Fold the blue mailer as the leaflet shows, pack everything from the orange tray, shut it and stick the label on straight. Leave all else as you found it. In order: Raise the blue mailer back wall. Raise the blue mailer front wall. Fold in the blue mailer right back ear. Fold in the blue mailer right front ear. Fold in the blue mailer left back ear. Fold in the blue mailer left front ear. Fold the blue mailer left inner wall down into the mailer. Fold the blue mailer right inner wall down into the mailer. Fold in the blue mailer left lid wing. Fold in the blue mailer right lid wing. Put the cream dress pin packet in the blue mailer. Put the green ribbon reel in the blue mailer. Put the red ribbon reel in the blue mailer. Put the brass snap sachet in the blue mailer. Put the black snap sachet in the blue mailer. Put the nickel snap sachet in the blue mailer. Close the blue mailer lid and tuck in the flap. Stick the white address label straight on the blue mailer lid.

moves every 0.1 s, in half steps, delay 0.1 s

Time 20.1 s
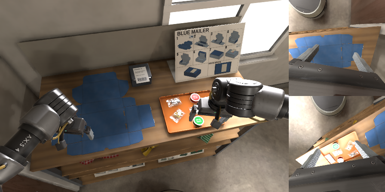C556 R563663325500600500401500511110e613583283 L434673313500600500401500511110e422594252

hold
R500498500 L500498500
R500492500e500492500 L500492500e500492500
R500484500e500484500 L500484500e500484500
R501476499e501474501 L501474499e500474500
R501468499e501468501 L501468499e500468500
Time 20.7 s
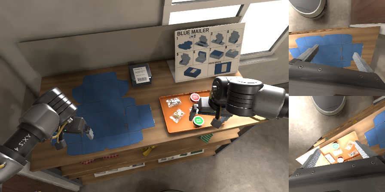C556 R562661325500600500401500511110e613581283 L434671313500600500401500511110e422591252

R501460499e501460501 L501460499e500460500
R500454500e499454499 L500454500e500456500
R500446500e499450496 L500446500e503450500
R500442500e497450494 L500442500e504448499
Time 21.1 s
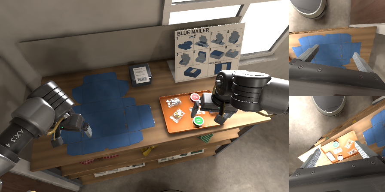C556 R563652325500600500401500511110e613572282 L434663313500600500401500511110e422582252

R500446500e499452496 L500444500e504450499
R500452500e499454499 L501452499e501454499
R500456500e500456500 L500456500e500456500
R500458500e501456501 L500460500e499456501
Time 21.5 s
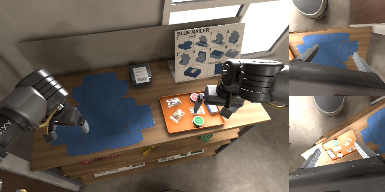C556 R563642325500600500401500511110e613563282 L434652313500600500401500511110e422573252

R500458500e501456501 L500456500e499456501
R500454500e500454500 L501454499e500454500
R501454499e500454500 L500454500e500454500
R501452499e500454500 L500452500e500454500
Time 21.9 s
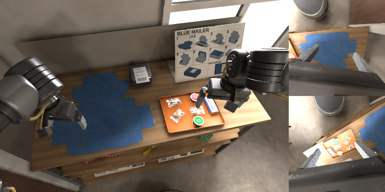C556 R562633325500600500401500511110e613554282 L434643313500600500401500511110e422564252

R500454500e500454500 L500454500e500456500
R500456500e500456500 L501456501e500456500
R500458500e500456500 L501458501e500456500
R501454501e500456500 L501454499e500454500
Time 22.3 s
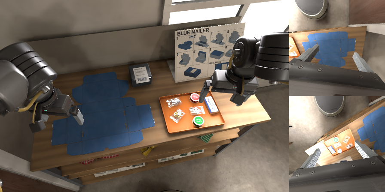C556 R562624325500600500401500511110e613545282 L434635313500600500401500511110e422555252

R501454501e500454500 L501454499e500454500
R501456499e501454501 L500454500e500454500
R501454499e500454500 L500454500e500454500
R500454500e500454500 L500454500e500456500
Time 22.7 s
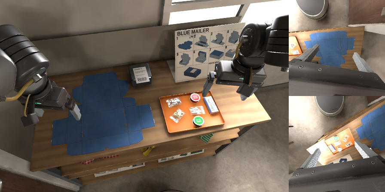C556 R563615325500600500401500511110e613536282 L434626313500600500401500511110e422546252

R500454500e500456500 L500456500e500456500
R500456500e500456500 L500454500e500456500
R500456500e501456501 L501456499e500456500
R500456500e500454500 L501454499e500454500
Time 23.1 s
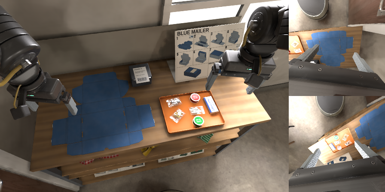C556 R562606325500600500401500511110e613527282 L434617313500600500401500511110e422537252

R501454499e500454500 L500456500e500454500
R501454499e500454500 L500454500e500456500
R500454500e500454500 L500454500e500456500
R500456500e501456501 L501456499e500456500
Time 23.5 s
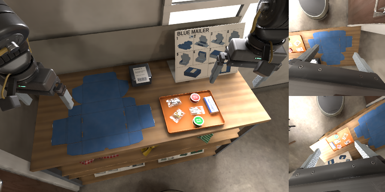C556 R563597325500600500401500511110e613518282 L434608313500600500401500511110e422528252

R500456500e500456500 L500456500e500454500
R501454499e500456500 L500454500e500454500
R500454500e500454500 L500454500e500454500
R500454500e500454500 L501454499e500454500
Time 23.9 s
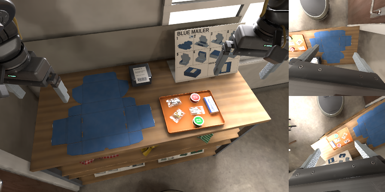C556 R562589325500600500401500511110e613509282 L434599313500600500401500511110e422519252

R500458500e501456501 L501456499e499456501
R501462499e503458503 L500460500e496460501
R501468499e503462506 L500468500e494464503
R500478500e501472504 L500478500e496474501
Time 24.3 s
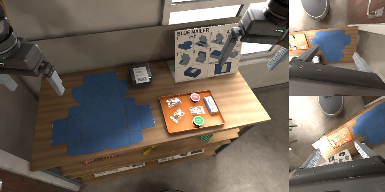C556 R563581325500600500401500511110e613501283 L434591313500600500401500511110e422511252

R500486500e500484503 L501486499e499484501
hold
hold
hold
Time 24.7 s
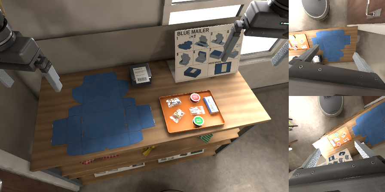C556 R562578325500600500401500511110e613499283 L434589313500600500401500511110e421509252

R486522514497506511460 L486524506504492496460e490510490
R469550528493510521460 L469554511511486492460e469536483
R452580545490518533460 L452586517517478486460e439574476
R441594556486524540460 L443602523520474483460
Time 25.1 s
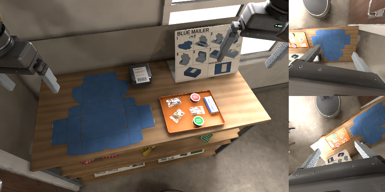C556 R559584328491600497402491515098e617507292 L430595314504600505400503505088e416516249

R438604559484530544460 L445616524518472482460
R443610559483536545460 L456622524518472484460
R453610555483542542460 L475624523517474486460
R463612554480546540460 L491624523517476486463
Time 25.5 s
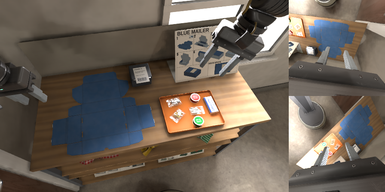C556 R547605340462592492413468538040e626532308 L420618319514597518402516487030e403540245

R473616549479550538467 L506626525514478486500
R482620549476552535500 L514624528511478489500
R491624545474554531500 L524624530510480490500
R501626541475556525500 L534622531510482490500
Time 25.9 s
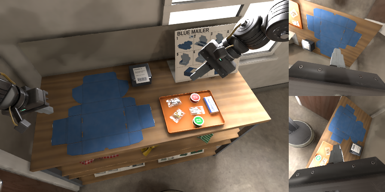C556 R542628349439579495440459569000e634561315 L421643324519594529407526475000e399557247

R514626531475556520500 L547616533508484492500
R521630524473556518500 L559612531507486493500
R530630516473554516500 L569604533507488496500
R538630510475554511500 L579598537507488496500
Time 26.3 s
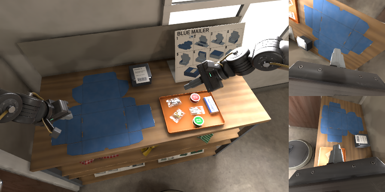C556 R544653355429570506476468591000e641586313 L431666331521591536412533467000e399577254

R555620507473556507500 L589586538507490499500
R571612500472560503500 L600574541508492503500
R589598496472562500500 L609552544510494507500
R598584493473562496500 L613534548513498513500
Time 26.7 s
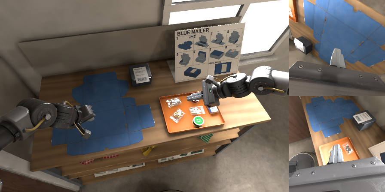C556 R555677356432570520514486598000e650604306 L448683338519589541414535463000e406600262

R593566494476554493500 L596522560518502533500
R574548494480544494500 L572520569523506551500
R542526497489526497500 L538518567521508558500
L513516555518506555500
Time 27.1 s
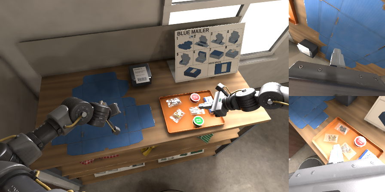C556 R572689355443576531547499589000e658610300 L466688351499585552407518469000e419618274

L497510531513504535500
L496504510506502517500
hold
hold
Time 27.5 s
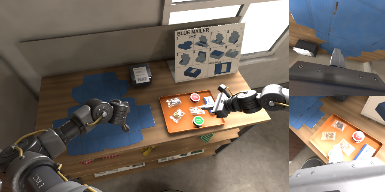C556 R573689355444576531548500588000e658610300 L467689356483580558404500472000e424622277

hold
B504500499
B515500497
B531500494
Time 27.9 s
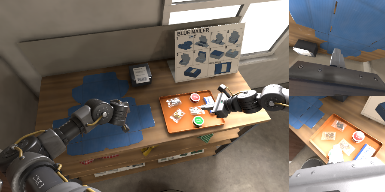C556 R573689356444576531548500588000e658610302 L467689357483580558404500472000e424622280

B544500491
B554499489
B556499488
B553500490
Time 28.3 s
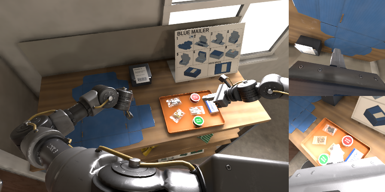C556 R580689375445577533551500586000e664610319 L473690379485580558403500475000e429622305

B544500493
B531500494
B514500496
R500496494 B503500505
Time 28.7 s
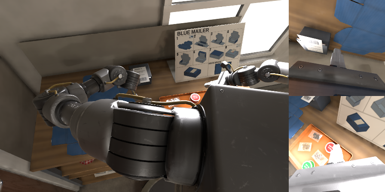C556 R585690391445577533552500585000e667610331 L479690398486580558403500477000e432622320

B499500517
B500500531
R496500502 L496502502 B500500543
L496504504 B500500554
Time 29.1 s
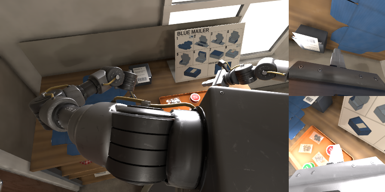C556 R577689391443576531547500588000e660610339 L470689391482580558404500471000e427622310

R494502503 L496502501 B500500563
B500500570
B500500575
L499498496 B499500578
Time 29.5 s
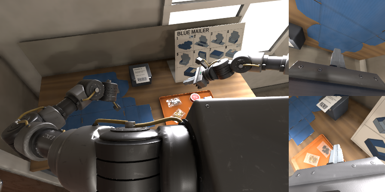C556 R548689393438576519530500596000e640610358 L444689372472580553412500453000e417621282

L500500500500498500500 B500500578
L500500500 B500500576
B500500571
B500500565
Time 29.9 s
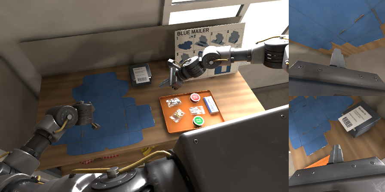C556 R516689386436577505507500600000e613610373 L419689342460580545425500434000e413622249

L502498499 B500500557
B500500547
R502500501 L503500503 B500500534
B500500521
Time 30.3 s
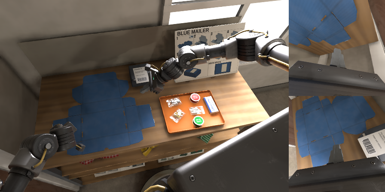C556 R494689377436577495492500600000e595610379 L405689319454580538436500423000e414622229

R505500503 L503498504500502500500
L503498504
hold
hold
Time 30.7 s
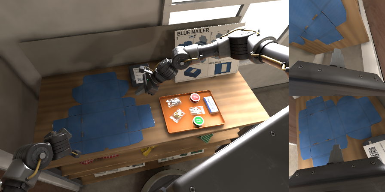C556 R492689376436577493489500599000e593610379 L404689316453580538437500422000e414622227

R500500500
hold
hold
hold
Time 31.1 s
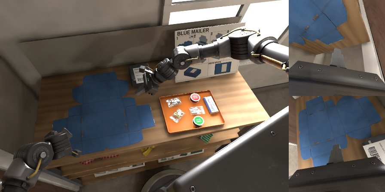C556 R492689376436577493489500599000e593610379 L404689316453580538437500422000e414622227

E490504
E465515
E431530
E401543
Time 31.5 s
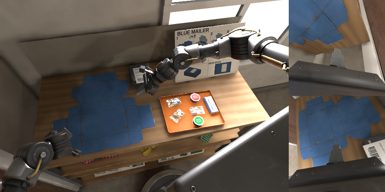C556 R492689376436577493489500599000e593610379 L404689316453580538437500422000e414622227

E385550
E388548
E409539
E443524
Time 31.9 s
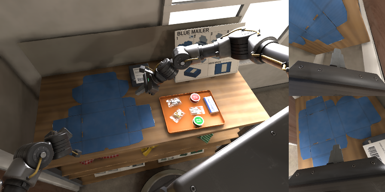C556 R492689376436576493489500599000e593610379 L404689316453580538437500422000e414622227

hold
hold
hold
hold
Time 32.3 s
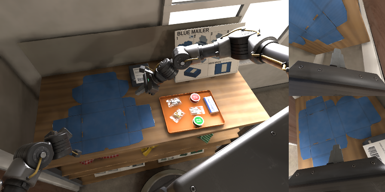C556 R492689376436576493489500599000e593610379 L404689316453580538437500422000e414622227

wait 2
L500502500
R500510500e500510500 L500510500e500510500
R500522500e500522500 L500522500e500522500
R500528500e500530500 L500528500e500530500
R500520500e502520501 L500520500e500522500
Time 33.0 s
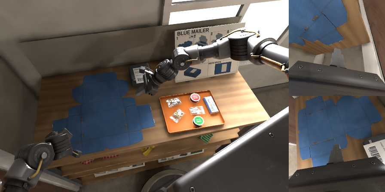C556 R492692376436577493489500599000e593613379 L404692316453580538437500422000e414625227

hold
hold
hold
hold
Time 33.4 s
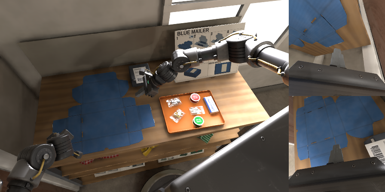C556 R492694376436576493489500599000e593614380 L404694316453580538437500422000e414626227

R500500500
hold
Re507520492
Re512536484
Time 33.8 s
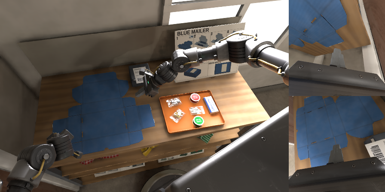C556 R492694376436577493489500599000e594615379 L404694316453580538437500422000e414626227

Re514546478
Re511544478
Re510544477
Re507544474
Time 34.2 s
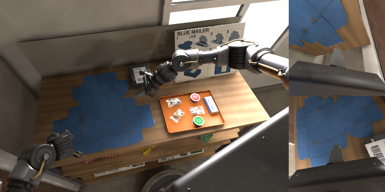C556 R492694376436577493489500599000e596624375 L404694316453580538437500422000e414626227

Re504536477
hold
hold
hold
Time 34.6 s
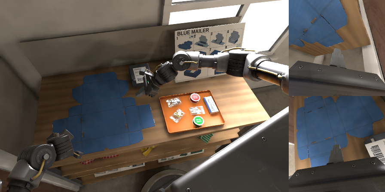C556 R492694376436577493489500599000e597628372 L404694316453580538437500422000e414626227

R496534502 L499532502
R495566503 L497566503
R496586502 L496586502
R495580506 L495580503
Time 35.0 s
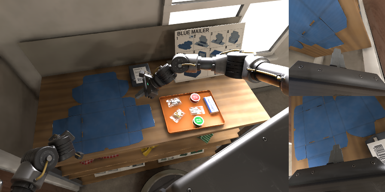C556 R491702377436577493489500599000e594632369 L404702316453580537438500422000e416629227

R497564503 L497562500
R500540500 L501542498
R501518490 L505520494e502502501
R503506476 L509508487
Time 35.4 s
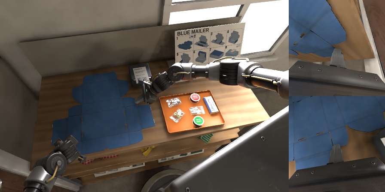C556 R491713377436576493489500599000e590635365 L403713317453580538437500422000e419633229

R504500459 L511498475
R506500447 L517500462
R506500441500498500500 L518500455500498500500
R511500445 L518500449
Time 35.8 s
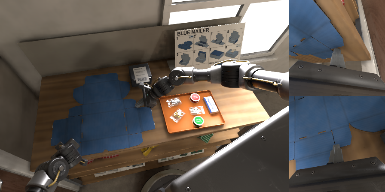C556 R491713369436576493489500599000e594638364 L406713311453580538438500422000e418631224

R511502451 L515500452
R510502458 L510502455
R508502470 L508502467
R506502481 L504502477
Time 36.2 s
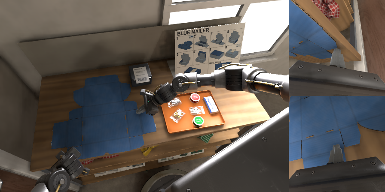C556 R493713360436576493488500599000e598641362 L409713302453580537438500421000e417629217

R504502490 L502502489
R501500496 L501498496
R500482500e504498501 L500478500e490486499
R500464503499498502500 L503460500
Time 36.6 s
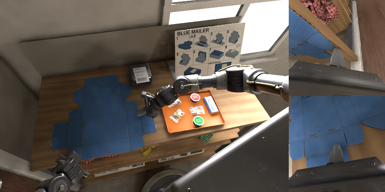C556 R494713358436577493488500599000e599641362 L409713300453580537438500421000e416627216

R503458518497494513500 L521456497
R508468536493488526500 L548468491
R511480557490484542500 L580480485500502500500
R514486569488480553500 L604490482500508500500e507512504
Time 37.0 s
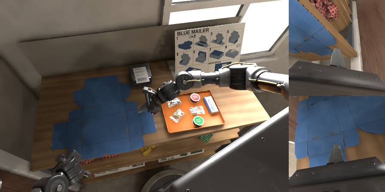C556 R494706362428569487483501599000e604639364 L415706299453580537438500422000e416626214

R516492570489480555500 L611500483502526501500e502508513
R514492563491482550500 L602506483502544501500e499502510
R507494538495488530500 L576510487503558503500e495492493
L556512493506566502500e492480482
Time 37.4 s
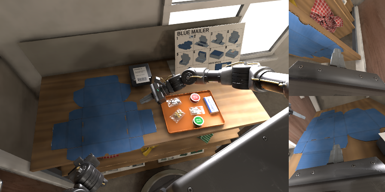C556 R497704375412540473470500595000e602639364 L436705296461580547423500436000e416626215

L545514497506570502500
L544514499504570501500
L540514497504564501500
R502500501499500502500 L534512501503554500500
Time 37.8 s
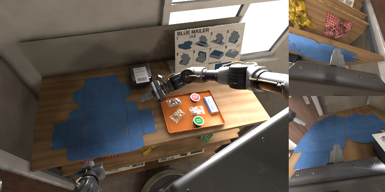C556 R497704376412538472469499595000e602639364 L445708295485577562403500477000e413621212

L520508499502534501500
L508502499500514500500
hold
hold
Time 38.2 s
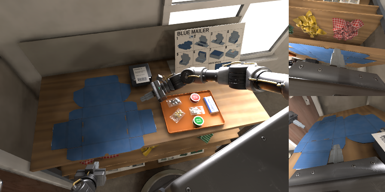C556 R497704376412537471469500595000e602639364 L448709295498577564400500496000e413619212

hold
L482496527
L462490552
L443482580
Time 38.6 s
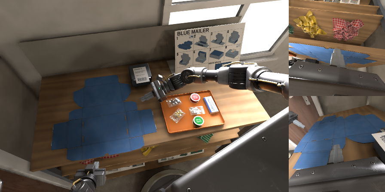C556 R498704376412537471469500595000e602639364 L446709298497576564400500496000e412618214

L434480591e481482555
L427478601e482482566
R500500500 L423480600500498500500
L421484599498492499500
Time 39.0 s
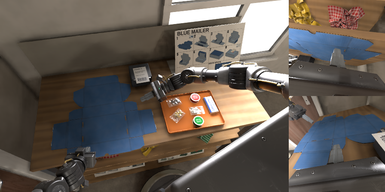C556 R497704376412537471469500595000e602639364 L433705316497576564400500496000e409616226

L417490595497486500500
L413496594496480499500
R498502499501502496500 L409502588494474500500e508506584
R494510492504510480500 L407506588494470500500e514508590
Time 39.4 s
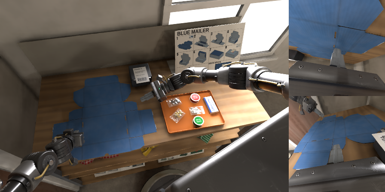C556 R497704376412537471469500595000e602639364 L417704334492578562401501486000e409617240

R489520482507518461500 L412508585494470500500e520510592
R486526474511524448500 L428518570496476499500e525516583
R486528474512526444500 L445526553497482500500
R487524478510522453500 L471536530
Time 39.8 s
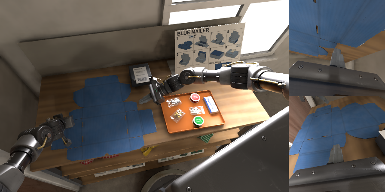C556 R495708372422561484481501598000e602639364 L401706350482580557405501469000e414619256

R489522485508516464500 L488538516
R495522493504508480500 L497534503
R498520496502504491500 L500526500
R503514500
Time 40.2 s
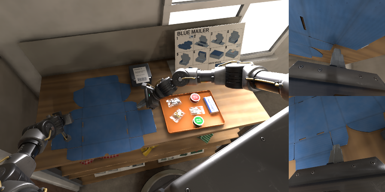C556 R493713369436576494491500600000e596639364 L398713353480580557406500466000e418623261

L503504500
R500502500 L500504500500498500500
hold
hold
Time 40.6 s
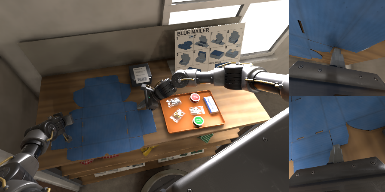C556 R493714369436577495492500600000e596639364 L398714353479580557406500465000e418624261

R500502497 L502504494
R502502491 L506504487
R503502481500498500500 L507504474
R505502470 L507504461
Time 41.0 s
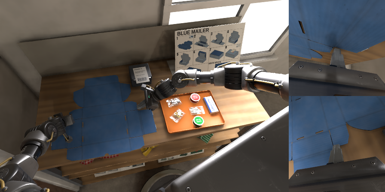C556 R494714369436576495492499600000e597639363 L398714352479579557406500465000e417624259

R505502464498496499500 L508504457498498499500
R504502469 L506504460
R501502472498496499500 L503504463496496499500
R501502477 L504504469
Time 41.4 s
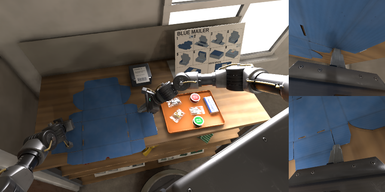C556 R495714363436577494490500599000e598640363 L399714344478579557407500464000e415624252

R501502477500498500500 L505504473
R502502480 L504504474
R502502483499498502500 L503504479498498499500e494492489
R501502487 L500504484
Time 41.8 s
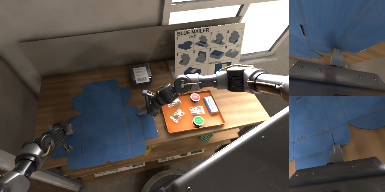C556 R495714360436577493489499599000e599641362 L400714340478580556407500463000e414623248

L499504492
R498500496 L500500494
R497482497 L500482497
R497464500499498502500 L502460494
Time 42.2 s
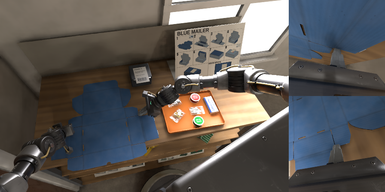C556 R495713359436576492488500599000e600641362 L400713339478580555407500462000e413622247

R500454518498494511500 L517454483
R506464532495490524500 L536466462
R510478552490484542500 L563482438
R511486566488480553500 L577490421e490490433
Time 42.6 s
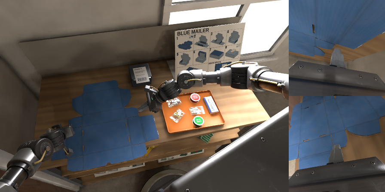C556 R495706364426566485482501598000e605639364 L407706332477580556407500462000e410618239

R512492569488478556500 L588496409e494492431
R510492559489482549500 L592496405500502500500e498494432
R505494537494490532500 L593500406502508501500e504500432
L599506406503516500500e508506433
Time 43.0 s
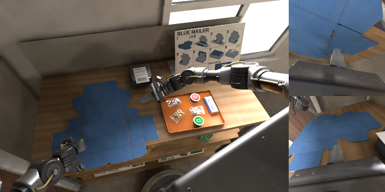C556 R498705376412538472470500595000e602639364 L424705314478580556407500464000e409617225

L599514414506528500500e512510438
L600520420507540501500e515512444
L588522436507542501500e514512457
L569520452506538502500e512510471
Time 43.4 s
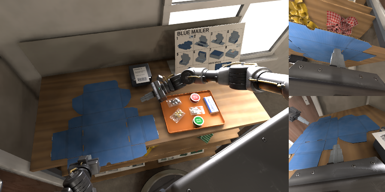C556 R498704376412537472470500595000e602640364 L443708298492578562401500486000e412619214

L539514473504524501500
L516506488
hold
hold
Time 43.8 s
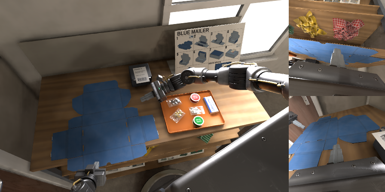C556 R498705376412537472470500595000e602639364 L448710295498577564400500497000e412619212

hold
R503498497 L501514498
R504498493 L501526496
L503532497
R503498497 L500530500
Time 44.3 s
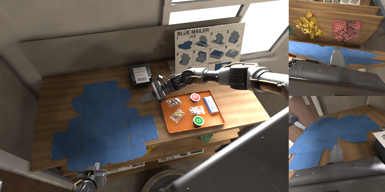C556 R498704375412537472470500595000e603640364 L448714294498576564400500497000e414622213

L500528503
R494500500 L500528503
R467502495501500498500 L499518502
R435504489
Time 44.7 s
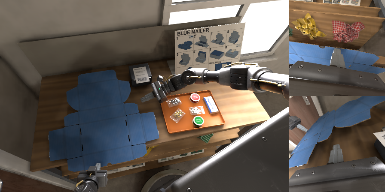C556 R496704375412538472470500595000e601640363 L449719295498576564400500497000e415625214

R405504481501500496500
R388506479501500496500
R391504482501500496500
R415506484501500496500 L500500500
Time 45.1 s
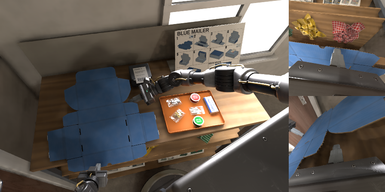C556 R476705371413539472469500595000e580638359 L448719295498576564400500497000e415625214

R451502492 L500486500
L500470500500500500514
L500460506500500500508
L499458510500500500524
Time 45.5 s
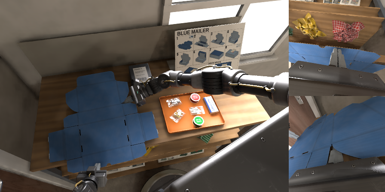C556 R470706370413541472469500595000e571637357 L448714295498577564400500497014e414622213

L498458520503500500500
L499460531507500501529
L509468545518500500500
L521476558531500501539e518536516
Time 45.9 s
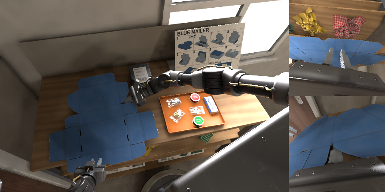C556 R470706370413541472470500595000e572637357 L449706301498573568400500497037e413620213

L533484574547500501500
L541486587557500502529
L543490588560500502500
R501498498 L539494580554500502500
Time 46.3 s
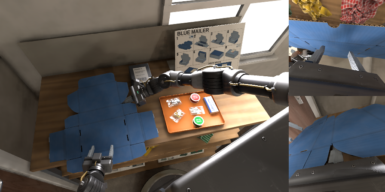C556 R470706370413541472470500595000e572637357 L456704316498546589400501497080e422635218

R502494494500500503500 L536512569540500503500
R502490489 L532532557524498503500
R502492491 L521542534
R501494496499500502500 L509546514e531530525
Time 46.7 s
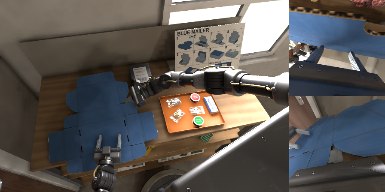C556 R471705368413540472470500595000e575638357 L462708328497527596400500497080e434648226

L503550500
L500552497
L501542496
L501534493493502499500
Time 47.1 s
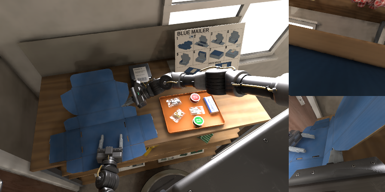C556 R471705367413540472469500595000e575638357 L462712329496523597400500496080e438651228

hold
hold
R491480492499498502500
R488468474499494502500
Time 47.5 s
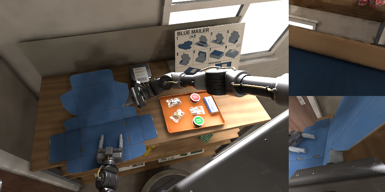C556 R471704367413540472469500595000e575638357 L462712329497522597400500497080e438652228

R493464451
R502474440499496502500
R511486433499496502500e553530491
R512498431e544532483
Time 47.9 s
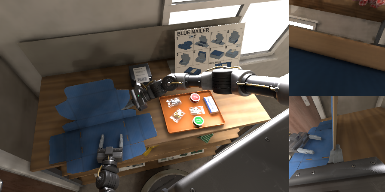C556 R472700357413540470467500594000e584641358 L462712329497522597400500497080e438652228

R513510434
R513516437
R508518448
R507518458
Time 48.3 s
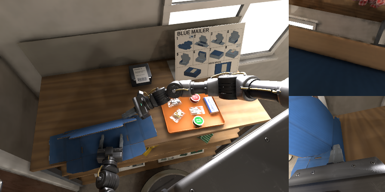C556 R475702347413539470467499594000e590646355 L462712329497522597400500497080e438652228

R502514473 L499532492
R499508486
R492496509
R485484535
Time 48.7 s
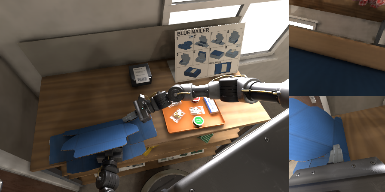C556 R475702345413539469466499594000e591647354 L462712329497522597400500497080e438652228

R477480557
R472488566
R471498560
R478502555
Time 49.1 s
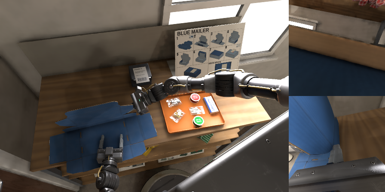C556 R471699356413539468465500594000e583641358 L462712329497522597400500497080e438652228

R492506549
R510508546 L499528492
R545506540 L501512487
R576502532 L500492482487502502487
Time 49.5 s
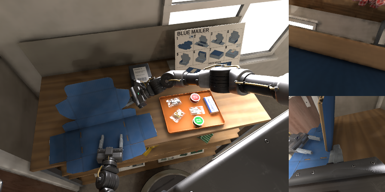C556 R473700365414539468465500594000e582638360 L462712328497523597400500497080e438651228

R598498528 L493476462488506516500
R600494519501500498500 L485464441494512532471
R584490492504502490500 L480464413494518546500
R558486458507504480500 L475468401495522554480e451440447
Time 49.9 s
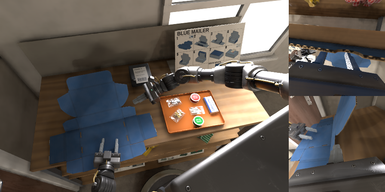C556 R492699368414542469466500594000e602638365 L460707318499528596402481504049e430644220

R532484424509506468500e558502498 L477474402496528565500
R513482410512508462514e525502498 L479482412495532578483
R483486408513508461507 L488490431495536591500
R455494421512508462511 L496496444492540600488
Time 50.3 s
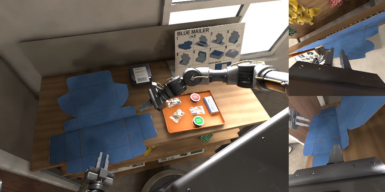C556 R495695352425563478471500596009e608638365 L456703300503532595427436524019e422633211

R424504441509506468500 L498500451491542607500
R405510459508504473507 L497504452493544608494
R399512470507502474500 L496510462496546605500e489482498
R397514471505502476505 L497516473496550605500
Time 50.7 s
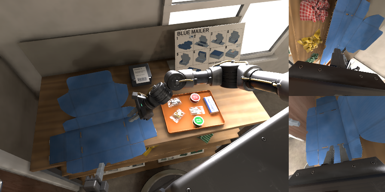C556 R478697343439577484474500597017e583636363 L455703291504540592496408540000e419628208

R402526472506502478500 L498522487498554602500
R410538475505502483500 L500528494500556601500
R432552480504502490500 L500530497500558601500
R455558487 L500532497500558601500e493500526
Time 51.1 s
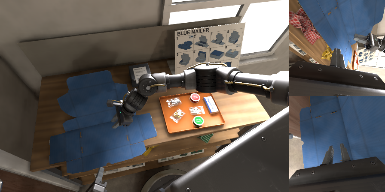C556 R460704337448584486475501597022e557631352 L455708289509545589568432528000e417627211

R480556496 L498530499499556598500e492500527
R493544499 L500528500499552592500e495502524
R500532500 L498522499498542575500e498502517
R502524501 L498516499498532557500
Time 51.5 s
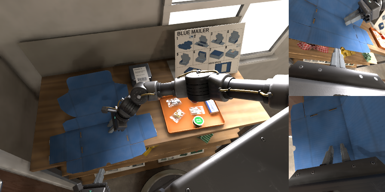C556 R458713337448585487476500597022e552632345 L455713289509551585599486498000e416627215

R500520500 L500510497499518531500
R500524500501500498500 L500504500499508513500
hold
hold
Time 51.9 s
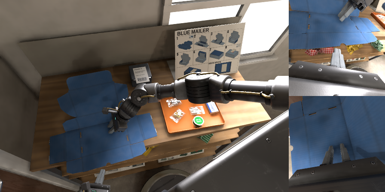C556 R458713337448584487476500597022e551632344 L455714288509553584599500489000e416627216

hold
hold
hold
L495502503
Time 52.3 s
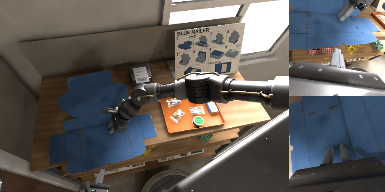C556 R458713337448584487476500597022e551632344 L455714288509553584599500489000e416627216

hold
hold
hold
L496524507500498500500
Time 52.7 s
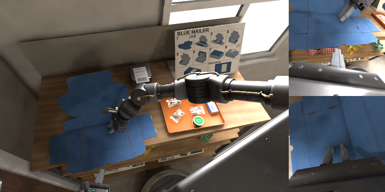C556 R458713337448584487476500597022e551632344 L455714288509553584599500489000e416627216

R500524500 L492542515500496500500
L491538529
L487514536
L489484533
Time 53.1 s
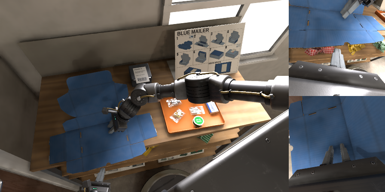C556 R458713337448584487476500597022e551632344 L453720293507553585600500491000e419631220

L492462522
L491450519
L490448526
L489450533
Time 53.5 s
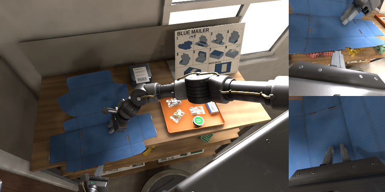C556 R458713337448584488476499597022e551632344 L452712296507553584600500491000e415626219

L488452540e479470511
L486460546e481474518
L485466551
L484476555
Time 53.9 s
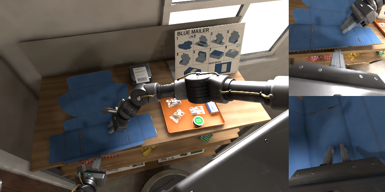C556 R457713337448584487476500597022e551632345 L450705303507554584600500491000e411620221

L484484558
L483498562
L483508559
L485516553
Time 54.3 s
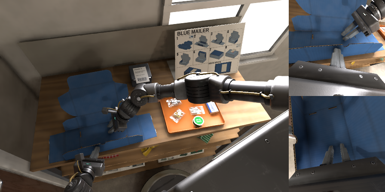C556 R457713337448584488476499597022e551632345 L448704313508554584600500491000e411620227

L487518542
L491512529
L495504514
L501490490
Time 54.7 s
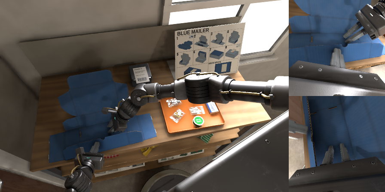C556 R457713337448584488476499597022e551632344 L447706317508554584600500491000e412622230

L508478467
L513482445e495486463
L514494435
R504524498 L509506436
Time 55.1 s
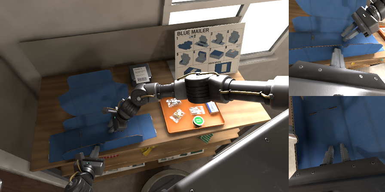C556 R457713337447584488476499597022e551632344 L449702308507553585600500491000e411620224

R504520498 L497508439500500500514
R511496496 L480492450500500500507
R520468496 L468470461500502500515
R541440502499502502500 L459456477493510502500
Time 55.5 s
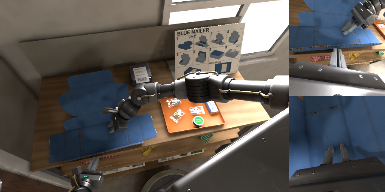C556 R459712337449585487476500597022e554632347 L446701297508553584600500491004e410616215

R566430510498504509489 L458456493488520505528
R595450519495504514500e630530564 L455462509479534508500
R612472527495506517478 L453470517471544512526
R621488532496508520500 L446476522465552512500
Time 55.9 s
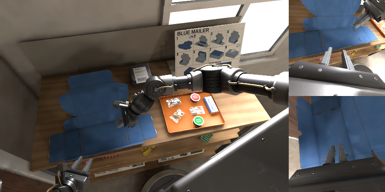C556 R475701340442580488479500598000e577637359 L437693298520564574596503471046e404599212

R617490536496508520500 L442480524464556514521
R600498550495512517500 L437486530468560515500e480454578
R571504570497518516500 L439494537473562516516
R536518595498522511500 L438506547478564516500
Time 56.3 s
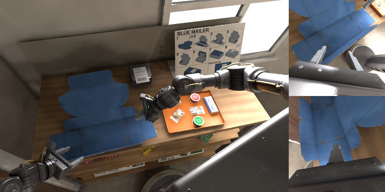C556 R494700349432573492488500599000e604640363 L426690303537579548577503436080e401590224

R509526611499526507500 L438514552482566514515
R491526604500524506500 L440522556488568514500
R493520581500518503500 L444528555489564512510
R497512546500510503500 L456548547492552512500
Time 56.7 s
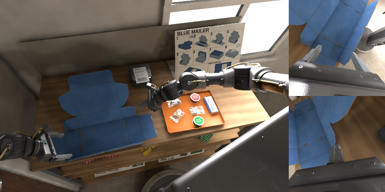C556 R494705368428570502503500600000e606640363 L414694313546586522542501409104e403589253

R500504518 L473568537495538509500
L489580522
L498574511500508503500
L502548504
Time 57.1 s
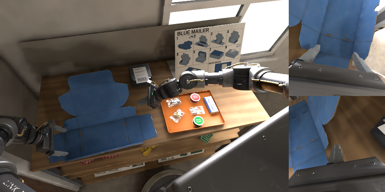C556 R495705371428569503505500600000e605640363 L410707318546588512526500404104e411600271

L502522501
hold
L502500501
hold
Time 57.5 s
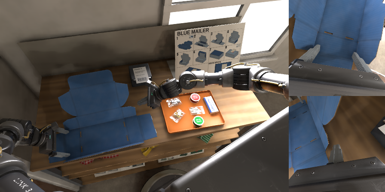C556 R494705371428569503505500600000e605640363 L411710318545588513526500403104e412602271

L500506503
L502518507
L503526508
L505526504
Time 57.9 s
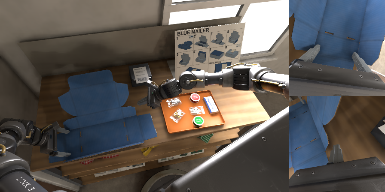C556 R494705371428569503505500600000e605640363 L411713319545588513526500404104e414605273

R488506495 L503522503
R468522485 L500524500
R453532475 L500528500
R457534467500502497500 L501530498
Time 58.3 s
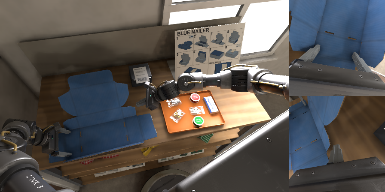C556 R490708368428569503504500600000e600642361 L411713319546588512526500403104e416608275

R470522458500504497500
R487508446500504497500
R492492440500506494500
R483484440498510490500
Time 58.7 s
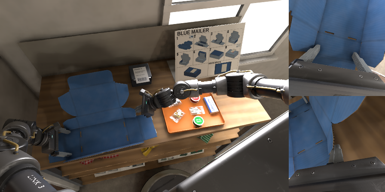C556 R487710358429570506508500600000e598645357 L411713319546588512526500403104e416608275

R471478448498520485500
R460478454496534480500
R449484464494544479500e420520451
R442492475493548481500e408518441
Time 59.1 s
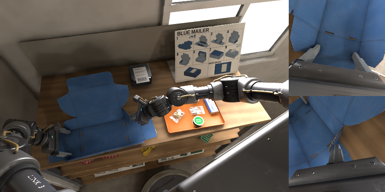C556 R481706349440578517527500596000e588648351 L411713319546588513526500403104e416608275

R437502487493546483500
R433510500495540488500
R440516511497532492500
R450518517498522496500
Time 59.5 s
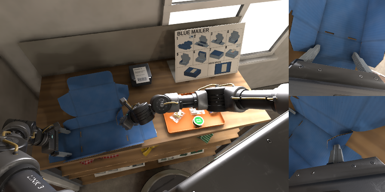C556 R470707347453583529552500585000e570648341 L411713319546588513526500403104e416608275

R463518521500514497500
R470520522501508498500
R485506517500506500500
R507480504
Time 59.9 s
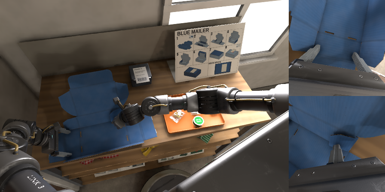C556 R465709350456584532558500581000e563646339 L411713319546588513526500403104e416608275

R535458499
R563454504
R578464502502492501500e590534515
R583480488503480503500
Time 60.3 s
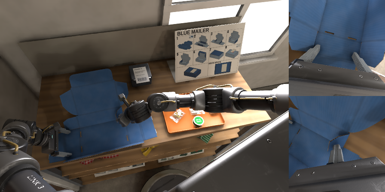C556 R476700350454583532558500582000e576650342 L411713319546588513526500403104e416608275

R586496466505464507500
R589508447506448511500
R591520436505438512500
R589528435502432510500e620484539
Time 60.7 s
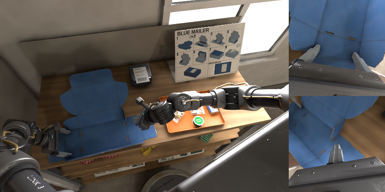C556 R494700340441578519530499595000e599652350 L411713319546588513526500403104e416608275

R577528427501440508500e600492516
R562524408499454510500
R542518398499470510500
R522514405498482509500
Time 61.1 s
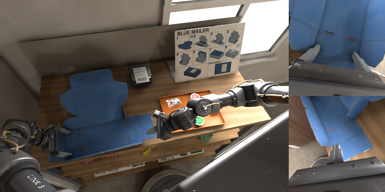C556 R507704323433574499498500600000e615652349 L411713319546588513526500403104e416608275

R494518428499490507500
R460530457
R441534485
R444530509498498499500
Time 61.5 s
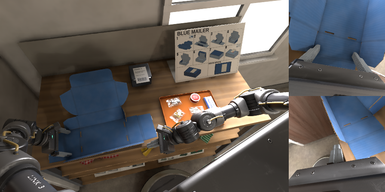C556 R503709313430572496493500600000e612657343 L411713319546588512526500403104e416608275

R458518530500494497500
R469504550500490497500
R471494557501488493500
R461488554501486487500
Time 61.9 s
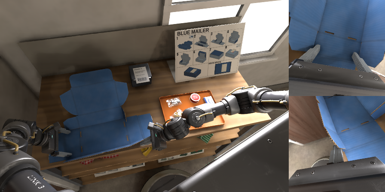C556 R497710320432573492488499599000e605654347 L411713319545588512526500403104e416608275

R449482543502484483500
R443482532502484480500
R438486520503488481500
R434492509505492483500
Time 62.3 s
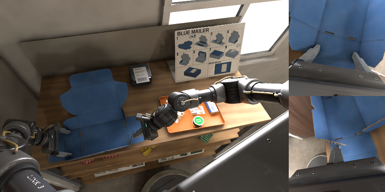C556 R487707326442580487478500598000e588646354 L411713319546588513526500403104e416608275

R434500493503496487500
R439506478
R450514469501500496500
R463514470500500497500
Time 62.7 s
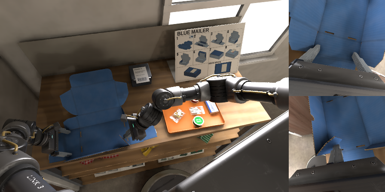C556 R476707323447584487476500597000e573643350 L411713319546588513526500404104e416608275

R473514473
R480514474
R492504488
R508482512e515502510
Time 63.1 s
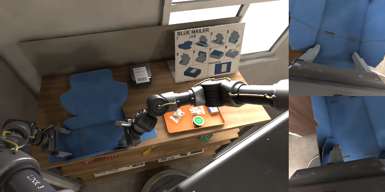C556 R473709317447584487476500597000e570644347 L411713319546588513526500404104e416608275

R530464532
R551456539
R553462536499500504514
R540470533498500509513
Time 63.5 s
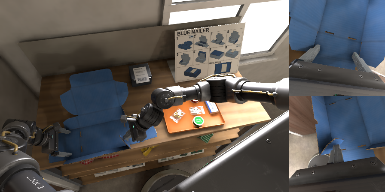C556 R482701324446583487476499597000e579643354 L411713319546588513526500404104e416608275

R522478530495500514531
R506478532494500519500
R499482531494500519537
R496482531493500520500
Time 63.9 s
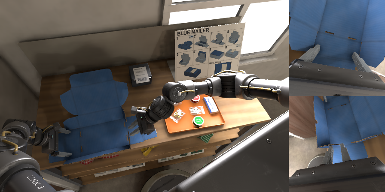C556 R486696329437576485476499597038e590644357 L411713319546588513526500404104e416608275

R495482530493500523531
R491484529493500523500
R480486523493500529521
R463490515490498539500
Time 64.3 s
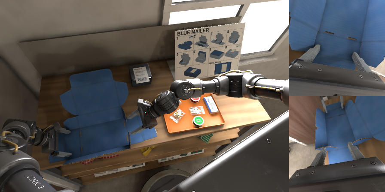C556 R484692334425564482476500597083e598645357 L411713319546588513526500404104e416608275

R450496509489500546517
R439498505486500549500
R449500501490500539500
R469502502494500522500
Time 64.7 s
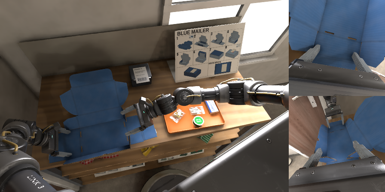C556 R475691335410537477475500597100e599651350 L411713319546588513526500403104e416608275

hold
R495504503499502502500
hold
hold
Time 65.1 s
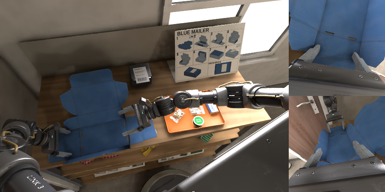C556 R474690335409534477476500597100e598652349 L411713319546588513526500403104e416608275

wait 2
R493504502
R490506505
R490508505
R492506503
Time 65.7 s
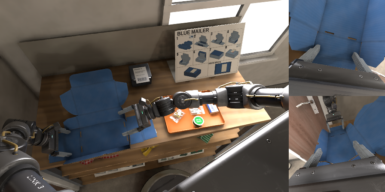C556 R474691335409534478476500597100e598652349 L411713319546588513526500403104e416608275

hold
hold
R492516506503500500504
R491526508507500501500
R492532506
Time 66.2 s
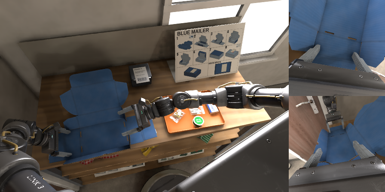C556 R473692335409534478476499597100e597653348 L411713319546588513526500403104e416608275

R495528503503500500483
R496524502
R497524500498500499465
R498528499497500497500
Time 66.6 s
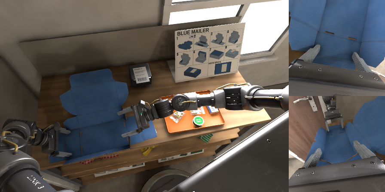C556 R473695335408533479476496597095e596653347 L411713319546588513526500403104e416608275

R498532499495500496463
R497532497494500495500
R497534497491500495476
R498536499490500494500
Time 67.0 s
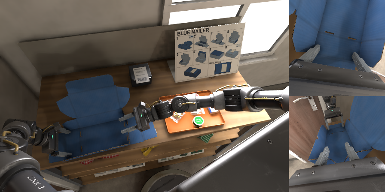C556 R473698334408533478476499597042e595654346 L411713319546588512526500404104e416608275

R498532499488498495500
R497532500
hold
R497528503497500495500
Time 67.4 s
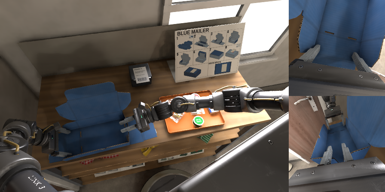C556 R473699334408532476476504597031e594654345 L411713319545588512526500404104e416608275

hold
hold
R497532503 L496508499
R497534503 L490490496500498500490
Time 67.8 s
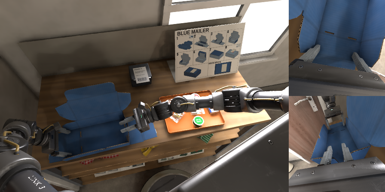C556 R473699334409532475476505597031e594654345 L411713319545588512526500403104e416608275

R499534504 L484474497501488498500
L485464502503474497474
R505532504 L489468506503460497500
L492476509504450495476
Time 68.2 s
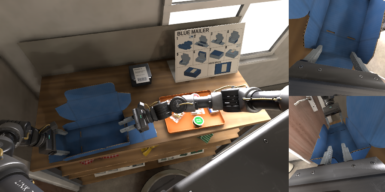C556 R472700334409532475475505597030e594654345 L409708319544588518537501407078e410602266

L492480512505444497500
L491480511507440495477
L492480512505438494500
L491480511505438494477
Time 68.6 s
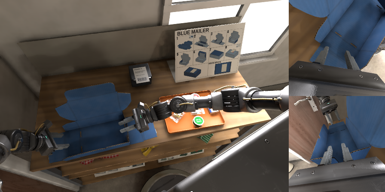C556 R472700334409532475475505597030e594654345 L408703320535586537569503428041e404600250

L492480512505438494500
L494480510505440494480
L494482513504444495500
L493484517504448495491
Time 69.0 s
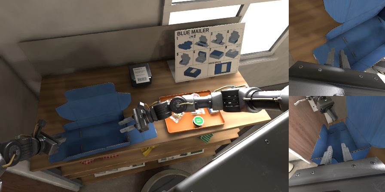C556 R472700334409532475475505597030e594654345 L407699322520583551593501462005e403600238

L489490533503458497500
L488494556504470498500
L487502587501482498500
L484508609e518514595
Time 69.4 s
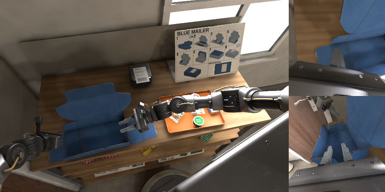C556 R472700333409532475475505597030e594654345 L406696329507582557599500488000e404602241

L487516609
L490526590
L499546555
L506556529
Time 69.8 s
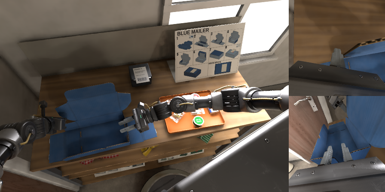C556 R472700334409532475476505597030e594654345 L404699348506582557599500490000e409607259

L502546494
L497522470
L498504448
L506494441
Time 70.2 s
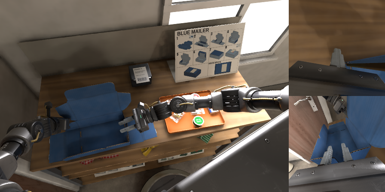C556 R472700334409532475476505597030e594654345 L405705346506582557599500490000e409610256

L517492441
L529492446
L542494455501502498500
L552494468503502500500
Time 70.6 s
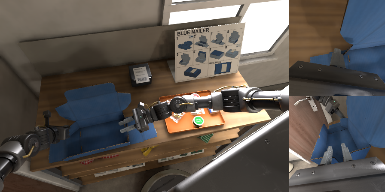C556 R472700334409532475476505597030e594654345 L409703334506582557599500490000e406607244

L560494483504500498500
L562496499507500498500
L561500516508500497500
L555502532510500498500
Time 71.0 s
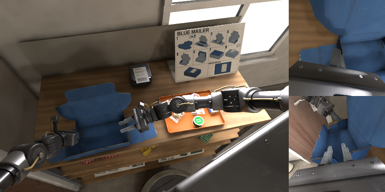C556 R472700334409532475476505597030e594654345 L421701331506579561599501490000e406608240

L542506540507500498500
L528508538506500500500
L514506526
hold
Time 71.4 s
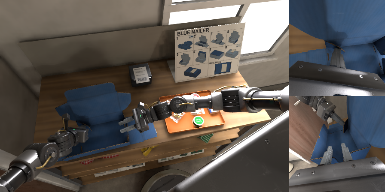C556 R472700334409532475475505597030e594654345 L429702337506576564599500490000e407612244

hold
hold
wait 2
L495506506
hold
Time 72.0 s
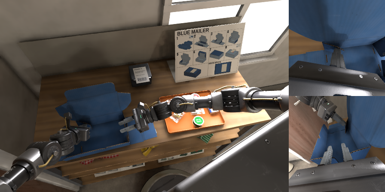C556 R472700334409532475476505597030e594654345 L430702337506576565599501490000e408612245

hold
hold
L501506517501500498500
L503506521
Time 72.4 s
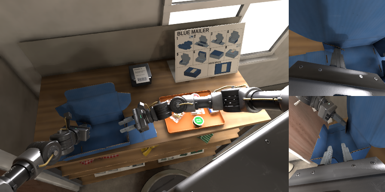C556 R472700334409532475476505597030e594654345 L430702338506576565599500490000e408612245

L492502501
L472494468496500502500e487476473
L443488447492500501500e479460460
L425484440489500501500
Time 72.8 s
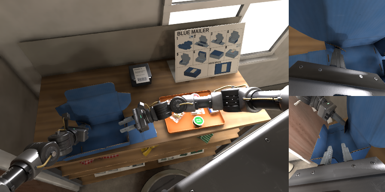C556 R472700334409532475476505597030e594654345 L425700334506577563599501490000e406609242

L423480424486500501500
L438476403483500501500
L461478386484500500500
L479486381487500499500
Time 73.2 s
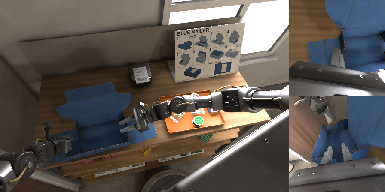C556 R472700334409532475476505597030e594654345 L414696315505583556599500490000e402599228

L502498382
L519510394
L522534426
L515556462
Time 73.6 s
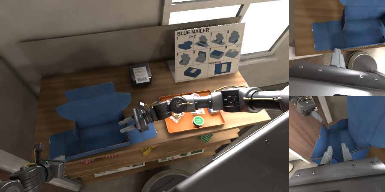C556 R472700334409532475476505597030e594654345 L416697294505585553599500490000e403595212

L508574499
L503578518e503544548
L494554540e502536552
L487524555497500500500
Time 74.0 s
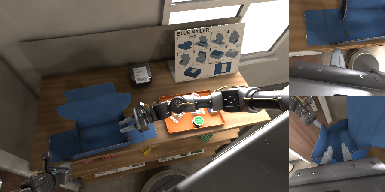C556 R472700334409532475476505597030e594654345 L417710296506584553599500490000e404603220

L491506564493500502500
L502498568490500502500
L516498567483500501500
L528498562475500502500
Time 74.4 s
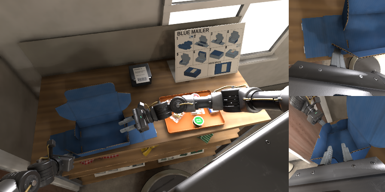C556 R472700334409532475476505597030e594654345 L418710307505588548599500490000e404605231

L542498553465500504500
L551500539459500504500
L560502523459500504500
L560504507465500504500
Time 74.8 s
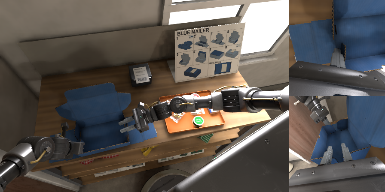C556 R472700334409532475476505597030e594654345 L427709315503597525599500490000e406605251

L552504492473500503500
L541506483482500503500
L528506480489500501500
L520504483e504498511
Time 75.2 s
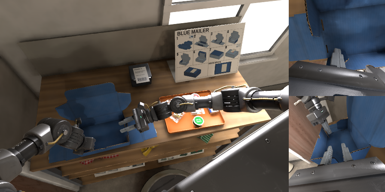C556 R472700334409532475476505597030e594654345 L436710312501599512599501490000e409606260

L494496500
L467484519503500500500
L436474521507500498500
L417468513511498496500
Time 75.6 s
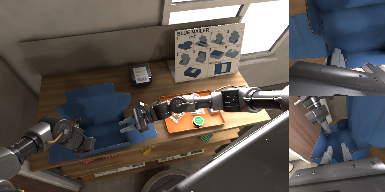C556 R472700334409532475476505597030e594654345 L432706314501599514599501489000e408603259

L397474505510492498500
L384484505508484499500
L377496509503478500500
L375506512496476499500
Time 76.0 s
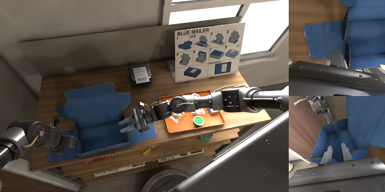C556 R472700334409532475476505597030e594654345 L411702314500598519600500499000e404599251

L376522511484482500500
L383536509476486500500e532512597
L404538506473492500500
L425532506476494500500
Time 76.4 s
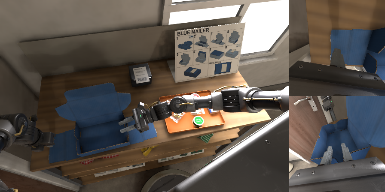C556 R472700334409532475476505597030e594654345 L388707315500600507600500509000e410601266

L458518506
L483510504494500500500
hold
hold
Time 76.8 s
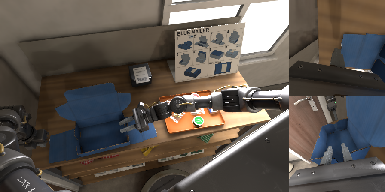C556 R472700334409532475476505597030e594654345 L383709315500600501599500510000e415605275

hold
hold
hold
hold
hold
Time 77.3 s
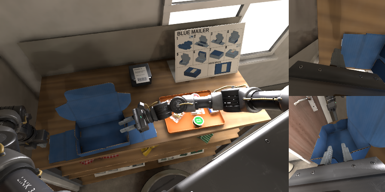C556 R472700334409532475476505597030e594654345 L384709316500600501599500510000e415605275

L499524502
L499540502498498499500
L500542500
L499528504
L506516505
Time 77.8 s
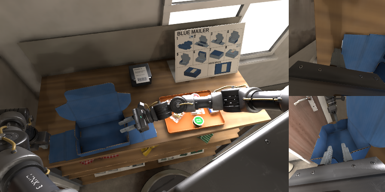C556 R472700334409532475476505597030e594654345 L384715315500600500599500511000e419610278

L512508508
hold
L505506504502500501500
L505506504511500499500
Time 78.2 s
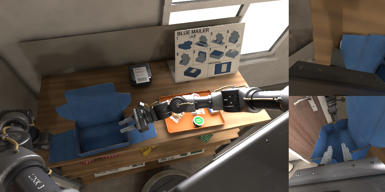C556 R472700334409532475476505597030e594654345 L385715316499600500599501511000e418610277

L505504504523502501500
L505502504530502499500
L505500504531500501500
L503500505531500501500
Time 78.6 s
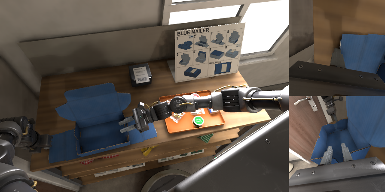C556 R472700334409532475476505597030e594654345 L385715316497599515599501511000e410607261

L505498507530500502500
L505496507531498501500
L505496507528496501500
L505496504518484500500
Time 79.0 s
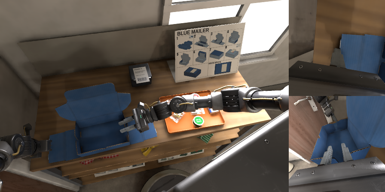C556 R472700334409532475475505597030e594654345 L385714316494593535599501513000e406608247

L506494502508472499500
L506494502501464498500
L509492502500466497500
L517480507500478497500
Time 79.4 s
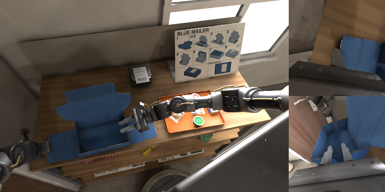C556 R472700334409532475475505597030e594654345 L386712315486591539595501532000e406608243

L529468512
L544468520500504497500
L553480528500512497500
L556506536498520493500
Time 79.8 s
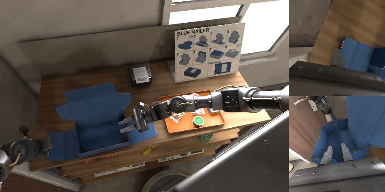C556 R472700334409532475475505597030e594654345 L390705316483591538593502537000e404604241

L555534543498524490500
L545556537500518479500
L533558529504510471500
R504520501500500497500 L517532515505504476500
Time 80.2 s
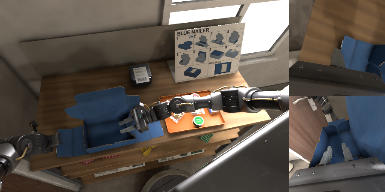C556 R472701334409533475476505597035e594654345 L397711322495592539596494526000e407609247

hold
L510502504
hold
hold
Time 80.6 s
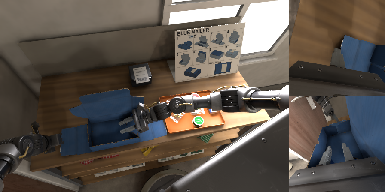C556 R472702334409534476476505597035e594654345 L399713324502591541596486525000e407610248

hold
L519498511501502496500
L535496520501504493500
L549494527502506491500
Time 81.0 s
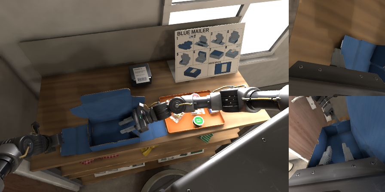C556 R472703334409534475476505597035e594654345 L400713324504591541596485524000e408610248

L553492528504506490500
R502502501 L551490526502504489500
R501500498500502500506 L550488525502504489500
R500496500499506502500 L539476519505502491500
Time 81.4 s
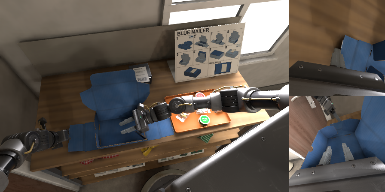C556 R473704334409534475476506597035e594654344 L410712329511590542595478521000e408611251

R500494500497508500500 L535464512507500492500
R501496498 L530456508506500500500
L530458505505500507500
R500500500500502500500 L533460508504500514500
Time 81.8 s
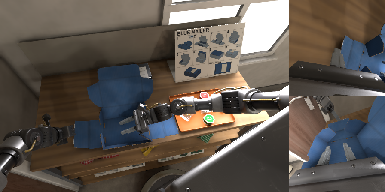C556 R473703334409534478479507598041e595655343 L416704332513588545595475519000e407608248

L536466508503498518500e494484500
L539468510501498523500
L540474509503498524500
L542478510504500522500
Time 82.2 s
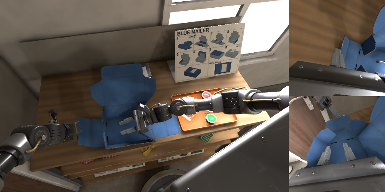C556 R473703334408534479480507598041e595655343 L423698333501588547597488520000e406606248

L542482510507500522521
L536488510510500516500
L527496508511500509539
L519500509510500504500
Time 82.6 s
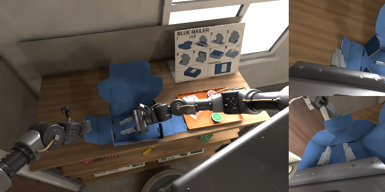C556 R473703334408534479480507598041e595655343 L431694335490585552598500520008e407608250

L515504508511500502540
L512506508511500502528
L510510506511500502500
L510522506509500502500
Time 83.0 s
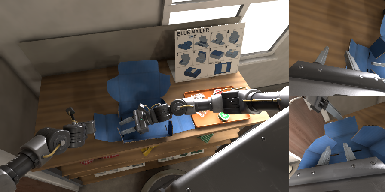C556 R473703334408534479480507598041e595655343 L433695337488581558598500520058e408611248

L513536506504500501483
L512544505503500500500
L506544502503500500465
L498536499
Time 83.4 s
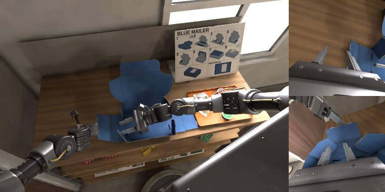C556 R473703334408534479480507598041e595655343 L435702338488579560598500520043e410616249

L493528496500500500472
R501500498 L490516496
L491510498
hold
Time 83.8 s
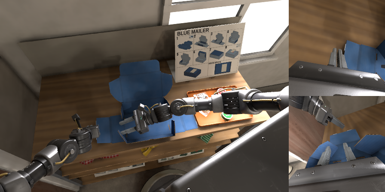C556 R473703334408534479480507598041e595655343 L434707338488579560598500520005e411618249

L498504499
L501516498
L501530498
L500532500
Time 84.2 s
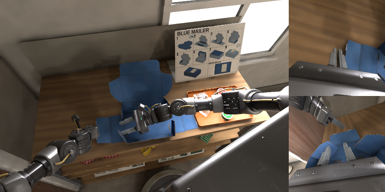C556 R473703334408534479480507598041e595655343 L434710337488579560598500520005e412620249

L499526502
L500516500
hold
hold
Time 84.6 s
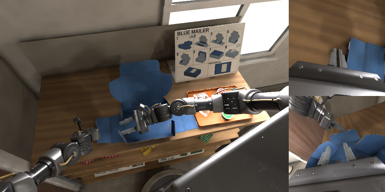C556 R473703334408534479480507598041e595655343 L434714337488579560598500520005e414622250

hold
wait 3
R503498500
R504496498
hold
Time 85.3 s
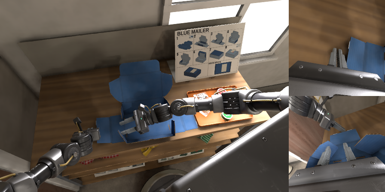C556 R473703334408534479480507598041e596655343 L434714337487579561598500520005e414622250

hold
hold
R520492507 L505496504487502497495e497484524
R542482513500500500507e547500510 L509492505473504495500
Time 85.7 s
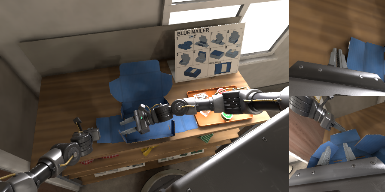C556 R474702333408534479480507598041e597655344 L434714337488579560598500520005e413621251

R562470523503502500500 L515494508458506493500
R571464528506502500518 L516498506451506492500
R586458535508504499500 L510498504463504494500
R597458538510504498517
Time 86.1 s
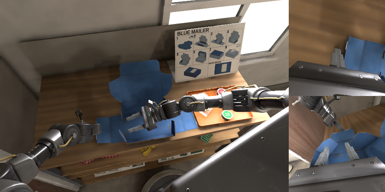C556 R486696338408535481482504598059e613654348 L436713339494592538599500516000e415616265

R610468535507504498500
R615480529504502501518
R619494528
R615500529499500504511
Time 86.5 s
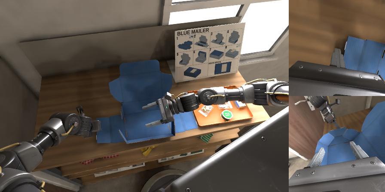C556 R508691345408537485484500599091e635647350 L436713338495594534599500516000e415616266

R602504526499500504500
R581502517499500504500
R546500508
R517500502
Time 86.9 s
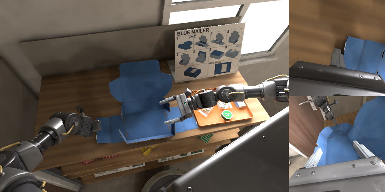C556 R527691349407535485484500599100e649641349 L436713338494594534599500516000e415616266

hold
hold
hold
hold
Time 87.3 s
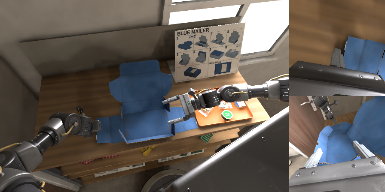C556 R527691350407534485484500599100e649641349 L436713338494594534599500516000e415616266

hold
L503498497
L504496495
hold
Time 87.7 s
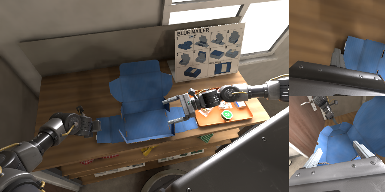C556 R527691349407534485484500599100e649641349 L437713338494594534599500516000e415616266

hold
L500498500
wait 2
R503514500504500501503
R504526501507500501500
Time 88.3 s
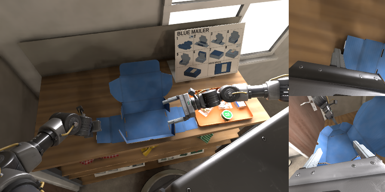C556 R527691350407534485484500599100e649641349 L437712338494594534599500516000e415616266

R504530501507500501496
R503526500503500500476
R498524496
R497526495496500499468
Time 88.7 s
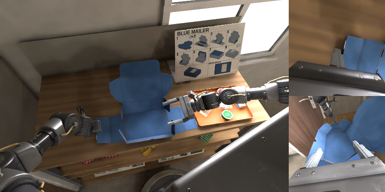C556 R528696350407534486484496599084e648643348 L437712338494594534599500516000e415615266

R494530492494500498500
R494534492490500496476
R495542490488500495500
R495540493486500495500 L499502502
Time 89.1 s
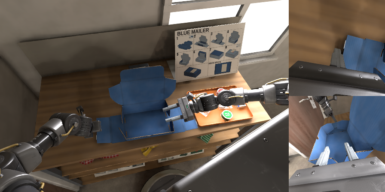C556 R526699349407533485484500599037e645645347 L437712337494594534599500516000e415616266

R500538494
hold
hold
hold
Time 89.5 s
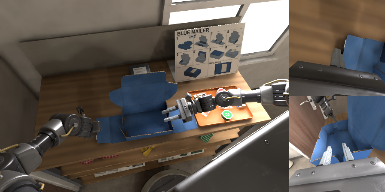C556 R525699348407532483484504599034e644645347 L437712337494594534599500516000e415616266

hold
L505474497500502500500
L515450489503506500500
L544448480511522499500
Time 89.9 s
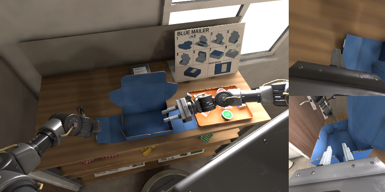C556 R525699348407532483484504599034e644645347 L438708336495594535599500514000e413613264

L575468470518538500500
L602492462523548499500
L612508463523544499500
L606528470514528499500e516540485
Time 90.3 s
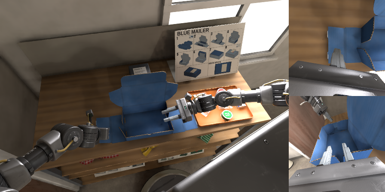C556 R525699348407532483484504599034e644646347 L456704329506588547599500487000e411615254

L591538487503512500500
L572532515489504501500
L555516537479500503500
L550502544469500505500
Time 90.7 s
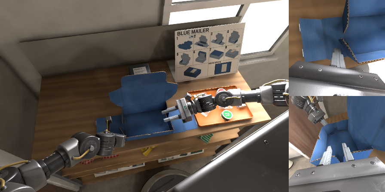C556 R525699348407532483484504599034e644646347 L471709329508590543598500481000e418621264

L553500536462500507500
L559500520461500508500
L561500506464500508500
L553502491471500506500
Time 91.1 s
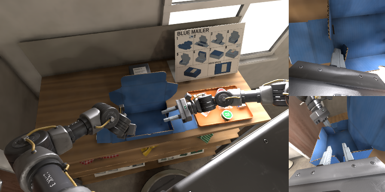C556 R525699348407532483484504599034e644646347 L483709333504598521598500481000e431620287

L540502482480500504500
L530504478487500502500
L521502482493500502500
L496494502
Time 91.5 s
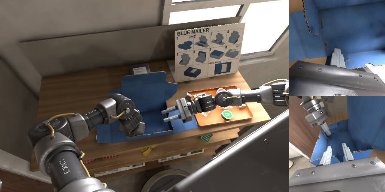C556 R525699348407532483484504599035e644646347 L489709329502599512598500481000e438621293

L469482520503500500500
L439472527507500498500
L420468518511498496500
L400470514515490498500
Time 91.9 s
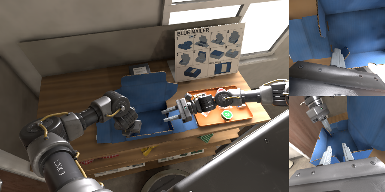C556 R525699348407532483484504599034e644646347 L480705332503599516598500481000e430617289

L386476512517480499500
L379486514515474498500
L378494518515470498500
L378504518514468499500
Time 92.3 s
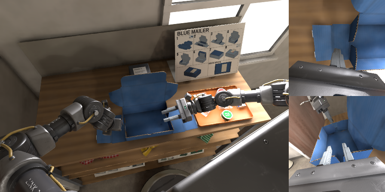C556 R525699348407532483484504599034e644646347 L457701335501596527600500498000e417612273

L385514516513470501500
L405526515510476501500
L433540513507482501500e496510480
L467552511
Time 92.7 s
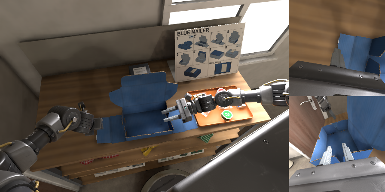C556 R525699348407532483484504599034e644646347 L438705337495594533599500515000e414613265

L489554509
L502538507
hold
hold
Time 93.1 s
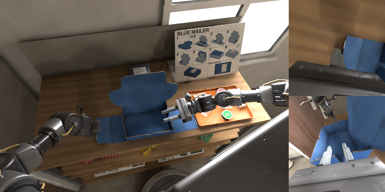C556 R525699348407532483484504599034e644646347 L437712338495594534599500516000e416616266

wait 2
L499502504
L498504506
L498504509
L499504507
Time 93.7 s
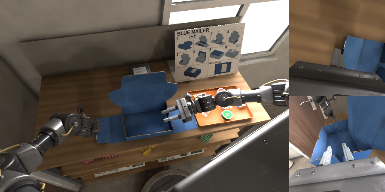C556 R525699348407532483484504599034e644646347 L437713338495594534599500516000e416617266

hold
hold
L510504504
L517504505
L520492504
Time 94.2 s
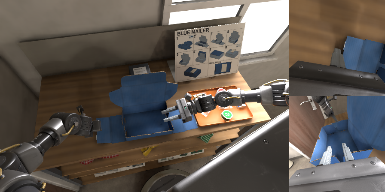C556 R525699348407532483484504599034e644646347 L438713338495594534599500516000e416617266

L516474506
L517458507500500497500
L525452511501500493500
L532450515502500489500
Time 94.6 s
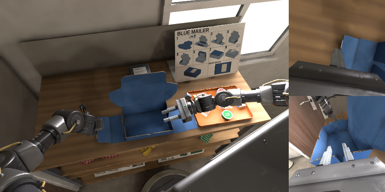C556 R525699348407532483484504599034e644646347 L441707339495594534599499516000e415614267

L538452520503500484500
L546456524506500478500
L551462524508500475500
L554470526509498471500
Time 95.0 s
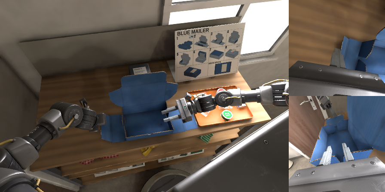C556 R525699348407532483484504599034e644646347 L449698341506593536598488516000e414612266

L553478525509498468500
L535488520507498477500
L515498510504500490500
hold
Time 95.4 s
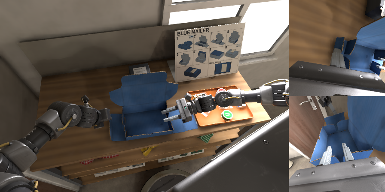C556 R525699348407532484484504599034e644646347 L457694344520589541595472516000e413613265

hold
hold
L496522510501500498500
L495540514504502498500
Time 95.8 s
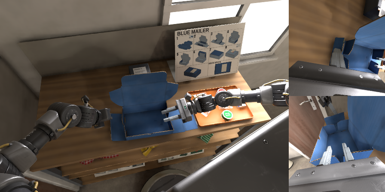C556 R525699348407532484484504599034e644646347 L457694344521588542594471515000e414613264

L494552513503502500500
L491554508500500503500
L488554505498500509500
L486556504497500513500
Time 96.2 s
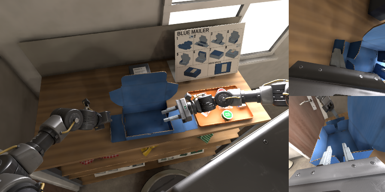C556 R525699348407532484484504599034e644646347 L455704346519589542595472514000e416618265

L488552505497500519500
L493550505497500524500
L497534503497500519500
hold
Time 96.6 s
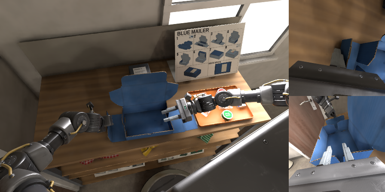C556 R525699348407532484484504599034e644646347 L454713346508591541598485514000e420622268

hold
hold
hold
L507488504502500489500
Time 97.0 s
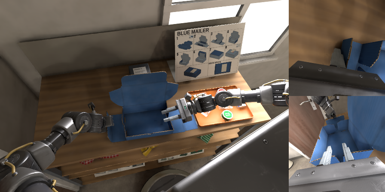C556 R525699348407532483484504599034e644646347 L453713346507591541598486515000e420622269

L513472506504500477500
L519462506506498478500
L523458507506498490500
L530460508506500502500
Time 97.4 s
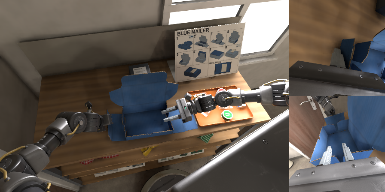C556 R525700348407532483484504599034e644646347 L456706346517588544596475515000e418620265

R508534497497500495495 L535462509503500508500
R508538497495502493500 L537466509501500514500
R508540494 L539472510503500518500e511488536
R507534495 L540476509503500521500e517492541
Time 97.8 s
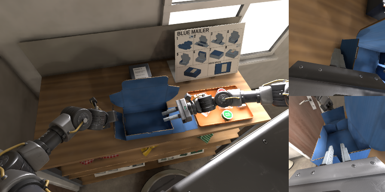C556 R525701348407532484485506599023e644646347 L462699347508588546597483515000e418618269

L542478510504500522500
L540482509504498522500
L536486510504498522500
L525494508502500515500
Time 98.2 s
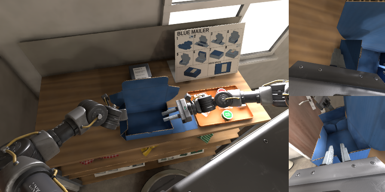C556 R525701348407532484485506599023e643646347 L470694348495587549599497515000e423618277

hold
hold
hold
L499502504
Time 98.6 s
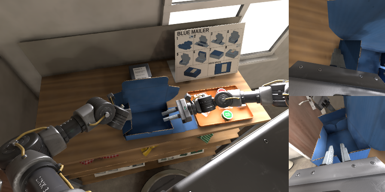C556 R525701348407532484485506599023e643646347 L471694349492587549599500515000e424619279

hold
hold
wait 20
R508532494 L506502505506500500518
R508532491 L515500508510500501537
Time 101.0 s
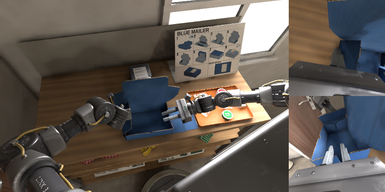C556 R525701348407532484485505599023e643646347 L472694349492586550599500515000e424619279

L516502509511500502500
R508532491497500495500 L516504509511500502540
L518506510511500499539
L514512512510500501500
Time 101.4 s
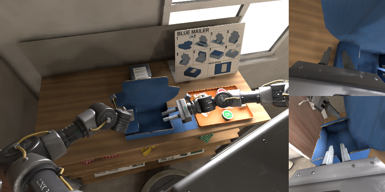C556 R525701348407532484485506599023e643646346 L474694350491581557599500515050e425621277

L512524511509500502500
L511538509506500502483
L510548506503500500500
L506550505501500498464
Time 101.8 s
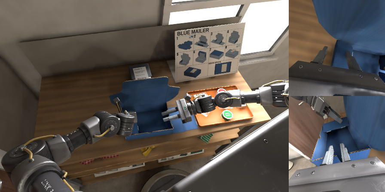C556 R525701348407532484485506599023e643646346 L477700351490579561599500515050e427625277

L496544502500500500500
L486538498499500502471
L486524501
L486520501
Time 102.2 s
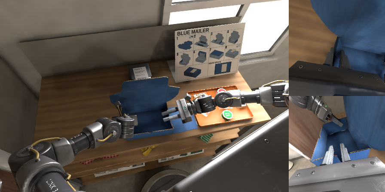C556 R525701348407532484485506599022e643646346 L477705351491578562599500515016e428626276

hold
L492516501
L493528502
L493542502
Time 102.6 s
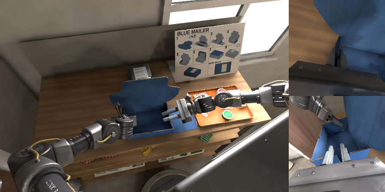C556 R525701348407532484485506599022e643646346 L476706351491578562599499515011e427626276

L496550502
L496548499
L497542500
L496538502
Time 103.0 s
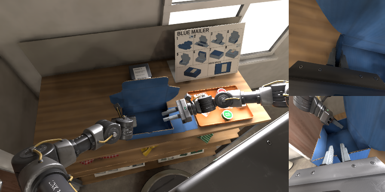C556 R525701348407532484485505599023e643646346 L476709351491580559599500516010e429628276

hold
hold
hold
hold
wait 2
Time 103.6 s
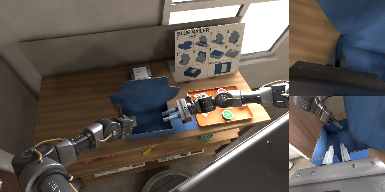C556 R525701348407532485486505599023e643646346 L476709351491580559599499516009e429628276

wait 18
R508530491 L497534503506502502495
R509512492
R511490494
R511470496498500493500
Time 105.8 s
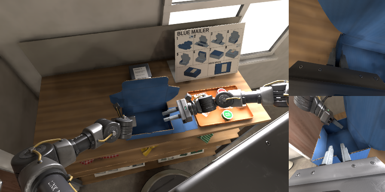C556 R527700348407534484486506599027e645645347 L476709351492580559599499515009e428628276

R506456502499500489494 L492534501505498504500
R506468524504502469500 L468532491506492502500
R505490537507502450484 L442530478506484502500
R507504546510502434500 L417530464505480504500
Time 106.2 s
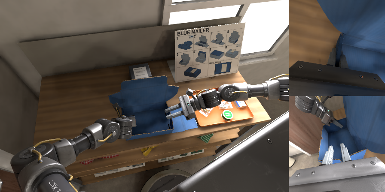C556 R529694350415551486488507599013e647639353 L472709351489580559597496523009e427628274

R509506548511502427495 L406530450502488510500
R510506549512506425500 L405528441502490513500
R513508552512510425494 L407528445502486510505
R515516550507522429500 L421526463505484507500
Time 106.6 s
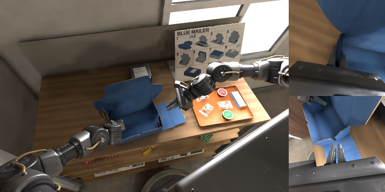C556 R532695359448585494495504600000e629630369 L456709342481580556594498535009e420625264

R516522546500536436500e366456550 L440524471505492507500
R518528534494552449500e392454538 L464522484505496507500
R520530526490562462500e415452530 L481522489
R521534518490570472500e439466518
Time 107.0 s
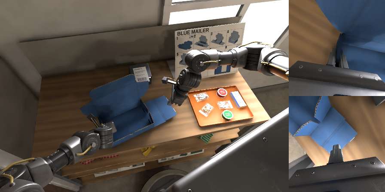C556 R535699367479598502527504596000e608621377 L449709340477580555590496543010e418624260

R521536516490572478500e451476510
R518536510492572482500e457482507
R515534510492572482500e462488504
R513532509493564483500e469496499
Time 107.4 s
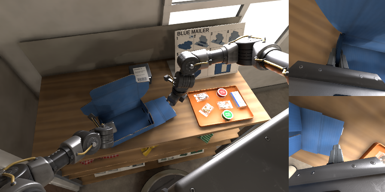C556 R540706369493600502570503572000e600617379 L449709340477580555591497542010e418624260

R511526509493554486500e472494499
R508518507497534492500e482494500
hold
hold
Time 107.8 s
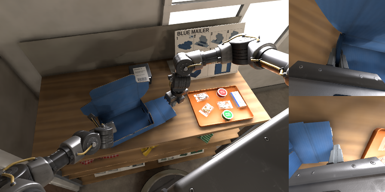C556 R542709370500600500586500551000e596616379 L449709340477580555591497542010e418624260

hold
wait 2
R494502500
hold
hold
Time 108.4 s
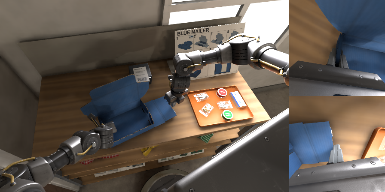C556 R541709370500600500586500551000e595616379 L449709339477580555591497542010e418624260

hold
R497504513500498500500 L498524499503504508490
R496506526500496500500 L502526507503500508500
R495506533500494500500 L503526508503498508500
R494506532
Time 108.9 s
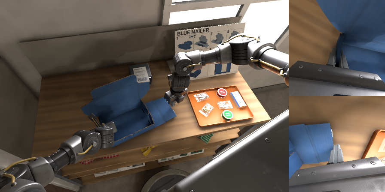C556 R541710373500600500585500553000e595616379 L450709340475580554590499543009e419625261

R496506523498496499500
hold
hold
hold
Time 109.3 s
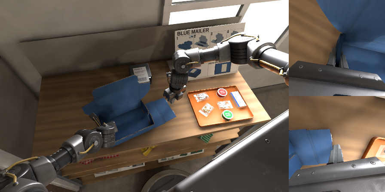C556 R541710376500600500583500555000e595615379 L450709340474580554590500543009e419626261

hold
hold
hold
R499504507
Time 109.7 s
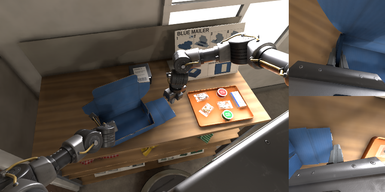C556 R541710376500600500583500555000e595615379 L450709341475580554590498544009e420626261

hold
hold
hold
R495516514500498500500 L500528494502506510500
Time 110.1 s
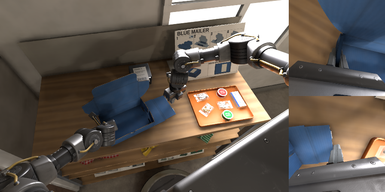C556 R541710377500600500584500555000e595615379 L450709341475580554589497545009e420626262

R492530525500496500500 L500528494501506511500
R492532522
R491524511 L500528494501506511500
R487514499
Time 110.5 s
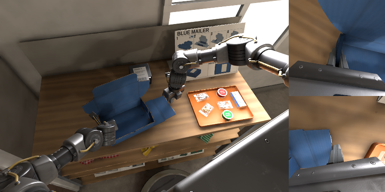C556 R540715380500600500582500557000e592617378 L450709341474580554589499545009e420626262

R486506495
R486504495
R489502498502500501500
R492500501509500508500
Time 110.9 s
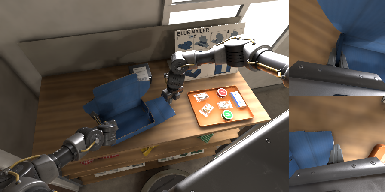C556 R538715379500600500583499556000e591617377 L450709342474580554590500544009e420626262

R493498499518500513500
R493498499522498517500
R491496498524498518500
R491496498525500520500
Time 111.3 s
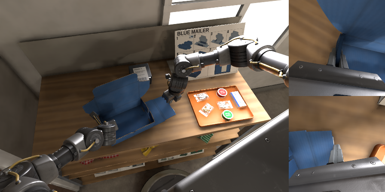C556 R538715379492599513582499557000e599619378 L450709341474580554590500544009e420626262

R491496498525502520500
R491496498524502518500
R489494498522504517500
R490492496514516512500
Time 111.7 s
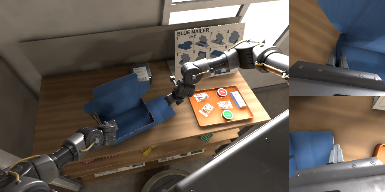C556 R538714379481594530583499555000e606621377 L450709341474580554590500544009e420626262

R491492495505528507500
R491490495500536503500
R490490494499532502500
R485480492499510502500
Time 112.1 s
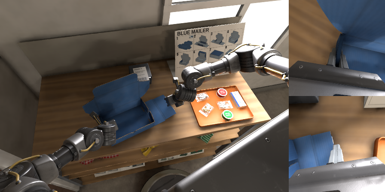C556 R538712379485591538592499538000e603625375 L450709341474580554590500545009e420626262

R480466493499488502500
R472456489496480505500
R467452487493484508500
R462454483491492511500
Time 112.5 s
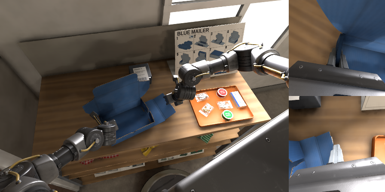C556 R536705378482591537591501542000e602621377 L450709342474580553590500544009e420626262

R456456480488496516500
R453464480487498521500
R451470481487500524500
R449476479486500525500e520500502
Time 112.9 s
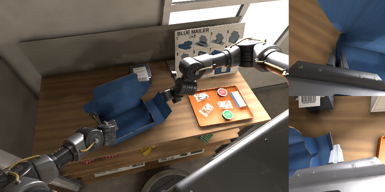C556 R528697374471591530589514544000e604619378 L450709341474580554590499544009e420626262

R452482482486500525500e524504500
R468490488490500518500e520504499
R484498497
hold
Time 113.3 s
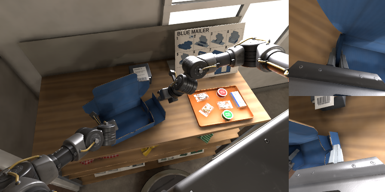C556 R521693370459588523586529542000e607619378 L450709341474580554589499545009e420626262

hold
hold
R496520507
R495538512500498503500
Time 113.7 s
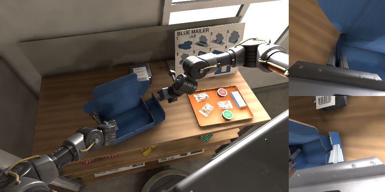C556 R521694371459588523586529542000e607620378 L450709341474580554589499545009e420627262

R498552514500498500500
R501552517501500498500
R503554518504500493500
R503554518505500488500
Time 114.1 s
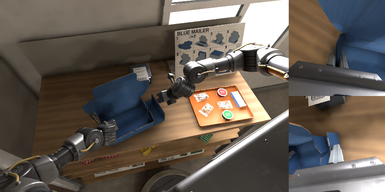C556 R521704373460588524586527543000e608624376 L450709342473580553589499546009e420627262

R502554515507500483500
R499546513509500481500
R493516505504500495500
R487484499495500514500
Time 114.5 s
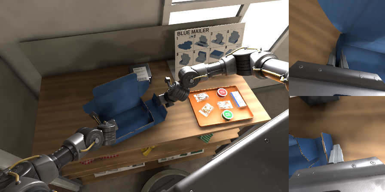C556 R521712375468591528588518545000e602627374 L450709342473580554589499545009e420627262

R483464495494502519500
R478458494499502510500
R471458491506502500500
R465460488508500494500
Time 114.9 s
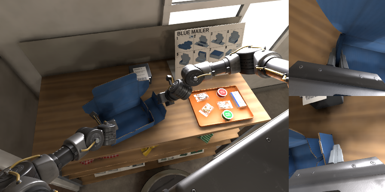C556 R519704374461588527587525543000e604625375 L450709342473580553589500545009e420627262

R461464484511500491500
R464470484512500486500
R462474483515502483500
R461478484517502483500
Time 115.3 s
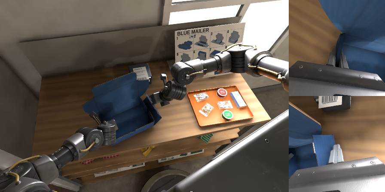C556 R513698371469588535588514545000e590623374 L450709342473580554589499545009e420627262

R459480483517500483500e395488474
R462484485517500483500e398480474
R473490492512500489500e429482481
hold
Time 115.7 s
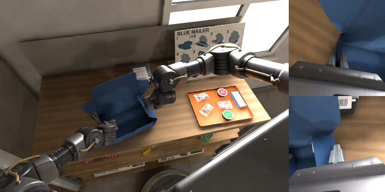C556 R506694367477587544589501545000e573621370 L450709342474580554589499545009e420627262

hold
hold
hold
hold
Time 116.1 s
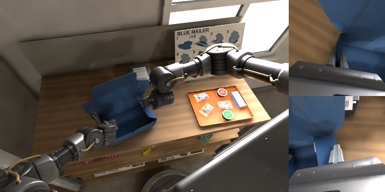C556 R506694368477586545589500545000e572620369 L450709342473580554589499545009e420626262

R494500500
R496500499
hold
hold
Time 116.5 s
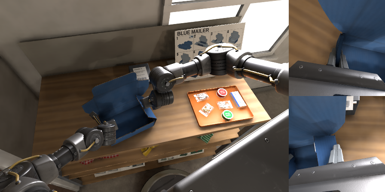C556 R506694367477586545589500545000e572620369 L450709342474580554589499545009e420626262

hold
R489504501504500501518
R482504500507502504537e481494494
R479504500510502506500
R479504503510500506540
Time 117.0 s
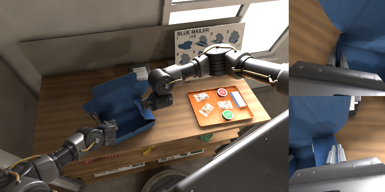C556 R504694367476584549590500544021e569620368 L450709342474580554589499546009e420627262

R482506503512500505538
R485512502510500504500
R483524501507500504500
R483538501505500504484
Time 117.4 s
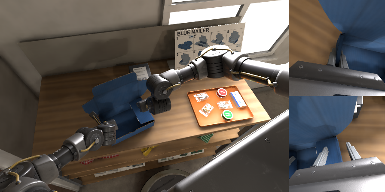C556 R501696367473579554590500545059e567621366 L450709342473580554589499546009e420627262

R486548501502500501500
R492550501500500500465
R502544504
R508536507498500499476
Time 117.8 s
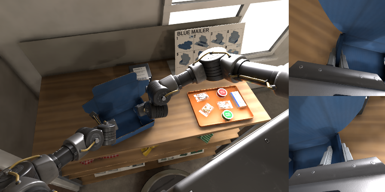C556 R499703367472578556590500544025e566623365 L450709342473580554589499545009e421626262

R506528505
R505524504
hold
R505526504
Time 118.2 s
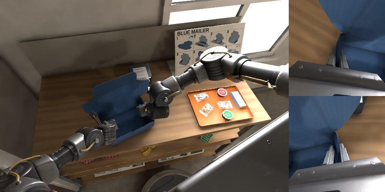C556 R500704367471578556590501545019e568622366 L450709342474580554589499545009e421627262

R505540504498500496500
R505554504
R505564504
R495506506498500499500 L495506506498500499500
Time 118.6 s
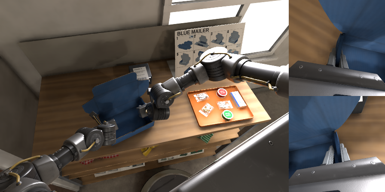C556 R500705367470577557590502545020e567623365 L450709342474580554589499545009e421627263

hold
hold
hold
hold
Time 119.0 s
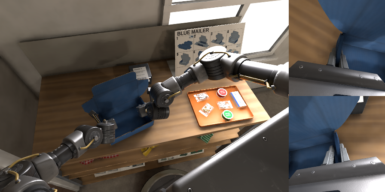C556 R499705368470577557589502545020e568622366 L449709342474581552589499545009e421626263

R500506500500500497530 L499506502
R502504501498500493500 L500514500
R504504501495500490500 L500520497
hold
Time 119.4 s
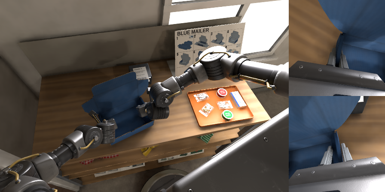C556 R500705368472578556589501545044e567623365 L449709342474581552589499545009e421626263

R503506503497502495500 L501522496
R504514498492500493500
R507522492487500491500
R508528491482500490500
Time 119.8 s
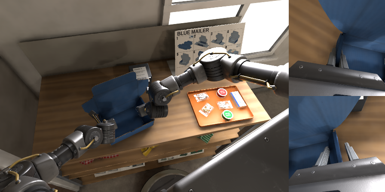C556 R501707367475582552590499545050e567623365 L449709342474581552589499546009e421626263

R508528491484500491460
R505518494488500495460
R501508498494500498460
R506504505498500496466 L498520496
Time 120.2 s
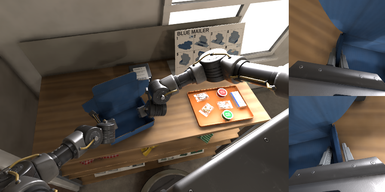C556 R501710365477587544589501545026e568624365 L450709342475581552589499545009e421626263

hold
R506502508
hold
hold
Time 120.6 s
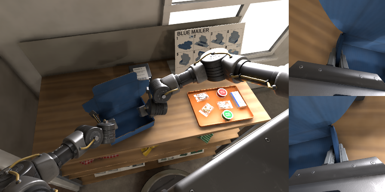C556 R502710365478587544590500544009e568624365 L450709342475582552589499545009e421626263

R497502503 L497520497
hold
hold
R497502503501500498506
hold
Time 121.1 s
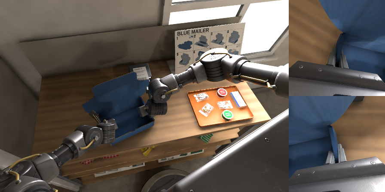C556 R502710365478587544589499545009e568624365 L450709342475582552589499545009e421627263

R497504503
R499510502
R499516502
R499522502500502500500
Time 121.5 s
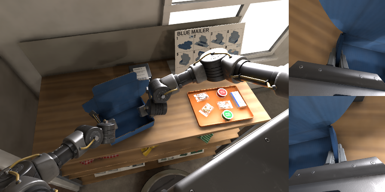C556 R502710366478587545589499545009e568624365 L450710342475582552589499545009e421627263

R499528502
R500532500
R499534502
R499530502
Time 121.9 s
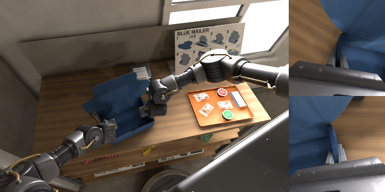C556 R502712365479587544590500544010e568624364 L450710342475582552589499545009e421627263

hold
hold
L497518500506500502521
L497510503509500505500
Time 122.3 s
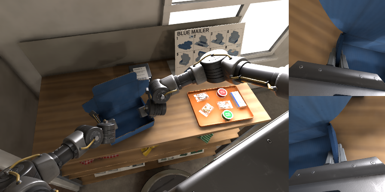C556 R502712365479588543590499544010e568625364 L450710342475582552589499545009e421627263

L499504504512502508500
L499502504
L499500502507502504503
L501476498502500501500
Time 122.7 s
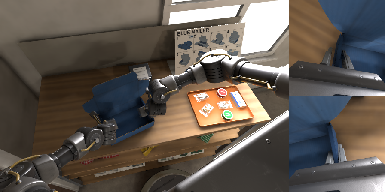C556 R502712365479588542590499544009e568625364 L450709342473579554589500545033e420626262

L498446496498502499500
L490424496498514499500
L481426494498530499490
R497524503 L473444492501548498500
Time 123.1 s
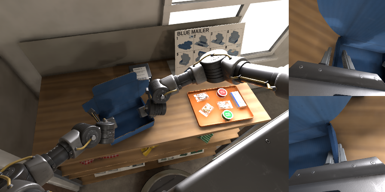C556 R502712365479588542590499544009e568625364 L449698341477580555592499539033e415620259

L463464491507564498482
L458476490511574499500
L458476490514576499493
L460476491514576499500
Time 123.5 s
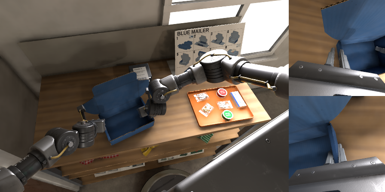C556 R502712365480588542590499544009e568625364 L443691338503578563600499497009e407609245

L460478494513576498494
L459480501512576495500
L455480511512574489500
L455480524512572484500
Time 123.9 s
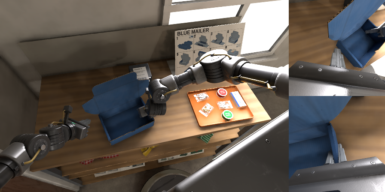C556 R502712365480588542590499544009e568625364 L436686337536572560586499449000e404603243

L454482534510572477500e522482623
L460484539508562475500e538488648
L463484539506552478500e557498654
L475488529503534487500
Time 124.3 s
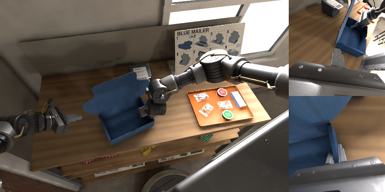C556 R502712365480588542590499544009e568625364 L428682342569560541555494416000e411601269

hold
L496502505498504499500
hold
hold
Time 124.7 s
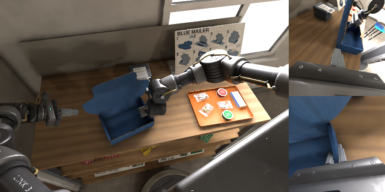C556 R502712365480588542590499544009e568625364 L425680345575557533545493411000e414601276

L513518525
L529528539
L543532533
L543526511500500500515
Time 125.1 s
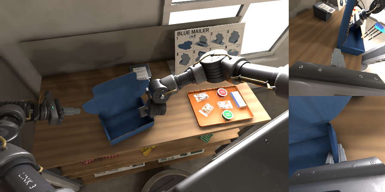C556 R502712365480588542590499544009e568625364 L429683349575557533545493411000e418605280

L534516495
L523506489500500500532
L521502494
L523500501500500500521
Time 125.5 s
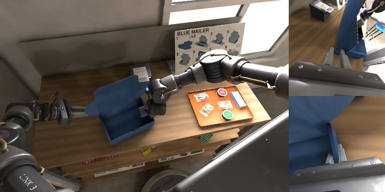C556 R502713365479588542589500545009e568624365 L436685348575557533545493411033e415604276

L529498509
L533496513500500497511
L542494518
L548494521
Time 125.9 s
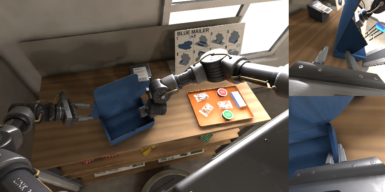C556 R502713365479588542589500546009e568624365 L441685349575557533545494411057e415604275

L550494522502500501500
L545492524506500502485
L540492524507500504500
L534494525509500502470
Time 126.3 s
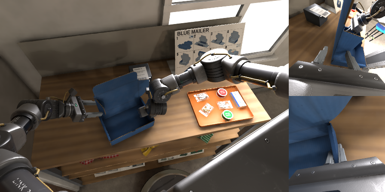C556 R502713365478588541589500546010e568624365 L451683352574557534544496410046e414603275

L526496522
L520500520502500501479
L512500516
R499520504509504502521 L508502512
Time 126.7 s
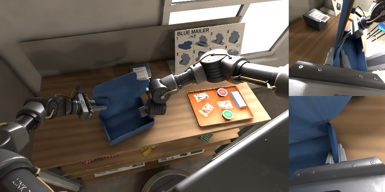C556 R502713365479588542589500545010e568624365 L456682356573558536544500410009e415603276

R497512503507502501500
R496502502507500501500
R495498503
R496494505509500502505
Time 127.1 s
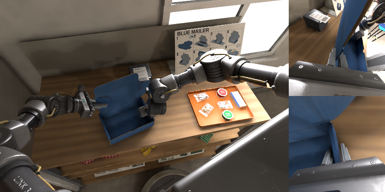C556 R502712365479589542589500545031e568624365 L456682357574557536544500410009e415603276

R499474504509502502500
R500446503507500504500
R500418506507496504500
R505410510507488504492
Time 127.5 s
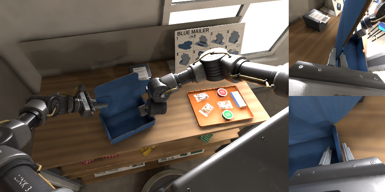C556 R502705366477586545589500545036e569622367 L457682357574557536544499410009e415603276

R512428516508470507500
R521456518508452509484
R530476521506438511500
R531478522505432512492
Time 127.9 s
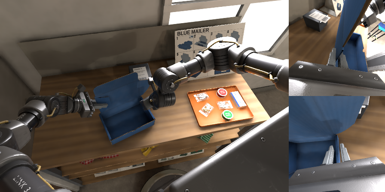C556 R504693368463583543576501564020e582613377 L456682357574557536544499410008e415604276

R531476522505430512500
R528474522505430512489
R526474522507430514500
R523476525505430515500
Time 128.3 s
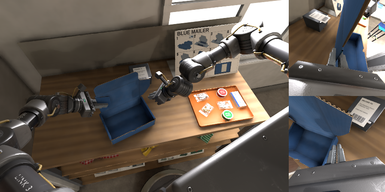C556 R510688373442578523540502592000e604603385 L457682357574557536544499410008e415604276

R519478533503430518500e569464510
R514478539497432521500
R506478548493432523500 L500500500
R499480552490434523500
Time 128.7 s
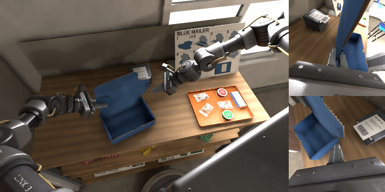C556 R514684379429570494494503600000e613597386 L457682357573558536544499410008e415603276

R494480553489442522500
R493484544490452518500
R496490526492470512500
hold
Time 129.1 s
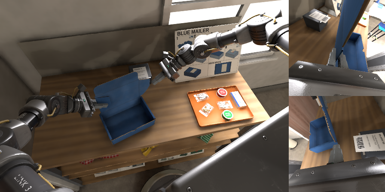C556 R513681389428559463458506591000e606598386 L457682357574558536544499410008e415603276

hold
hold
hold
hold
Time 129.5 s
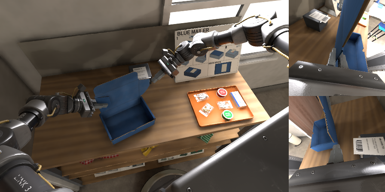C556 R513680389429558460456507589000e605598386 L457682357573558536544499410008e415603276

R500500500
R504498498 L500498497
L501498496
hold
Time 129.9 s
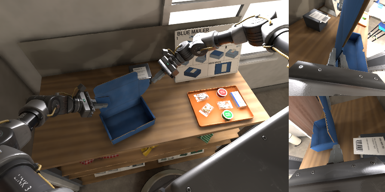C556 R513680389429558460456507589000e606598386 L457682356574557536544499410008e415603276

hold
hold
R478512504503496500500
R458524503504494501500
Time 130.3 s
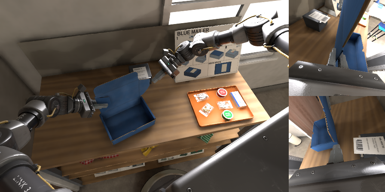C556 R513680389429558460456507589000e605598386 L457682356573557536544499410008e415603276

R455528487
R471522469502498501515
R488510465
R497502470502500501533
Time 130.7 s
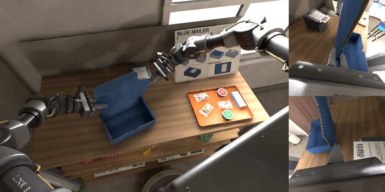C556 R505685386430558459453505588000e598602384 L456682356574557536544499410008e415603276

R496498478
R487498481500500500531
R477498477 L499500502501498498500
R469496475500500500512
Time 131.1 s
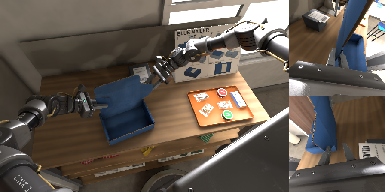C556 R504685382429558460453504588049e598602385 L457682356574558535543499410012e415603276

R461492469
R457490465 L505500504500496500496
R454488465503500503500
R453490469505500504484 L506502502502498501497
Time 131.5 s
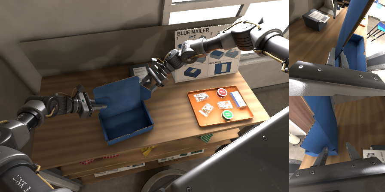C556 R498684377430559460453504588058e594602384 L456682356574557535544499410011e415603276

R453488475506500505500 L503502503502498501500
R455490479506502505466
R468492488506502502500
R477494493503502503490
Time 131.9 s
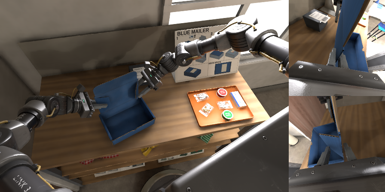C556 R489682372428558462453499588029e589602383 L456682356574557536544499410009e415603276

R483496495502500501484
R487498497 L503500500500500500515
L505498497498498499500
R498500499500502500509 L508498494497498497533
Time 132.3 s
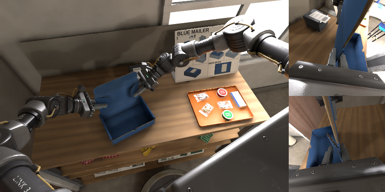C556 R486682371428558463453498588024e587602383 L456682356573557536545499411008e415603275

R503500497497500500514 L509496492497498497500
R505500497494500498532 L509496489497498497540
R505498497495502496500 L509496487498498499540
R505498494495502496540 L506498487497498500540
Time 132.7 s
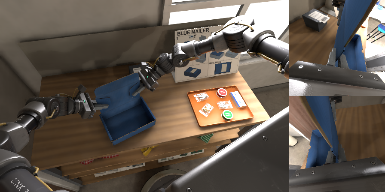C556 R487682371428558461453501588009e587602383 L458681354574557536546497411023e414603273

R506496490496500499540 L505496486497498500540
R508496491496500499540 L503496481498498499540
R512498489498500499540 L497494479500500500533
R513496488498500499540 L487490475
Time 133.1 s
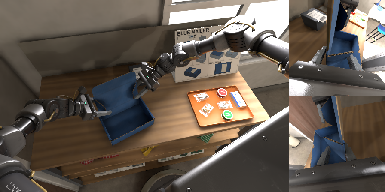C556 R488681369429558460453504588053e589602383 L459681351573557537547496412080e412603270

R519494490500500500532 L461476471500500500500
R527488497500500500500 L441464464
R545476515 L432460465
R561464530e555460519 L441464470
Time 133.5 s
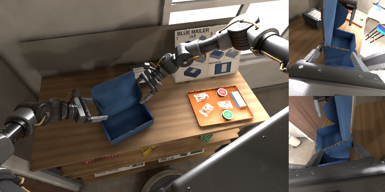C556 R493679368429558460453504588092e594600385 L451675345573557537547496412091e407597263

R569460537 L465478482
R559466533
R535478520 L498500499
R515492508
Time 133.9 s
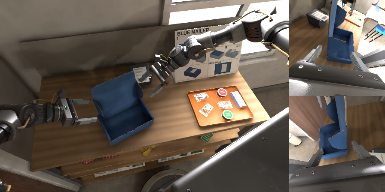C556 R505672375429558460453504588092e605593387 L445672342573557537547496412091e406595261

hold
hold
hold
R513502503500500500483 L502498501
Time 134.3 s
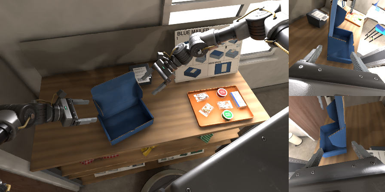C556 R505672375429558460453504588092e605592387 L444672342573557537547496412091e406595261

R526506507500500500464
R536508510
R540510509501500498460
R549514505502502494471
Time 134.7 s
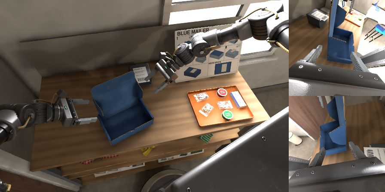C556 R510673376429558460453504588061e610592388 L444672342573557537547496412091e406595261

R560520502504504490476
R581530496507508480500
R600540492511512470493e558480498
R611544486513516464500e563482494
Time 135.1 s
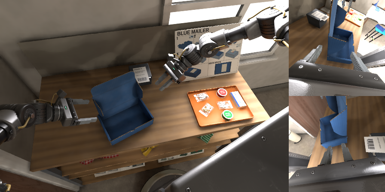C556 R524678376434566465457505590024e619589387 L444672342573557537547496412091e406595261

R618548484516516461492e563488492
R621548484517516459500e557498489
R619550485516516458494e553504488
R618550484516516458500e540504490
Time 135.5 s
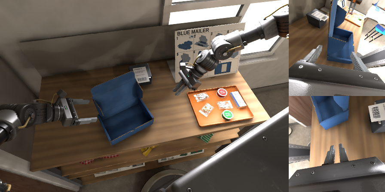C556 R547687373451585480469505595009e631589385 L444672342573557537547496412091e406595261

R615550484514516459492e533514489
R610548484515516462500e525518490
R594546487512514468500
R562554490508508478500
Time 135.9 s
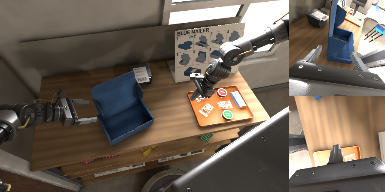C556 R569697370473596493481502598000e636592383 L444672342573557537547496412091e406595261

R528564495503504487500
R504564498502502494500
R493554499
R487532497
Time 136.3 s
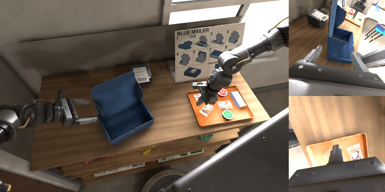C556 R574709369481598497484500599000e633599383 L444672342573557537547496412091e406595261

R478516494
R464504492
R450502488
R434500487
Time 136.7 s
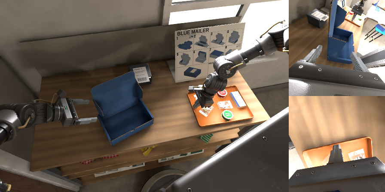C556 R569712368481598497484500599000e626602383 L445672342573557537547496412091e406595261

R425500485
R422500482e422508507
R422500480
R422500482
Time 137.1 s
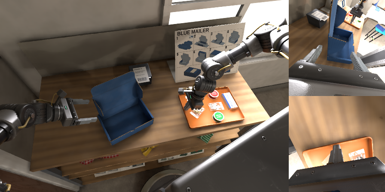C556 R555712365481598497484500599000e612604384 L444672342573557537547496412091e406595261

R422500482
R424500484
R427500484
R432500483
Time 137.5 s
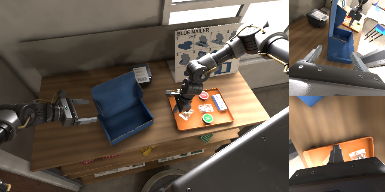C556 R540712362481598497484500599000e598607383 L444672342573557537547496412091e406595261

R447496488
R478478494
R506456500
R519436503
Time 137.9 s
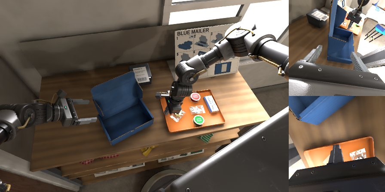C556 R532710360481598497484500599000e593605383 L444672342573557537547496412091e406595261

R517430502
R509450502
hold
hold
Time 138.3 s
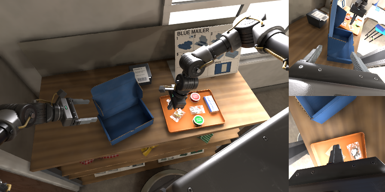C556 R534699360480598497484500599000e596598385 L445672342573557537547496412091e406595261

hold
R502500501
hold
hold
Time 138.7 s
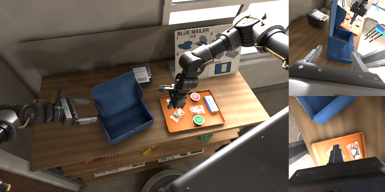C556 R534699360480598497484500599000e596598385 L444672342573557537547496412091e406595261

R503498500
hold
hold
hold
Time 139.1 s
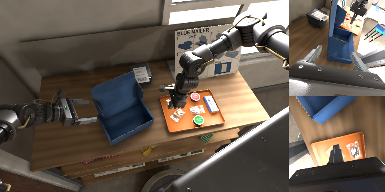C556 R535698360481598497484500599000e596598385 L444672342573557537547496412091e406595261

R524500505499500504514e530492505
R552500511499500507529e570494508
R581500517498500511500e609496506
R592500519497500513531
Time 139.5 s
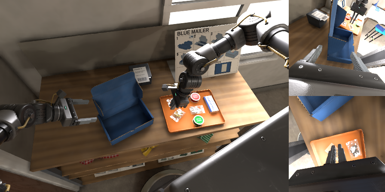C556 R541698362478597497484500599023e607597386 L444672342573557537547496412091e406595261

R598500522497500516500
R596500521497500516521
R599500520498500514500
R596500521498500514521
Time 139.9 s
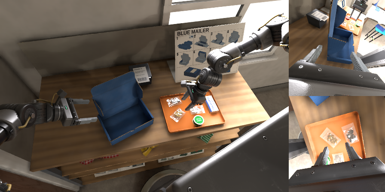C556 R560698366468595495484500599064e635597383 L445672342573557537547496412091e406595261

R596500521498500514500
R596500521497500516521
R596500521497500516500e597480450
R593500521498500514515
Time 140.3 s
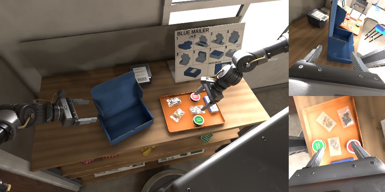C556 R579698370459591493484500599099e657594373 L444672342573557537547496412091e406595261

R582500519498500511500
R568500514498500509500
R540500509
R516500503500500503500
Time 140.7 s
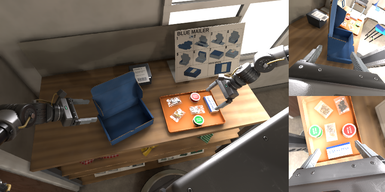C556 R594698373452587492484500599110e668591366 L445672342573557537547496412091e406595261

hold
hold
hold
hold
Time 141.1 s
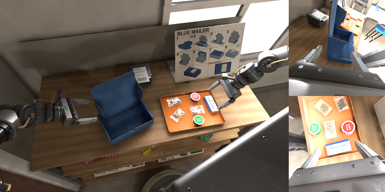C556 R595698374452587492484500599110e668591366 L444672342573557537547496412091e406595261

R500500500
R498500499
hold
R498500499
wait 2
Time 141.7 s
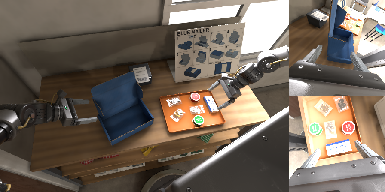C556 R595698373452587492484500599110e668591366 L444672342573557537547496412091e406595261

R502524501500496500500
R503548503500494500500
R503560503500494500500
R503554503
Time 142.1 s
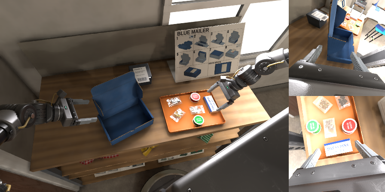C556 R595706374452587490481500598110e665595368 L444672342573557537547496412091e406595261

R502540501
R500526500
R500514500
hold
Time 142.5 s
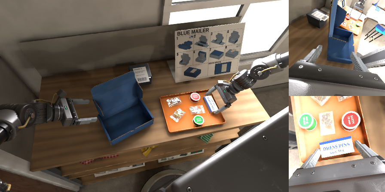C556 R595712374452587490480500598110e662599369 L444672342573557537547496412091e406595261

hold
R500500500500500500478
hold
hold
hold
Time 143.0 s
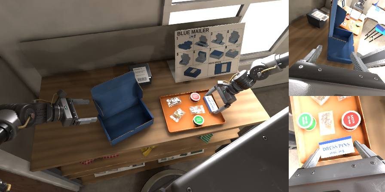C556 R595712374452587490480500598100e662599369 L444672342573557537547496412091e406595261

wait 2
R500498500
R500488500
R500474500
R500456500
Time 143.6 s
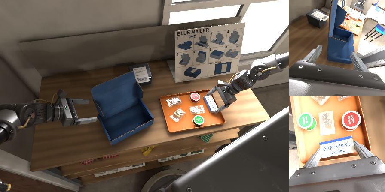C556 R595711374452587490480500598099e663598368 L444672342573557537547496412091e406595261

R500446500
R498442499
R498446499
R498464499
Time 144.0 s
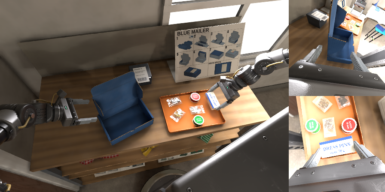C556 R595701374452587491480500598099e668592366 L444672342573557537547496412091e406595261

Re500488503
hold
hold
R500500500
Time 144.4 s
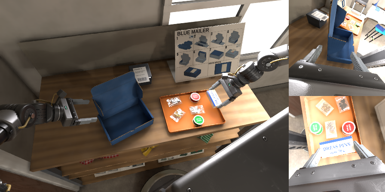C556 R595698374452587490480500598099e668590366 L444672342573557537547496412091e406595261

Re503504497
Re509512489
Re516520482
Re516526479
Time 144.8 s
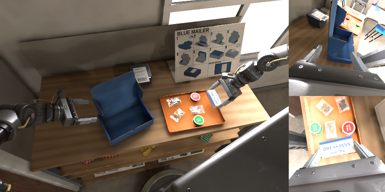C556 R595698374452587490480500598099e669592365 L444672342573557537547496412091e406595261

Re514524481
Re513520482
Re509524484
Re510522482
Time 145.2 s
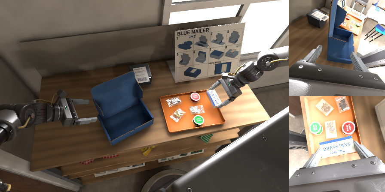C556 R595698374452587490480500598099e672597361 L444672342573557537547496412091e406595261

Re510522482
Re509520484
Re507524483
Re509524481
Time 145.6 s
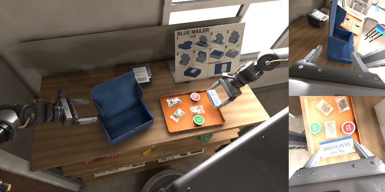C556 R595698374452587490480500598099e674601358 L444672342573557537547496412091e406595261

R494498498e505528483
R468494491500508500500e495532490
R438488480500514500500
R406484471500522500500
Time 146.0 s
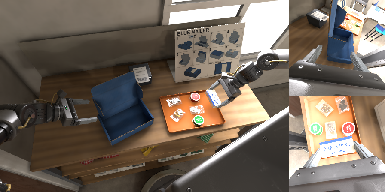C556 R591697373452587492483500599099e673607356 L445672342573557537547496412091e406595261

R384480465500528500500
R374482464500534500500
R372486467500538500500
R375492470502544501500
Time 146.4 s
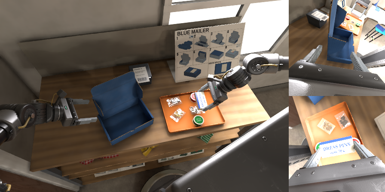C556 R569694367451587501503500600099e661619360 L444672342573557537547496412091e406595261

R373494471502548501500
R376496474500550500500
R375496476500550500500
R375498476501550498500
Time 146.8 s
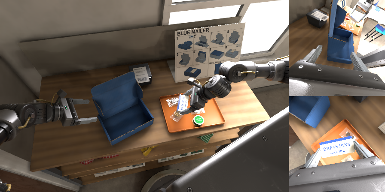C556 R545693361454587517535500594099e635633364 L445672342573557537547496412091e406595261

R375498473501548498500
R382498474501544498500
R388498473501542498500e296482502
R388500471500540497500e287428518
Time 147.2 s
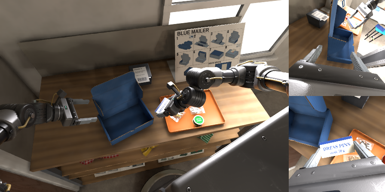C556 R520693356461587531562500578099e597638364 L444672342573557537547496412091e406595261

R385500474501538498500e286398507
R382500474501536498500e308416473
R380500470500534500500e343450439
R379502477500528500500
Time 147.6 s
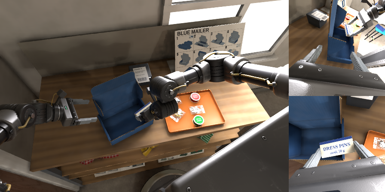C556 R497693351471587540580499560099e559622360 L444672342573557537547496412091e406595261

R380508491500522500500
R389518512499512502500
R404530528499506502500
R435550528
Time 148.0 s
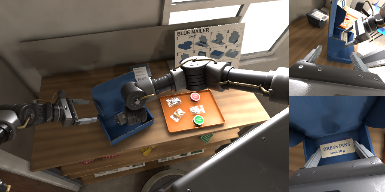C556 R474695350477587544587498549099e542618347 L444672342573557537547496412091e406595261

R469568518
R493572505
R503562500
R504550498499498502500
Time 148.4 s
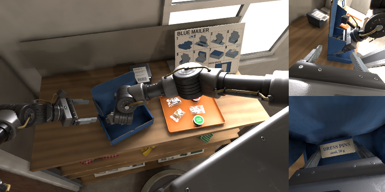C556 R467707353477587544588498548099e539621340 L444672342573557537547496412091e406595261

R504540501499498502514
R501526498
hold
hold
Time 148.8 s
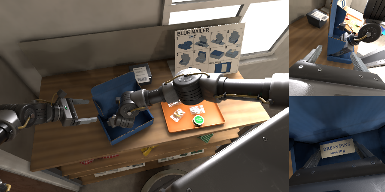C556 R468713353476587544587499549108e540624338 L445672342573557537547496412091e406595261

hold
hold
hold
R502474501
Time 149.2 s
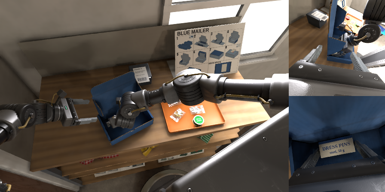C556 R468713353476587544587500549109e540624339 L445672342573557537547496412091e406595261

R502442501
R500410503
R510404501
R535422499498500499500
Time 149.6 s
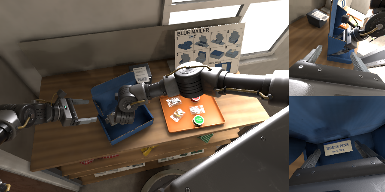C556 R468699353476587543587500549110e541618345 L444672342573557537547496412091e406595261

R567448500496500499500
R599476502493500499500e571512565
R622490503492500501500e582500577
R635498504490500502500e579476583
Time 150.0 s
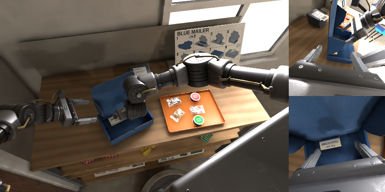C556 R485692353475588540587502549110e553618358 L444672342573557537547496412091e406595261

R639500502492500501500e571450583
R640502501492500501500e563434577
R639502499492500501500e555422567
R642502499492502501500e556428560
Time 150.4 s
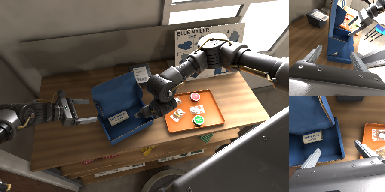C556 R511693353473589536587506550110e566607373 L444672342573557537547496412091e406595261

R642500499492502501500e574456549
R643502498492502501500e598488543
R640504498493502502500e624514537
R640504498496504502500e637524529
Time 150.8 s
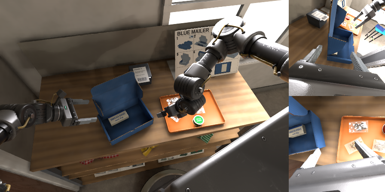C556 R538693353472591532587510548110e584603382 L444672342573557537547496412091e406595261

R636504497496506502500e650524517
R630508494499506502500e658524505
R623512493502506501500e683530488
R593510494506506500500e643530479
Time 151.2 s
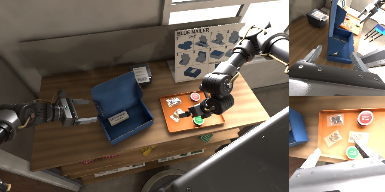C556 R564694352472591532589511545110e614608383 L444672342573557537547496412091e406595261

R555508495507504498500e570522484
R525508493507504498500e490510499
R515512489e438490510
R512514484504502498500e363464523
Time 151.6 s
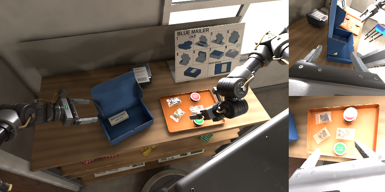C556 R572696350474590536590509542110e619610382 L445672342573557537547496412091e406595261

R518510497507502498500e336446521
R518502510e387454507
Re463476502
Re507492501
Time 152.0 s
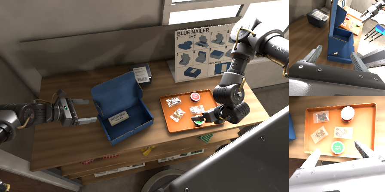C556 R574697350475589539591507542110e598603384 L444672342573557537547496412091e406595261

Re518496500
hold
Re518498500
Re521498500
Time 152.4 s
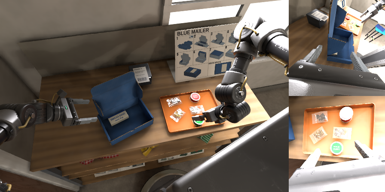C556 R575697350475589539591507542110e601602385 L445672342573557537547496412091e406595261

hold
Re520498499
R501500498e525498498
Re533500499
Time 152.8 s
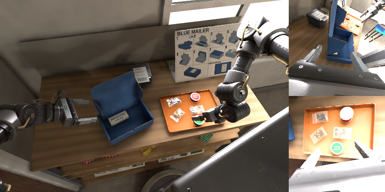C556 R575697350476589539591506542110e605602385 L444672342573557537547496412091e406595261

Re537502498
R497498497500500500477e545504500
R489502488502500501500e573526487
R485504487506500500500e604558469
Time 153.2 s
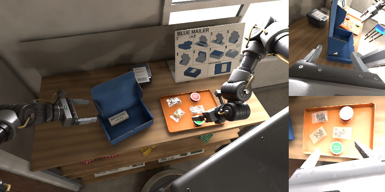C556 R574698349476589540591506542104e614604384 L444672342573557537547496412091e406595261

R493506496510502495466e602572459
R495504503511502494500e555554468
R490504502508500497500
hold
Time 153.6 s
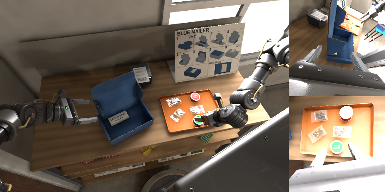C556 R574699348479587545591501541070e627615378 L445671342573557537547496412091e406595261

hold
R497498500501500498500
hold
R504500498500500500500
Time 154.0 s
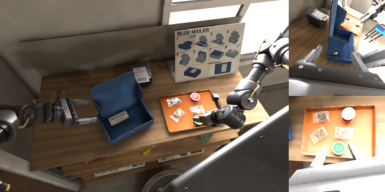C556 R573699349480587546591499541070e627616378 L444672342573557537547496412091e406595261

hold
hold
R494512500500516500500e535544469
R497524500500532500500e547574446
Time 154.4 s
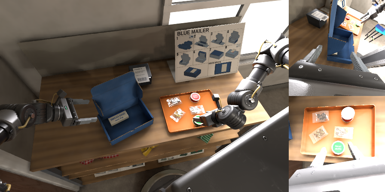C556 R572700349480586546592500539070e628618377 L444672342573557537547496412091e406595261

R506538500500540500500e534580442
R503538503502534501500e503556460
R499540502502522501500e491536476
R496536502e489520488
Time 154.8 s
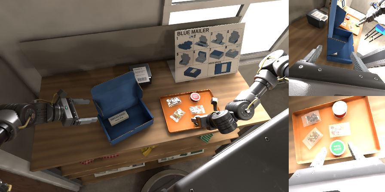C556 R573707349491586549599500517070e633631367 L445672342573557537547496412091e406595261

R499530502e490508496
R501522498500500500473e493506496
R501512498e496504499
Re498502499
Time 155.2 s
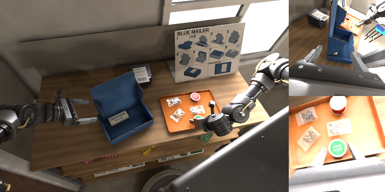C556 R573712349492586550599500516057e631632366 L445672342573557537547496412091e406595261

hold
R500500500
hold
hold
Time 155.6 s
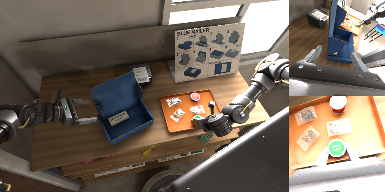C556 R572712349492586550599500516053e631632367 L444672342573557537547496412091e406595261

R500488500
R500474500
R500458500e510488506
R501448498e511484509
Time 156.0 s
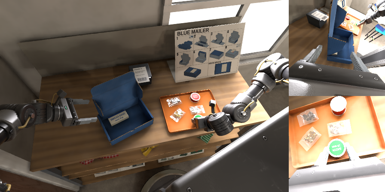C556 R573708349492586550599500516053e632631367 L444672342573557537547496412091e406595261

R500442500e511484509
R502446501e512486508
R500466500e506492505
Re502496501
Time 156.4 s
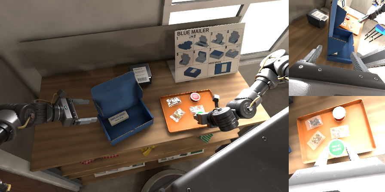C556 R573698349492587549599500516053e635628368 L444672342573557537547496412091e406595261

R500498500
hold
hold
R500500500e509506492
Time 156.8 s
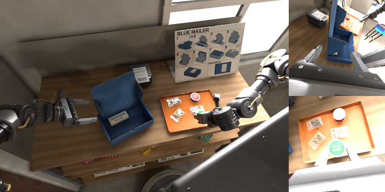C556 R573697349492586550599500516053e634628368 L444672342573557537547496412091e406595261

Re527518478
Re539526465
Re541528459
Re538528456
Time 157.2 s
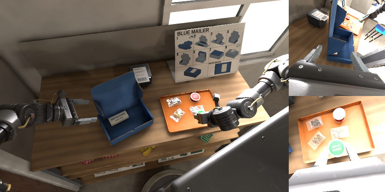C556 R573697349492587549599500516053e641632362 L444672342573557537547496412091e406595261

Re534530455
Re531530455
Re528528453
Re525528450
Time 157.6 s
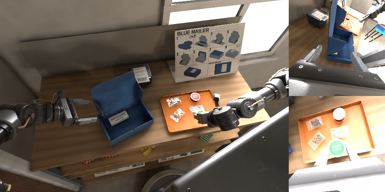C556 R573698349492587549599500516053e647638353 L444672342573557537547496412091e406595261

Re522530448
Re519532448
Re515532447
Re510532443
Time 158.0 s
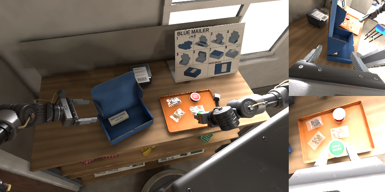C556 R573698349492587549599500516053e651645342 L444672342573557537547496412091e406595261

R483496498e492536448
R454492494
R420488491
R393484489
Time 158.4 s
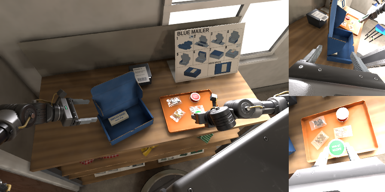C556 R565696348492586549599500516053e645653334 L445672342573557537547496412091e406595261

R373482487500498500500
R367484485500494500500
R370488484500490500500
R373494484500486500500
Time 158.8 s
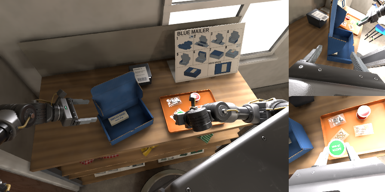C556 R540694345491587549598500519053e619662331 L444672342573557537547496412091e406595261

R369496486499484502500
R369496486500482503500
R367496485502482501500
R369498483500482500500
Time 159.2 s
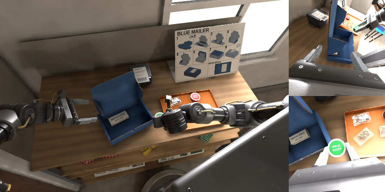C556 R514693342485586548595500530053e596661331 L444672342573557537547496412091e406595261

R369498483499482502500
R371496483499482502500
R373496484500482503500
R374498486499484502500
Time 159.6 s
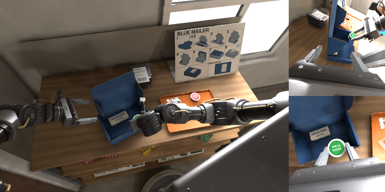C556 R488693339480586546591499541053e573655330 L444672342573557537547496412091e406595261

R389506487499486502500
R410518490499488502500
R444542494
R473564498499496502500
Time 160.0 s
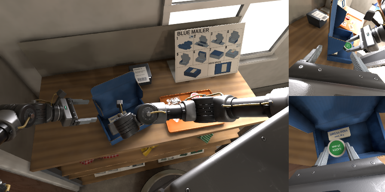C556 R469696337476587544587499548053e557646330 L444672342573557537547496412091e406595261

R494574500
R503564503
R504552501
R503540500
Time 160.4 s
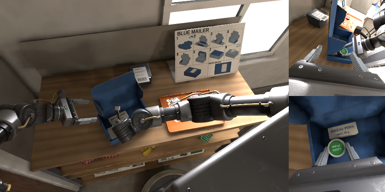C556 R469709337476587543587500549053e555645330 L444672342573557537547496412091e406595261

R501528498500500500514
R503514500500500500511
hold
hold
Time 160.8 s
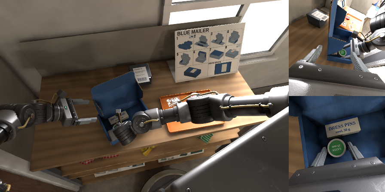C556 R469713337476587544587500549063e555645329 L444672342573557537547496412091e406595261

hold
R500500500
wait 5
R500470500
R500440500
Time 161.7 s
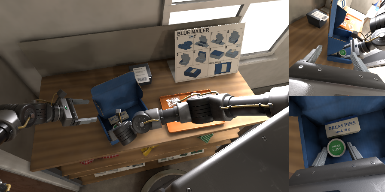C556 R469712337476587543587500549064e555645330 L444672342573557537547496412091e406595261

R502416501
R510412504
R532426512500504500500
R560452526498510499500
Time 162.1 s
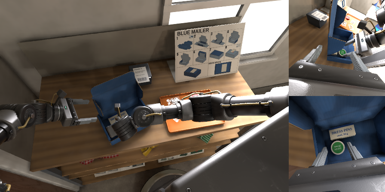C556 R470696337475587543587500549064e559647330 L444672342573557537547496412091e406595261

R589480538496516499500
R606494545496518499500
R619502549496520499500
R621502550494520498500
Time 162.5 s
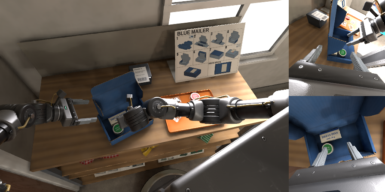C556 R487692345480588543592501540064e575656330 L444672342573557537547496412091e406595261

R619502549494520498500
R619502549495520496500
R621504550497520497500
R620506552496520499500
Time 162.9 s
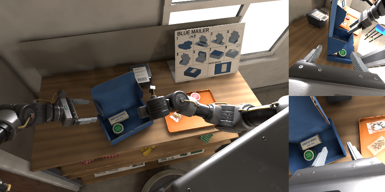C556 R510692354486590542596502528064e592663324 L444672342573557537547496412091e406595261

R623510554494522498500
R618512553494520498506
R617514555494520498500
R616516556496520499504
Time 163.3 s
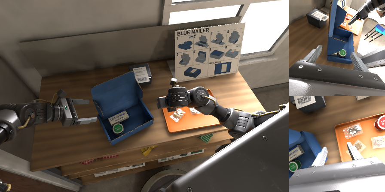C556 R534694365492592539599502515068e607667317 L444672342573557537547496412091e406595261

R614516558497520497500
R614516558497520497500
R614514558494520498500
R611516555494520498500
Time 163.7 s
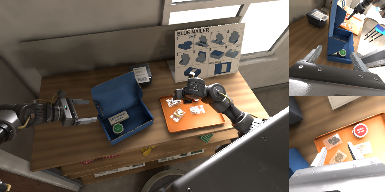C556 R556697376498593537600501501068e615668310 L444672342573557537547496412091e406595261

R595514546496516499500
R575510536498512499500
R544506520498508499505
R517502507
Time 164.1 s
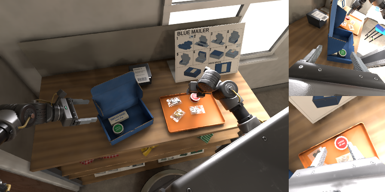C556 R574699385502594534600501491068e616669307 L444672342573557537547496412091e406595261

hold
hold
hold
hold
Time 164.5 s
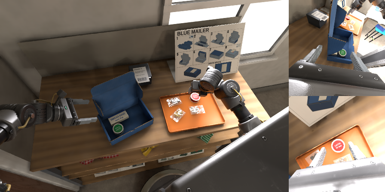C556 R575699385503594534600500490073e616669307 L444672342573557537547496412091e406595261

hold
R502522501
R503544500500500500503
R504556498
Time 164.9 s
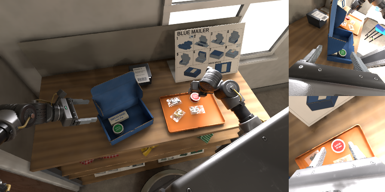C556 R575704385504594534600500490073e619668308 L444672342573557537547496412091e406595261

R503550500
R502540501
R500528500502500501494
R498514499
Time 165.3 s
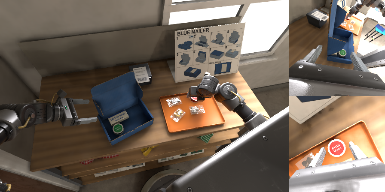C556 R575712385503594534600500490076e626666311 L444672342573557537547496412091e406595261

hold
R500500500500498500505
R500500500500500500472
hold
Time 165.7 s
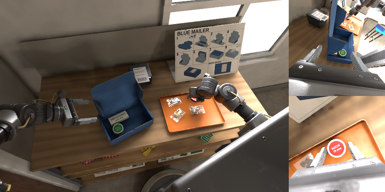C556 R575713385503594534600500490070e627666312 L444672342573557537547496412091e406595261

R500500500500500500500
hold
hold
hold
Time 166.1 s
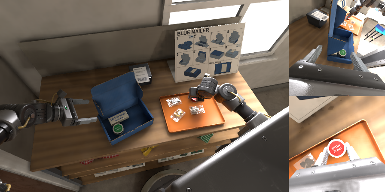C556 R575713385503594534600500490053e627666312 L444672342573557537547496412091e406595261

R500496500
R500486500
R500474500
R500458500
R498448499
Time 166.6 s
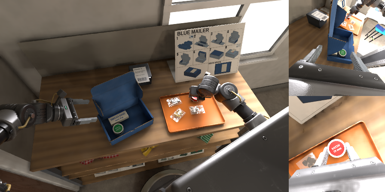C556 R575708385503594534600500491053e623667309 L444672342573557537547496412091e406595261

R500442500
R500448500e462506488
R502466501e479502497
Re494500500
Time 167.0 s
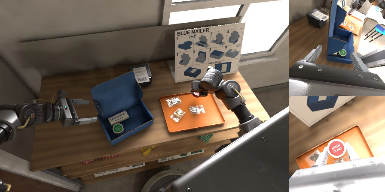C556 R575698385503594534600500490053e616669306 L444672342573557537547496412091e406595261

hold
hold
hold
Re504500501
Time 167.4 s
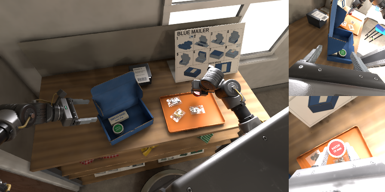C556 R575698385503594534600500490053e616669307 L444672342573557537547496412091e406595261

Re512500505
Re517498507
R491496495e518496510
R468492485e508496515
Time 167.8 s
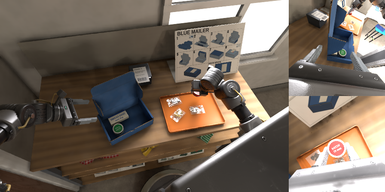C556 R575698385503594534600500490053e618668308 L444672342573557537547496412091e406595261

R439486470e493496523
R414482459e478498531
R395480450499496502500e461498532
R387484446499490502500
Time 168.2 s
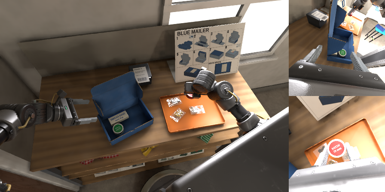C556 R559695378503594535600500491053e615668314 L444672342573557537547496412091e406595261

R386488445499482502500
R387492446500476500500
R385494447499472502500
R387498446497470500500
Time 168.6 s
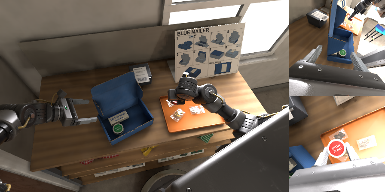C556 R537693367498594535600500505053e604667318 L444672342573557537547496412091e406595261

R386498445499470502500
R386498445500468500500
R386496445500468500500
R386496445499468502500
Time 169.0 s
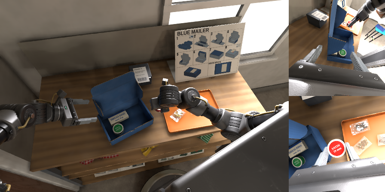C556 R515693356492594533597499526053e590664320 L444672342573557537547496412091e406595261

R387498446499470502500
R392498448499472502500
R405506454500474500500
R430524465500480500500
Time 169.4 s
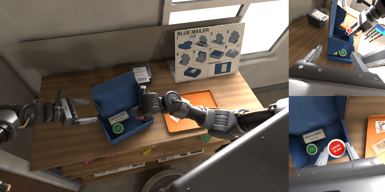C556 R493693346485594531590499544053e575660321 L444672342573557537547496412091e406595261

R459546480499488502500
R483564493
R497570500
R503564503
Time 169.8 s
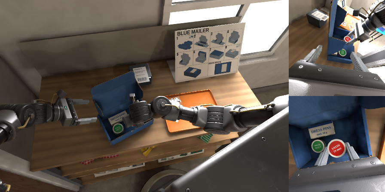C556 R488704344483594530587500549053e573658324 L444672342573557537547496412091e406595261

R503550500
R503538500
R500526500500500500514
R500514500502500501511
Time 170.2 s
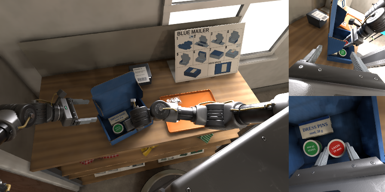C556 R488712344483594530587500549053e573657327 L444672342573557537547496412091e406595261

hold
R503500500500500500500
hold
hold
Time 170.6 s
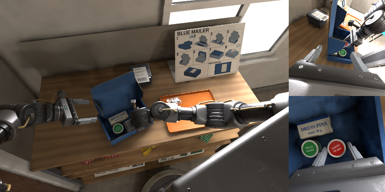C556 R488713344483594530587500549064e574657327 L444672342573557537547496412091e406595261

hold
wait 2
R500470500
R500440500
R500414500
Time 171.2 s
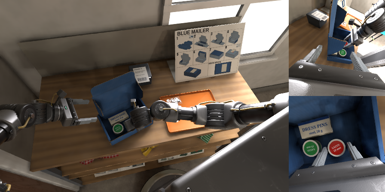C556 R488707344483594530587500549064e574657326 L444672342573557537547496412091e406595261

R508410499498504499500
R534428503494522500500
R564456509489540501500e529522464
R591482511485556502500e552528471
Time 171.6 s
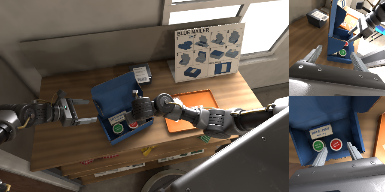C556 R494693344486595528593503538064e575660318 L444672342573557537547496412091e406595261

R607496514482564503497e561528473
R614506515480570501507e560526471
R612510518479570500509e558520471
R609516521479570500500e553518472
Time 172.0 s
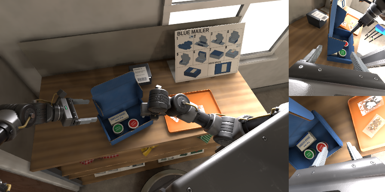C556 R515693347495598519600507493063e586665312 L445672342573557537547496412091e406595261

R607522527480570501500
R604528533480570501500
R603530534480570501500
R590528531483562501503
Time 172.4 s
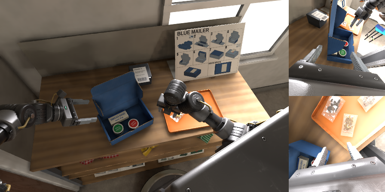C556 R535698353499600506585504448063e595668307 L444672342573557537547496412091e406595261

R571524525487548499500
R542514516493528499495
R516506506
hold
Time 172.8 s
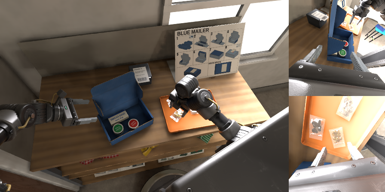C556 R545701357500600500571500430061e598669304 L444672342573557537547496412091e406595261

hold
R500500500500500500500
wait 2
R510522504
R519544506
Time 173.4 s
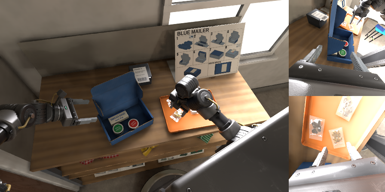C556 R545701357500600500571500430061e598669304 L444672342573557537547496412091e406595261

R519554506
R509548502
R503540500
R500530500
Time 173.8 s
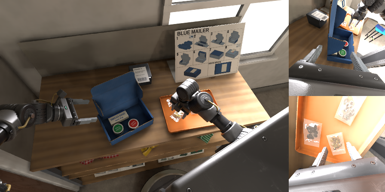C556 R547711357500600500572500430061e601669302 L445672342573557537547496412091e406595261

R500516500
hold
hold
R500498500500500500460
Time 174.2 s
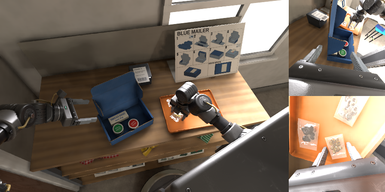C556 R547714357500600500572500430061e601669302 L444672342573557537547496412091e406595261

R500498500500500500460
R500500500500500500460
R500500500500500500460
R500500500500500500490
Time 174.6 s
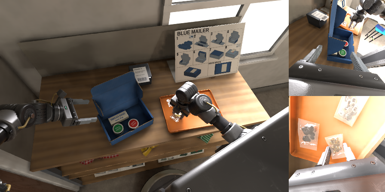C556 R547714357500600500572500430026e601669302 L444672342573557537547496412091e406595261

R500500500500500500490
R500500500500500500490
R500500500500500500490
R500500500500500500490
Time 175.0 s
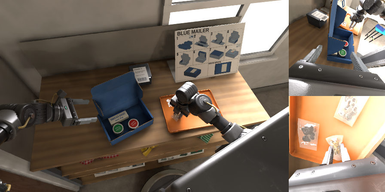C556 R547714357500600500572500430015e601669302 L444672342573557537547496412091e406595261

R500500500500500500493
hold
R500498500500500500497
hold
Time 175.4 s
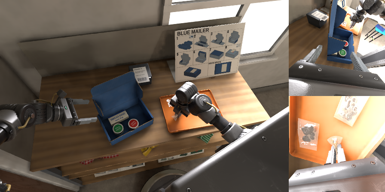C556 R547714357500600500572500430005e601669302 L444672342573557537547496412091e406595261

hold
R500498500
R500488500
R500474500500500500508
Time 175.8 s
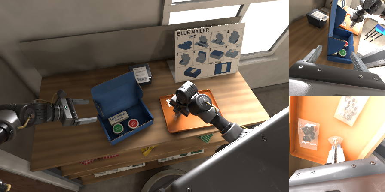C556 R547713357500600500572500430005e601669302 L444672342573557537547496412091e406595261

R501458498
R500448500
R500444500
R502448501
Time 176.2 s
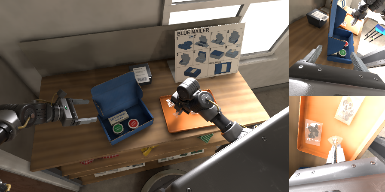C556 R547704357500600500572500430005e600669303 L444672342573557537547496412091e406595261

R502466501
R500486500
hold
hold
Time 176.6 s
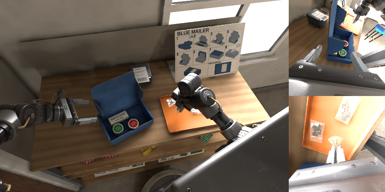C556 R547700357500600500572500430005e599669304 L444672342573557537547496412091e406595261

hold
hold
hold
hold
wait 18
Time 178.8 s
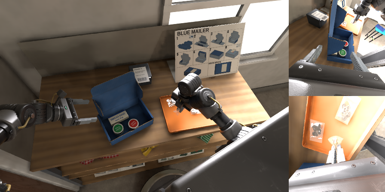C556 R547700357500600500572500430005e599669304 L444672342573557537547496412091e406595261

hold
hold
hold
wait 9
R473484500511486502500
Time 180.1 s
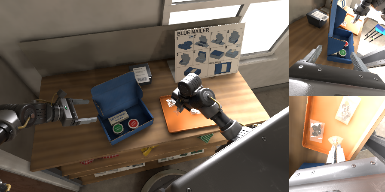C556 R547700357500600500572500430005e599669304 L444672342573557537547496412091e406595261

R443466501526470504500
R416450498539456505500
R403444489541452504500
R399440470531458504500
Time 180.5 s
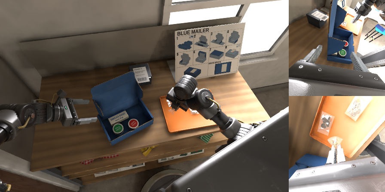C556 R536693357496598519584513448005e599668312 L444672342573557537547496412091e406595261

R402442454523462501500
R402460460517456496500
R405484481516446490500
R408506505518438486500
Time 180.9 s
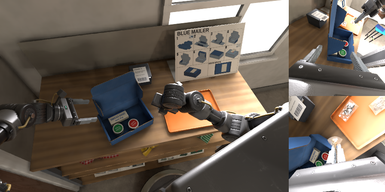C556 R516683350490594532596518477005e589664319 L444672342573557537547496412091e406595261

R411518520520432486500
R415524530520430486500
R421528532518432486500
R431540527515440489500
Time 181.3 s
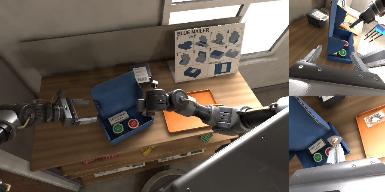C556 R499687354483591539597508523005e580659327 L444672342573557537547496412091e406595261

R445556523512454492500
R469572518507474495500
R485578514501488498500
R496574510
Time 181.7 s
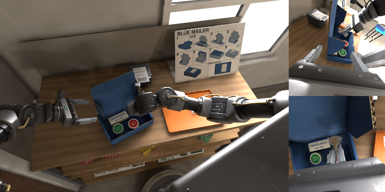C556 R489698358478589540587500549005e577654336 L444672342573557537547496412091e406595261

R499560507
R500546503
R500534500500500500531
R502518501
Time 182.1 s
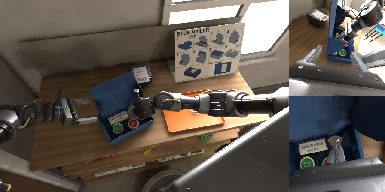C556 R489710359478589539587500549005e577653339 L444672342573557537547496412091e406595261

hold
hold
R501500498
hold
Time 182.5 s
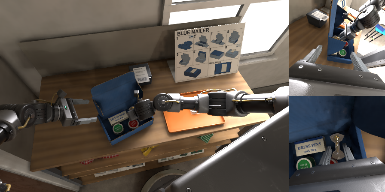C556 R489711359478589539587500549036e577653339 L444672342573557537547496412091e406595261

hold
R500500500
hold
hold
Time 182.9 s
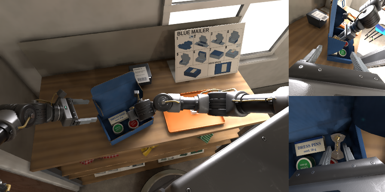C556 R489711359478589539587500549036e577653339 L444672342573557537547496412091e406595261

hold
hold
R501472498
R504442495
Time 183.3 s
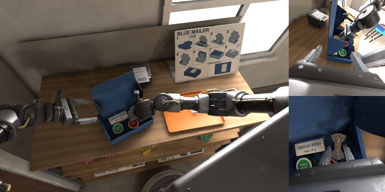C556 R489711359478589539587500549036e578653339 L444672342573557537547496412091e406595261

R507416492500502500500
R515410492499508502500
R534428495493526502500
R557456499488544505500
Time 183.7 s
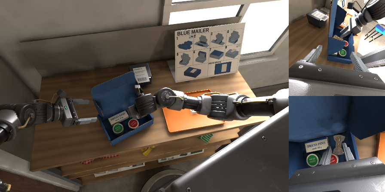C556 R491695358478589539589502546036e578657332 L444672342573557537547496412091e406595261

R572480502483558507500e529526461
R580494503482566505500e536522468
R580500506482568505500
R580504506481568507500
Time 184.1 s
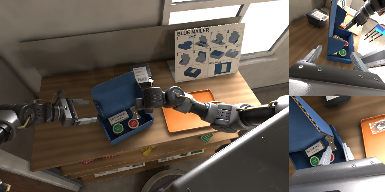C556 R505691358489593535599509509036e584661325 L444672342573557537547496412091e406595261

R577506512481568507500
R575508515481568507500
R572512524482566505500
R568516528482566505505
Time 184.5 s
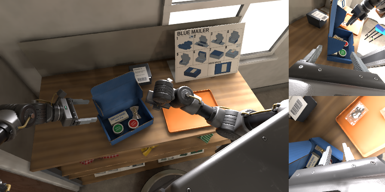C556 R520692361498597525592512463036e590664320 L444672342573557537547496412091e406595261

R565520535481566507500
R561522540481566507511
R560524544481566507500
R558526546482564505500
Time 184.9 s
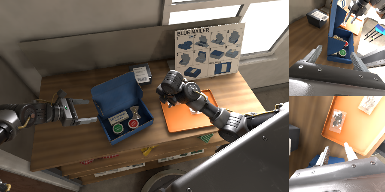C556 R532696368502599512566508425047e591665318 L444672342573557537547496412091e406595261

R551524542485558505500
R545520537486550504500
R527512524492532503500
hold
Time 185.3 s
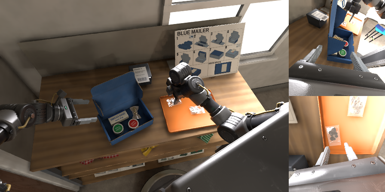C556 R542701376500600500533500406047e591665318 L444672342573557537547496412091e406595261

hold
hold
R500522500500498500506
R498544499
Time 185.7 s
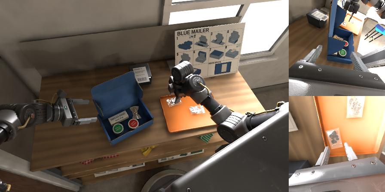C556 R542701376500600500530500405047e591665318 L444672342573557537547496412091e406595261

R500556497
R498548499
R501538498
R500528500
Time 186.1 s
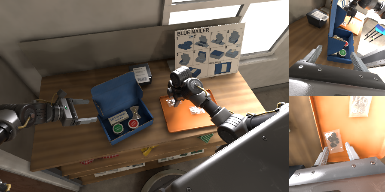C556 R542711376500600500531500405053e591665316 L444672342573557537547496412091e406595261

hold
R500506500
hold
R500502500500500500460
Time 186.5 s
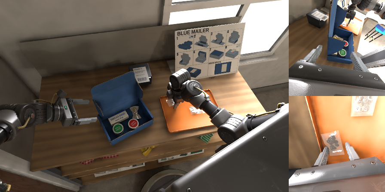C556 R542714376500600500531500405053e591666316 L444672342573557537547496412091e406595261

R500500500500500500460
R500500500500500500460
R501500498500500500460
R501500498500500500490
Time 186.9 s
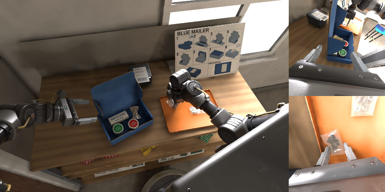C556 R542714376500600500531500405030e591666316 L444672342573557537547496412091e406595261

R501500498500500500490
R500500500500500500492
R499500502500500500490
R499500502500500500490
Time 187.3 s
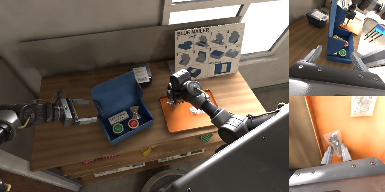C556 R542714376500600500531501405019e592666316 L444672342573557537547496412091e406595261

R500502500500500500493
hold
hold
R501500498498500499497
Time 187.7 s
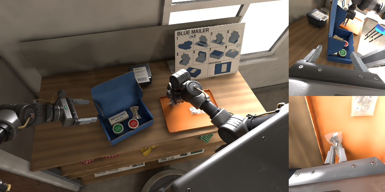C556 R542714376500600501531501405007e592666316 L444672342573557537547496412091e406595261

hold
R500496500
R500484500
R500466500
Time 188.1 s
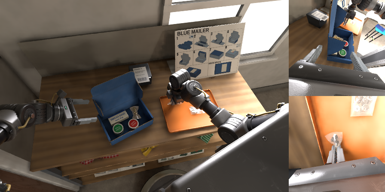C556 R542713376500600500531500405004e591665316 L444672342573557537547496412091e406595261

R500450500500500500508
R500444500
R500444500
R500456500
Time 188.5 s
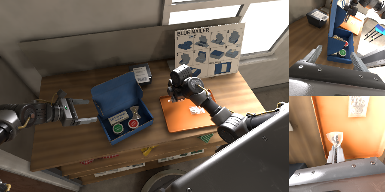C556 R542704376500600500531500405005e591665318 L444672342573557537547496412091e406595261

hold
hold
hold
hold
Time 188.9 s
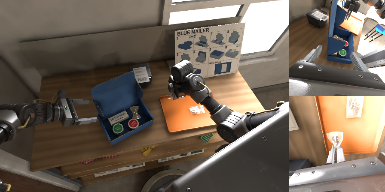C556 R542700376500600500531500405005e590665319 L444672342573557537547496412091e406595261

hold
hold
hold
hold
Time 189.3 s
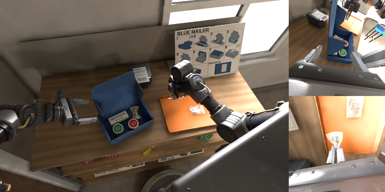C556 R542700376500600500531500405005e590665319 L444672342573557537547496412091e406595261

R497496497502498501500
R478488489510484501500
R453476478520468499500
R428464466528454498500
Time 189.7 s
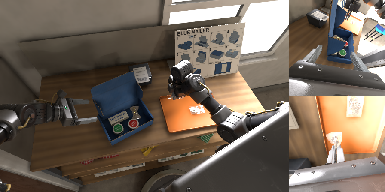C556 R540698375500600504537504407005e591665318 L444672342573557537547496412091e406595261

R415458460533446499500
R417460449534440498500e510496525
R428468437531438495500e513496525
R447478421525436493500
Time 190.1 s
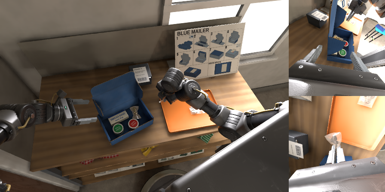C556 R524691366497597526568521430004e593664323 L444672342573557537547496412091e406595261

R460488412519436490500
R456496419515434486500
R439500436515432483500
R417502462515434483500
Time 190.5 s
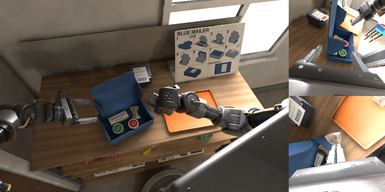C556 R515688351490593536593522469005e591664324 L445672342573557537547496412091e406595261

R401504480515434483500
R389504490515434483500
R385504495515434483500
R387506499513436485500
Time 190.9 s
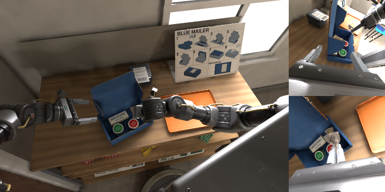C556 R495689346484590540598511515005e576658327 L444672342573557537547496412091e406595261

R397514500512442486500
R425538503508458491500
R457560507504476495500
R484568510
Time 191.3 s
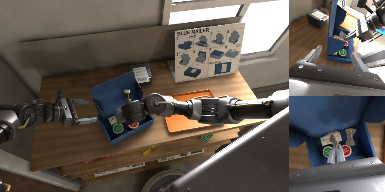C556 R477694347479589540588500548005e564650332 L444672342573557537547496412091e406595261

R495560509
R499548504
R500534503499500502531
R500520500
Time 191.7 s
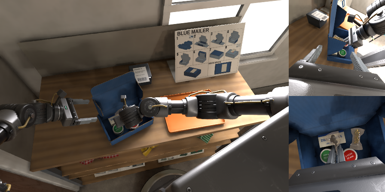C556 R475706348478589540587500549005e563648334 L444672342573557537547496412091e406595261

R502508501500500500500
hold
hold
hold
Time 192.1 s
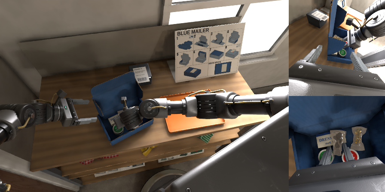C556 R475707348478589540587500549036e563648334 L444672342573557537547496412091e406595261

hold
hold
R501496498
R503472497
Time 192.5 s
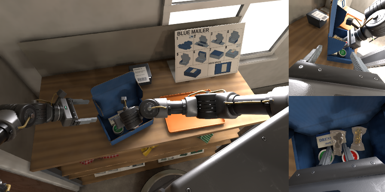C556 R475707348477589539587500549036e563648334 L444672342573557537547496412091e406595261

R504444495
R510422495500502500500
R518416495499508502500
R544440501495524503500
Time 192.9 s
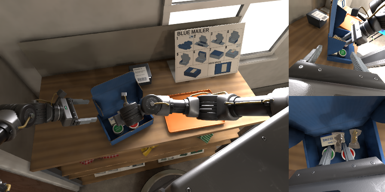C556 R477694347478589539588501548036e565651331 L444672342573557537547496412091e406595261

R573470511489540504506
R600498519486554504500
R613510522483562507500e576542477
R621516523483566507500
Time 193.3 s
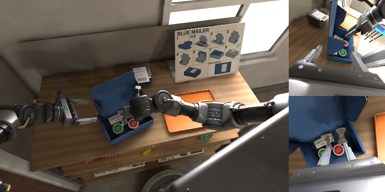C556 R494690350486592537598508517042e576658325 L444672342573557537547496412091e406595261

R623518523483566507506
R623518523483568507500
R623518523482568508500
R623516523482568508500
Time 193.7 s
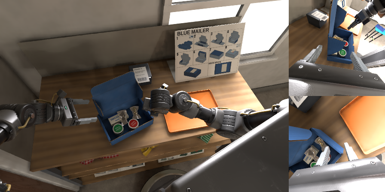C556 R518693354496595530595513472048e591665319 L444672342573557537547496412091e406595261

R623518523483568507506
R622518525483568507500
R621518523483566507500
R621516523483566507500
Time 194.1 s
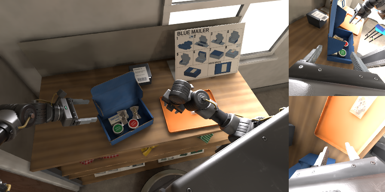C556 R542697359501598518572512432054e604668311 L444672342573557537547496412091e406595261

R623516523483566507508
R622516525482566508500
R616516522483564507500
R596514518485554505500
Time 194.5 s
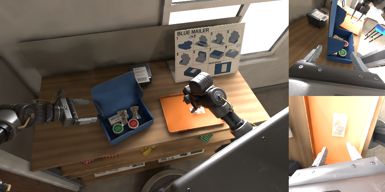C556 R565700364501600505535505407062e610669302 L444672342573557537547496412091e406595261

R575512515489544504500
R542508507493524502500
R517504502498510499500
R503500500
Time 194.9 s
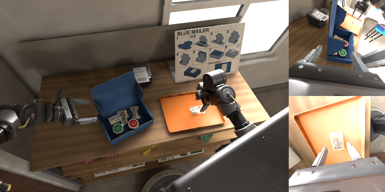C556 R575701366499600500516500401062e611670300 L444672342573557537547496412091e406595261

hold
hold
hold
R497522500500504500500
R493546499500508500500
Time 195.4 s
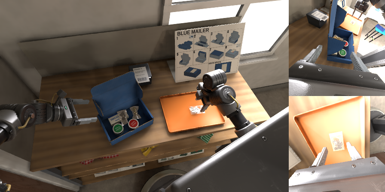C556 R575701366500600500516500401062e611670300 L444672342573557537547496412091e406595261

R494556498
R497550500
R500538500
R500528500
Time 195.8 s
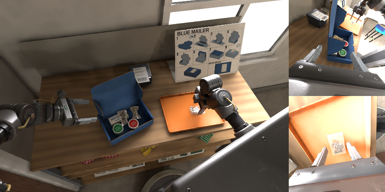C556 R574711366500600500512500401062e610670298 L444672342573557537547496412091e406595261

R501514498
hold
hold
R500500500500500500460
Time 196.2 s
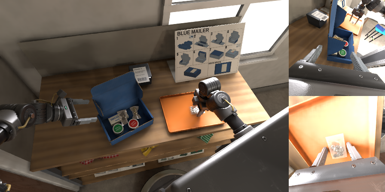C556 R574714366500600500513500401062e610670297 L444672342573557537547496412091e406595261

R500500500500500500460
R500500500500500500460
R500500500500500500490
R500500500500500500490
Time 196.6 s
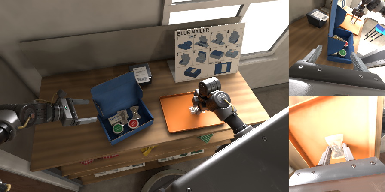C556 R574714366500600500513500401023e610670297 L444672342573557537547496412091e406595261

R500500500500500500490
R500500500500500500490
R500500500500500500495
hold
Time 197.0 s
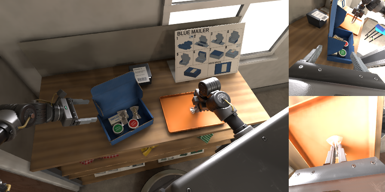C556 R574714366500600500513500401013e610670298 L444672342573557537547496412091e406595261

hold
hold
hold
R500498500
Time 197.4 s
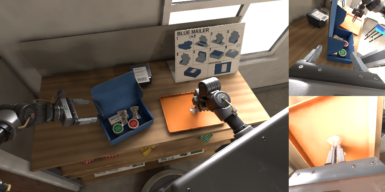C556 R574714366500600500513500401005e610670298 L444672342573557537547496412091e406595261

R500488500
R500474500
R502458501
R502446501
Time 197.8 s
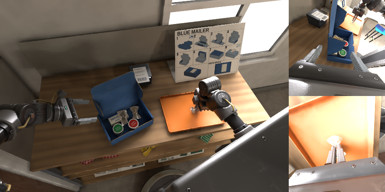C556 R574711366500600500512500401005e611670298 L444672342573557537547496412091e406595261

R500442500e504498520
R500448500e504498520
R500468500e501498514
R500486500e499500507
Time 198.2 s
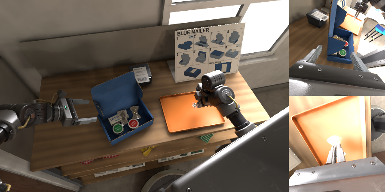C556 R574700366500600501513501401005e611669302 L444672342573557537547496412091e406595261

hold
hold
hold
R474490496508486499500
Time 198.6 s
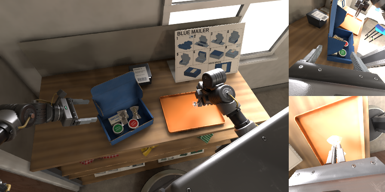C556 R574699366500600500513500401005e611669302 L444672342573557537547496412091e406595261

R446480492517470499500
R416468487525456498500
R398462485530446497500
R391462482532440496500
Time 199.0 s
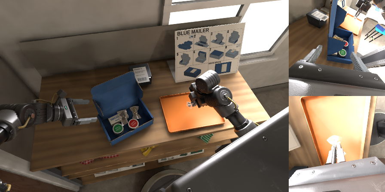C556 R560694363500599516538514409005e613669306 L444672342573557537547496412091e406595261

R391466479530438497500
R395474471524438494500
R397482463521436492500
R401490455516434488500
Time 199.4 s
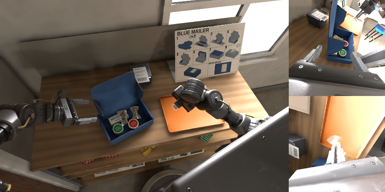C556 R540689358495595532572526436005e609667315 L444672342573557537547496412091e406595261

R402496454516432485500
R402498460515434483500
R403500468515434483500
R402500481512434484500
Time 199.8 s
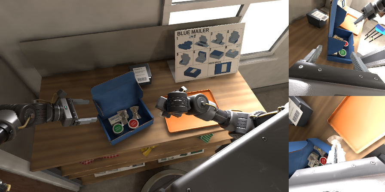C556 R521688350489592539595521477005e598665321 L444672342573557537547496412091e406595261

R402502494512432484500
R400504505512434484500
R400506514515434483500
R402510521513438485500
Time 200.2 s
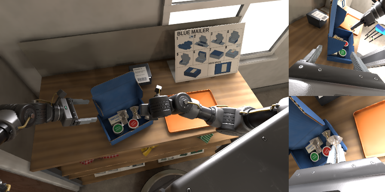C556 R501689350483590540597509522005e584661326 L444672342573557537547496412091e406595261

R412518521512444486500
R439540518505462491500
R466560515503480497500
R488568511500494500500
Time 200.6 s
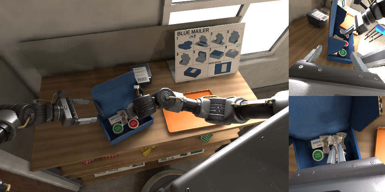C556 R488697354478589540587500548005e575654334 L444672342573557537547496412091e406595261

R498560509
R500546506
R500532503500500500531
R500518500
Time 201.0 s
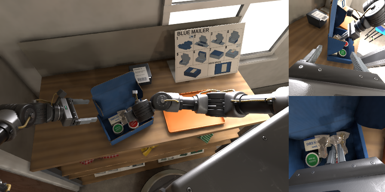C556 R487707355478589540587500549005e575652338 L444672342573557537547496412091e406595261

hold
hold
hold
hold
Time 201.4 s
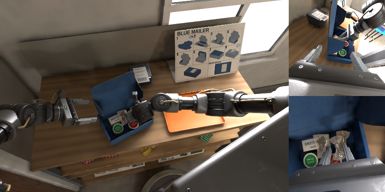C556 R487707355478589540587500549036e575652338 L444672342573557537547496412091e406595261

hold
hold
hold
R503472500 L498510493493480499500
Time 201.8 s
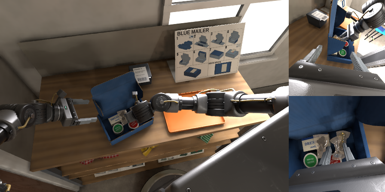C556 R487707355478589540587500549036e575652338 L444672342573557537547496412091e406595261

R507442498499500502500 L495520488486458498500
R520420499494508510500 L490530478481436497500
R535422499486518522500 L487532475477426496500
R559444506474532539500 L487534475474418496500
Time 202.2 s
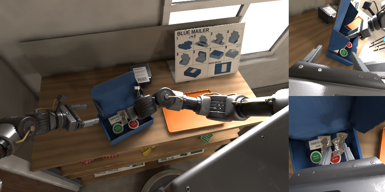C556 R491694355473589537589508545036e579657332 L442677339557562554576485436091e404600247

R572470512468540546500 L489532479476422497500
R558490513475530534500 L493522486486448498500
R526496507 L498510493493478499500
R505498504498506506500 L497504497498492499493
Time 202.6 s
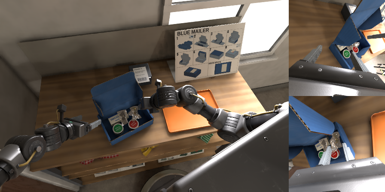C556 R501690356459587529591534524036e590665317 L442682336536568564593479470091e404603238

R517496505488516516500e513510464 L491514495493478499500
R542490510474528536500e503520399 L492524488486454498500
R554488508473530540500e491516386 L498522485483450498500
R539494505485520524500e501506453 L501510487490468499500
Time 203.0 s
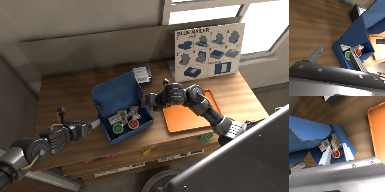C556 R507689358448582524585553506036e590668302 L440685334522573565597476495084e404605237

Re520500528 L498502496
Re531498565
Re532494570
R500500500e533490574
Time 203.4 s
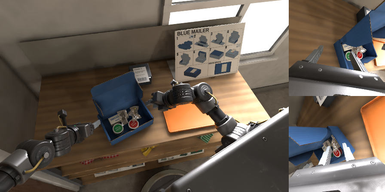C556 R508689359446581525583555502036e595667311 L439686334518574565597476500084e404605237

R507496501493504508500e540488572 L501502496497492500500
R521486513475520529500e551496536 L496516489489464498500
R525474530458532548494 L492530485480440496500
R516462543447538560500 L492534488479434497500
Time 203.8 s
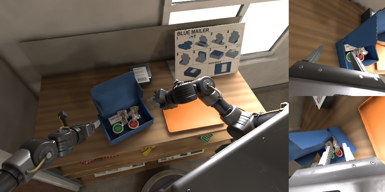C556 R511686361436574521573567484035e604667319 L439689332506578563594475522084e405607238

R499454555442536563497 L493532499483446498500
R484450561440530562500 L497530521490468499500
R474446563436522558500 L498528536494486500500e515516553
R471446557430512553500e484480558 L500518527e509506535
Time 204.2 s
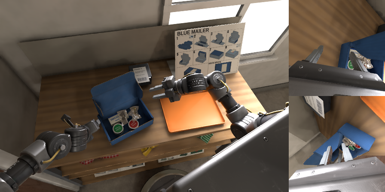C556 R509676372413549511534574442032e605666320 L438695335492583556585477547084e408612248

R475448550425498549500e497468588
R481450539423482542500e514448621
R486454528424470535500e515432638
R490460523430464529503e502416637
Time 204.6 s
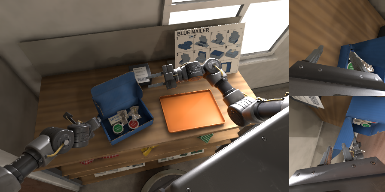C556 R505667380403521485523543413032e605657341 L438696336491583555585477547084e408612249

R493468517434462524500e479406630
R495474514449470519500e464410604 L499500502
R496480510464478514500e457424577
R496484505472484510495e451430558
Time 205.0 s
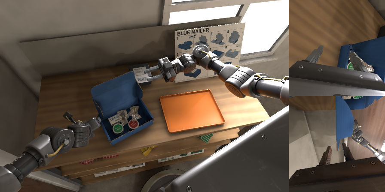C556 R503661383408498461538514409035e600640362 L438696336491583555585477547084e408611250

R496486502475484510500e440426554
R493486505475486510500
R488486505478488507500
R473484492482490505500
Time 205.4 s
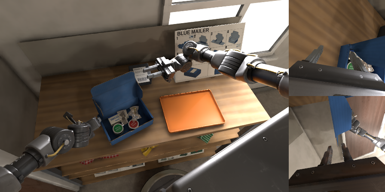C556 R502659385412485454546501411030e588627371 L438696336491583555585477547084e408612250

R469486484489492504500e461488495
R479492487
hold
hold
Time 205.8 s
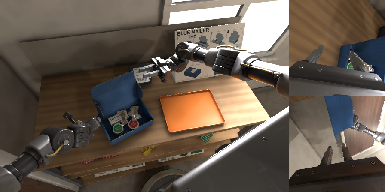C556 R498657382414481452549497413030e583626370 L438696336491583555585477547084e408612250

hold
hold
R482496487 L498508499
R464490477500500500494 L498516499
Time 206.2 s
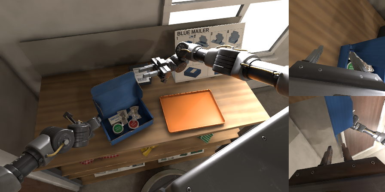C556 R497657382414481452549497413030e583626370 L438696336491583555585477547084e408612250

R451488471498500499500 L498524499
R456490475498500499470e485512484 L497522500
R470494482e496514489 L500522500
R491498492502502501500 L500522500
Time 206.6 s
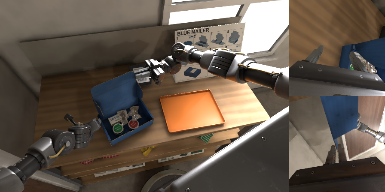C556 R489655377414481452549497413003e579628368 L437699336492582556585477547085e409614249

R502502494516502509500e520514499
R505504491532500518500
R508504485544500525500 L498520499
R507504483552500529500
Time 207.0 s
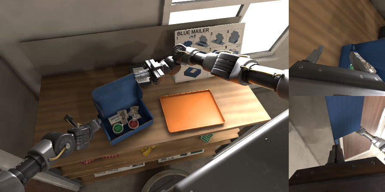C556 R490655375416481449548517414002e583629368 L438700336493582557585475547085e409614248

R510506480556500530500
R509508481556500530500
R509512481556500530500
R509512481556500530500
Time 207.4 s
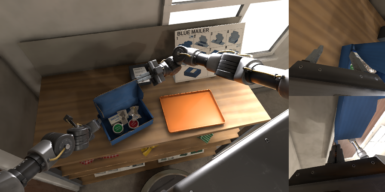C556 R493656370420484442540556428002e588630369 L438700336493582558585474547085e409614248

R510514480556502530500
R510516480556502530500
R510518480556502530500
R509520481554502529500
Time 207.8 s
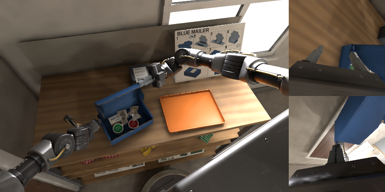C556 R495658365423490438525586455002e594630370 L438700336493581558585474547085e409614248

R509522481554502529500
R509522481554502529500
R509522481556502530500
R509524481556500530500
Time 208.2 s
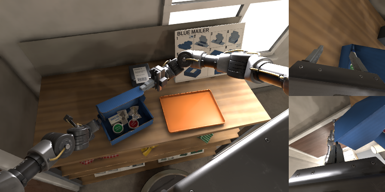C556 R498662361424497435506599489002e600630371 L438700336493582558585474547085e409614248

R509526481556500530500
R508528478554500529500
R508530478553500531500
R508530478555500532500
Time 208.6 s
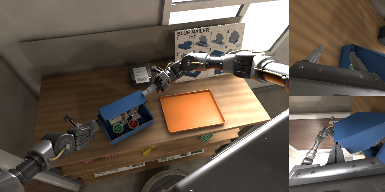C556 R500667357423506436485595527002e606630371 L438700337493582557585474547085e409614248

R509532481553500531500e525508496
R506532481554500529500e524508494
R507536483554500529500
R506538481556500530500
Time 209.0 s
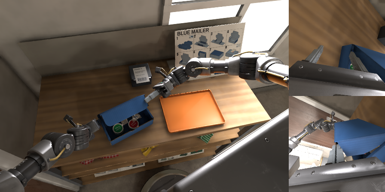C556 R503673353421513440468575558002e611631370 L438700337493582557585474547085e409614248

R506540481554500529500
R505540486552498529500
R503542487550498528500
R502540489547500525500
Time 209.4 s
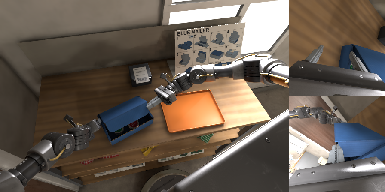C556 R505681349418517445456543579003e615633369 L437700337493582557585474547085e409614248

R502540489543500524500
R502540491537500522500 L500516497
R502540491524500515500 L494498495
R502538489 L488474492
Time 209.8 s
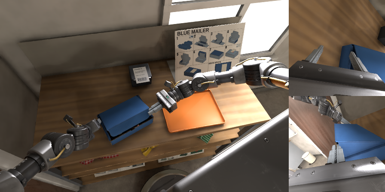C556 R506689346416519450452518586003e616636366 L437700336493582557585475547084e409614248

R505530486490498494500 L490442494
R507522483478498486500 L501424496
R506512490479500487500 L526438491
L552460487
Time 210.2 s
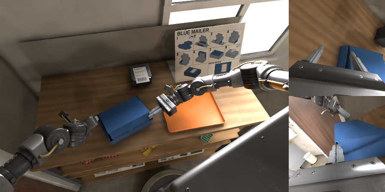C556 R507693344417517448453528584002e615639364 L438688335491583556585477547084e406608248

L578480481
L591490476e512512535
L581502475
L560508480
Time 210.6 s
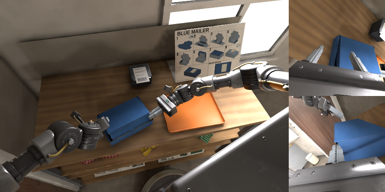C556 R507693344417517447453529583002e615638364 L453685330491583556585477547084e408610253

L534522485
R504508498498500496514 L518528489
R504508498498500496507 L505522491
R503506500500500497500
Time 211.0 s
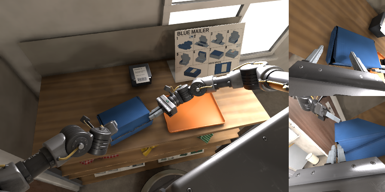C556 R507694344417518447454530583016e615639364 L458689328491583555585477547085e410614253

hold
L500502500
hold
R500500500500500500506
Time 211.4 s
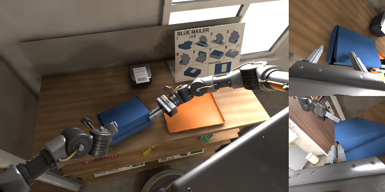C556 R507694344417518447454530583008e615639364 L458689328491583555585477547085e410614253

R501498496
R505496494
R519494503
R535492515
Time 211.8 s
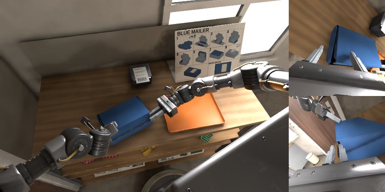C556 R508693343417518447453530583014e616638364 L458689328491583556585477547084e410614252

R547490525
R550490528
R535494520
hold
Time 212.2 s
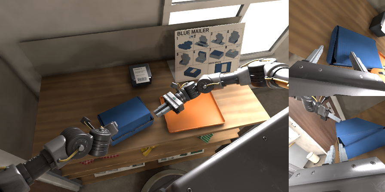C556 R517692348417518447454530584014e623635366 L458689328491583555585477547084e410614253

hold
hold
hold
R504474501 L504518495
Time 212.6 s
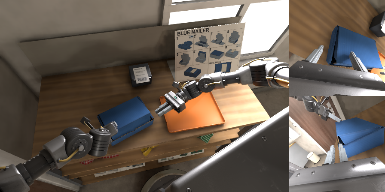C556 R517692348417518447454530583014e623635366 L458689328491583555585477547084e410614253

R509450505494506500500 L505536491500498500500
R504450520482520503500 L506546487
R495472530467538508500 L506542490500498500500
R485492545454552510500 L504536493
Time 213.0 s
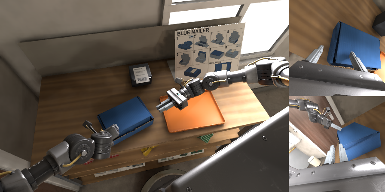C556 R517684351411511456463538585014e631636363 L459697326491583555584477548084e412619250

R479502554447560512504 L502532494
R477508560443566514500 L500520497
R477510560443568514500
R478512561440568514500 L500508497499500502500
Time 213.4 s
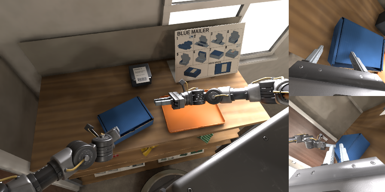C556 R513684362400494495493566574018e634651345 L459700326491582556584476549085e413621248

R479510564440568514500 L500502497
R477510562440568514500 L500480500497502503500
R477510562441570512508 L500454503499506504486
R477510560441570512500 L500444516505514507500
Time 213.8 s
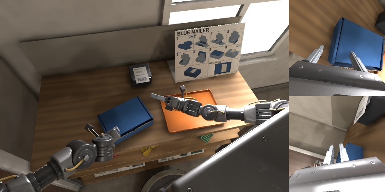C556 R509686375409493542512590541018e626663325 L459696326491582556585477548084e412619249

R480510559441570512507 L500458524509524508469
R478510558441568512500 L501476533514534512500
R478510558441566512500 L500484540517542515475
R479510551448558510500 L499488544518546516500e494492492
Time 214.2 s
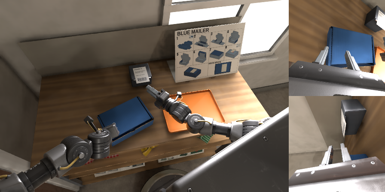C556 R505688386437510577512599497025e605668309 L460690332497577563595481527040e410617248

R483508541458548508500 L499488547520548517475e496490499
R489506525472530505500 L502488549521550518500
L503488548521550518479
L503490542518546516500
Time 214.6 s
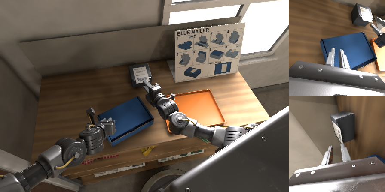C556 R502689392454525585505597475025e590667304 L459688341511569572599492492001e410615248

L502492537517538515500
L501494523511524509500
hold
hold
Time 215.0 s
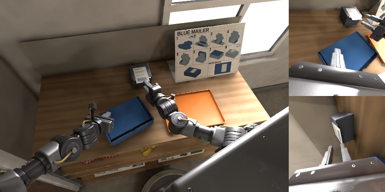C556 R502689392454525585505597475025e590667304 L460687346520564574596500474000e410614250

hold
hold
hold
R498516511
R496530523
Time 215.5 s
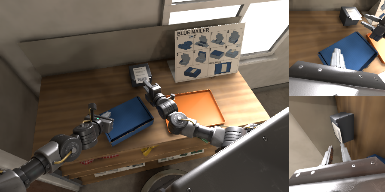C556 R502689392454525585505597475025e589667304 L460687346520564574597500474000e410614250

R495536530
R495532530
R495522530
R493512529500498500497
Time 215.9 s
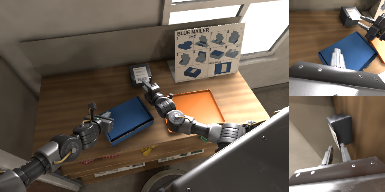C556 R501696398454525585505597475025e586666309 L460687346520564574597500474000e410614250

R495504527
R496504526
R497502516
R499500507
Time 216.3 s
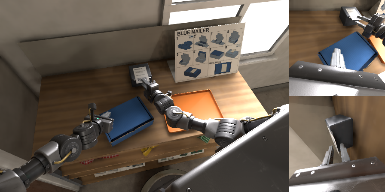C556 R500697403454524585505597475022e585665313 L460687346520564574597500474000e410614250

R500500500
R500500500500500500478
R500500500
hold
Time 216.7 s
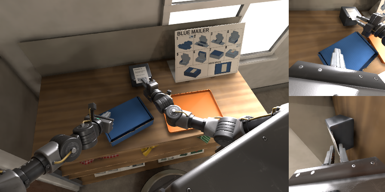C556 R500697403454525585505597475004e585665313 L460687346520564574597500474000e410614250

hold
R500510500
R501500498
R501488498
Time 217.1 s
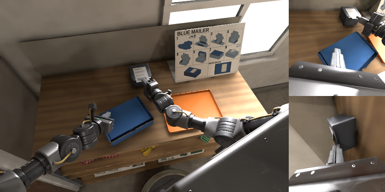C556 R500695404453523585505597477000e585665313 L460687346520564574597500474000e410614250

R502474494
R503460487
R506456478 L501498498
R505452473
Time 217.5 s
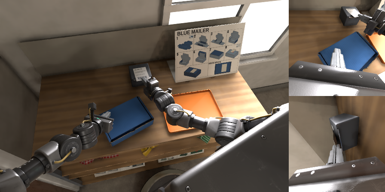C556 R501690402454525585505597475000e587666311 L460687346520564574597500474000e410614250

R507452471
R507456471
R505470483
hold
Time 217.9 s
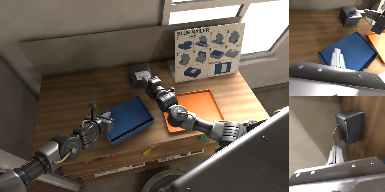C556 R502681397453525585506597475000e590667308 L460687346520564574597500474000e410614250

hold
hold
R500500500
R498500493
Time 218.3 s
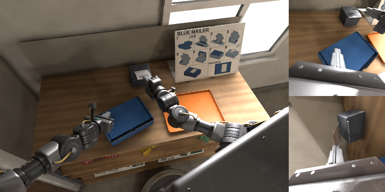C556 R502680396454525585506597475000e590667308 L460687346520564574597500474000e410614250

R494498468500496500500
R487498438500490500500
R481498409500484500500
R479500391500480500500
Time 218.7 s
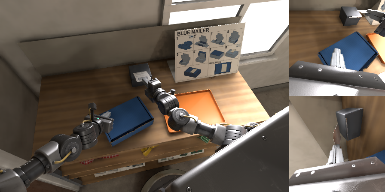C556 R500680388450525583507597475000e592668302 L460687346520564574597500474000e410614250

R475498383500478500500
R475498383500480500500
R475498383500480500500
R474500384500480500500
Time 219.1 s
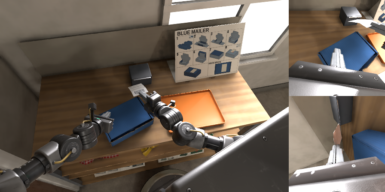C556 R495680365439525575510597476000e597669291 L460687346520564574597500474000e410614250

R472502398502482501500
R469508420502486501500
R464516444500490500500
R461524466
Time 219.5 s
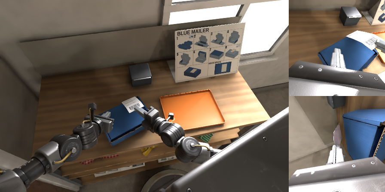C556 R490681347431525568512597478000e598668284 L460687346520564574597500474000e410614250

R473518485
R488508495
R500500500
hold
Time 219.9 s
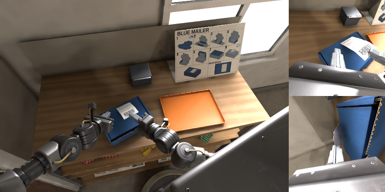C556 R485684344430525567513597478000e595668284 L460687346520564574597500474000e410614250

hold
hold
R500508500500498500500
R503516500 L502500501
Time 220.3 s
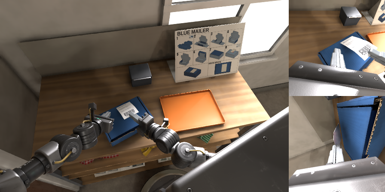C556 R485684344430525567513597478000e595668284 L460687346520564574597500474000e410614250

R505522497494496498500 L512502511
R505524494488498492500 L526502522
R507526492481498489500 L535504530
R505526491478500486500 L538504536500498500500
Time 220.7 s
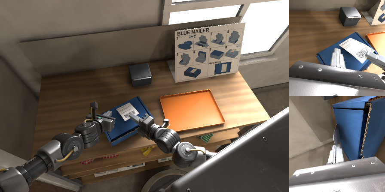C556 R486688343430530564517595473000e596668284 L463687349520564574597500474000e411616254

R505528494476500485500 L538504536
R504524493476500485500 L539504534
R503516497 L536504532
R501506498493500496500 L533506529e520508538
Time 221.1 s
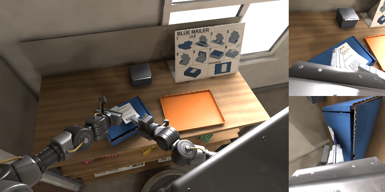C556 R487693341434547558526587459000e594668283 L470688356520564574597500475000e416619262

L528520522
L524536515
L515544508
R500498500500500500514 L507532504
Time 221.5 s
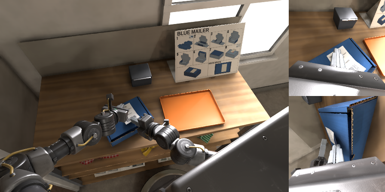C556 R487694341434548557526587458000e594668283 L475693360519565574597500475000e420623266

R500500500500500500510 L503518500
hold
L500506500
hold
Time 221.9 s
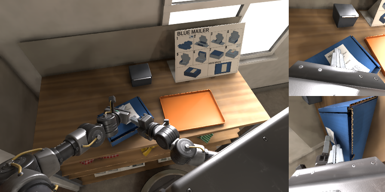C556 R487694341434548558526587458001e594668283 L476696360520564574597500475000e421625266

hold
R501498498
R508494488
R517488478
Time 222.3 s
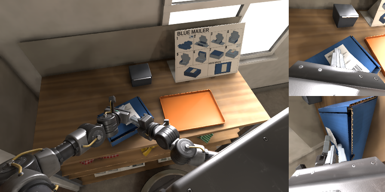C556 R487693341434548558526587458010e594668282 L476696360520564575597500475000e421625266

R526486480502500501500
R536486492503502503490
R554492518509502505500
R568496541512502508500
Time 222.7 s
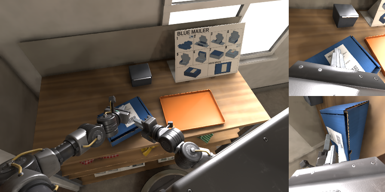C556 R493691338434547558525587459010e601668280 L476696360520564575597500475000e421625266

R563506553512502508500
R546516548509502505500
R518526534
R501530520 L495506496
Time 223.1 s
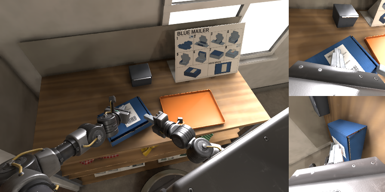C556 R504692347433540562521591465000e611669286 L476696360520564574597500475000e421625266

R495528512 L482506487
R499526504 L474508475
R500518500 L487508460
L511510448
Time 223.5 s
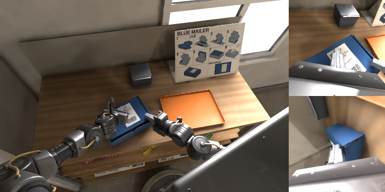C556 R503697349432539563520592466000e611669288 L473696357519564575597500475000e419624262

R501512498498500499500 L525510442
L530512441
L536512438
R502510501 L536514441
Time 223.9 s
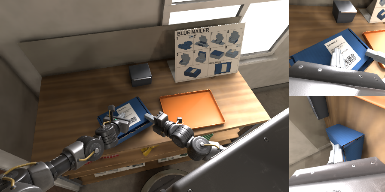C556 R503697349432537563519592466000e611669288 L478696347519563575597500475000e418627255

L541514453
L542512473
L548512500e521520524
L547512522
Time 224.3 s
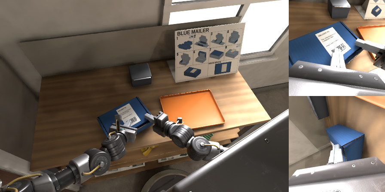C556 R503697349432537563520592466000e611669288 L486696339520563575597500475000e421631254

L528510541
L500508551
L477508554
L467506556
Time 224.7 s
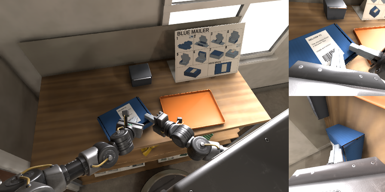C556 R503697349432537563520592466000e611669288 L490696347520564575597500475000e424631262

L464506559
L463506561
L467506553
R501506498 L470502543
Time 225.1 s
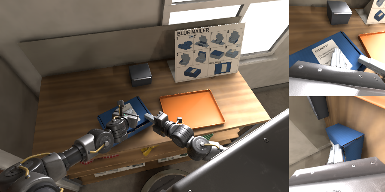C556 R503697349432537563520592466000e611669288 L484696358520564575597500475000e424628267

R504486498 L479482521
R510460495497500497516 L487460497497500500514
R525440487 L486446458500500500510
R540434476500500500536 L478452422500500500521e452466439
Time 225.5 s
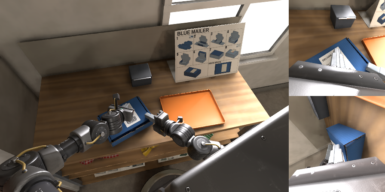C556 R505692349432539562521591465000e613669286 L480691361520565574597500475001e420623266

R555432468 L470460391e447466411
R559430466500500500533 L464460378500500500522e449464394
R556436469 L462464374e455466381
R546446474 L463464375500500500512e462462376
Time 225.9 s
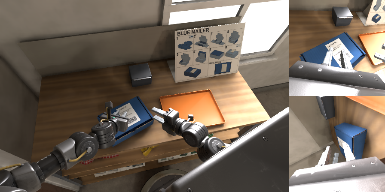C556 R515679343432539562521591465050e622667279 L474683340519565574597500475032e410616247

R530466484 L463462372e469454372
L465462376500500500506
L469468393
L475476417
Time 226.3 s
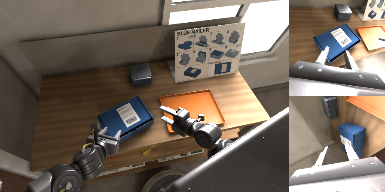C556 R520673340432539562521591465050e624667276 L467675315519565574597500475050e405607223

L486486453
L496494483
hold
hold
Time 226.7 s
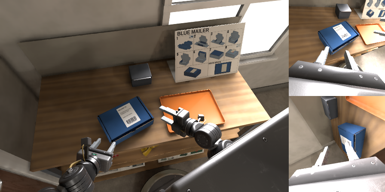C556 R520673340432539562521591465050e624667276 L464673307519565574597500475050e405604216

hold
L498500499
hold
hold
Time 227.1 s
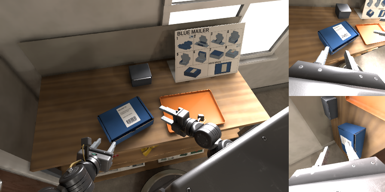C556 R520673340432539562521591465050e624667276 L464673307519565574597500475050e405604216

hold
hold
hold
hold
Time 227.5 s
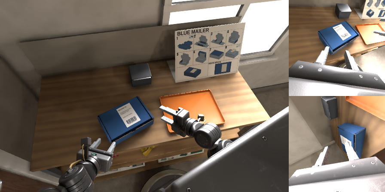C556 R520673340432539562521591465050e624667276 L464673307519565574597500475050e405604216

hold
hold
hold
hold
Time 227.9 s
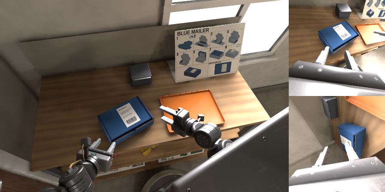C556 R520673340432539562521591465050e624667276 L464673307519565574597500475050e405604216

done
